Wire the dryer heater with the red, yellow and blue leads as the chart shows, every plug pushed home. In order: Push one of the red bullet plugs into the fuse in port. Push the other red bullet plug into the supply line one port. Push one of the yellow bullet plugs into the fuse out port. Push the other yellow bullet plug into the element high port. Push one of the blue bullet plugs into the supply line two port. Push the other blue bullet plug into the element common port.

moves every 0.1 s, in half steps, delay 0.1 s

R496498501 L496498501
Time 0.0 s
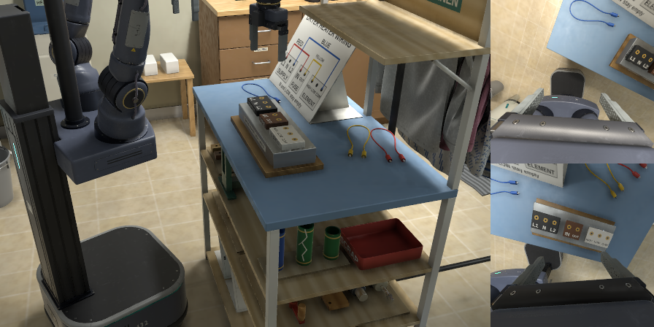C529 R514613601500600500560500420110e438555582 L450606678500600500560500420110e374554692

B501498497
B502493490
L499500498 B504486481
R501500496 B506479472
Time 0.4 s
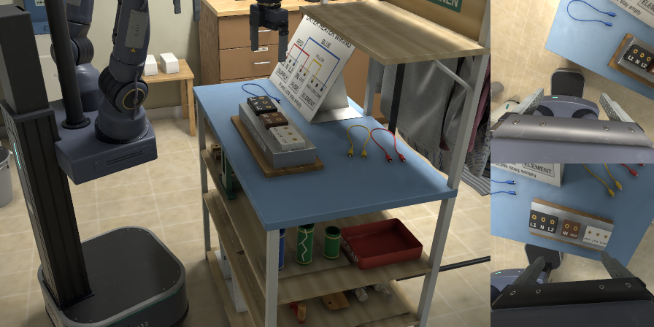C529 R515613597500600500558500419110e439555580 L453606676500600500558500419110e375554691

B508472462
B509466453
B510460445
B512454438
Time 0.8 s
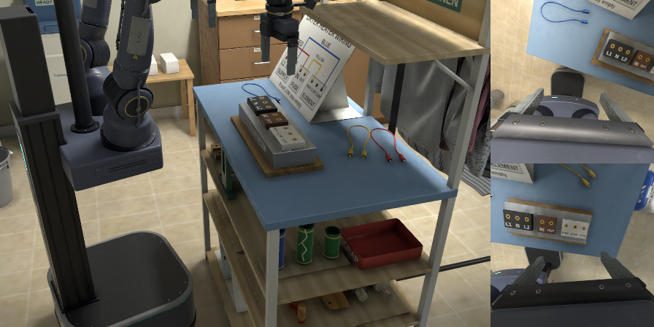C529 R521613571500600500548500412110e442555566 L469606656500600500548500412110e392554683

B513450432
B513446427
B513444424
B514441420
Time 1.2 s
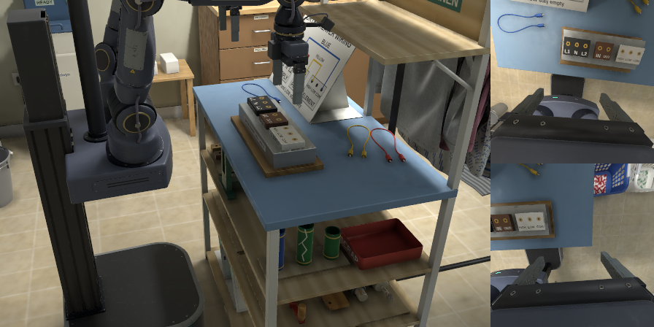C529 R522613526500600500529500404110e445555538 L489606620500600500529500404110e418554663

B514440419
B514440419
B514441420
B514443422
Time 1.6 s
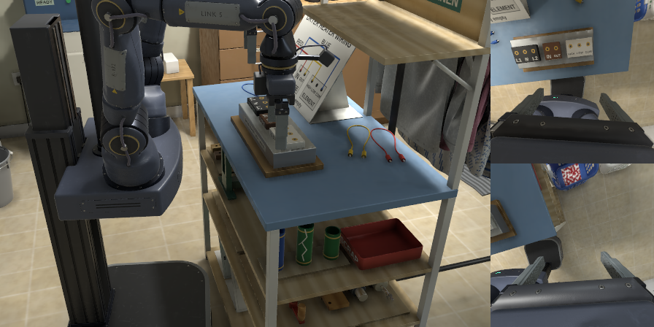C529 R512613474500600500505500400110e440555505 L503606573500600500504500400110e444554633

B513446426
B513449431
B512453436
B510460444
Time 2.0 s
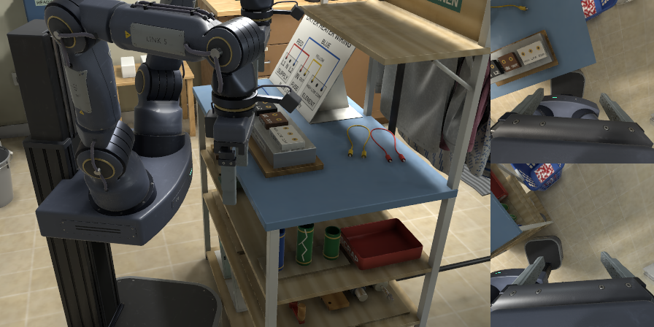C529 R490614426500600501480500402110e425555470 L505606525500600500480500402110e464554592

B509465452
B508470459
B507477469
B505485479
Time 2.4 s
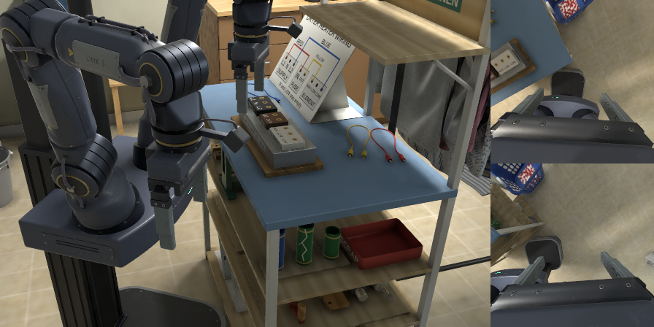C529 R475614405500600501469500405110e417555458 L502606502500600500469500405110e469554575

B503491488
hold
hold
hold
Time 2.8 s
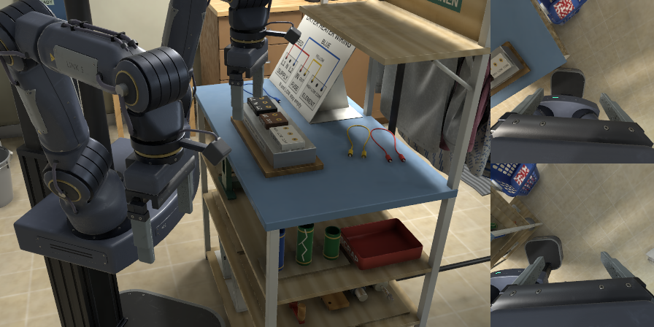C529 R471613401500600500466500406110e413555453 L501606496500600500466500406110e470554568

hold
hold
hold
hold
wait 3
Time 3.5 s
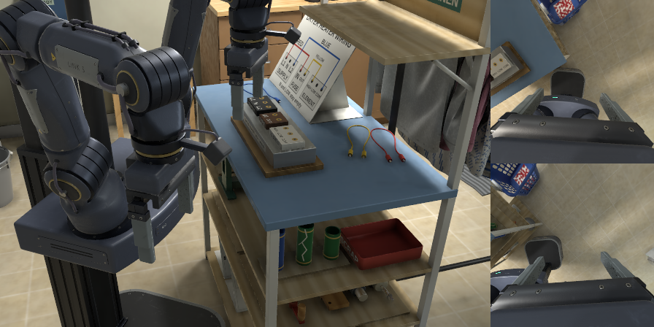C529 R472613401500600500466500406110e414555453 L501606496500600500466500406110e470554568

hold
hold
R498496505
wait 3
L503508497500500500474
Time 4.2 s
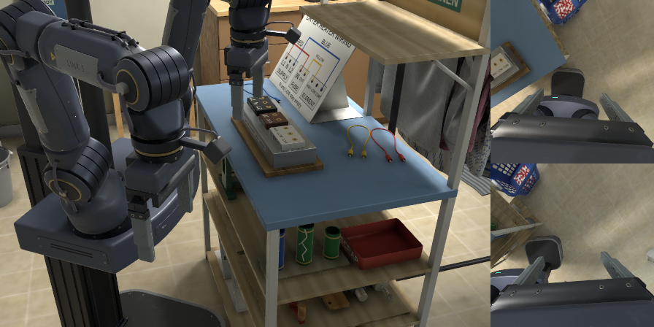C529 R471613401500600500466500406110e414555454 L501606496500600500466500406110e470554568

L507520491498498501460
L518538491497492503460
L530554500496486506460
L538560512493478509469
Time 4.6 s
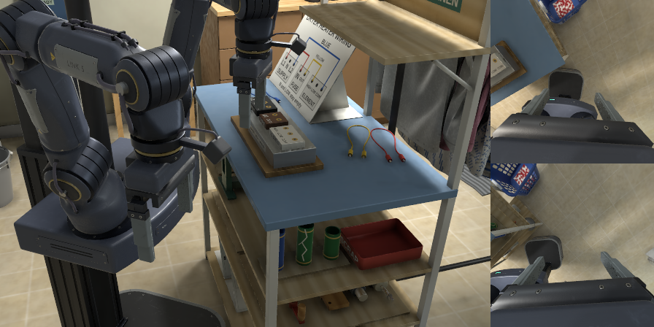C529 R471613401500600500466500406110e414555454 L504613494498600499470498405082e472554567

L538556525491470512479
L536550530489468512500
L534548530489466512496
L534548530489466512500
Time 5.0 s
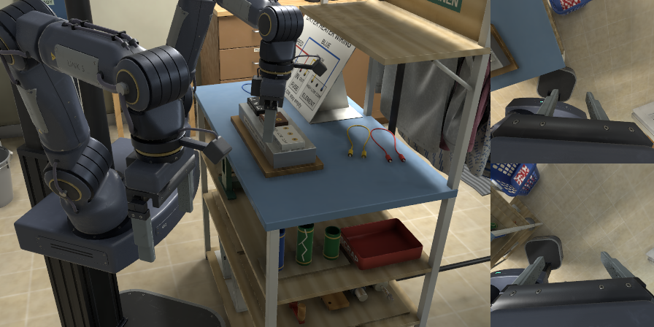C529 R471613401500600500466500406110e413555454 L513626500490599490496489401049e477556570

L534546530489468512496
L535548532488468515500
L533548533490468514497
L535548534489466512500
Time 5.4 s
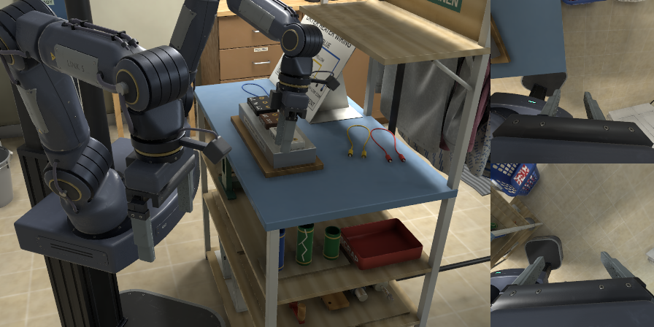C529 R471613401500600500466500406110e413555454 L520636505484597480518483403042e480557573

L535548534489468512497
L539550539489466512500
L539550537489468512497
L539550537489468512500
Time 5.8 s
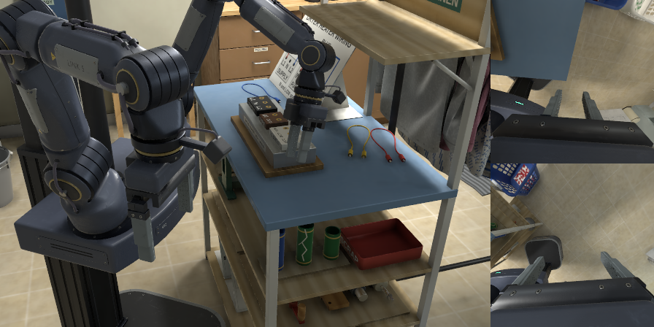C529 R471613401500600500466500406110e413555454 L529647513481593468544479413036e484559576

L542550540489468512496
L545548543490466514500
L548548545490466514497
L551548548489468512500
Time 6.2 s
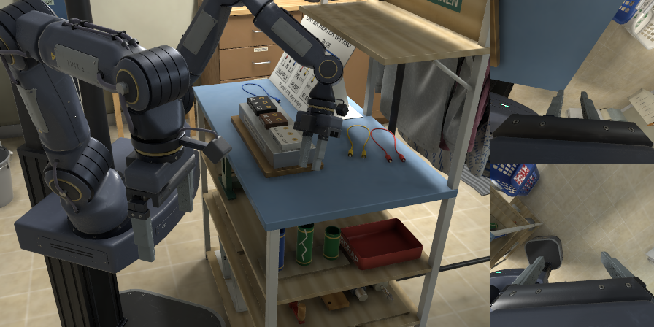C529 R471613401500600500466500406110e413555454 L538658521481588457566479428029e491563579

L553544549489468512500
L556540550489468512500
L558540556491468512500
L564536560491466512500
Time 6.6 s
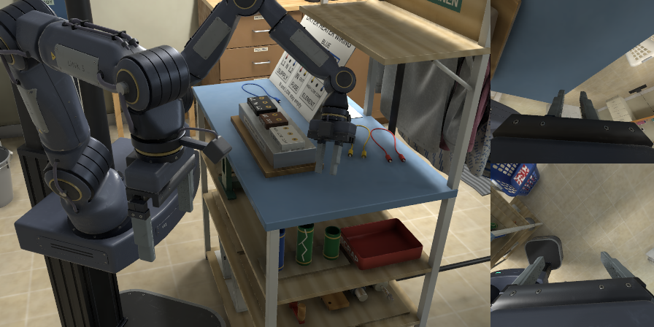C529 R471613401500600500466500406110e413555454 L551668532484582446583482448029e501569583

L566528561489466512500
L572524566489466512500
L575516567489468512500
L576506571489468512500
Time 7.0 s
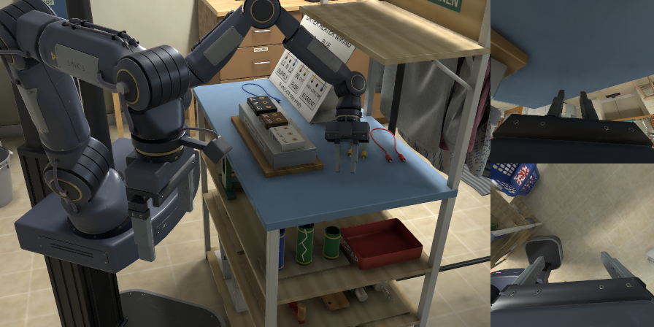C529 R472613401500600500466500406110e413555454 L566674545491577437595488472029e509578589

L579498574489468512500
L576492571491472512500
L575492569493474511500
L575492569494476508500
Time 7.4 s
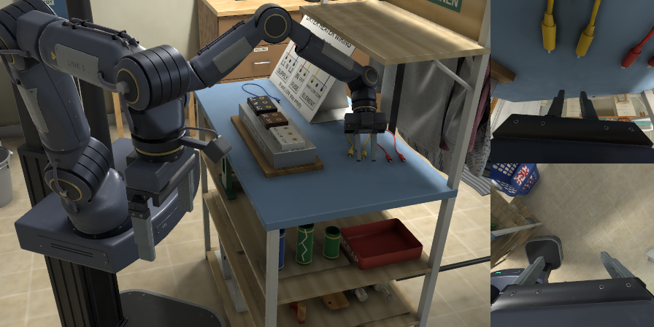C529 R472613401500600500466500406110e413555454 L583674561499572431600496494029e516589595

L572494566493482505500
L560496555496490501500
L549498542498496501500
L533502527500498500500
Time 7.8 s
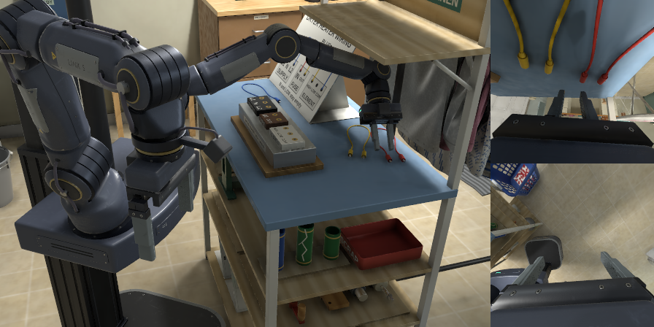C529 R472613401500600500466500406110e413555454 L598673574504570428600500505029e523604600

L518506515
hold
hold
hold
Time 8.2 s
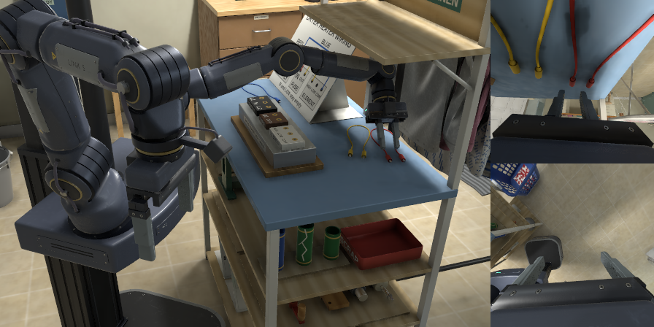C529 R472613401500600500466500406110e413555454 L602674577504570428600500506029e525614601

hold
hold
L497496499
hold
hold
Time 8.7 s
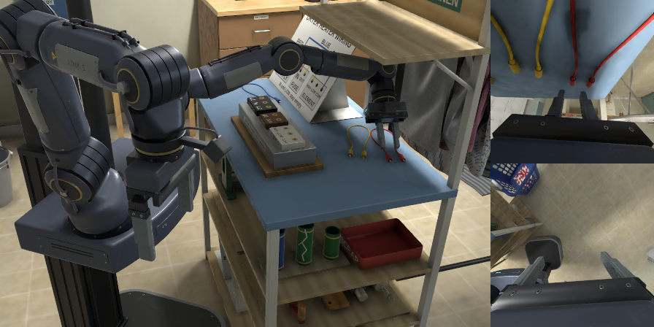C529 R472613401500600500466500406110e413555454 L602674577504570428600500506029e525613601

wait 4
L498504501
L497510499
L499520498
L501526497
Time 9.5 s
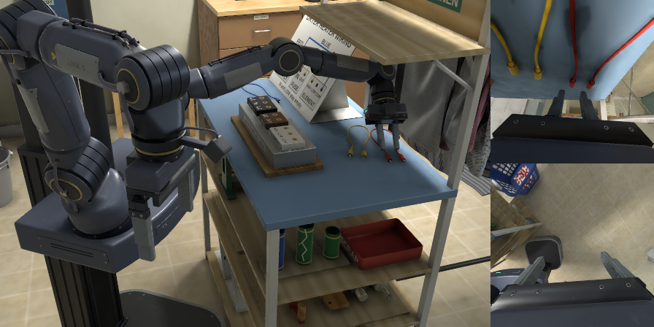C529 R472613401500600500466500406110e413555454 L602676577504570428600500506029e525614601

L499526496
L499520496
L497516497
L497512499
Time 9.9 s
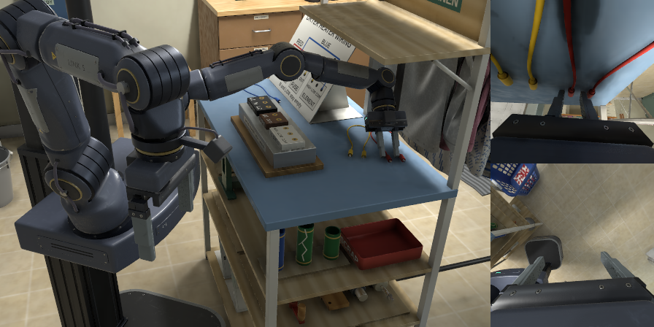C529 R472613401500600500466500406110e413555454 L602681576504570428600500506029e526617601

L497506499
hold
L497504499500500500500
L497504499500500500471
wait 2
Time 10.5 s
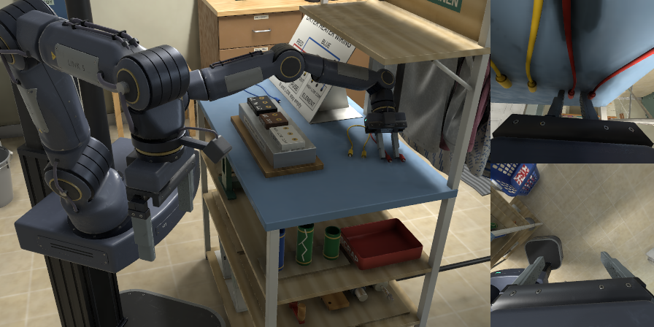C529 R472613401500600500466500406110e413555454 L602682576504569428600500506029e526618601

hold
hold
hold
hold
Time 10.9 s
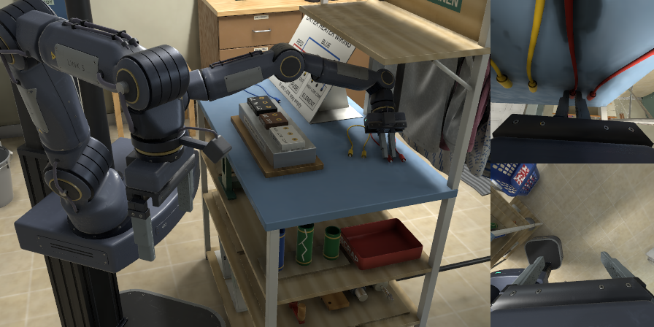C529 R471613401500600500466500406110e413555454 L602682576504569428600500506011e526618601

hold
L495494498
L489484493
L472472476
L451470458
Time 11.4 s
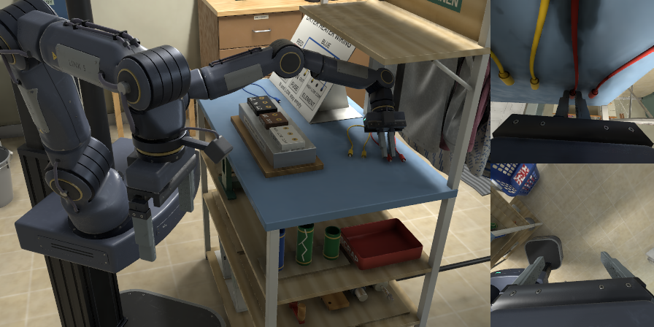C529 R472613401500600500466500406110e413555454 L600680575504569428600500506011e526615600

L434478441502502499500
L425488431506502498500
L421494428508504499500e462416465
L420494431510504499500
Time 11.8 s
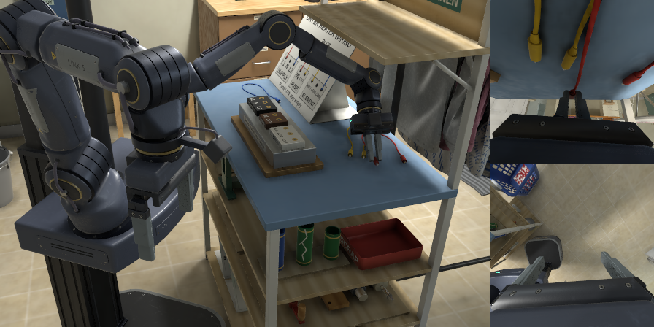C529 R472613401500600500466500406110e413555454 L586676561505571430600498505011e519594597

L418492436512504498500
L414484442514504497500
L411478447516506498500
L409472454520506497500
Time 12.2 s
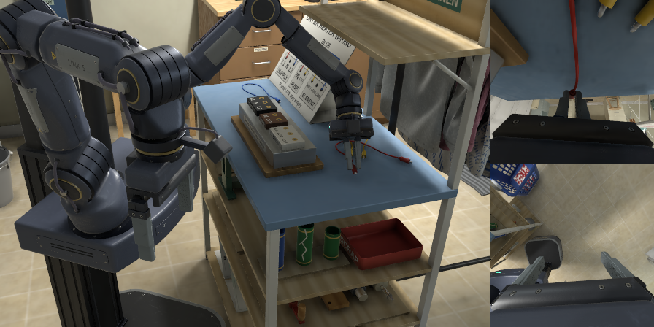C529 R472613401500600500466500406110e413555454 L568674547505577437600496502011e509578590

L408466462522506496500
L407460471522508496500
L409452481524508496500
L411448495526508495500
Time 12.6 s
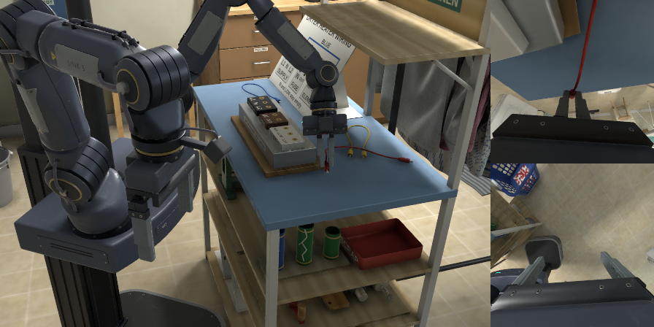C529 R471613401500600500466500406110e413555454 L549666540504587450600493496011e493564585

L415442511528508494500
L419438524530510494500
L427438539534510494500
L431438552536510494500
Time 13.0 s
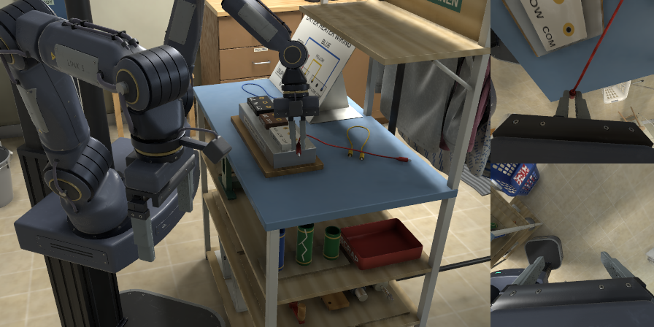C529 R471613401500600500466500406110e413555454 L530654542507595469599489487011e472554589

L445444562536510494500
L457450570536510494500
L468458577536508494500
L478464582537508491500
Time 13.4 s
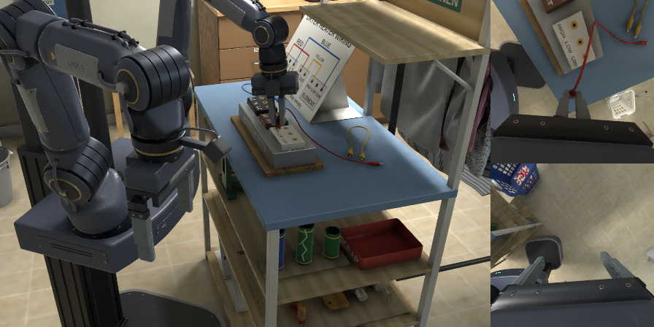C529 R472613401500600500466500406110e414555454 L519642556511599494597488477011e458554603

L489474582537510491500
L495480582538510493500
L503488582538510493500
L507494580535510492500
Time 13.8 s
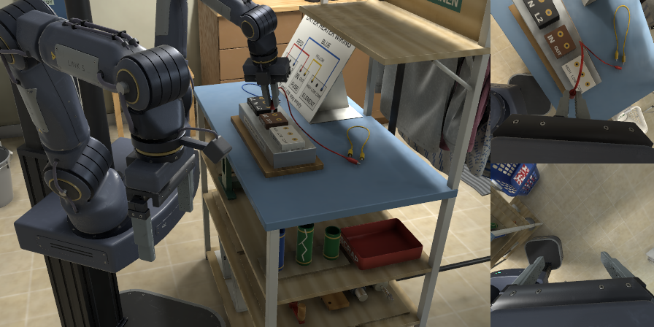C529 R471613401500600500466500406110e414555454 L517637573518597519594489467011e453557613

L510498577535508492500
L512504574537508491500
L513510572537510491500
L512514570535510492500
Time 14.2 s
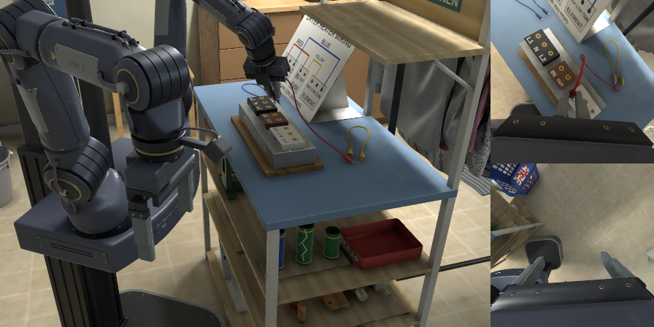C529 R472613401500600500466500406110e414555454 L520638589526587542590493457012e451557614

L509526573533508492500
L505538573530508494500
L499546558520506495500
L494548538509502497500
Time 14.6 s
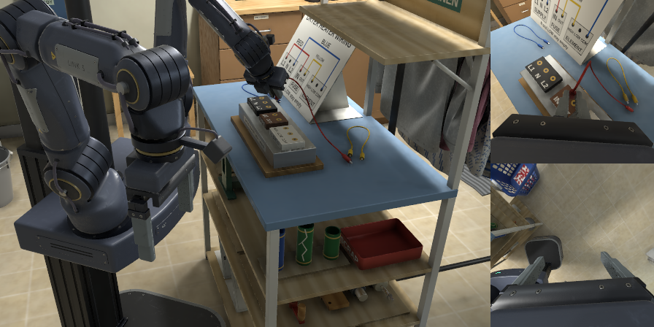C529 R472613401500600500466500406110e414555454 L522645604533574558587500451012e453556611

L494538519504500499500
L496524508
L496510501
L496504501
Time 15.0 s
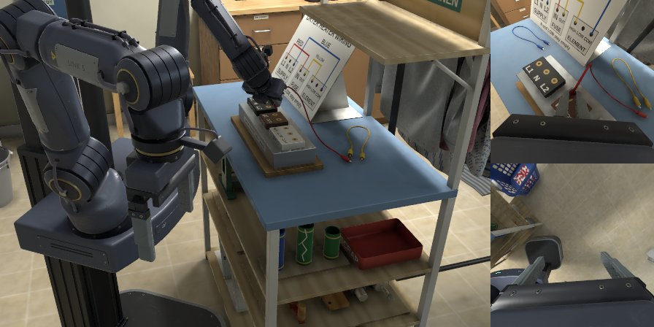C529 R472613401500600500466500406110e414555454 L522652608534572560587500450012e457554605

hold
hold
hold
hold
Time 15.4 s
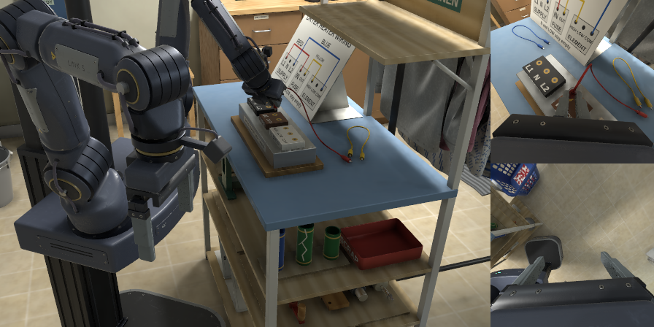C529 R472613401500600500466500406110e414555454 L521653608534572560587500450012e457554605

L501498502
hold
L499500503
hold
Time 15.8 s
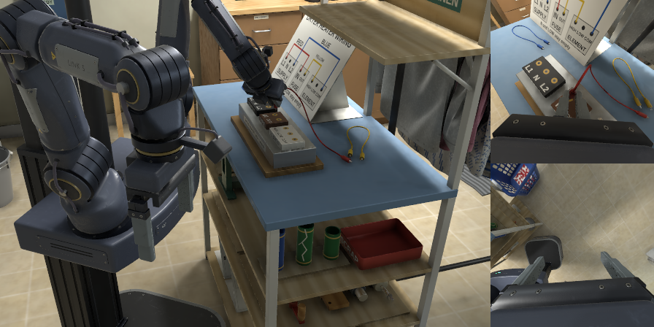C529 R472613401500600500466500406110e414555454 L522653608534572560587500450012e457554605

hold
hold
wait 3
L497504503
L496510506
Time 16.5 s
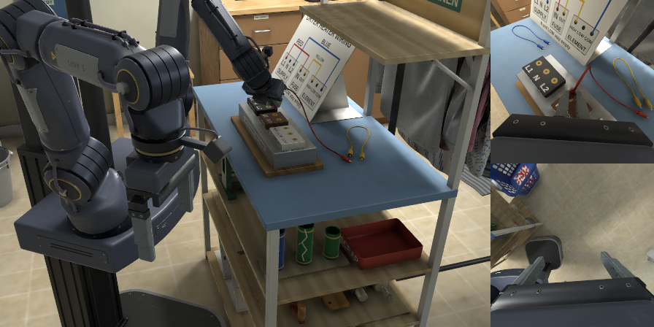C529 R472613401500600500466500406110e414555454 L522653608534572560587500450012e457554605

L495512504
L497512503
L498512501
L498512501
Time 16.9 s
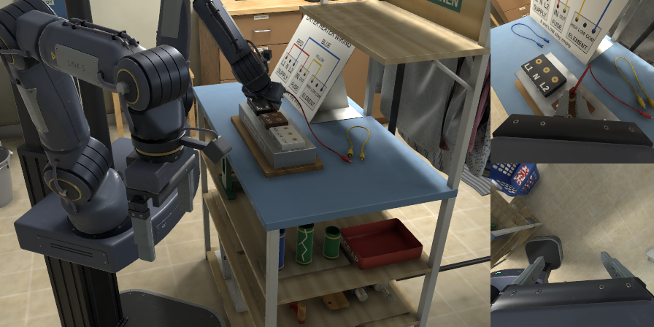C529 R472613401500600500466500406110e414555454 L521656609534572560587500450012e459554603

L498512501
L498512501
L498514501
L499516503
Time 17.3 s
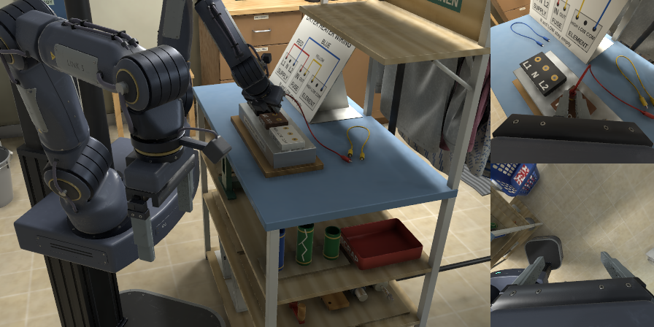C529 R471613401500600500466500406110e414555454 L521658608535572561587500450012e461554600

L499516503
R499498503 L499516503
hold
hold
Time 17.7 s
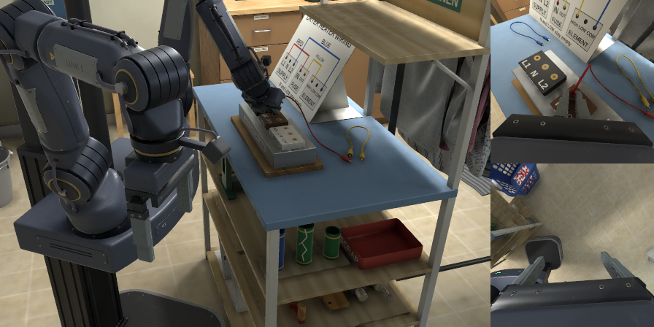C529 R471613401500600500466500406110e414555454 L521659608535571561587500450012e463553598

hold
L499508503
L499502503
L499500503
L498498501
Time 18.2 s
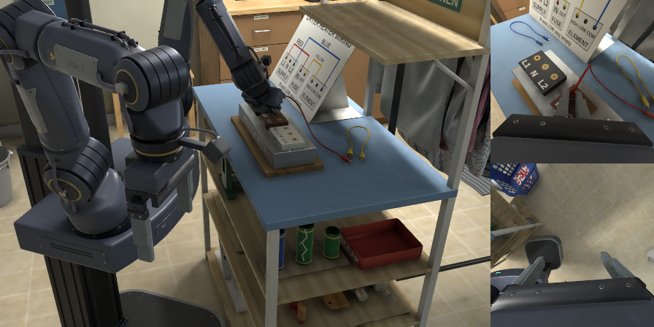C529 R471613401500600500466500406110e414555454 L521659609535572561587500450012e462554599

L498496501
hold
hold
L498498501
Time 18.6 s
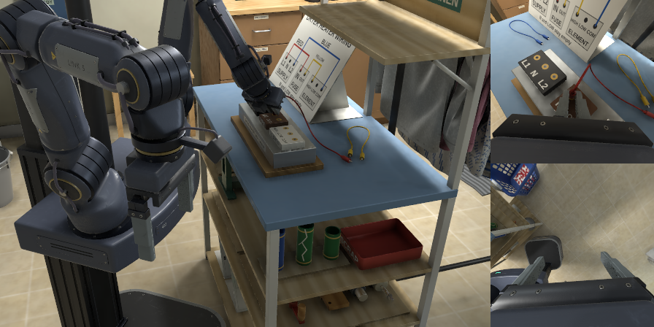C529 R471613401500600500466500406110e414555454 L521659609534573560587500450012e462554600

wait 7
L498500501500500500517
hold
hold
hold
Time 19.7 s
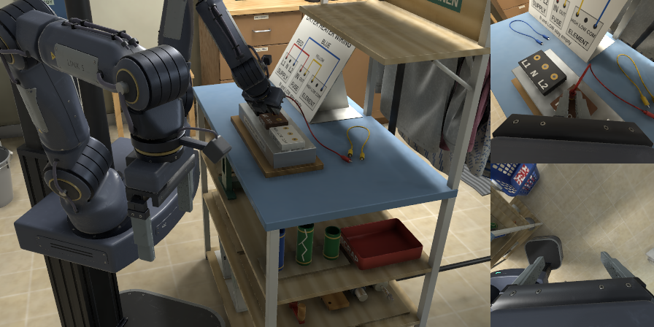C529 R471613401500600500466500406110e414555454 L521659609534572560587500450012e462554599

hold
hold
L497496499
L494490494
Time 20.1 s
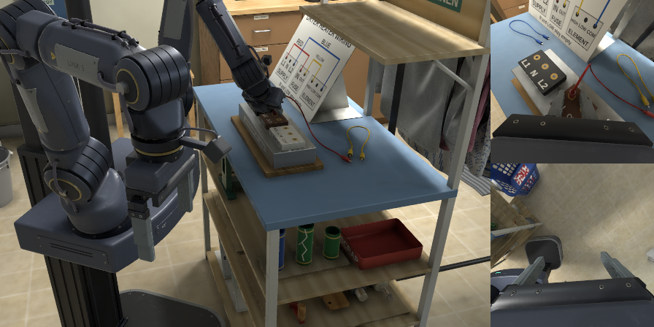C529 R471613401500600500466500406110e414555454 L521659608534572560587500450029e462554599

L490480482
L481464464
L476452449497498499497
L477448442487490498500
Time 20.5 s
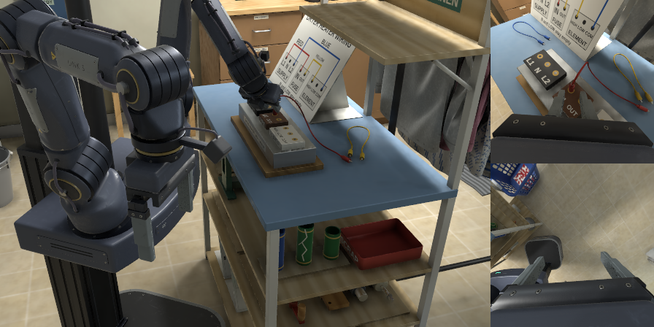C529 R471613401500600500466500406110e414555454 L518652601534573559587499451029e457554605

L482448443477484500500
L489456451472480499500
L498466458470478500500
L509476459468478499500
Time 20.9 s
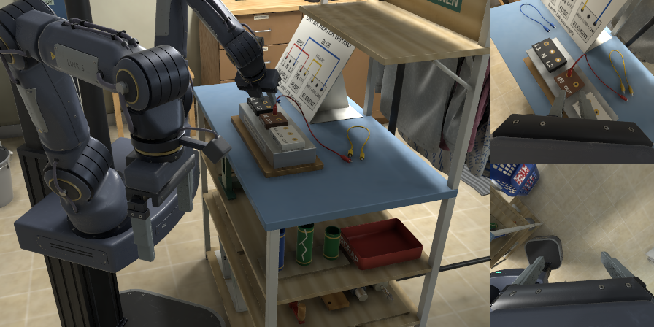C529 R471613401500600500466500406110e414555454 L515643591529582550592491462026e453556611

L516484456468478499500
L523496458470478498500
L530504458470478498497
L532510459470480498500
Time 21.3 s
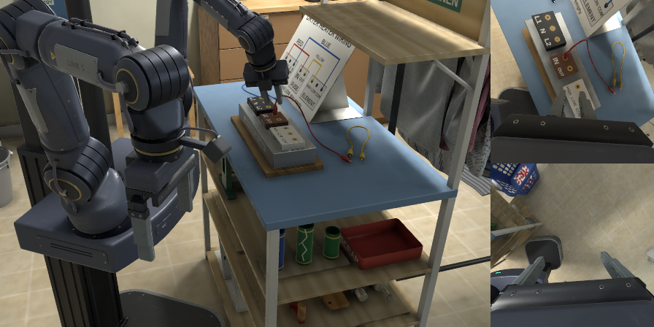C529 R471613401500600500466500406110e414555454 L520641581522591534597484481026e453556611

L535514460468480499500
L537520461468478499500
L540522463470478498500
L542524462469480496500
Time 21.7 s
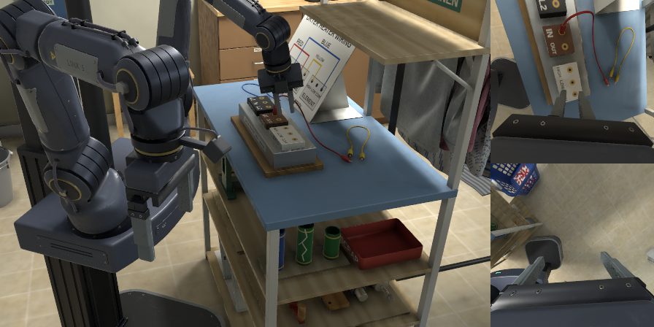C529 R471613401500600500466500406110e414555454 L528645572518597516598481501023e458554604

L542526462469480496500
L542528464468480499500
L547530464468478499500
L550530467469480496500
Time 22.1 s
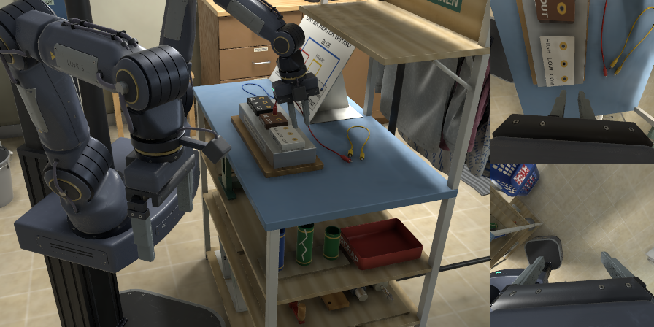C529 R471613401500600500466500406110e413555454 L538651564519598496596483521023e464553596

L555534470469480496500
L562536476470478498500
L567538487468478499500
L571538509467480497500
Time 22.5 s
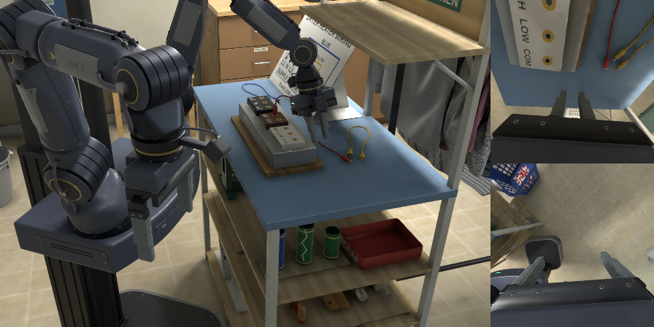C529 R471613401500600500466500406110e413555454 L553660557523594474590489542023e479557589

L571538534469480496500
L566532553471482497500
L556530563476484498500
L543530557484490497500
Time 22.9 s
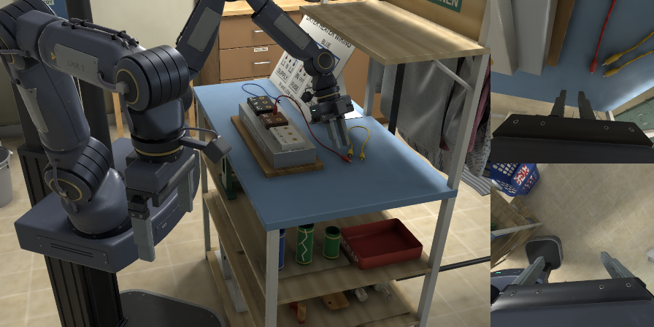C529 R471613401500600500466500406110e413555454 L566667566528587461584497554023e489563593

L532530542491496499500
L518526521
L507520508
L501510502
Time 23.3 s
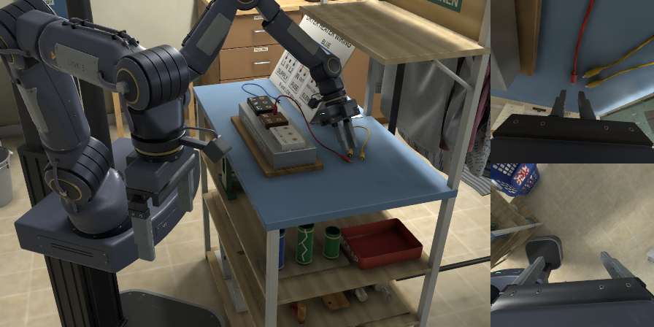C529 R471613401500600500466500406110e413555454 L573673573530585456582500557023e497569599

hold
hold
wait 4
L500504500
L499510498
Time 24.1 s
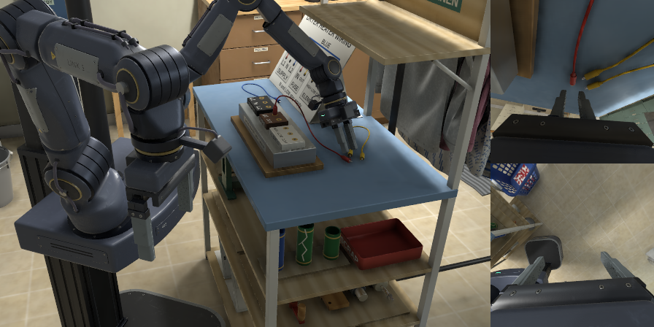C529 R471613401500600500466500406110e413555454 L573674573530585457582500557023e498570599

L499520498500498500500
L499526498
L499526498
L498522501
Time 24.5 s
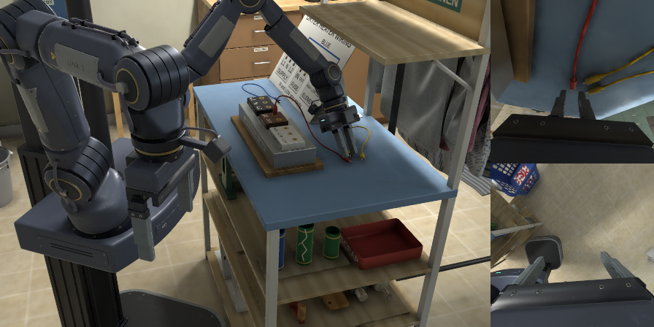C529 R471613401500600500466500406110e413555454 L573678573530585457582500558023e500572599

L492512507
L490504514
L490500514501500497500
L493502509
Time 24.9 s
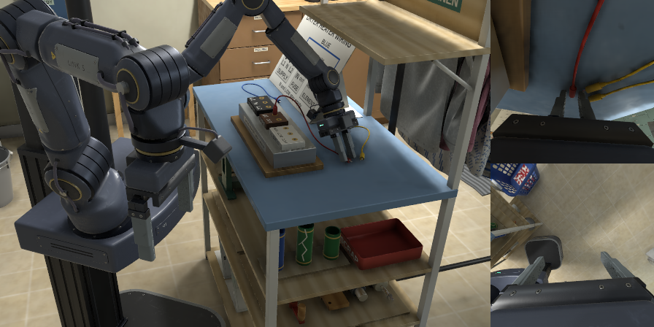C529 R471613401500600500466500406110e413555454 L572681574530585457582500558023e501573600

L496502506
hold
L498500501
L498500501500500500477
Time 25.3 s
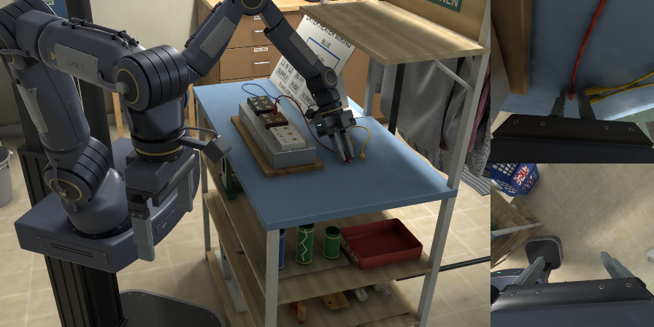C529 R471613401500600500466500406110e413555454 L571682575531585457582499558023e501573601

hold
hold
hold
hold
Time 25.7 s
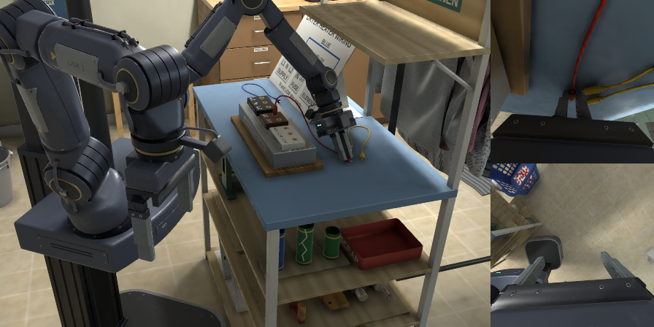C529 R471613401500600500466500406110e413555454 L571682576531585457582499558012e501573601

hold
hold
hold
L494486502
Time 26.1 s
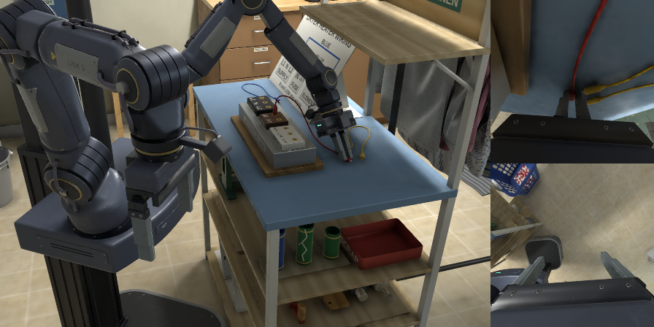C529 R471613401500600500466500406110e413555454 L571682576531585457582499558012e501573601

L491472505
L480454509505506496500
L469442515511512494500
L464446517516518490500
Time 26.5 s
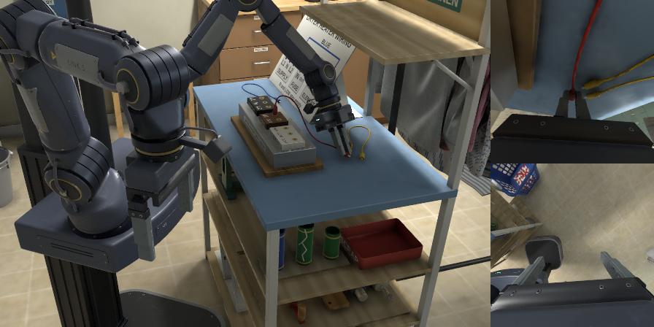C529 R471613401500600500466500406110e413555454 L569677577531585458583497556012e496570601

L462458518521524488500
L466468516525526487500
L470472517525524487500
L473472520524526485500
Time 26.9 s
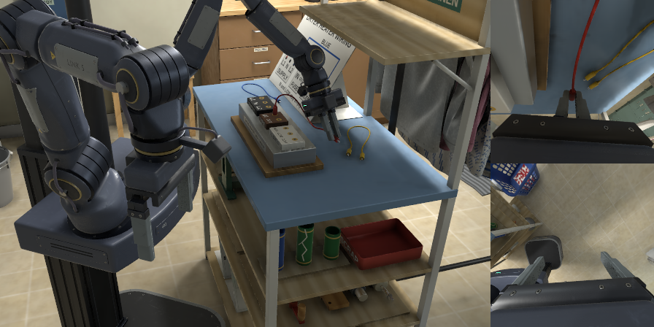C529 R471613401500600500466500406110e413555454 L562667580533588466590483541012e485562600

L475472524523526486500
L480470526523526488500
L482470528525526487500
L484470531524526485500
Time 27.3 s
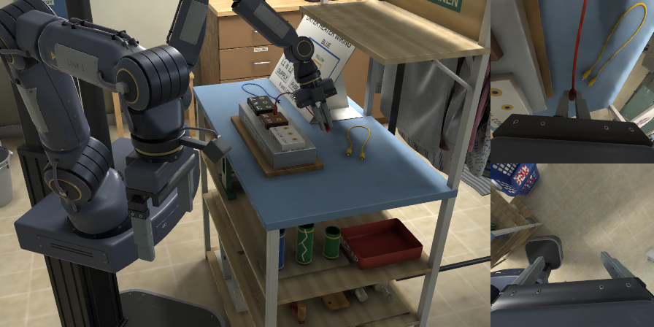C529 R471613401500600500466500406110e413555454 L557661585537590475593467518012e475558601

L486470533523524486500
L489470534523524486500
L491468535524526485500
L492468537525526487500
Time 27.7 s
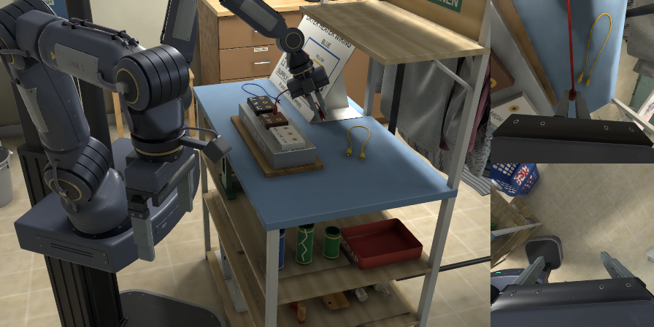C529 R471613401500600500466500406110e413555454 L554654592543589484589456493012e466556603

L494470536525524487500
L496468537524524485500
L496468537524526485500
L495470540523526486500
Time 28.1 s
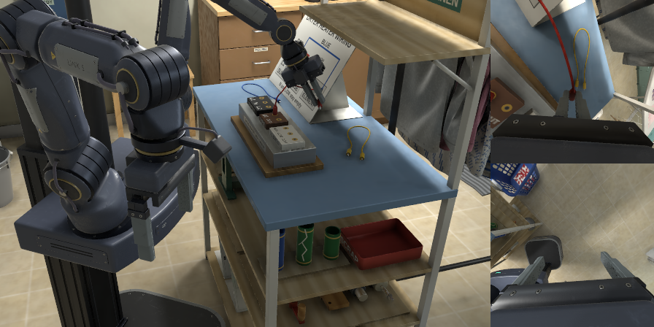C529 R471613401500600500466500406110e413555454 L553648600550586491581450468012e458555606

L494470542523524486500
L490470544524524485500
L486472543524526485500
L481476543525524487500
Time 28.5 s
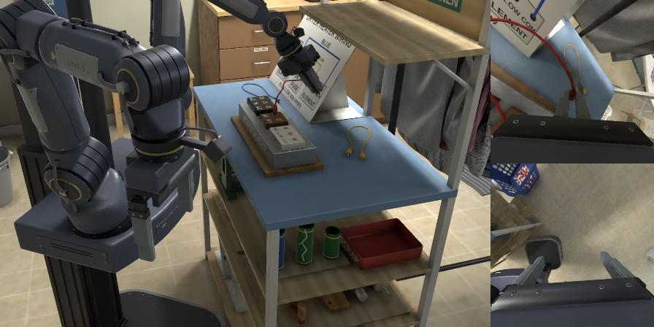C529 R471613401500600500466500406110e414555454 L552641609558581496566450444012e450555607

L477478544525524487500
L472482546524526485500
L467484546524526485500
L463490541523526486500
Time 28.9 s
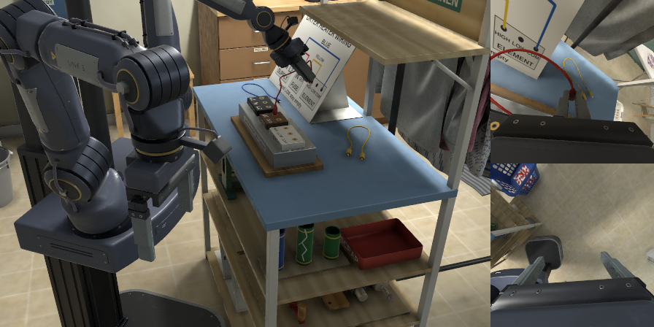C529 R471613401500600500466500406110e414555454 L546636619567574499546457422012e437557611

L459496540524526485500
L454502538524526485500
L451504534525526487500
L449508531525524487500
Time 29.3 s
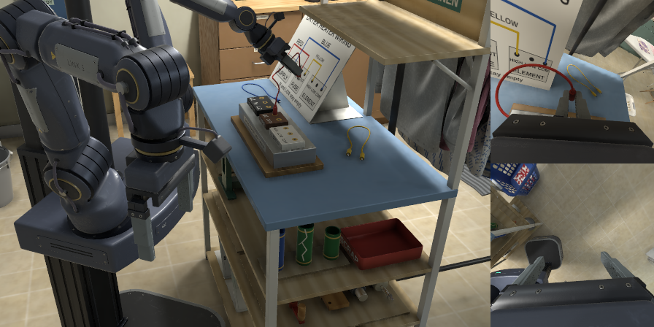C529 R471613401500600500466500406110e414555454 L538636627574567498528467410012e426562617

L447514529523524488500
L446518528523526488500
L442520529524526485500
L440526530524524485500
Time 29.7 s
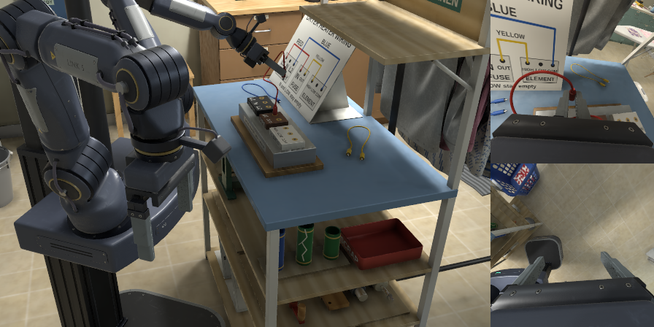C529 R471613401500600500466500406110e414555454 L527639633580560495507482402012e408576626

L442532529521522488500
L451540524516518492500
L462544520509510497500
L479536512504504499500
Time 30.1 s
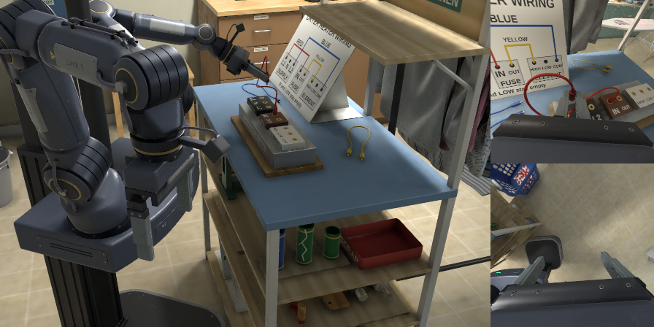C529 R471613401500600500466500406110e414555454 L515646639584553490489498401012e391598631

L491524505
L496512501
hold
hold
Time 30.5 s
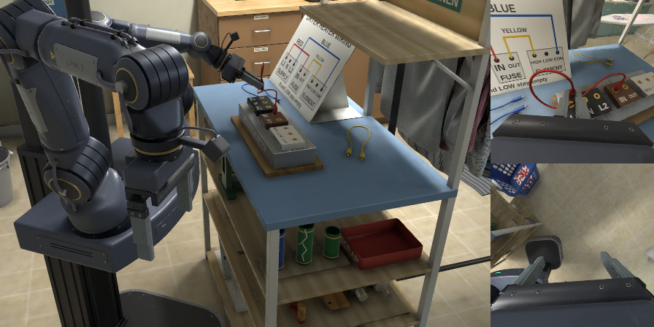C529 R471613401500600500466500406110e414555454 L512652641584553489487500401012e388603632

hold
hold
hold
hold
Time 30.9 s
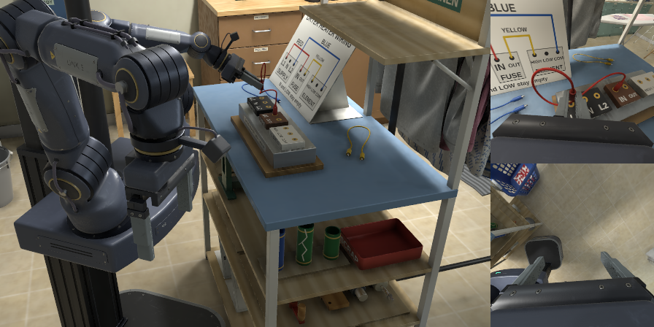C529 R471613401500600500466500406110e414555454 L512652641584553489488500401012e388603631

hold
hold
L502508499
L502514499
L502518499
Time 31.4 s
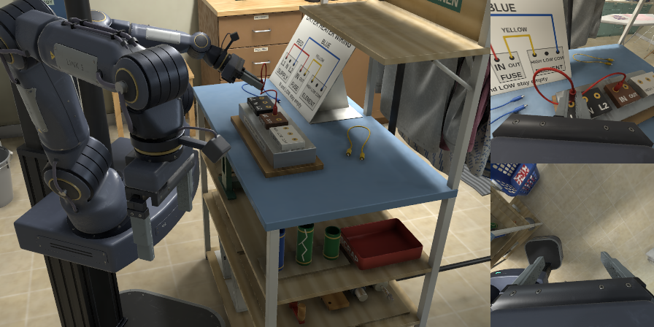C529 R471613401500600500466500406110e414555454 L512652641584553489488500401012e388603632

L500518500
L500512500
L500510500
L500508500
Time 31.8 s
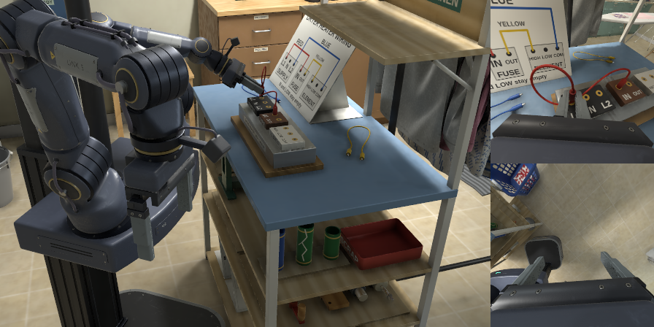C529 R471613401500600500466500406110e414555454 L513656641584553489488500401012e389605633

L500506500
L500504500
hold
hold
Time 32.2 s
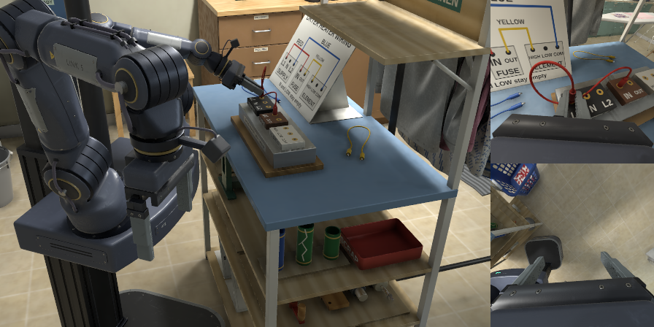C529 R471613401500600500466500406110e414555454 L512657641584553489488500401012e389605634

hold
L500506500
L500510500
L502514499
L502516499
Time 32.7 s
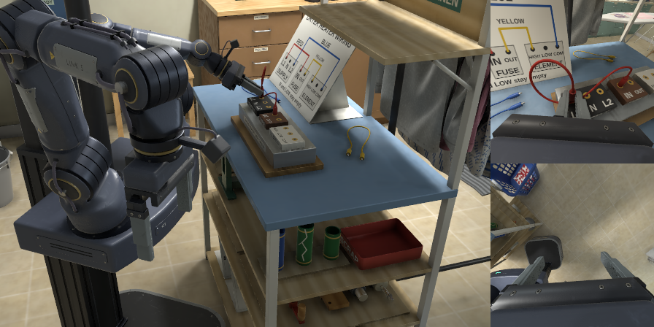C529 R471613401500600500466500406110e414555454 L512657641585552490488500401012e389606634

L502518499
L502520499
hold
hold
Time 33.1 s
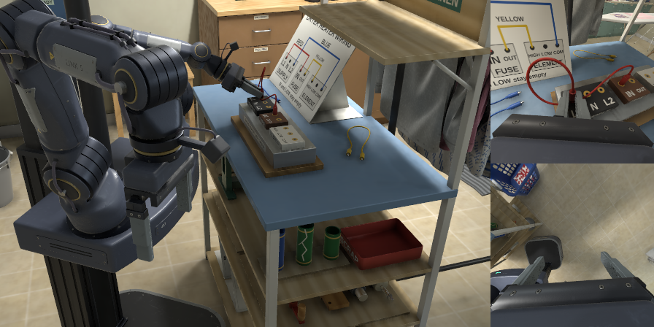C529 R471613401500600500466500406110e414555454 L512659641585552490488500401012e389607634

hold
L502508499
L502504499
L502500499
L502498499
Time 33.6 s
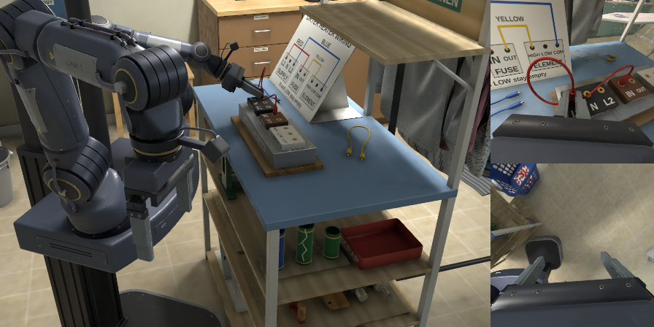C529 R471613401500600500466500406110e414555454 L512659641585552490488500401012e389607634

hold
hold
L502498499500500500517
hold
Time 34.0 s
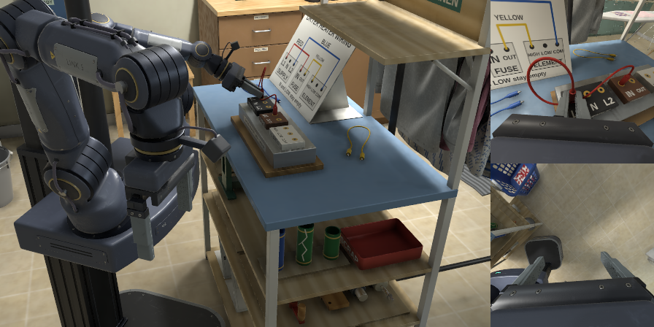C529 R471613401500600500466500406110e414555454 L512659641584553489488500401012e389606634

hold
hold
L500498500
hold
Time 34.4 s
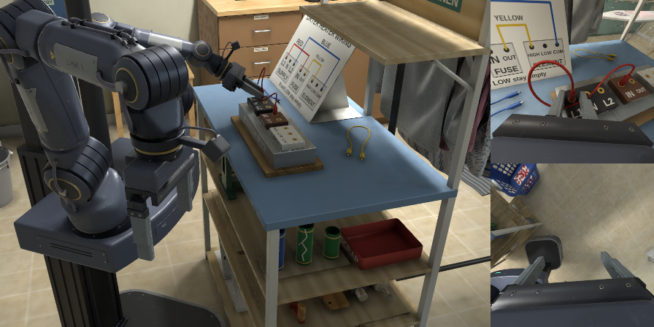C529 R471613401500600500466500406110e414555454 L513659641584553489488500401029e390605634

L494496500
L485490501
L473476501
L455458499
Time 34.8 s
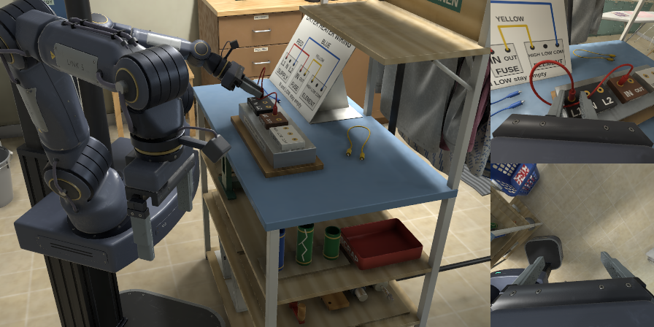C529 R471613401500600500466500406110e414555454 L511657641584553490488500401029e388606633

L447440489
L446422479
L459414463498498501500e467486431
L478412450496496506500
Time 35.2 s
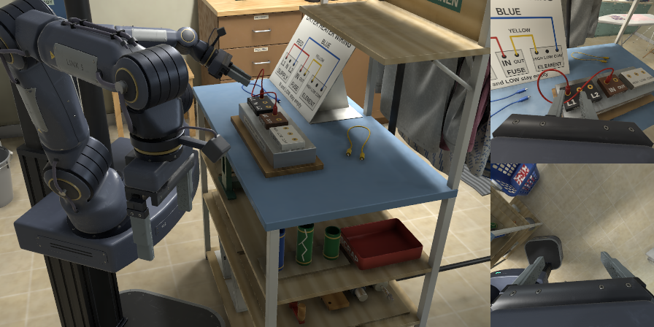C529 R471613401500600500466500406110e414555454 L501645639584553490488500401029e378605619

L498418439491494512500
L513424434487490517500
L525432427483486523500
L535438424482484526500
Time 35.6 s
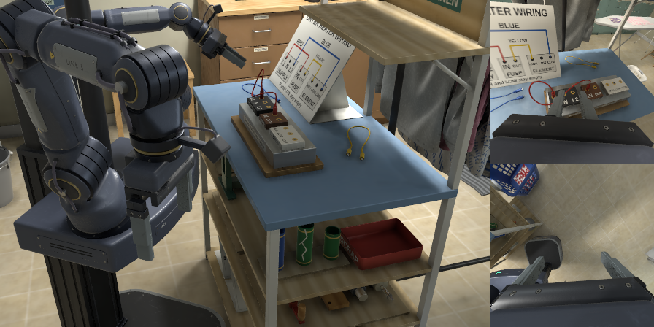C529 R471613401500600500466500406110e413555454 L499627627580560492494494400029e378592606

L540448422482482526500
L545460416482482526500
L547480411482484526500
L552496407480484526500
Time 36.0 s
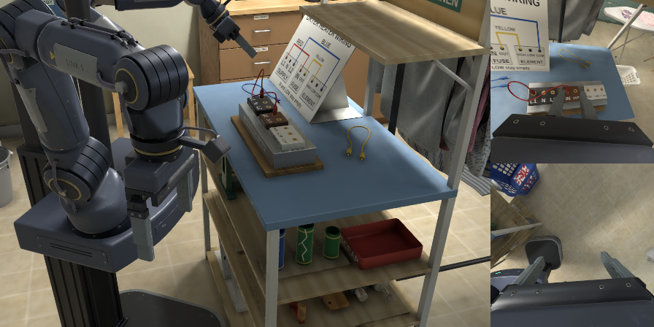C529 R471613401500600500466500406110e413555454 L507616609567574494510482402029e391572595

L555512409480482526500
L553528411480482526500
L551540416482482526500
L548548419482482526500
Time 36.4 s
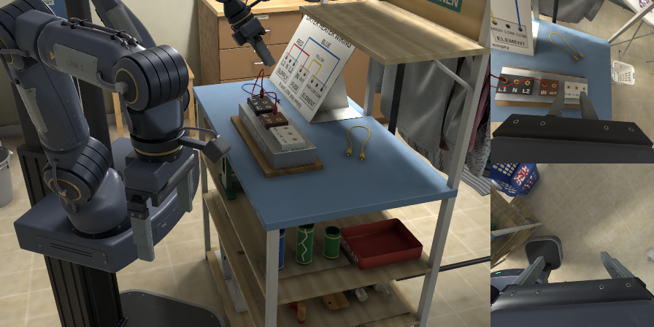C529 R471613401500600500466500406110e413555454 L518618590552585491528473408029e410559592

L545556425480482526500
L545562429480482526500
L544566433482482526500
L542570434482482526500
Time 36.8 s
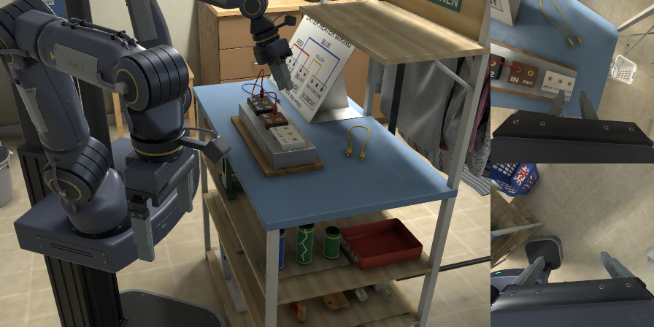C529 R471613401500600500466500406110e413555454 L528630573535592485546469417029e434552597

L539572437482482526500
L540572439480480526500
L543574442480480526500
L545576446482482526500
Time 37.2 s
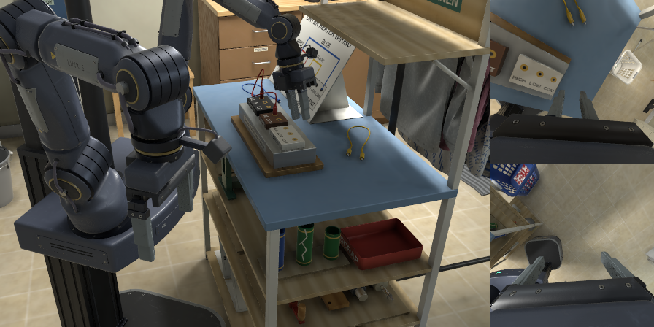C529 R471613401500600500466500406110e414555454 L537645560519595476564470429029e464557609

L547574454483482525500
L552576460482482526500
L558574477482482526500
L565568498482482526500
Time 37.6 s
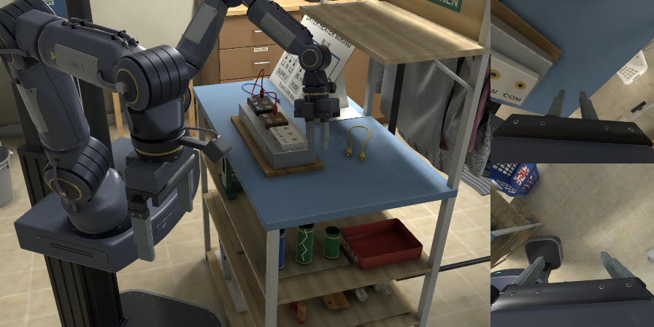C529 R471613401500600500466500406110e413555454 L548662549503594465578476443029e491571613

L565552528482482526500
L559530560482480526500
L550510582482480526500
L540496590483482525500e515556537
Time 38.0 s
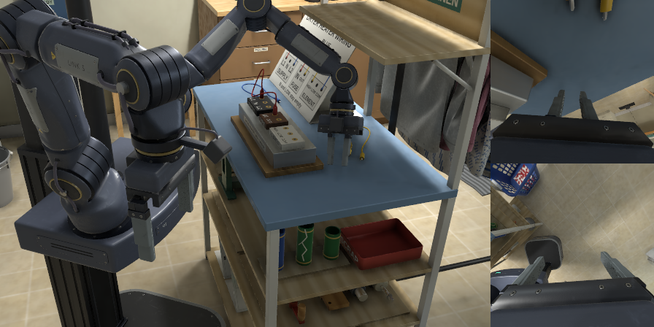C529 R471613401500600500466500406110e413555454 L562674554490587452589486457029e506588617

L537490593486484522500e512554534
L535490592489488517500
L531494582491492512500
L527498569496496506500
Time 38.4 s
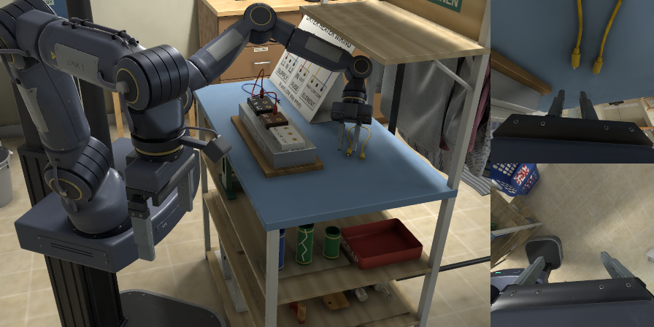C529 R471613401500600500466500406110e413555454 L570673574483579441595498469029e508599624

L519502548
L511504530
L503506516500500500500
hold
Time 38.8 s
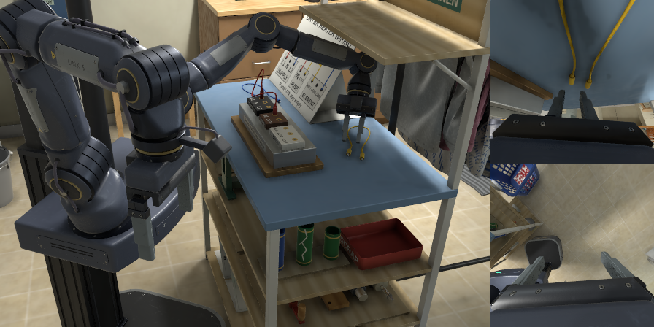C529 R471613401500600500466500406110e413555454 L575673586482577439596500471029e511605625

hold
hold
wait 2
L497496499
hold
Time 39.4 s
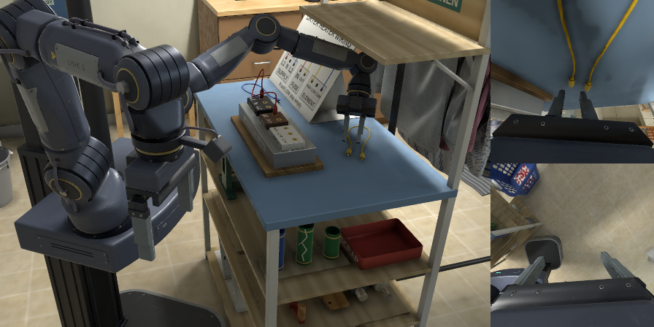C529 R471613401500600500466500406110e413555454 L575674586482577439596500471029e511605625

hold
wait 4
L497504499
L497512499
L496520499
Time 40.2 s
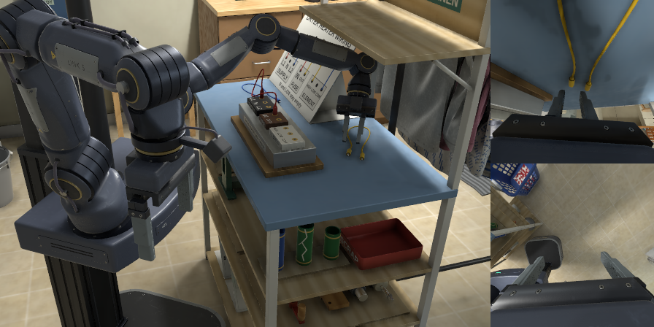C529 R471613401500600500466500406110e413555454 L575674586482577439596500471029e511605625

L496524499503500501500
L495524498
L496520495
L497516497
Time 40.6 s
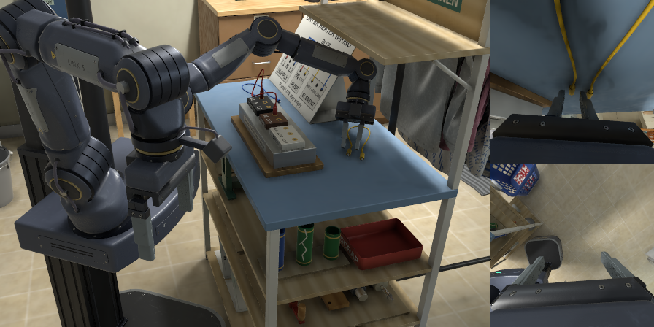C529 R471613401500600500466500406110e413555454 L575680586481578440596501471029e512607625

L497512499
hold
hold
L498498501500500500471
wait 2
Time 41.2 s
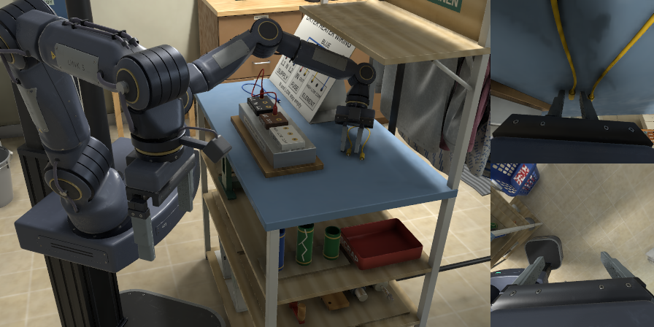C529 R471613401500600500466500406110e413555454 L575682585481578440596501471029e512608625

hold
hold
hold
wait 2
L497488499
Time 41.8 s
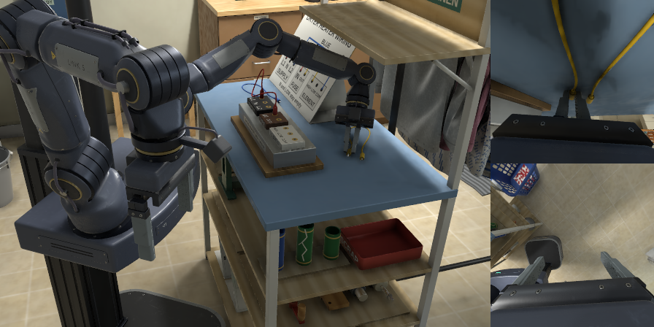C529 R471613401500600500466500406110e413555454 L575682585481578440596501471011e512608625

L495476493
L488466472
L477464447e486466496
L468476422e487466494
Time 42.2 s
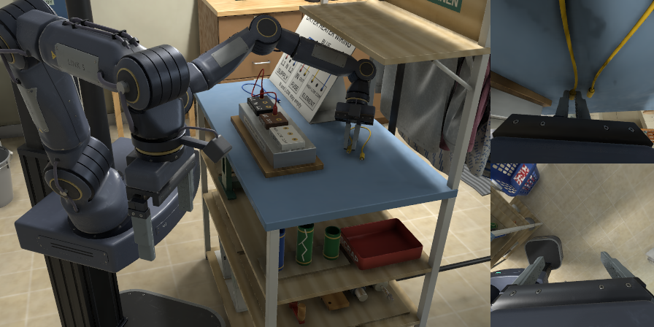C529 R471613401500600500466500406110e413555454 L574678583481578440596501471011e511605624

L464492409502500499500
L459500402503500497500
L453500404505500496500
L445496411508500497500
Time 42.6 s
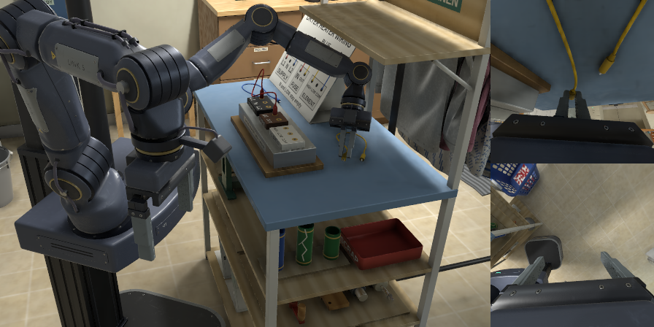C529 R471613401500600500466500406110e413555454 L566675564482579441596500471011e509597621

L435488419509500497500e486454473
L427478431513500495500e476446475
L422470441515502495500
L418462453517502494500
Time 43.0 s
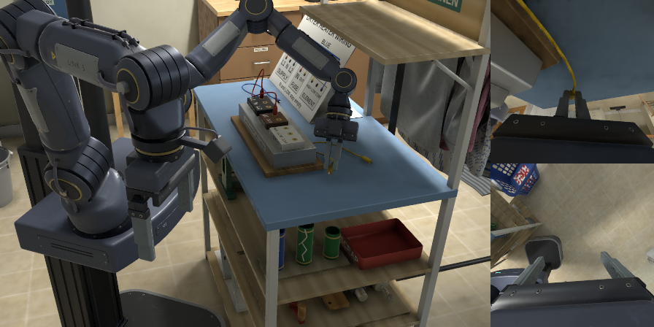C529 R471613401500600500466500406110e413555454 L553673546484584448596500471011e505586616

L415454469519502493500
L413444488521502493500
L420436507523502492500
L426432526526502491500
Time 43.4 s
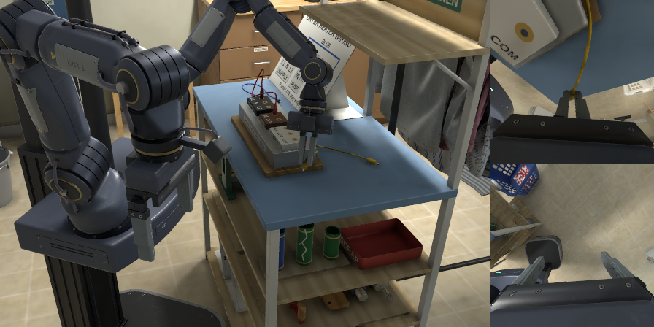C529 R471613401500600500466500406110e413555454 L535663539488591460595499470011e493570609

L431430544530502489500
L437430556533502491500
L446434564535502490500
L457438570536502489500
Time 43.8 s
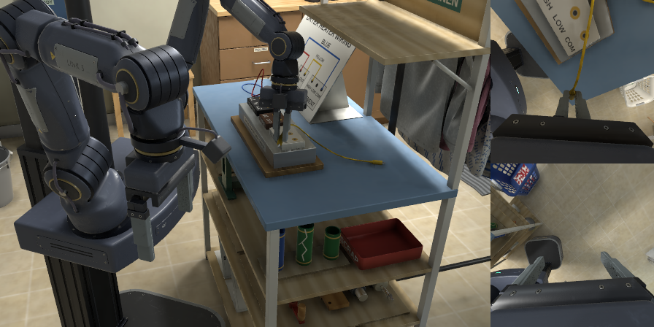C529 R471613401500600500466500406110e413555454 L520649547496598481595498468011e470558606

L465446574536502489500
L475452579536502489500
L484460580536502487500
L495468580536502487500
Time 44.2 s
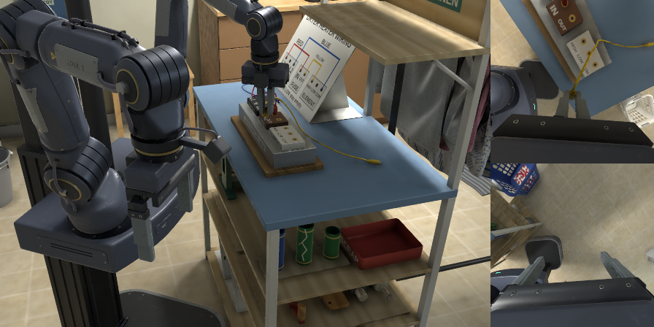C529 R471613401500600500466500406110e414555454 L512637562505600507594498466011e452554606

L503474580536502489500
L510482577536502489500
L516490575536502487500
L521498571536502487500
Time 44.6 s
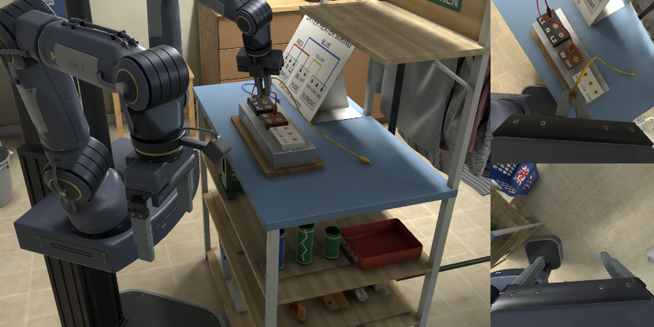C529 R471613401500600500466500406110e414555454 L512632579514593533593498465011e445554606

L524506568536502487500
L530516561536502487500
L532526554536502487500
L530546542534502488500
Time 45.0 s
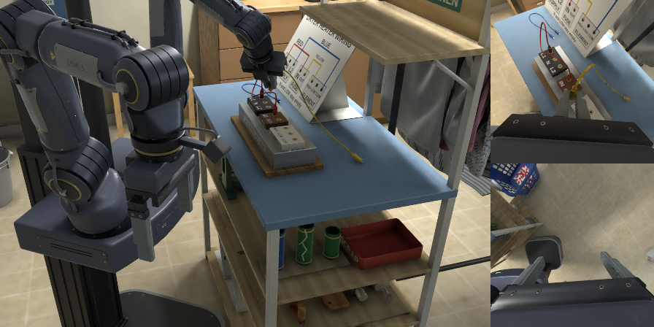C529 R471613401500600500466500406110e414555454 L519634595524578558593499463011e452554606

L526562531530502489500
L516566516521502493500e606528507
L506562504511502496500
L500544500
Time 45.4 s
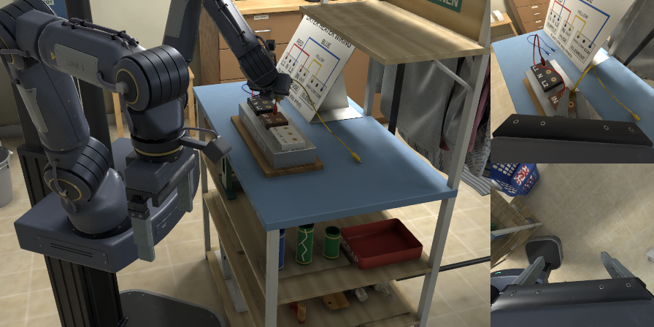C529 R471613401500600500466500406110e413555454 L524645600529564571592500462011e469558607

L497526499
L497512499
hold
hold
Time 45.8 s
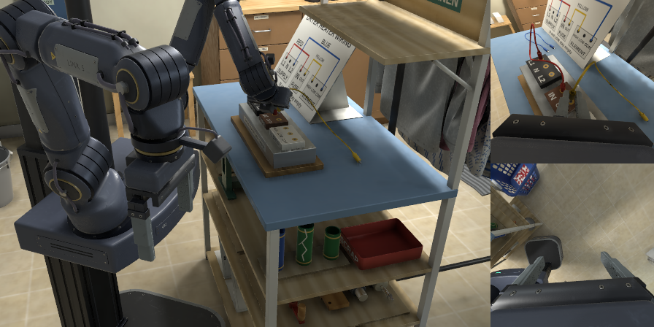C529 R471613401500600500466500406110e413555454 L524652600530563572592500461011e478561607

hold
hold
L499500503
hold
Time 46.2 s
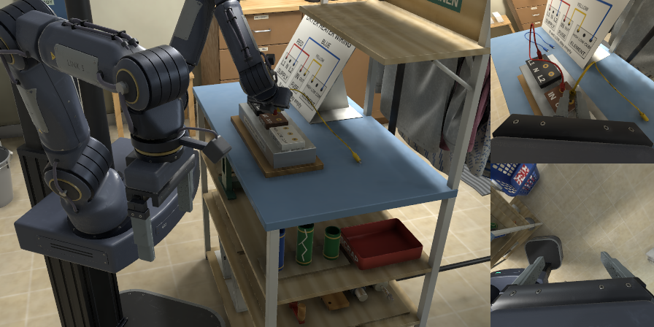C529 R471613401500600500466500406110e413555454 L524652600530563572592500461011e478561607

L497500503
hold
hold
hold
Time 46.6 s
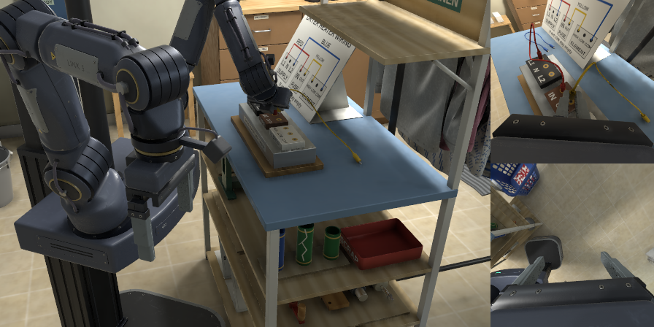C529 R471613401500600500466500406110e413555454 L524652600530563572592500461011e478561607

hold
hold
hold
hold
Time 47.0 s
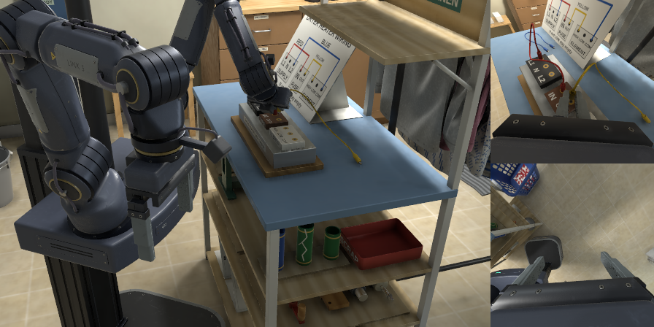C529 R471613401500600500466500406110e413555454 L524652600530563572592500461011e478561607

hold
hold
hold
hold
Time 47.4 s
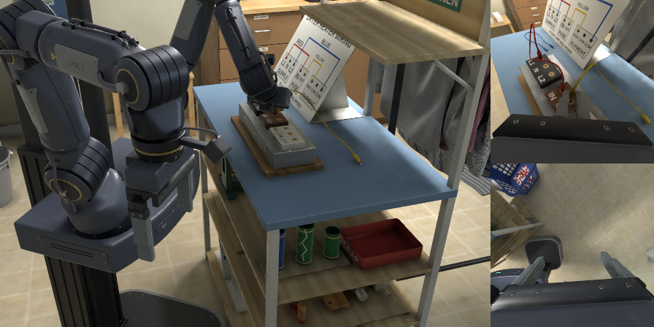C529 R471613401500600500466500406110e413555454 L524652600530563572592500461011e478561607

hold
hold
hold
hold
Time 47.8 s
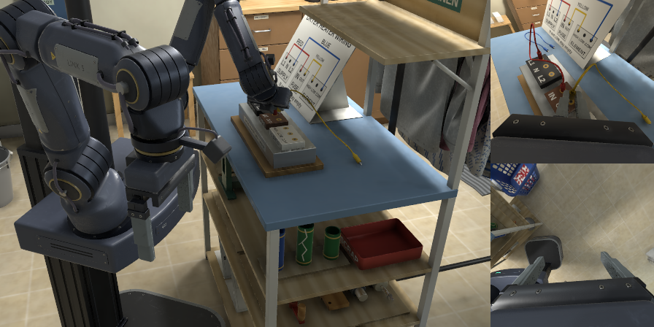C529 R471613401500600500466500406110e413555454 L524652600530563572592500461011e478561607

hold
hold
hold
hold
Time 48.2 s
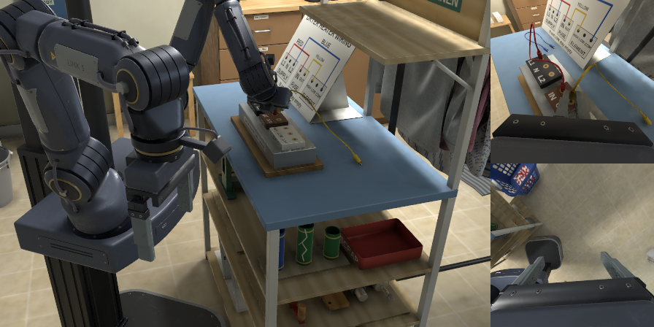C529 R471613401500600500466500406110e413555454 L524652600530563572592500461011e478561607

hold
hold
hold
hold
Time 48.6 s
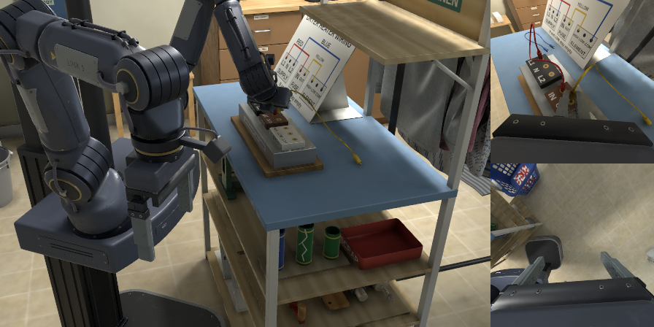C529 R471613401500600500466500406110e413555454 L524652600530563572592500461011e478561607

hold
hold
L499500503
L499506503
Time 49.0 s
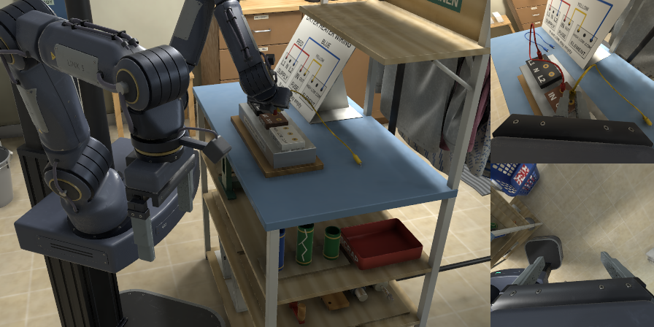C529 R471613401500600500466500406110e413555454 L524652600530563572592500461011e478561607

L498512501
L498514501
L498514501
L498514501
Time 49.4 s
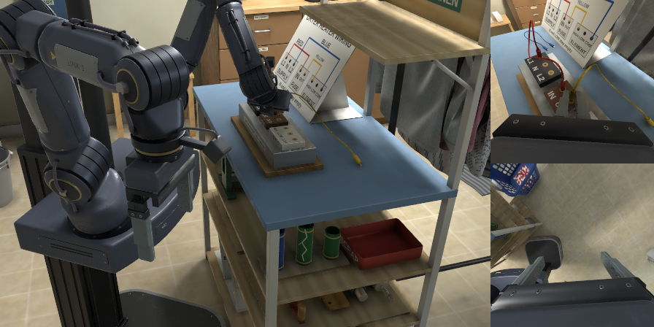C529 R471613401500600500466500406110e413555454 L524654600530563572592500461011e480562607

L498514501
L498512501
L498512501
L499514503
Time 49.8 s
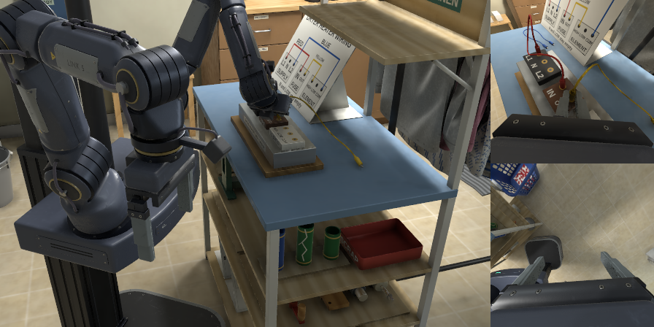C529 R471613401500600500466500406110e413555454 L524657600530562572592500461011e483563607

L499516503
L499518503
L499520503
hold
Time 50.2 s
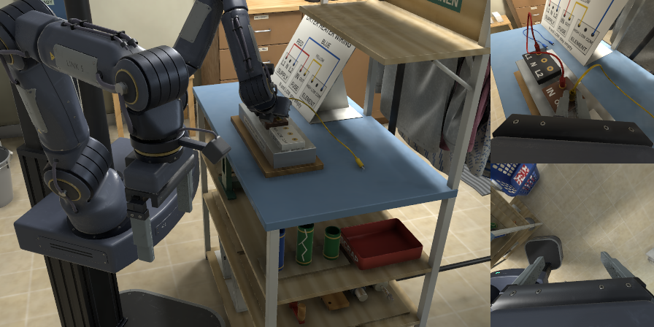C529 R471613401500600500466500406110e414555454 L524659600530562573592500461011e486565606

hold
hold
hold
L499508503
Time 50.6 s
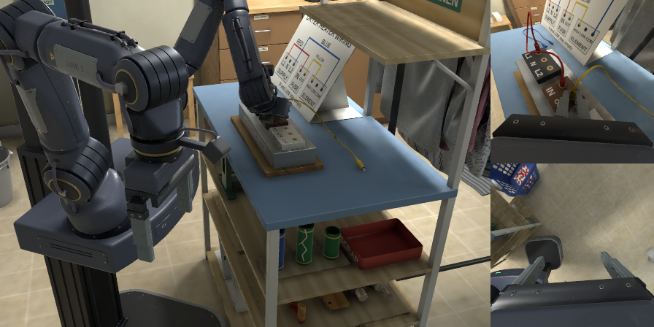C529 R471613401500600500466500406110e414555454 L524659600531561573592500461011e486565606

L499502503
L499500503
L499498503
L499496503
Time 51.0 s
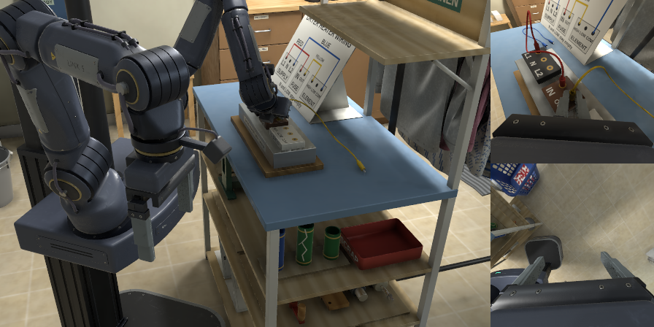C529 R471613401500600500466500406110e414555454 L524659600530563572592500461011e485564606

hold
hold
hold
hold
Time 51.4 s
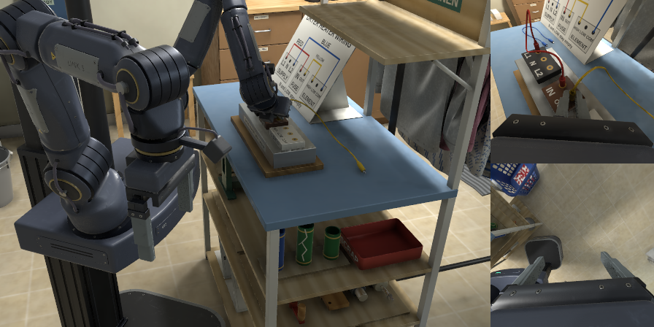C529 R471613401500600500466500406110e413555454 L524659600530563571592500461011e484564607

hold
hold
hold
hold
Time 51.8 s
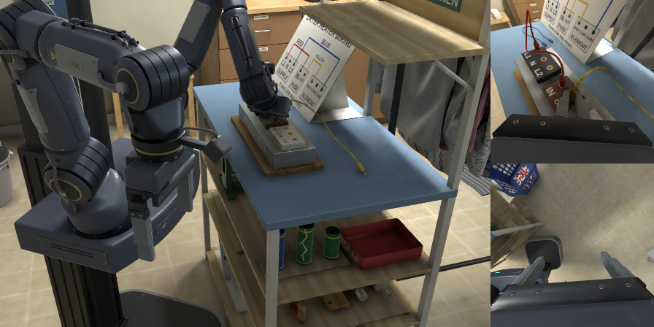C529 R471613401500600500466500406110e413555454 L524659600530563571592500461011e484564607

hold
hold
hold
hold
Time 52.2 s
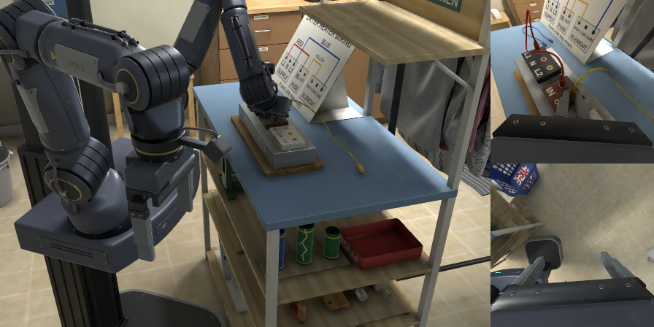C529 R471613401500600500466500406110e413555454 L524659600530563571592500461011e484564607

hold
hold
hold
hold
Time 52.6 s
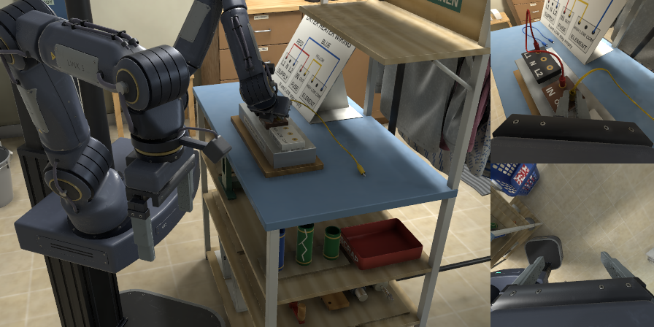C529 R471613401500600500466500406110e413555454 L524659600530563571592500461011e484564607

hold
hold
hold
hold
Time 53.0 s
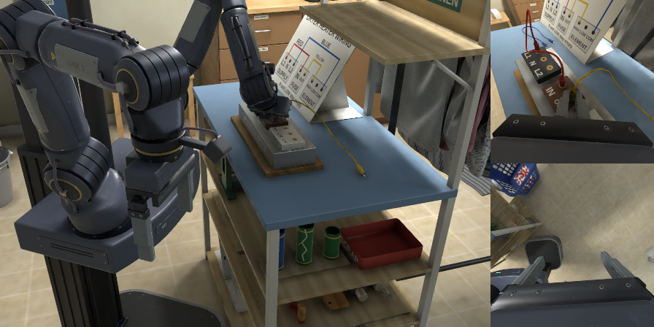C529 R471613401500600500466500406110e413555454 L524659600530563571592500461011e484564607

hold
hold
hold
hold
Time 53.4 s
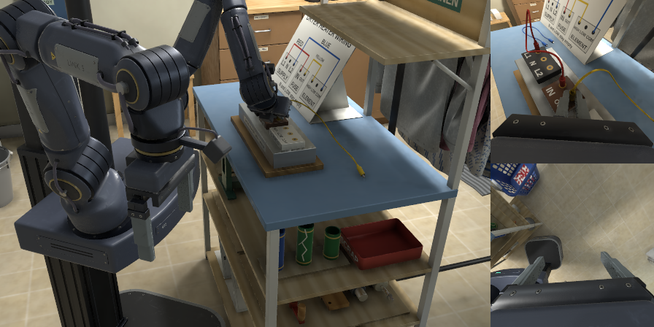C529 R471613401500600500466500406110e413555454 L524659600530563571592500461011e484564607

hold
hold
hold
hold
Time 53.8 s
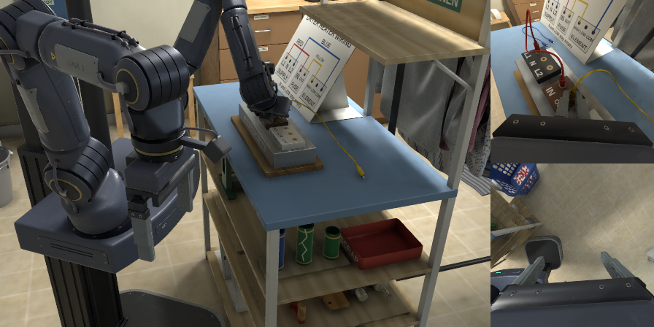C529 R471613401500600500466500406110e413555454 L524659600530563571592500461011e484564607

hold
hold
hold
hold
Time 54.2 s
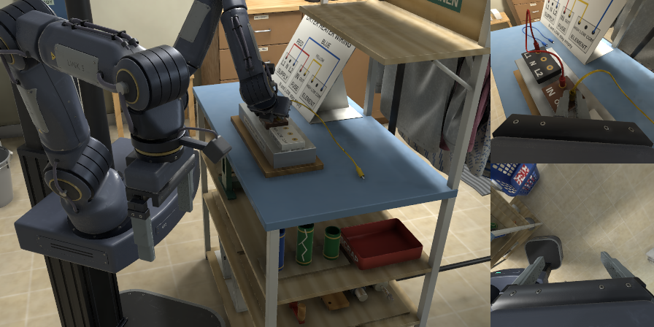C529 R471613401500600500466500406110e413555454 L524659600530563571592500461011e484564607

hold
hold
hold
hold
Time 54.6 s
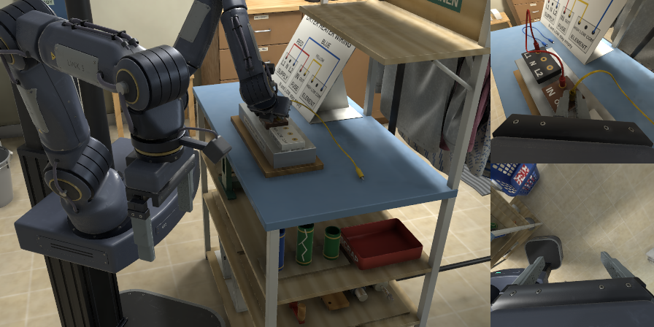C529 R471613401500600500466500406110e413555454 L524659600530563571592500461011e484564607

hold
hold
hold
hold
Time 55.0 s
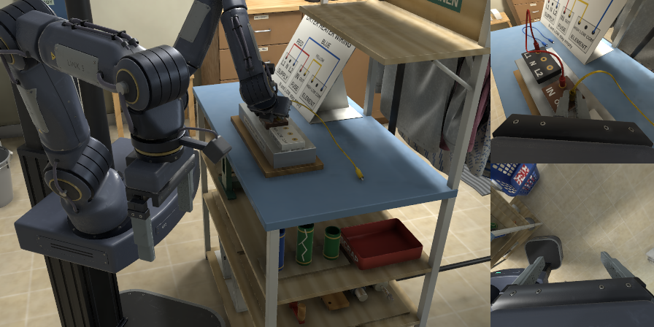C529 R471613401500600500466500406110e413555454 L524659600530563571592500461011e484564607

hold
hold
hold
hold
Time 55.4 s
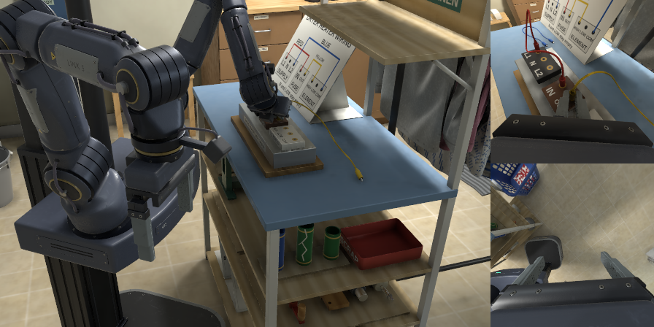C529 R471613401500600500466500406110e413555454 L524659600530563571592500461011e484564607

hold
hold
hold
hold
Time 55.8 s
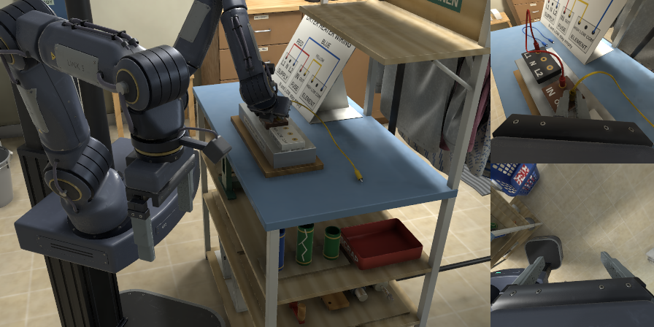C529 R471613401500600500466500406110e413555454 L524659600530563571592500461011e484564607

hold
hold
hold
hold
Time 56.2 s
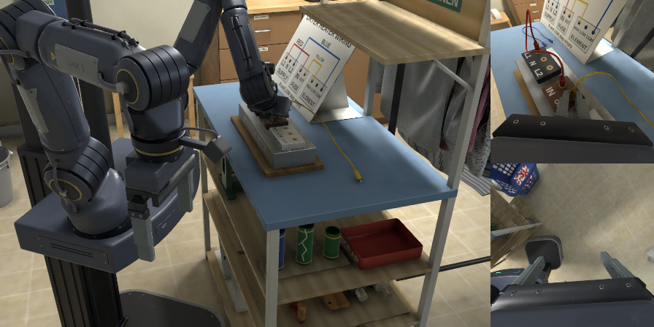C529 R471613401500600500466500406110e413555454 L524659600530563571592500461011e484564607

hold
hold
hold
hold
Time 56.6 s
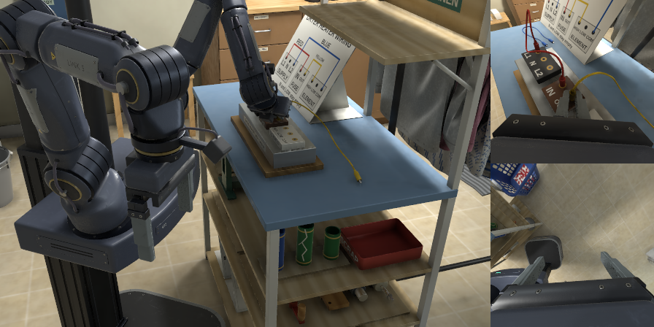C529 R471613401500600500466500406110e413555454 L524659600530563571592500461011e484564607

hold
hold
hold
hold
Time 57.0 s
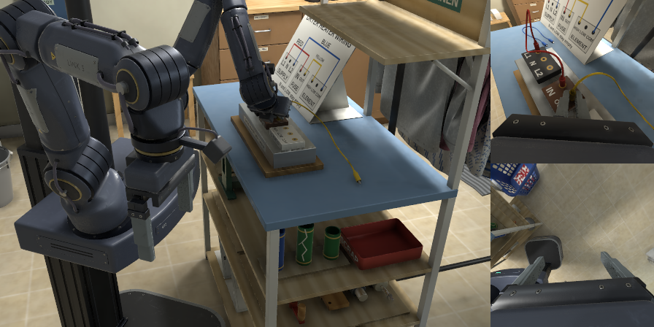C529 R471613401500600500466500406110e413555454 L524659600530563571592500461011e484564607

hold
hold
hold
hold
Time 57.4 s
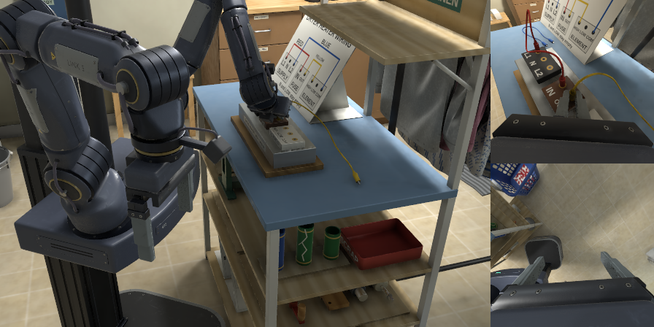C529 R471613401500600500466500406110e413555454 L524659600530563571592500461011e484564607

hold
hold
hold
hold
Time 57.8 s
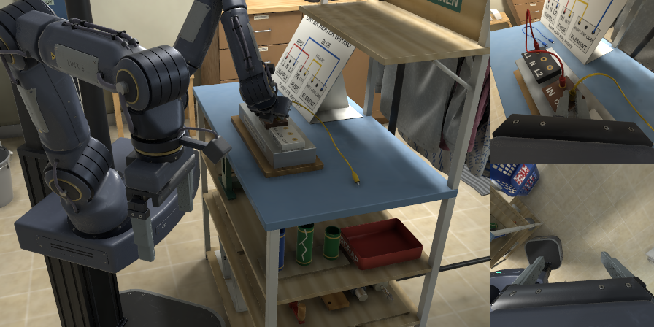C529 R471613401500600500466500406110e413555454 L524659600530563571592500461011e484564607

hold
hold
hold
hold
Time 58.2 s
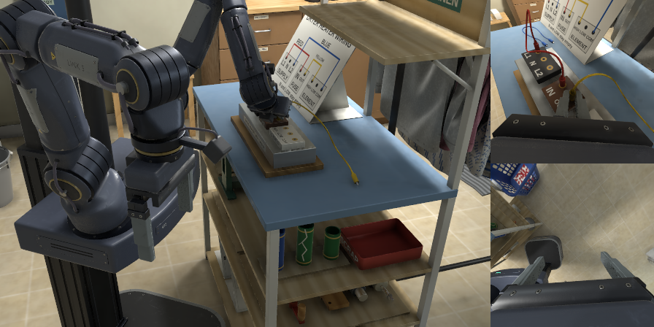C529 R471613401500600500466500406110e413555454 L524659600530563571592500461011e484564607

hold
hold
hold
hold
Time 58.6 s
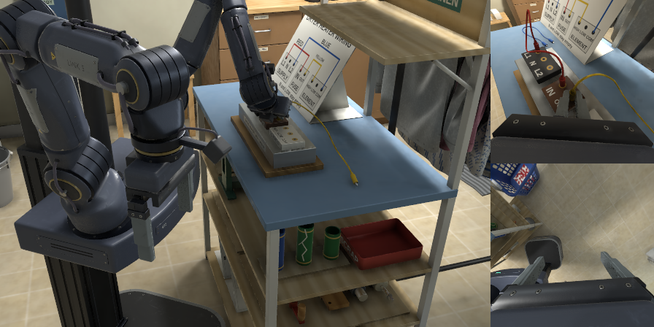C529 R471613401500600500466500406110e413555454 L524659600530563571592500461011e484564607

hold
hold
hold
hold
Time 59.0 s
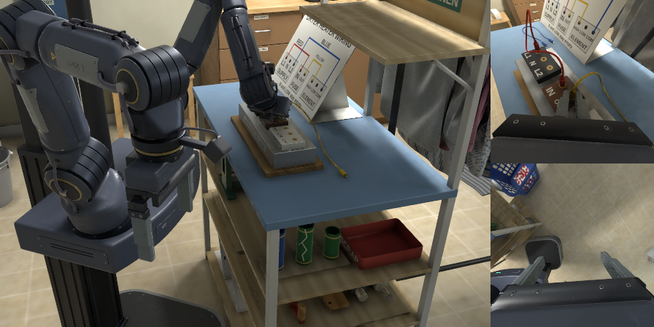C529 R471613401500600500466500406110e413555454 L524659600530563571592500461011e484564607

hold
L498498501500500500500
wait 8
L498500501500500500518
hold
hold
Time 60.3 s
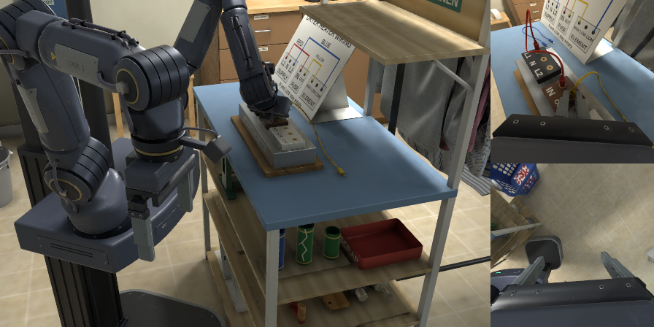C529 R471613401500600500466500406110e413555454 L524659600530563571592500461011e484564607

hold
hold
hold
L497494497
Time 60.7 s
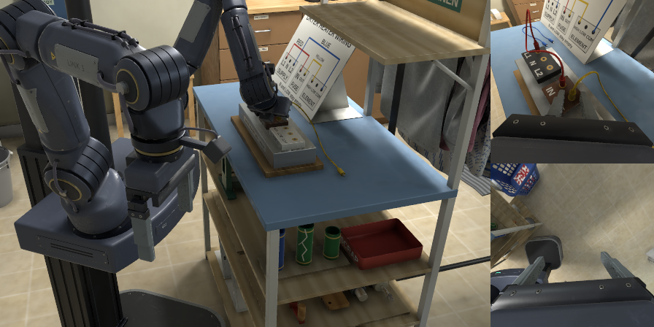C529 R471613401500600500466500406110e413555454 L524659600530564571592500461029e484564607

L493486487
L489476470501500497500
L483466447
L480460426496498501500
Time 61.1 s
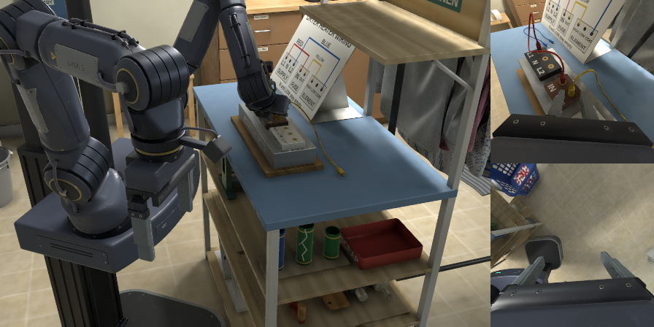C529 R471613401500600500466500406110e413555454 L522655595530563572592500461029e484563605

L481458411490494501500
L482462400481490500500
L483464393471488502500e512500481
L488470394467488503500e514504485
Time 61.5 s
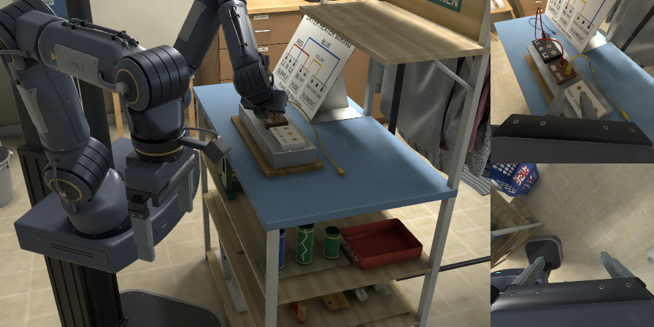C529 R471613401500600500466500406110e413555454 L518647575527570566594496466029e485562600

L494474394465486504500e519506481
L506484390463486503500e529512475
L524498394463486503500
L545514406463486503500
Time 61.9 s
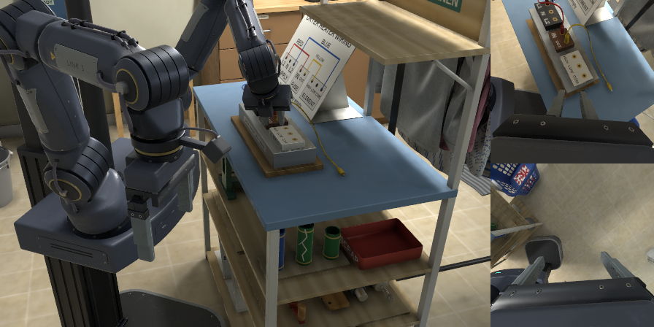C529 R471613401500600500466500406110e413555454 L518642551519586547597491477029e490563595

L563528420465486502500
L575540435465486502500e550538493
L583548452465486502500e548542504
L589554464462484501500e545544514
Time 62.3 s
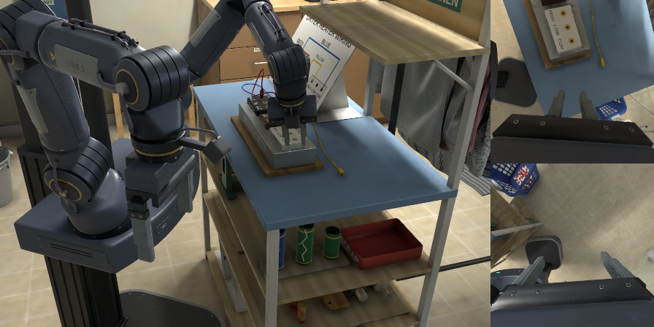C529 R471613401500600500466500406110e413555454 L532649534513596525599489490029e500570591

L591558474462486501500
L591560482462486501500
L592558489464486500500
L589558500464486500500e537560538
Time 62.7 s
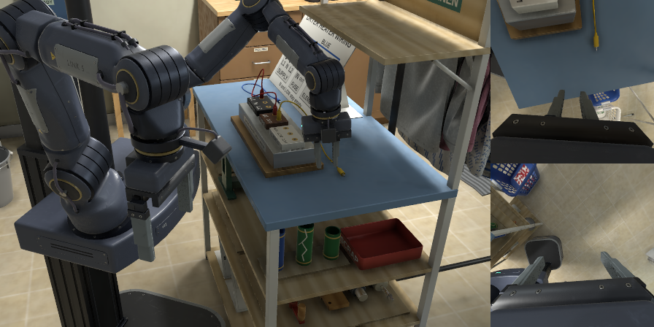C529 R471613401500600500466500406110e413555454 L554663528510599497599491506029e511582595

L586558516462486501500
L574548542462486501500
L544528571464486500500
L513510591466486501500e463522606
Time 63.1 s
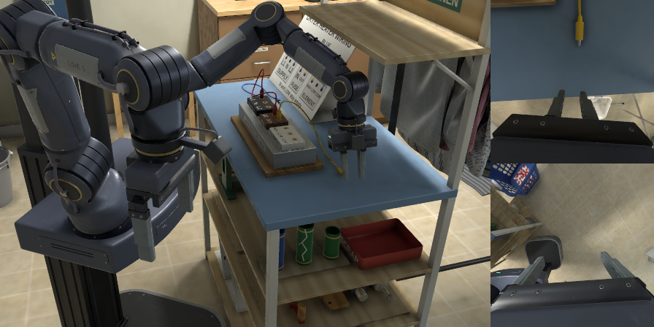C529 R472613401500600500466500406110e413555454 L568672533509596474599495516029e515592604

L489496600471488502500e447514608
L479492590477490502500
L478496576487494500500
L484506550494498500500
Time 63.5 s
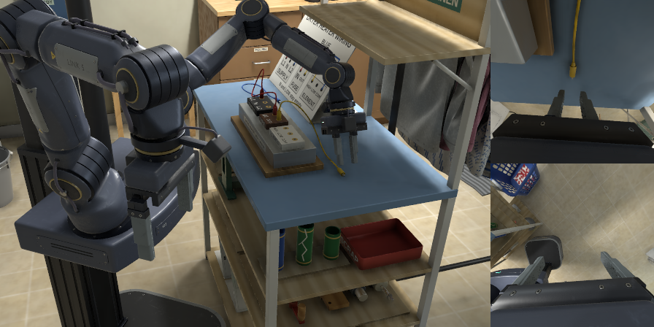C529 R471613401500600500466500406110e413555454 L566672553511590457597500525029e505594625

L490512531
L494512513
hold
hold
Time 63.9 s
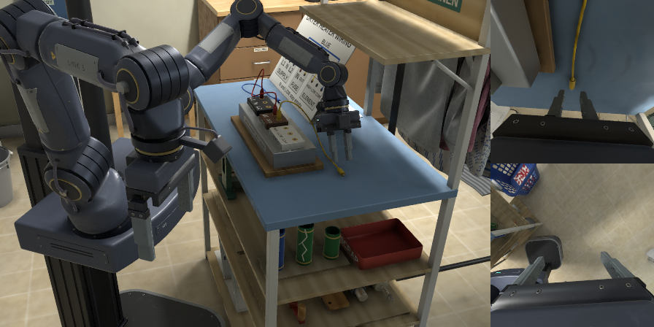C529 R471613401500600500466500406110e413555454 L565674558511589456597500526029e500594630

hold
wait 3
L498504501
L498512501
L497520499
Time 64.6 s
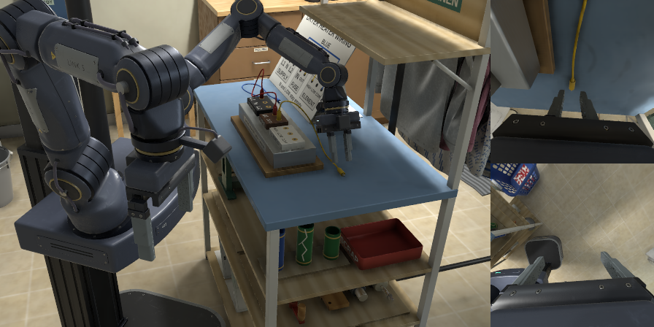C529 R471613401500600500466500406110e413555454 L565675558511589456597500526029e500595630

L497526499502500499500
L499524498e511518500
L499520498
L498516501
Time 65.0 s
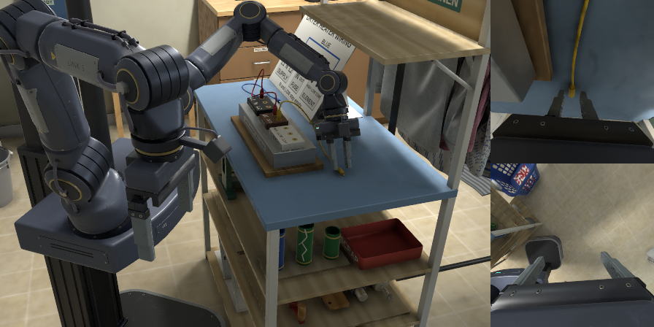C529 R471613401500600500466500406110e413555454 L565680558511589456597500526029e502597630

L497510499
L497506499
hold
hold
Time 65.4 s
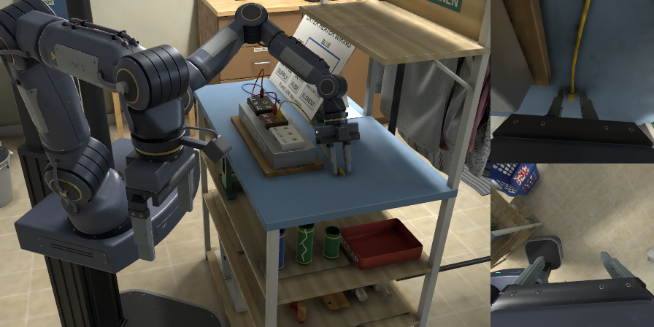C529 R471613401500600500466500406110e413555454 L565682558512589456597500526029e503599630

L498498501500500500471
hold
hold
hold
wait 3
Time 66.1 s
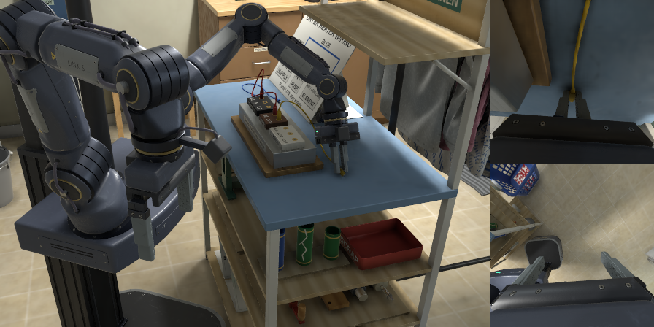C529 R471613401500600500466500406110e413555454 L565682558512589457597500526012e503599630

hold
L496488501
L490476501
L476464498508504497500
L464456494516508497500
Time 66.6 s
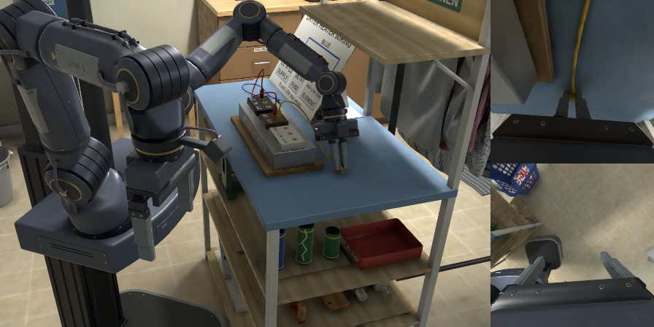C529 R471613401500600500466500406110e413555454 L562678558512590458597499525012e501595630

L461460491524512496500
L463472492530514496500
L466478493532514495500e496456459
L468480492531514493500e497464461
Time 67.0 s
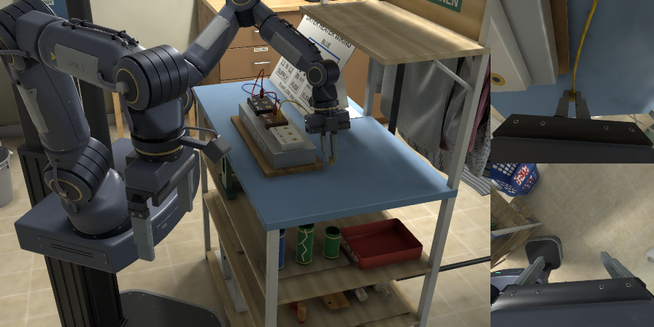C529 R471613401500600500466500406110e413555454 L555672556512596474598492515012e498585624

L466482493533514492500e498468458
L465480491534516494500
L466478493532514495500
L463478492533514492500
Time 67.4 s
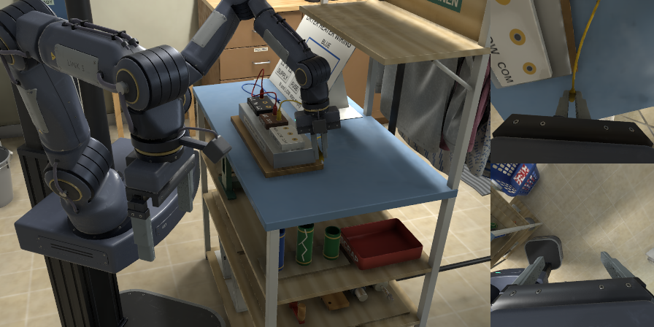C529 R471613401500600500466500406110e413555454 L548668554515599497599485501012e497578615

L464478494533514492500
L464478494532516495500
L464476494532514495500
L464474494533514492500
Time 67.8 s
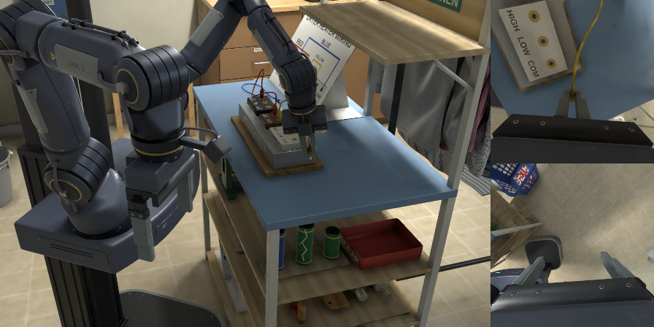C529 R471613401500600500466500406110e413555454 L541663553521596519597482486012e497573606

L462472494533514492500
L463470496532514495500e510496462
L463466504532516495500e506494468
L466464512534516494500e500490470
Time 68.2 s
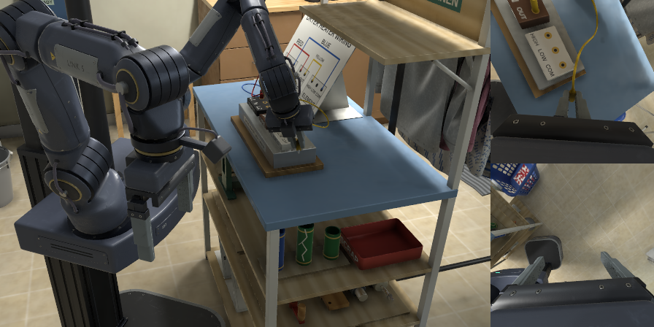C529 R471613401500600500466500406110e413555454 L533657551529587539594482471012e498570597

L471466527533514492500e493488479
L479470542533514492500
L487474553534514494500
L494478560532514495500
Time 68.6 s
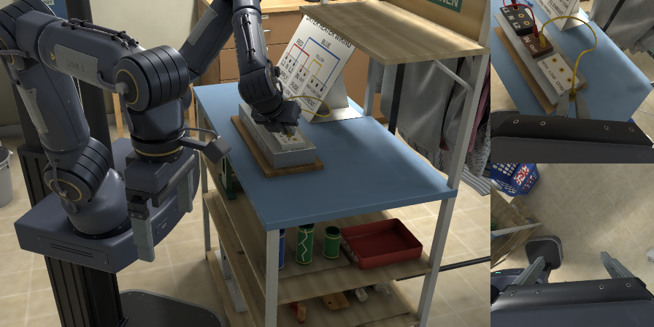C529 R471613401500600500466500406110e413555454 L528650558539574555589486456012e497568593

L497480565531514493500
L499482570533514492500
L501488574531514493500
L503496573528512494500e493500517
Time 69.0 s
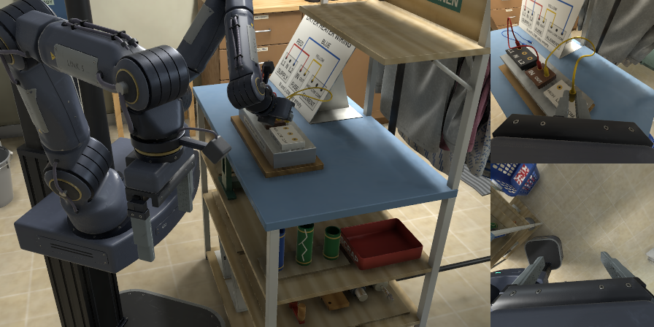C529 R471613401500600500466500406110e413555454 L527646573549556567583495444012e493565594

L502512565522508496500e505508515
L501526551512504498500e514512510
L499526528506502498500
L498520511
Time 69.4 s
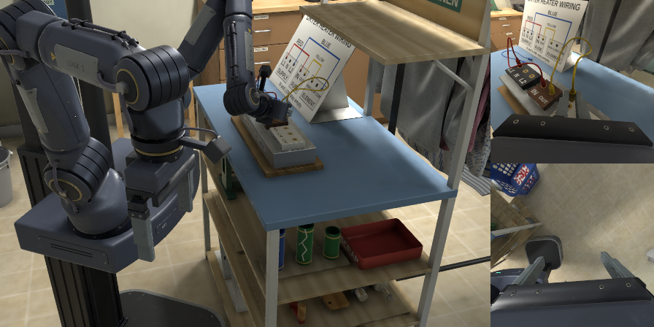C529 R471613401500600500466500406110e413555454 L528649585554545571580500439012e493566597

hold
L498502501
L498500501
hold
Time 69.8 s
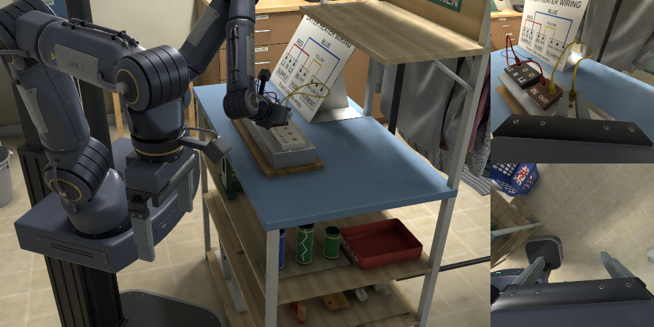C529 R471613401500600500466500406110e413555454 L528651586554545571580501439012e495568597

hold
hold
hold
hold
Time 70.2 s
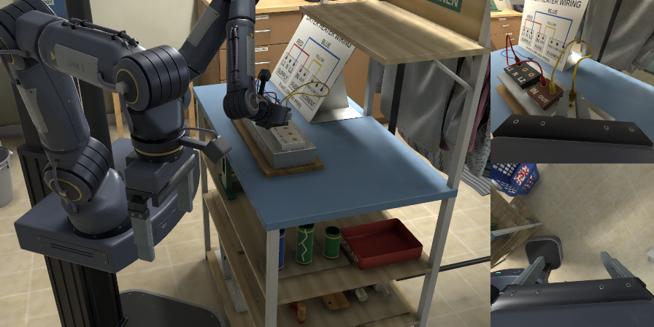C529 R471613401500600500466500406110e413555454 L528652586554545571580500439012e495568597

hold
L499500503
L499506503
L499512503
L499514503
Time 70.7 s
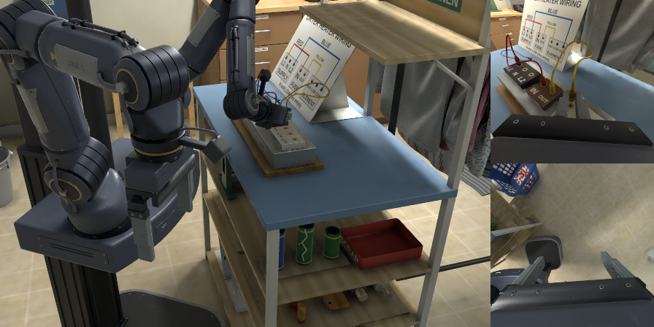C529 R471613401500600500466500406110e413555454 L528652586554545571580500439012e496568597

L498516501
L498514501
L498514501
L499512503
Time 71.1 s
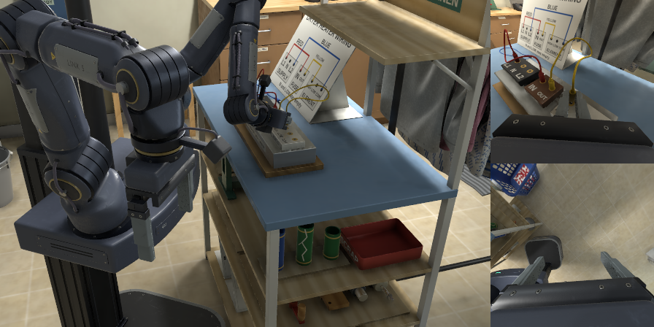C529 R471613401500600500466500406110e413555454 L528656586554545571580501439012e499570595

L498512501
L499514503
L499516503
L501518502
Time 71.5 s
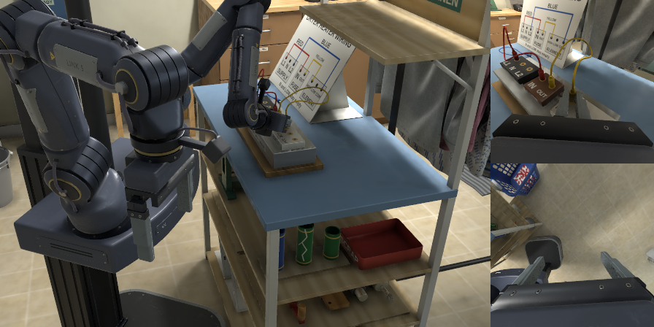C529 R471613401500600500466500406110e413555454 L528657586554544572580500439012e502572594

L501518502
L499512503
hold
hold
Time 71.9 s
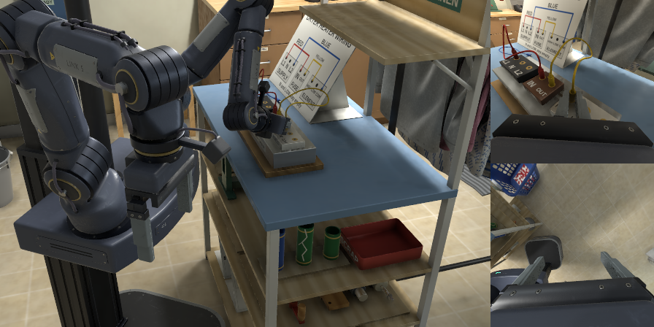C529 R471613401500600500466500406110e414555454 L528659586554543572580500440012e503573593

L501508502
L501502502
L501500502
L499498503
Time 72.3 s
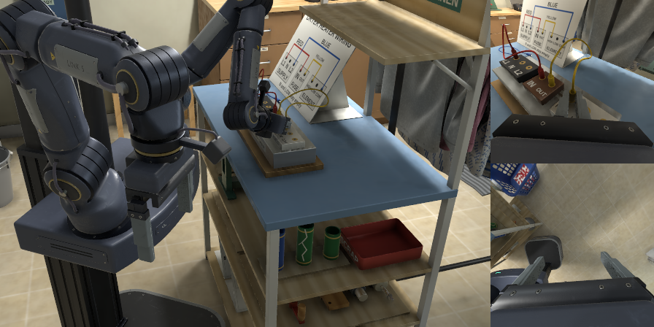C529 R471613401500600500466500406110e414555454 L528659586554544572580501440012e503573594

hold
hold
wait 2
L498496501500500500517
hold
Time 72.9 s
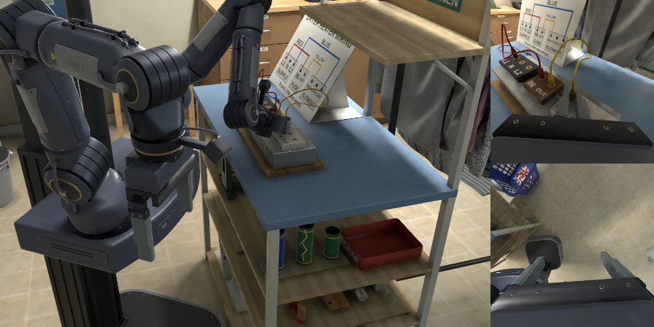C529 R471613401500600500466500406110e413555454 L528659586554545571579500439012e502572594

hold
L498498501
hold
hold
L497496497
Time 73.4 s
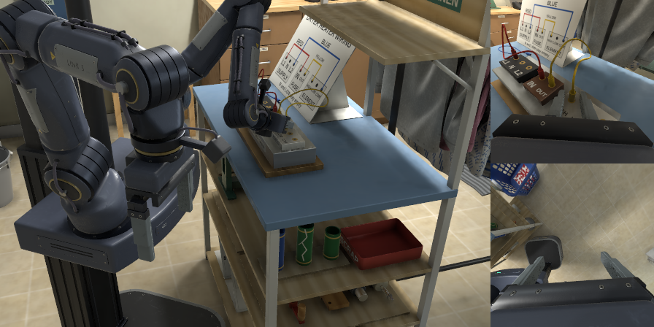C529 R471613401500600500466500406110e413555454 L528658586554545571579501439029e502572594

L491490493
L478474486
L466454482
L458442500496498499500e419446516
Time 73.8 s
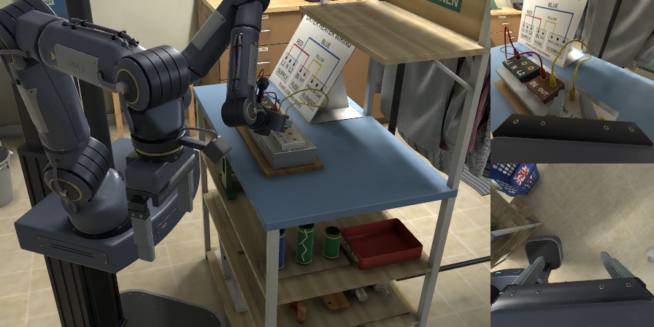C529 R471613401500600500466500406110e413555454 L526656584554545571580501439029e500570594

L459440534485494501500e365432550
L465444557477490502500e328438572
L475456566472488504500
L485466565468486505500
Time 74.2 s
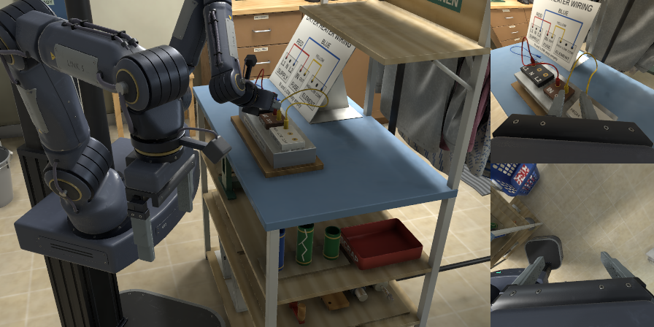C529 R471613401500600500466500406110e413555454 L518643589551552568582495443029e473558603

L490468563467484503500
L494470561466484501500
L495472563466486501500
L496472565466486501500
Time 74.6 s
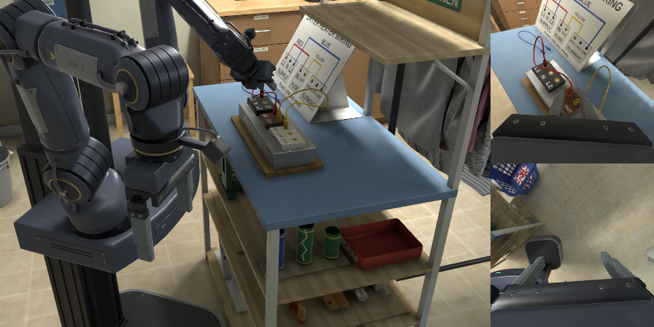C529 R471613401500600500466500406110e414555454 L516636603542569559588485455029e435554605

L496472567466486501500
L499472568465486502500
L499474568467486503500
L499476568467486503500
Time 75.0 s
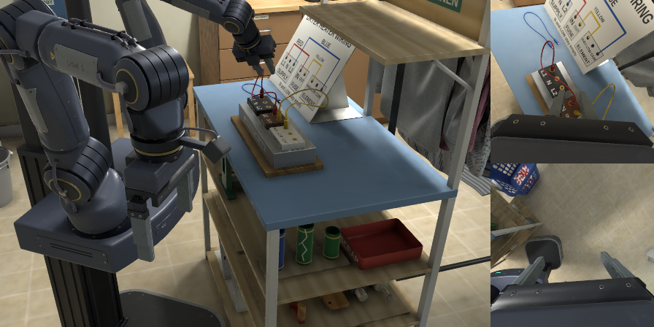C529 R471613401500600500466500406110e414555454 L515630617536583543592476470029e421557602

L501476568467486503500
L501476570467486503500
L503480573467486503500
L501486574469486502500
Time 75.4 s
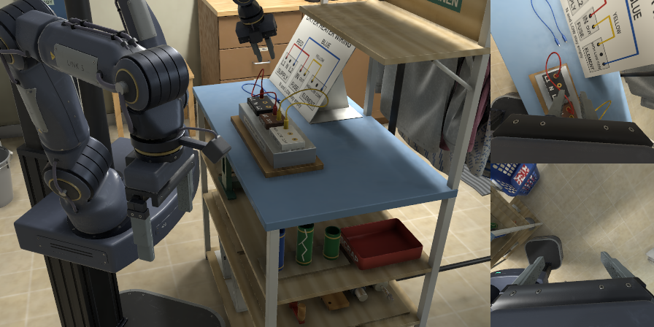C529 R471613401500600500466500406110e414555454 L515625632530592524595473487029e422557603

L500492577467484503500
L501502574467486503500
L503512575467486503500
L503522575467484503500
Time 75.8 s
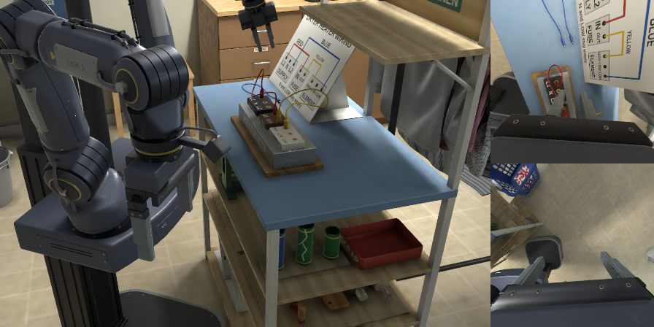C529 R471613401500600500466500406110e414555454 L516623648526596503596474504029e435555606

L502534571467484503500
L501546563467486503500
L502556554469486502500
L502568548468484501500
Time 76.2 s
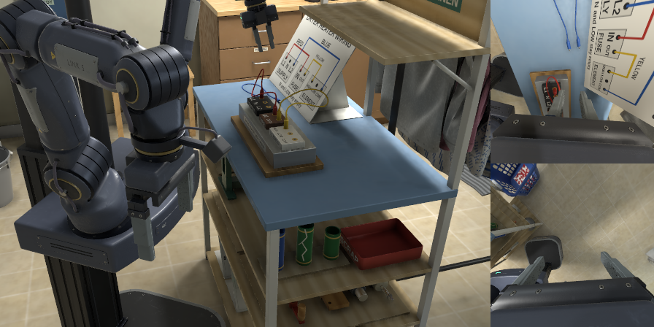C529 R471613401500600500466500406110e414555454 L517630663524595481596480521029e468557607

L501574540466484501500
L500576536466484501500
L501580534466484501500
L501580532469486502500
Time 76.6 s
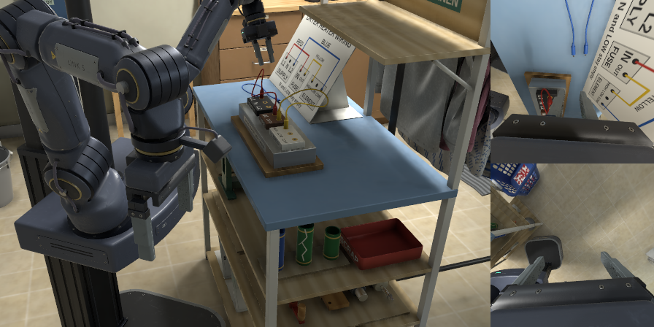C529 R472613401500600500466500406110e414555454 L517648674526587458592490537029e490580626

L501584527473488501500
L502580523479490501500
L501570515487494500500
L500552506
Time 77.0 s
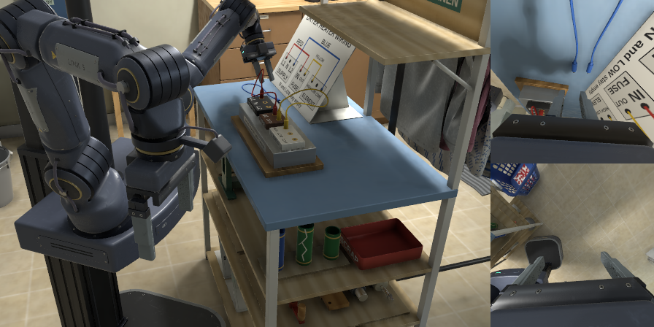C529 R471613401500600500466500406110e414555454 L518665679528579445589499545029e493594637

L500536500
L499518498
hold
hold
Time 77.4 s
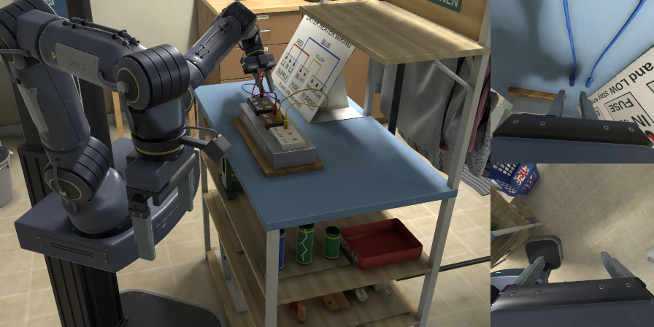C529 R472613401500600500466500406110e414555454 L519673680529578444589500546029e493600640

L498498501
hold
hold
L497498499
hold
L497498497
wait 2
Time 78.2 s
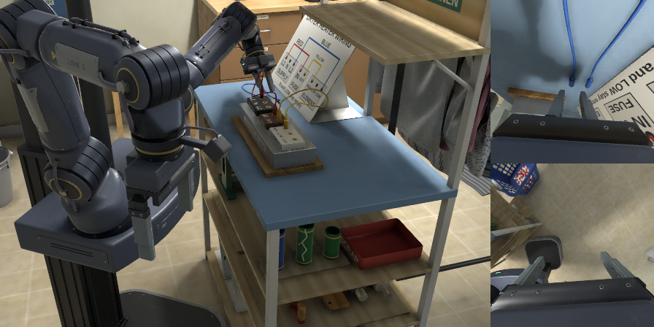C529 R471613401500600500466500406110e414555454 L519674680529578444589500546029e493600640

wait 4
L497502499
L497510497500498500500
L498520494
L501524496
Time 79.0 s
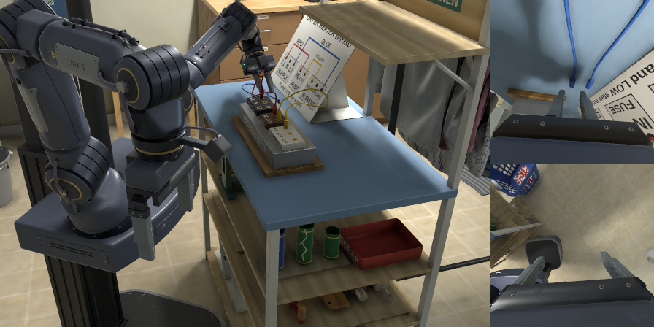C529 R471613401500600500466500406110e414555454 L518675680529578444588500547029e493600640

L501524496
L499520496
L499514496
L499510496
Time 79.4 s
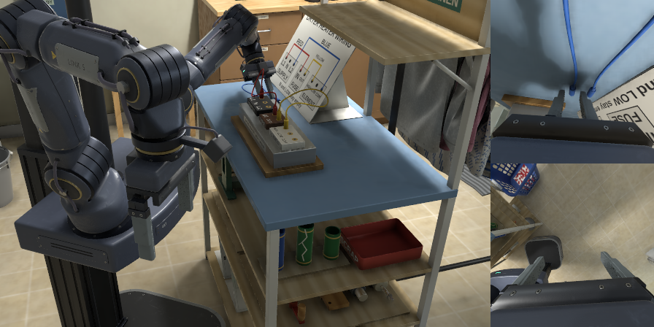C529 R471613401500600500466500406110e414555454 L519680679529578444588500547029e494602640

hold
hold
L498498501500500500471
hold
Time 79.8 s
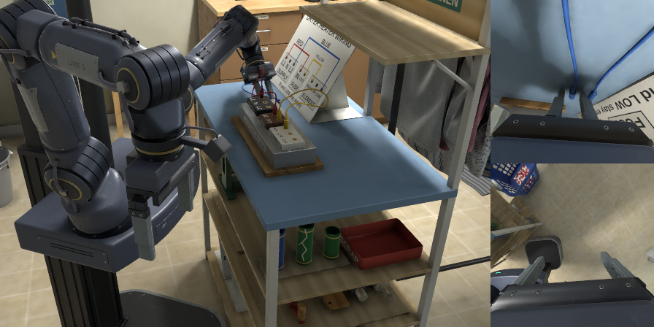C529 R471613401500600500466500406110e414555454 L519682678530578445588500547029e495603641

hold
hold
hold
hold
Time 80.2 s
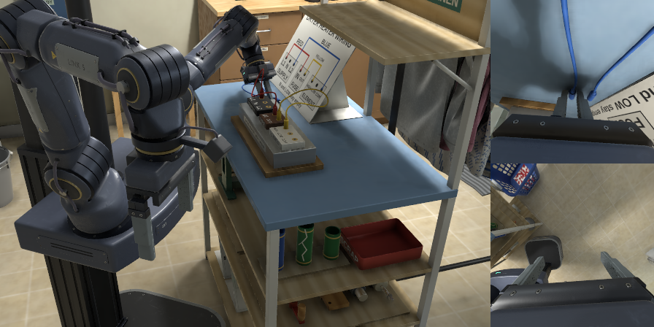C529 R471613401500600500466500406110e414555454 L519682679529578444588500547013e495603641

hold
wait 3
L497486499
L497472499
L498446494503504497500e500470483
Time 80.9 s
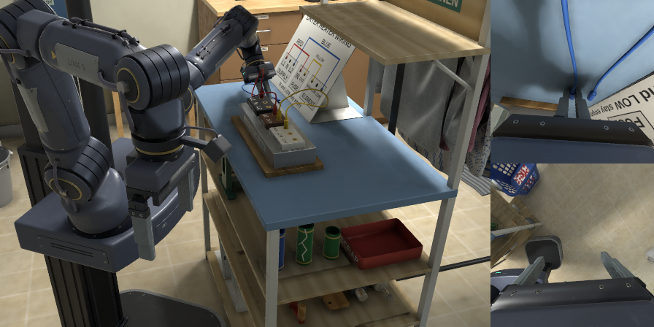C529 R472613401500600500466500406110e414555454 L519681679529578444588500547012e494602641

L500428487508508493500
L502426482516516490500
L503432478521522486500
L505442477522526484500
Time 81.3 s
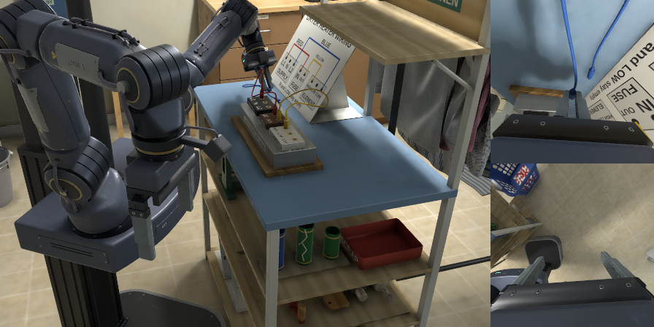C529 R471613401500600500466500406110e414555454 L519667676530580448591493541012e494592635

L505446477522526484500
L505450477523524486500
L505448477524526483500
L504448475524526483500
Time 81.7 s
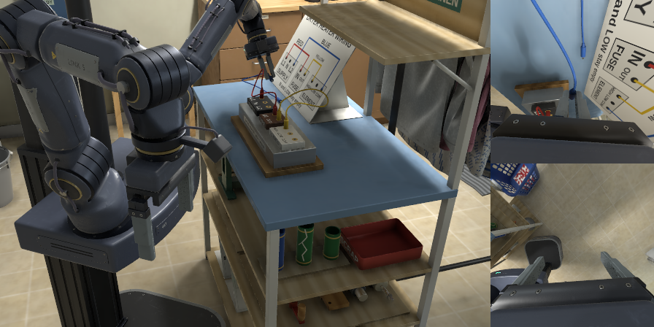C529 R472613401500600500466500406110e414555454 L521656672530585456595477521012e490579625

L504450475523524486500
L506450475523524486500
L507450472522526484500
L505452471522526484500
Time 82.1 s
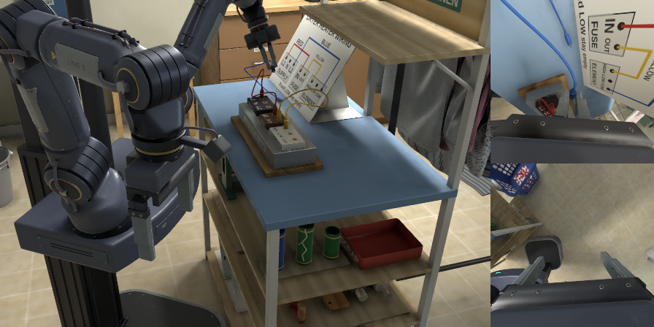C529 R471613401500600500466500406110e414555454 L522645666533588466593464497012e482567616

L503454471522524484500
L501452468524526483500
L499454466522526484500
L496456465522524484500
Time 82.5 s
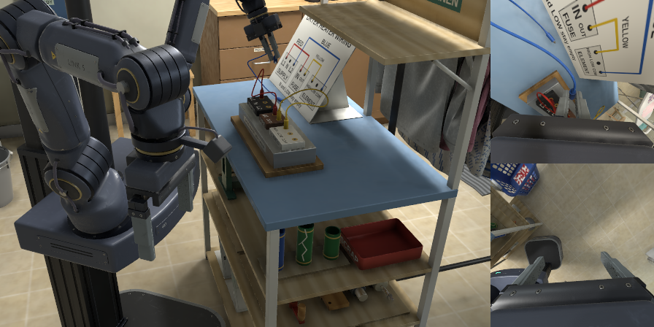C529 R471613401500600500466500406110e414555454 L523635660538589474585455472012e468558609

L491460463524524483500
L485464459524526483500
L480470456523526486500
L475480458523524486500
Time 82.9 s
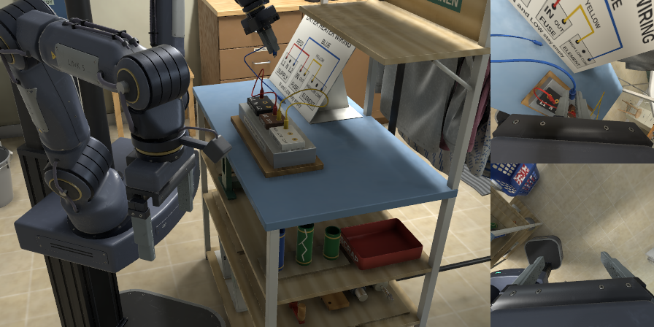C529 R471613401500600500466500406110e414555454 L522627651545587482571452449012e447554605

L470488458522524484500
L464496458522526484500
L461506461522526484500
L461514463524526483500
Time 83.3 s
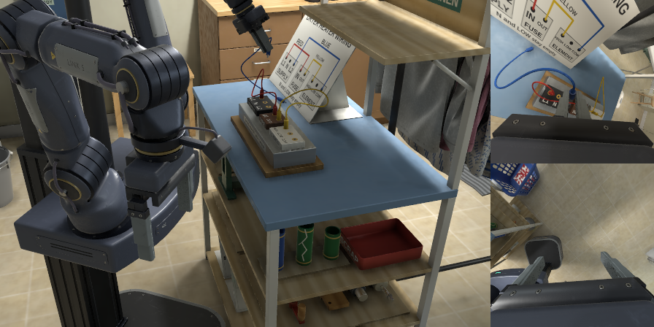C529 R471613401500600500466500406110e414555454 L516624642552584488555455429012e426555601

L463518467522524484500e418530489
L463520467523524486500
L465522466523524486500
L467526467522524484500
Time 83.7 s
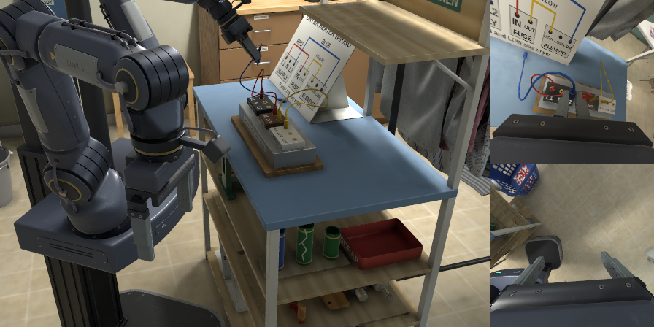C529 R471613401500600500466500406110e414555454 L508628634561579491534464413012e408562599

L471532466522526484500
L478538468523526486500
L487542471524524485500
L498548475524526483500
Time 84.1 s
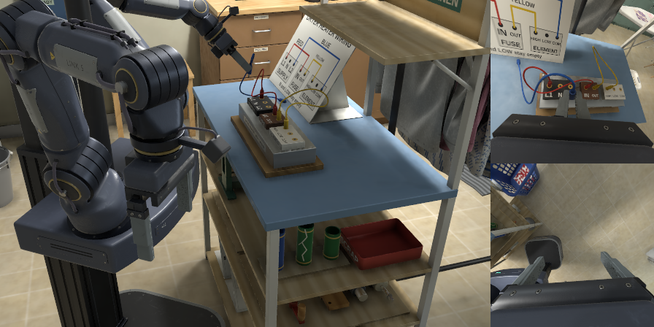C529 R471613401500600500466500406110e414555454 L502635627568573492513477404012e395570598

L508550480522524484500
L529554487521522486500
L548556492519520489500
L556542501513512493500
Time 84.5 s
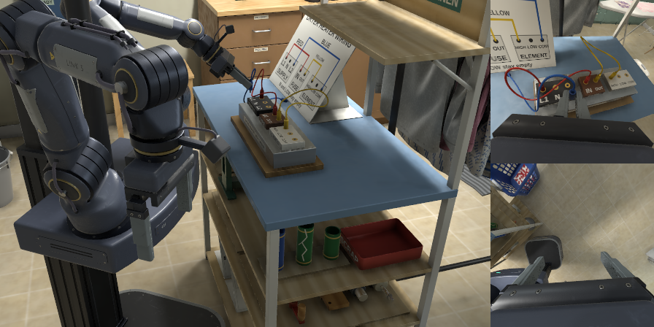C529 R471613401500600500466500406110e414555454 L504646622575565490493493400012e390578608

L556526508
L544512510502500499500
L525504506
L510500503
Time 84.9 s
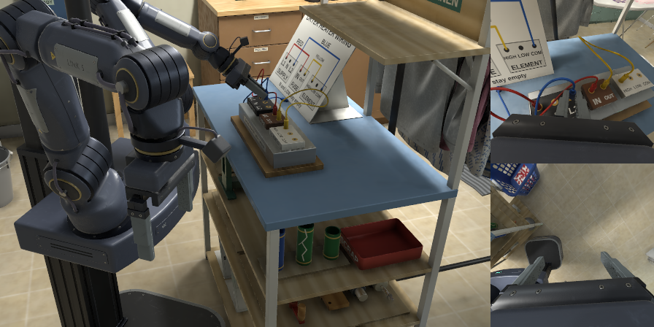C529 R471613401500600500466500406110e414555454 L515652623577563490487499401012e403577622

L503498501
hold
hold
hold
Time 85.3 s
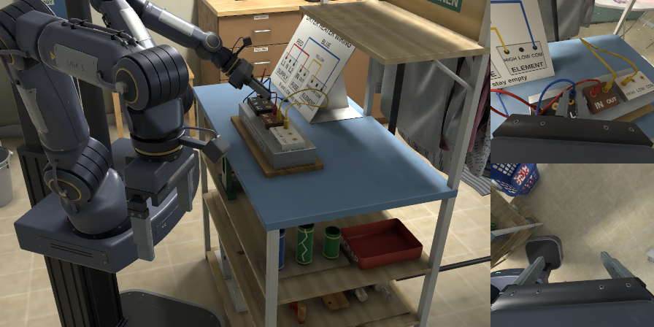C529 R471613401500600500466500406110e414555454 L517652623577563490487500401012e404576623

hold
L501500502
L501502502
hold
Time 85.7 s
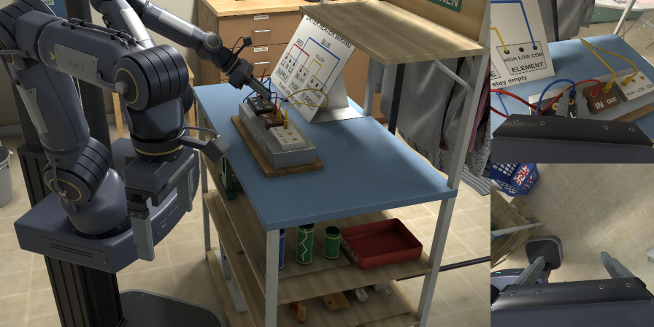C529 R471613401500600500466500406110e414555454 L517653623577563490487499401012e404576624

hold
hold
hold
hold
hold
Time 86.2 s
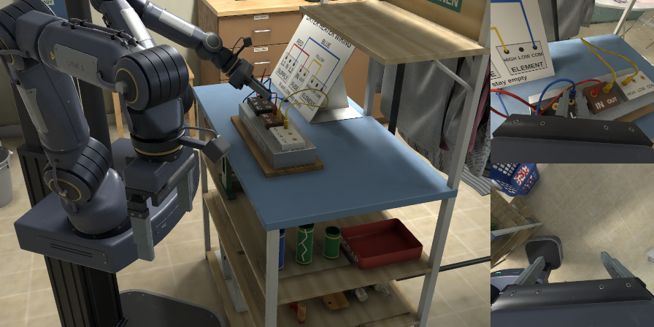C529 R471613401500600500466500406110e414555454 L517653623577563490487499401012e405576624

L498504501
L498508501
L498512501
L498512501
L500512500
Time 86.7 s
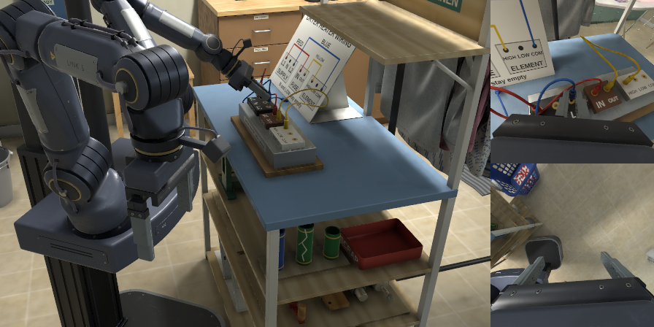C529 R471613401500600500466500406110e414555454 L517654624577563490487500401012e405577625

L500512500
L500512500
L500512500
L500514500
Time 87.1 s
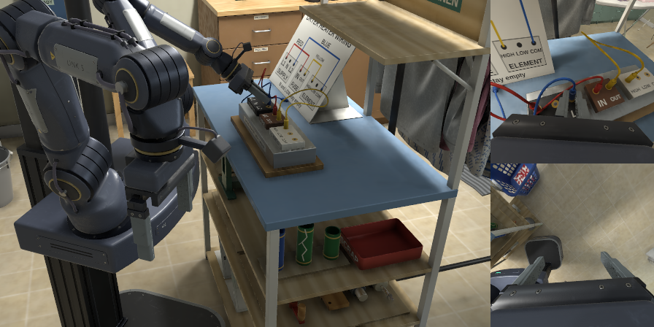C529 R471613401500600500466500406110e414555454 L517657624577563490487500401012e406578627

L500516500
L500518500
L500518500
L500512500
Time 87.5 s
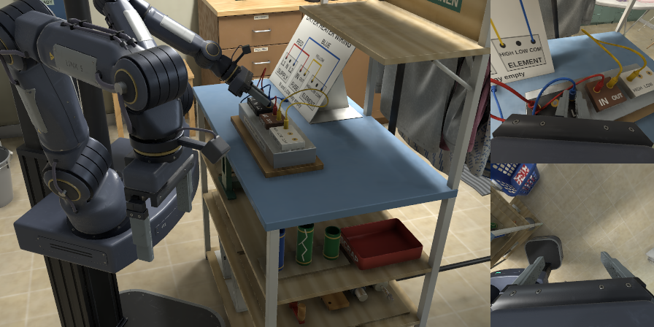C529 R471613401500600500466500406110e414555454 L517659624578562490487500401012e406579629

hold
hold
L500508500
L500502500
L500500500
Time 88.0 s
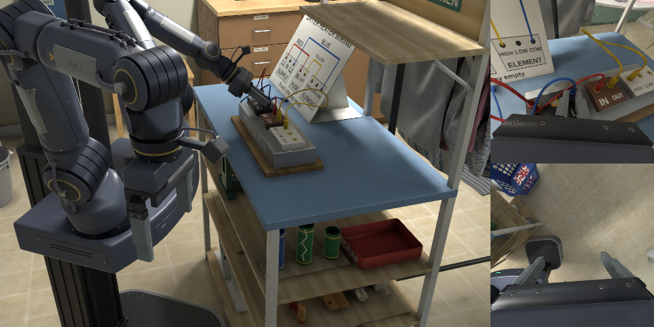C529 R471613401500600500466500406110e414555454 L517659624578562490487500401012e406580629

L500498500
hold
L500496500
hold
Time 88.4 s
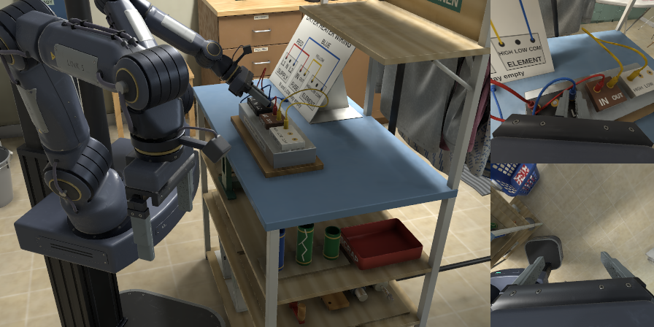C529 R471613401500600500466500406110e414555454 L517659624577563490487500401012e407578628

hold
L500498500
hold
L498500501500500500500
hold
L500500500
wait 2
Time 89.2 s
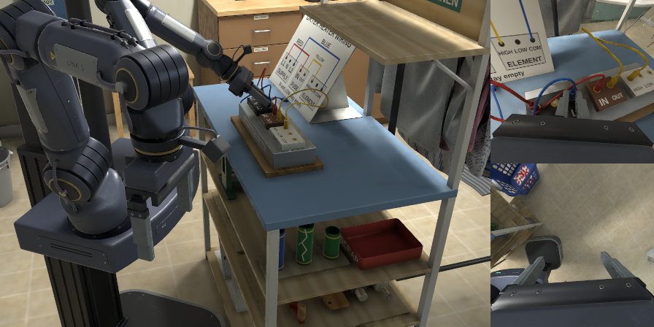C529 R471613401500600500466500406110e414555454 L517659624577564490487500401012e407578628

hold
L500500500500500500517
hold
hold
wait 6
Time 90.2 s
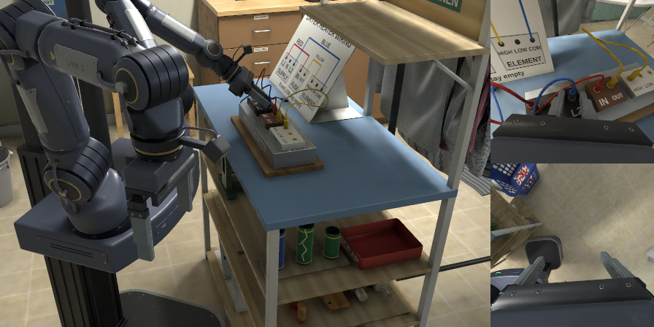C529 R471613401500600500466500406110e414555454 L517659623577564490487500401029e407578628

hold
L496498501
L488490502
L478480504
L461464510
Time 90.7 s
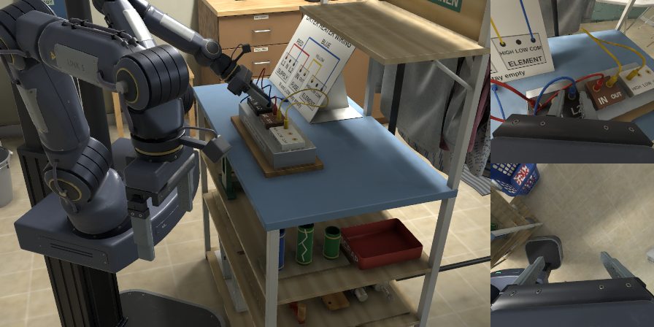C529 R471613401500600500466500406110e414555454 L515657624577564490487500401029e405578627

L448450516
L442434529500498500500
L451428541498494505500
L470436547495486517500
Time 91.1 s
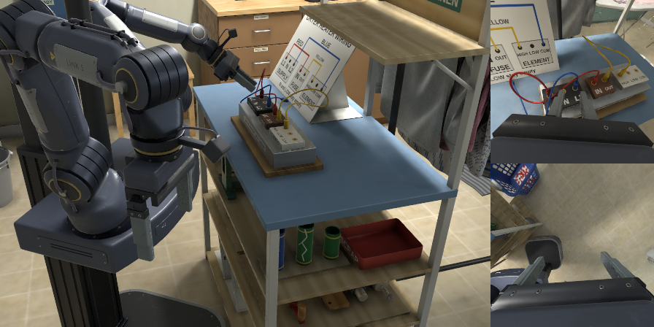C529 R471613401500600500466500406110e414555454 L504645629576564491489499401029e391581614

L495450546492480524500
L512460547490476527500
L522468545492476526500
L527472546492476526500
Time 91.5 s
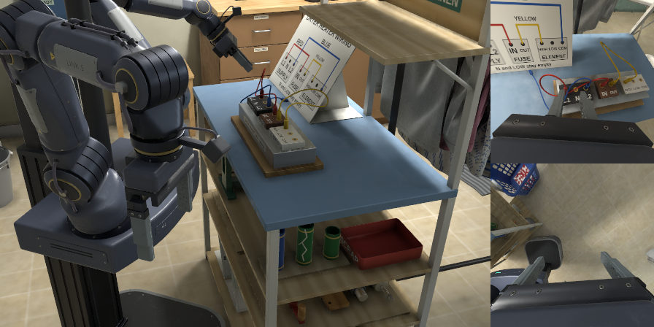C529 R471613401500600500466500406110e414555454 L504635639565576498505493400029e398570604

L529474547492476524497
L535476551492474526500
L540482552492474526500
L545498550492476526500
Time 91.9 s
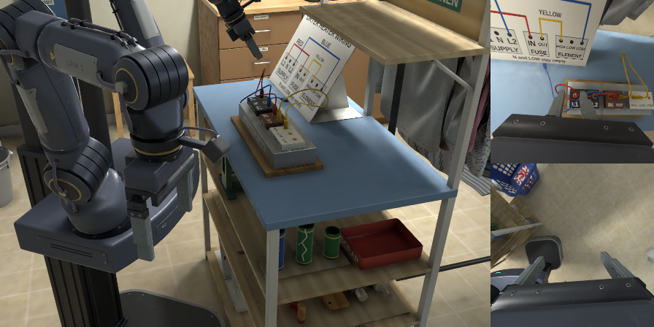C529 R471613401500600500466500406110e414555454 L511630649548588504525490404029e418558603

L548516551492476526500
L545538550494476525500
L540556547494476525500
L534572549492474526500
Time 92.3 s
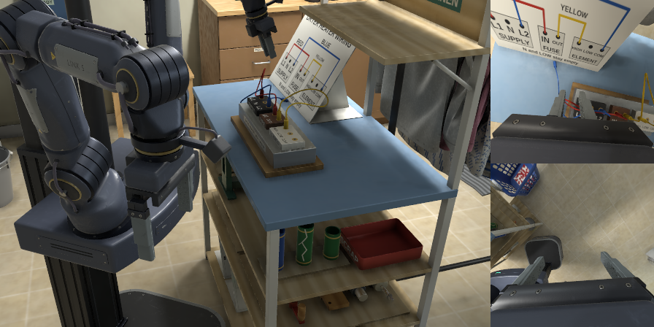C529 R471613401500600500466500406110e414555454 L521635660528596505544492411026e446554606

L531578551493476524500
L529584551495480523500
L526586550495482521500
L526584548495484517500
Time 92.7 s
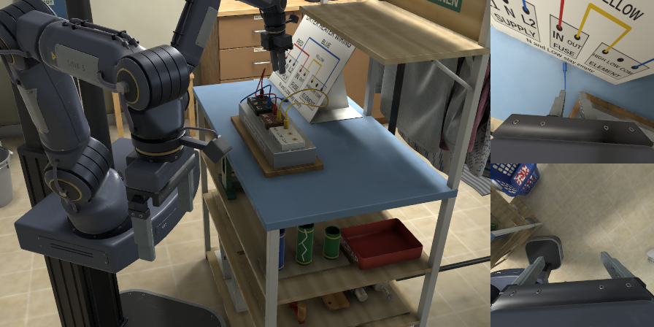C529 R472613401500600500466500406110e414555454 L528653670509600503560497420026e479562608

L522582545498488511500
L517568536498492505500
L513554525501496502500
L507534514
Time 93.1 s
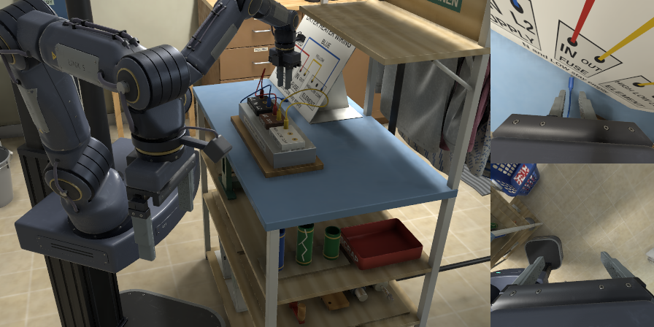C529 R472613401500600500466500406110e413555454 L533669680501600500566500425026e497577616

L503520508
hold
L498500501
hold
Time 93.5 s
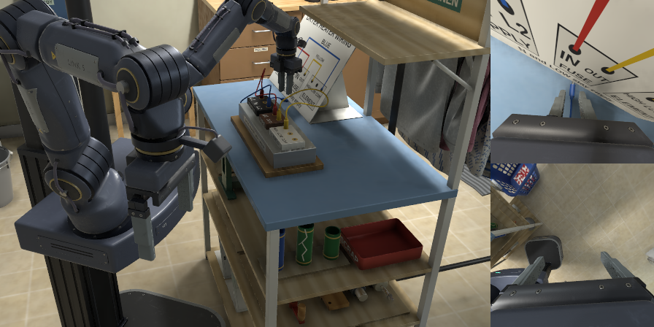C529 R471613401500600500466500406110e413555454 L534674681501600502566500425026e499581618

hold
hold
hold
hold
L497496499
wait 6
L497504499498500501500
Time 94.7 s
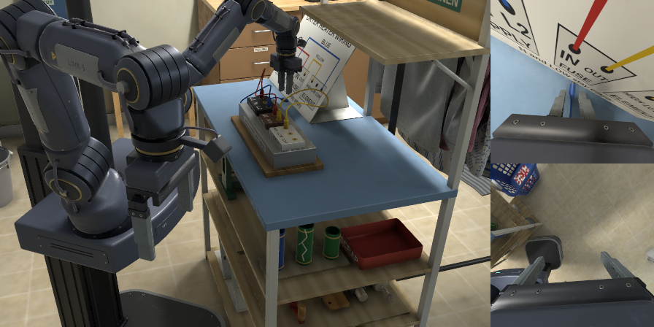C529 R471613401500600500466500406110e413555454 L534673681501600502566500425026e499581618

L497512499498502501500
L497520497
L495524498498502501500
L495524498
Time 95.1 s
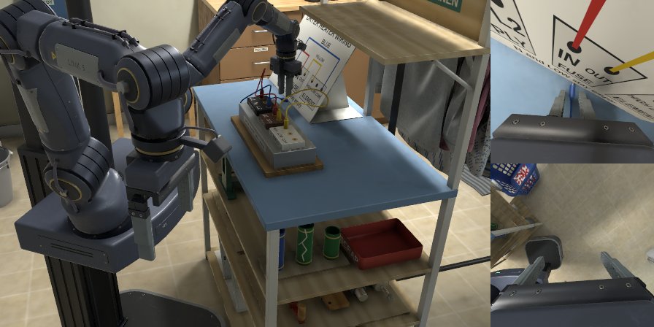C529 R471613401500600500466500406110e413555454 L534677681501600501566500424026e500582619

L497520499
L499514498
L497512499
hold
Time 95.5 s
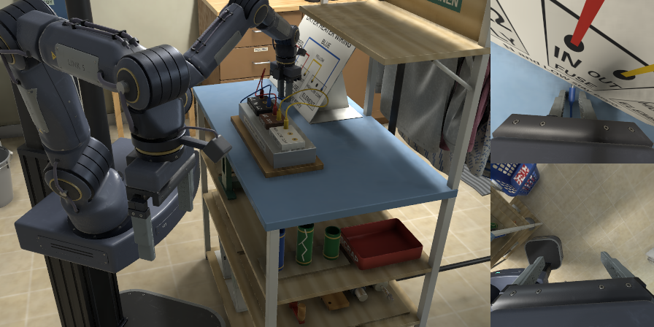C529 R471613401500600500466500406110e413555454 L534681680500600500565500424026e501585620

hold
L498498501500500500474
hold
hold
hold
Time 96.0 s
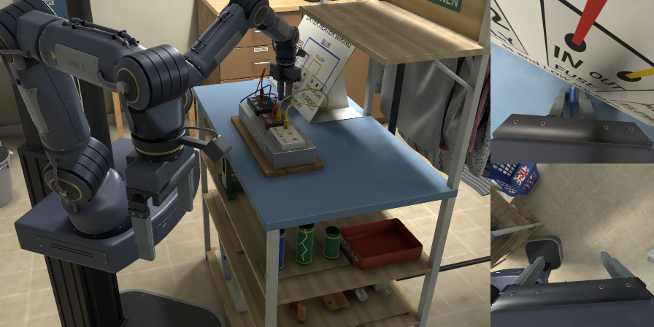C529 R471613401500600500466500406110e413555454 L533682681500600500565500424019e501585620

hold
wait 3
L496486499
L490472497
L475450496502504499500
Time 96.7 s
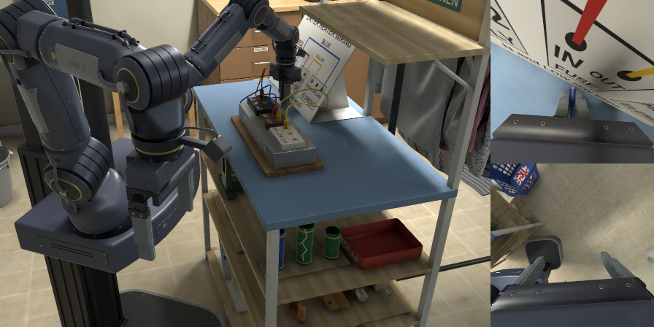C529 R472613401500600500466500406110e413555454 L533681680500600500565500424011e501585620

L460434495503508503500
L445422494505516509500
L434422494509524514500
L435432496512530517500
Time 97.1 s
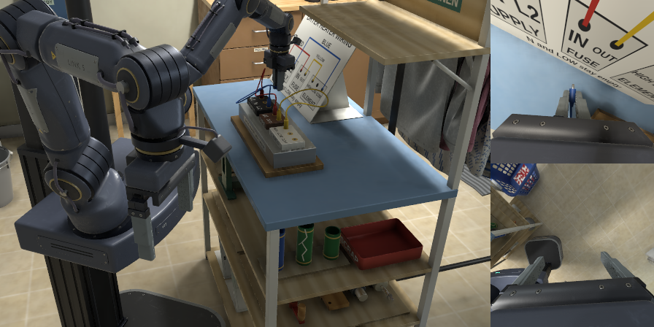C529 R471613401500600500466500406110e413555454 L526668680498600502560503420012e494575616

L441442495513532519500
L445450494511530519500
L443450495511532519500
L443450495512532517500
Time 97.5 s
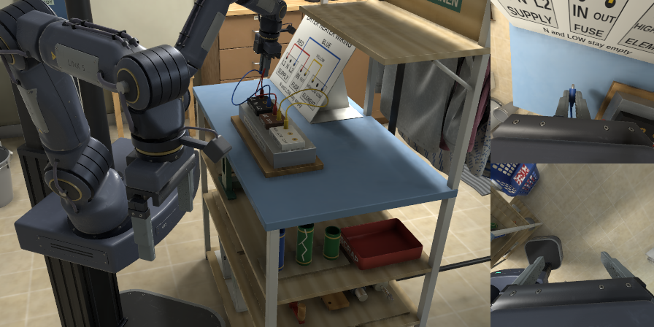C529 R472613401500600500466500406110e414555454 L513655678487598513539518410012e484565609

L443450495512530517500
L443448488513532519500
L445450481513532519500
L449452469510530518500
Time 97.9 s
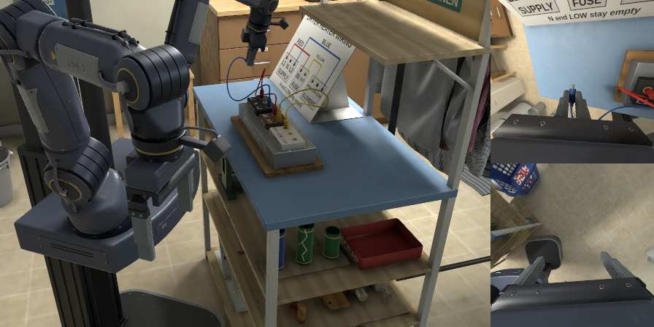C529 R471613401500600500466500406110e414555454 L501644677479594527513530405011e468557605

L454456461510530518500
L464460451513532519500
L475466441513532519500
L487474433513530519500
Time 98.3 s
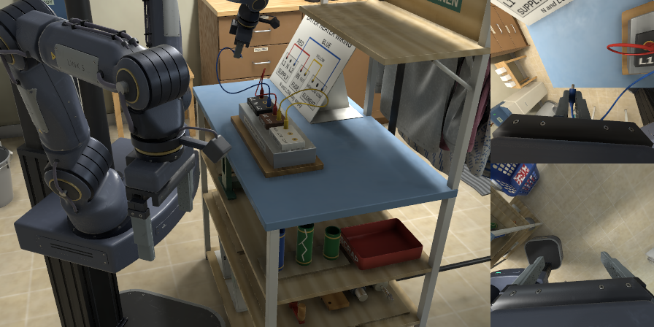C529 R471613401500600500466500406110e414555454 L491635668475588541486538409011e442555608

L495480427512530517500
L504488427512530517500
L507494425513532519500
L514498425511532519500
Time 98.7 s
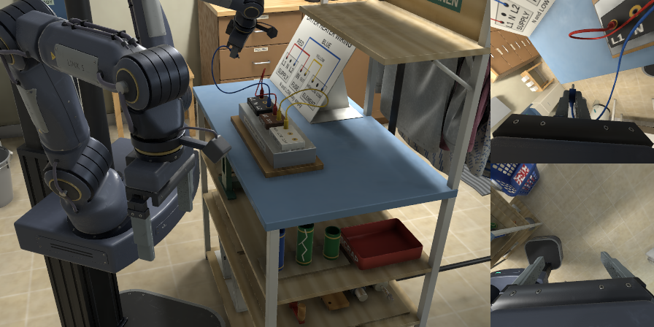C529 R471613401500600500466500406110e414555454 L490630653476580555461544419011e431558611

L518500426510530518500
L521504427510530518500
L523506428510530518500
L528508429510532518500
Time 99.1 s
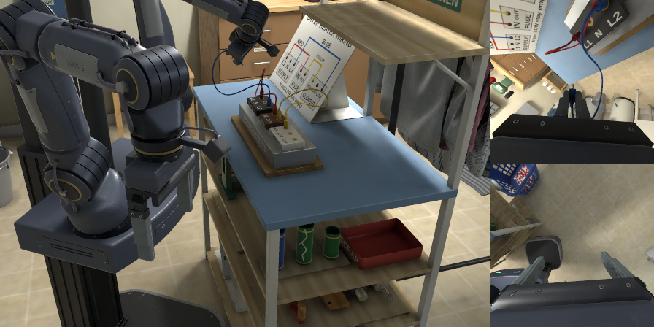C529 R471613401500600500466500406110e414555454 L495630635482570569434544438011e437557612

L528510429512532517500
L530512428513530519500
L530512430510530518500
L528512431510530518500
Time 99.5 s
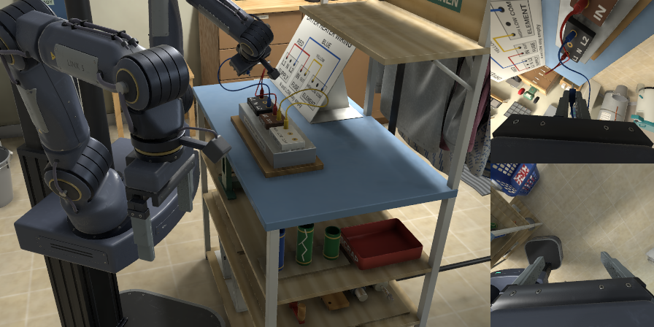C529 R471613401500600500466500406110e414555454 L500632621489562578419540458011e449555609

L528510431510532518500
L531510432512532517500
L532510429512532517500
L532512429512532517500
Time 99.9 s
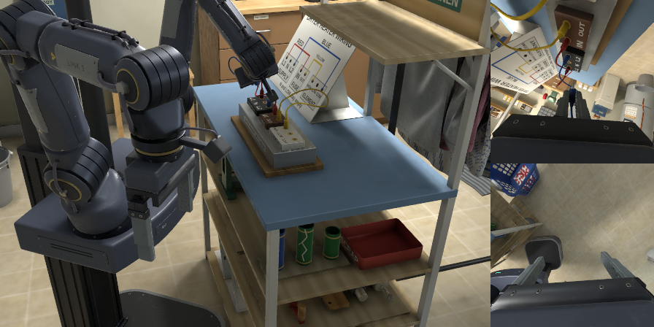C529 R471613401500600500466500406110e414555454 L507634606501554584407531482011e464555601

L533512431510530518500
L533512431510530518500
L535510430512532517500
L537510432512532515500
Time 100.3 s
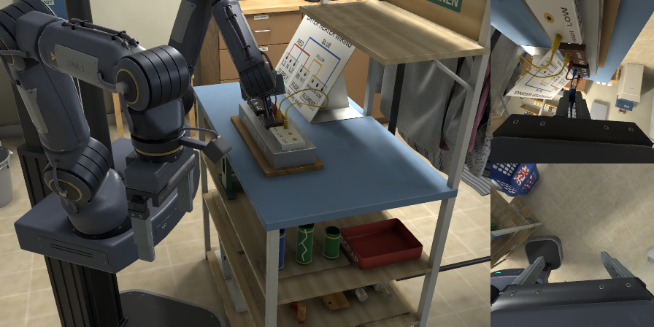C529 R471613401500600500466500406110e413555454 L515637589515547587402518507011e478557589

L542514432510530516500
L554520436510528516500
L563528444509526514500
L553542464507518508500
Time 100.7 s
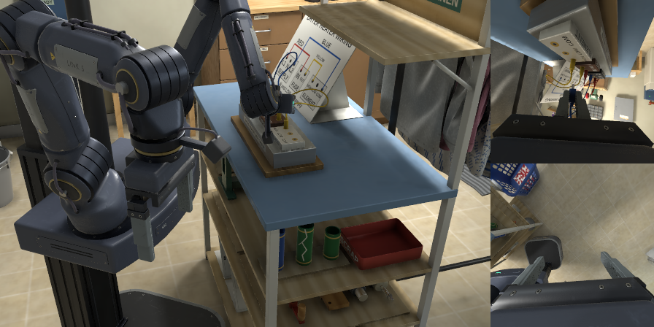C529 R471613401500600500466500406110e413555454 L525640574529542586405504530011e488561576

L533550486503508503500
L514540497
L503526501
L499512504
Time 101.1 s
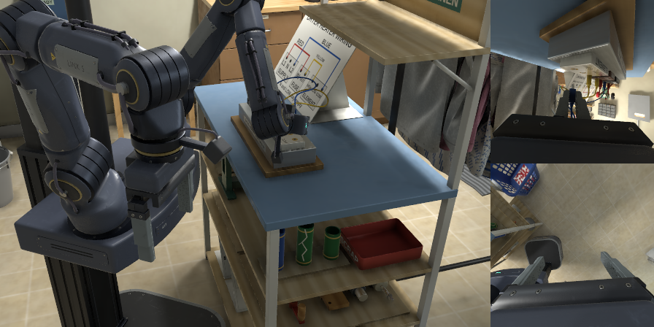C529 R471613401500600500466500406110e413555454 L533650569534540585407499538011e496567568

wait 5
L499500503
hold
hold
hold
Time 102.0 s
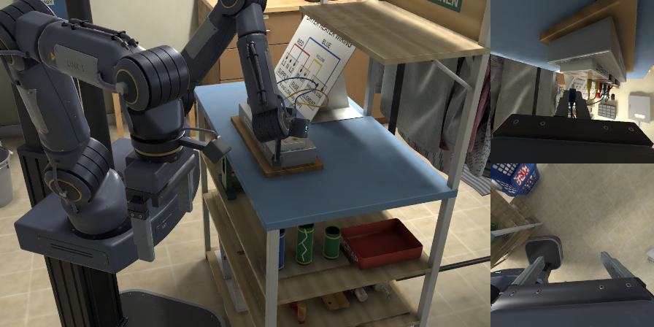C529 R471613401500600500466500406110e413555454 L533651569534540585407500538011e497568567

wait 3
L496506501
L494514502
L496518501
L498516501
L499512503
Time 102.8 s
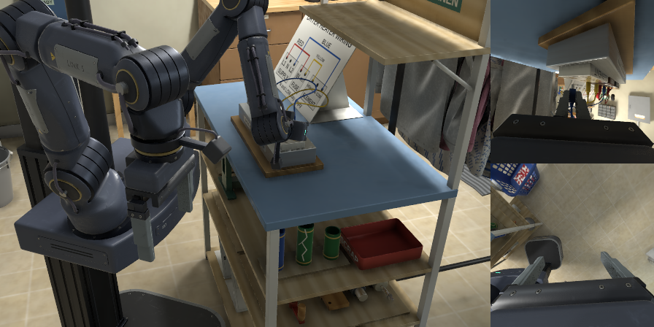C529 R471613401500600500466500406110e413555454 L533654569534540585407500538011e498569566

L499510503
L499508503
L498506501
hold
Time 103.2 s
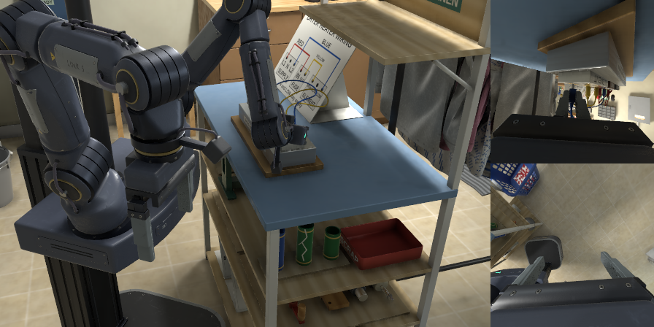C529 R471613401500600500466500406110e413555454 L533656569534540585407500538011e500570565

hold
L497502503
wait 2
L499506503
L499510503
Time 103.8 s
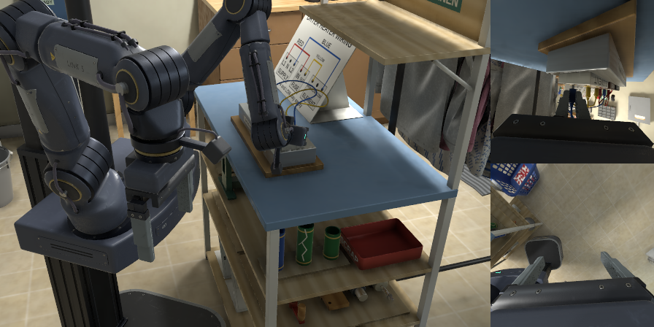C529 R471613401500600500466500406110e413555454 L533657569535540585407500538011e500570564

L497512503
L497514503
L497518503
L497518503
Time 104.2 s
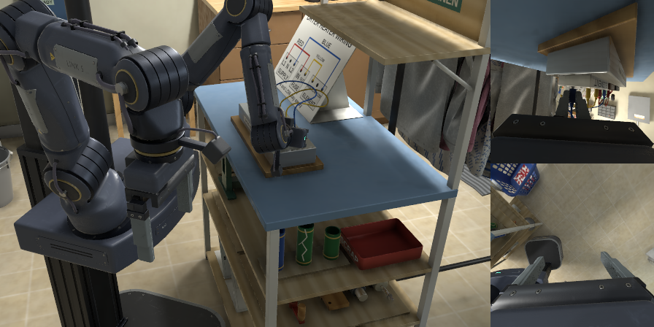C529 R471613401500600500466500406110e413555454 L533658569535539585407500538011e501571563

L497512503
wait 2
L497508503
L497504503
L497500503
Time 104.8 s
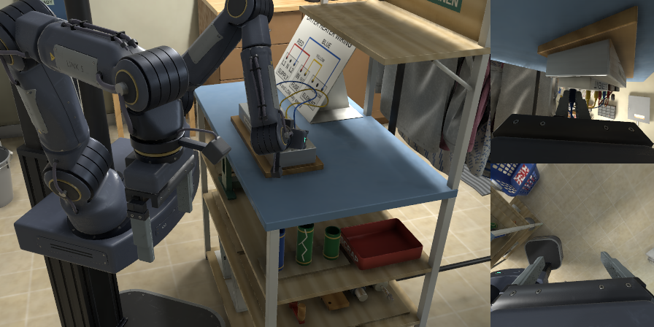C529 R471613401500600500466500406110e413555454 L533659569535539585407500538011e501572563

L497498503
hold
hold
L497498503500500500518
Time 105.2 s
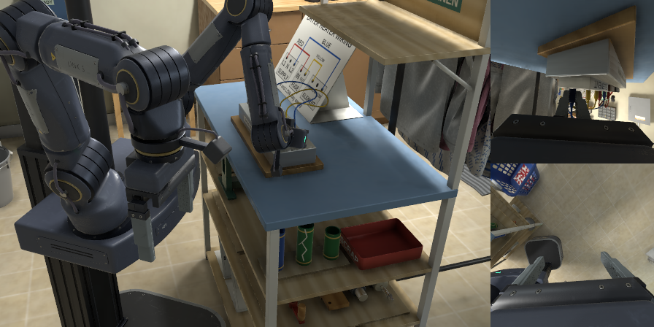C529 R471613401500600500466500406110e413555454 L533659569535541585407500538011e501571564

hold
hold
hold
L500498500
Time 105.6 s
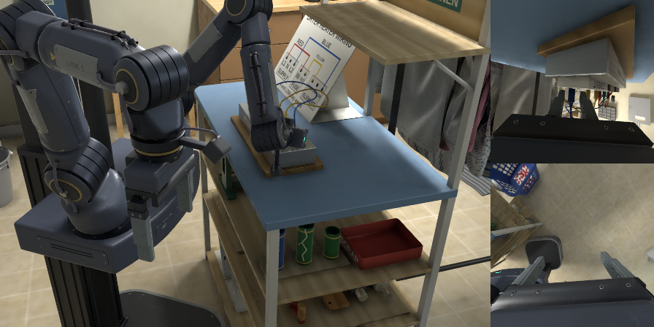C529 R471613401500600500466500406110e413555454 L533659569535541585407500538029e501571564

hold
L497496497
L493490492
L486480479
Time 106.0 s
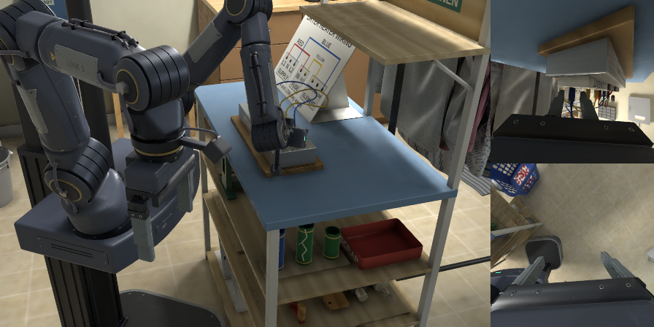C529 R471613401500600500466500406110e413555454 L533658569535540585407500538029e501571564

L475468466
L460462465496496499500
L446462474484490497500
L440468494477484495500
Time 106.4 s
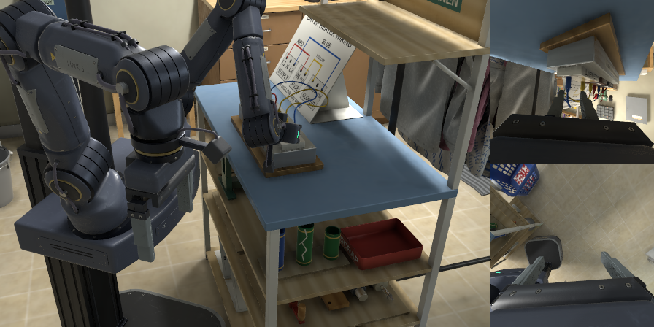C529 R471613401500600500466500406110e413555454 L526651562533543584407501536029e497568563

L441472512473480495500
L445470526473480495505
L453462534473480495500
L460456537472480493518
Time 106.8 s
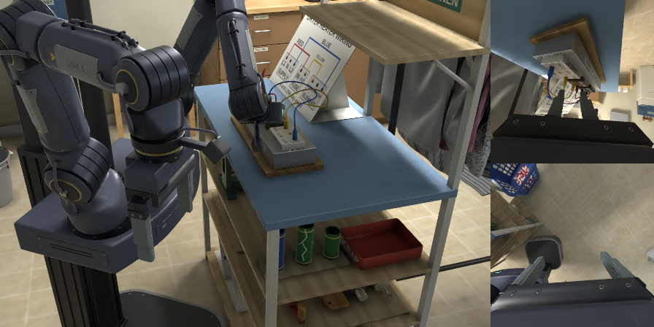C529 R471613401500600500466500406110e413555454 L514644564524558578403511522029e487560574

L465452538470478494500
L467454539473480495515
L468454541473480497500
L469460539478484497511
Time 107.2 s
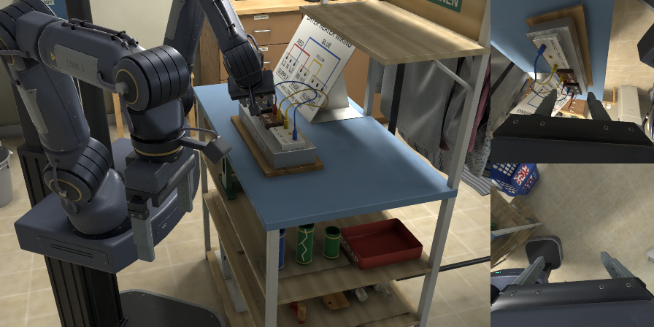C529 R471613401500600500466500406110e413555454 L507634572516573567402518504059e470555593

L473464533484488497500
L480472526490492497500
L486480520495496498500
L491490512
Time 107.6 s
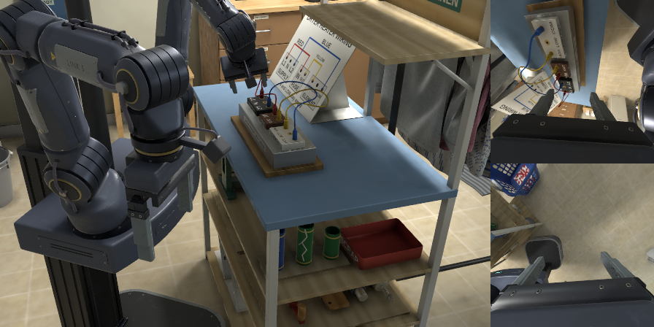C529 R471613401500600500466500406110e414555454 L502627579513580559402520494070e456555606

L496496506500498500500
hold
hold
hold
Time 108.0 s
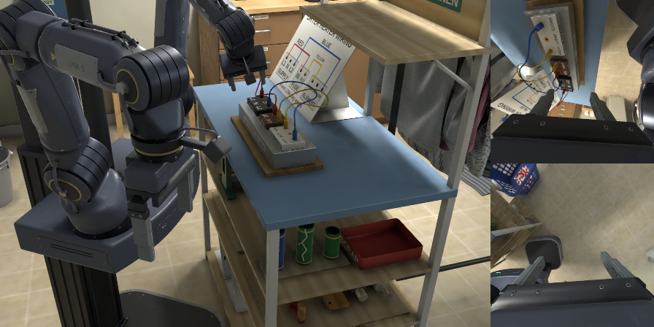C529 R471613401500600500466500406110e414555454 L501627580512580559402520493070e454555608

L498498501
hold
hold
hold
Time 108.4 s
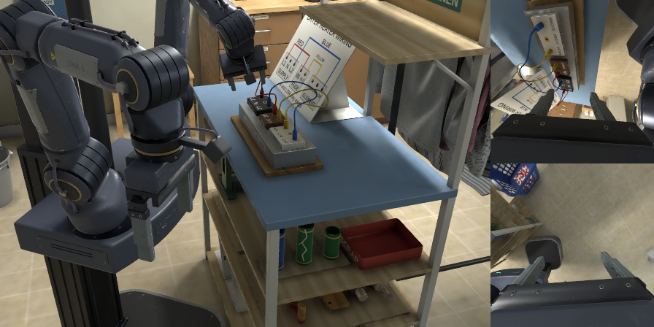C529 R471613401500600500466500406110e414555454 L501626580512580559402520493070e454555608

hold
hold
hold
hold
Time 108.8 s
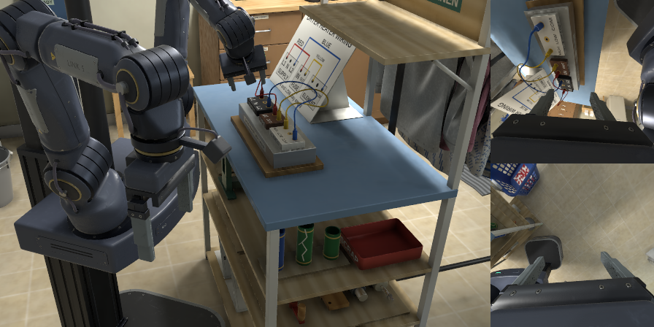C529 R471613401500600500466500406110e414555454 L501626580512580559402520493070e454555608

done
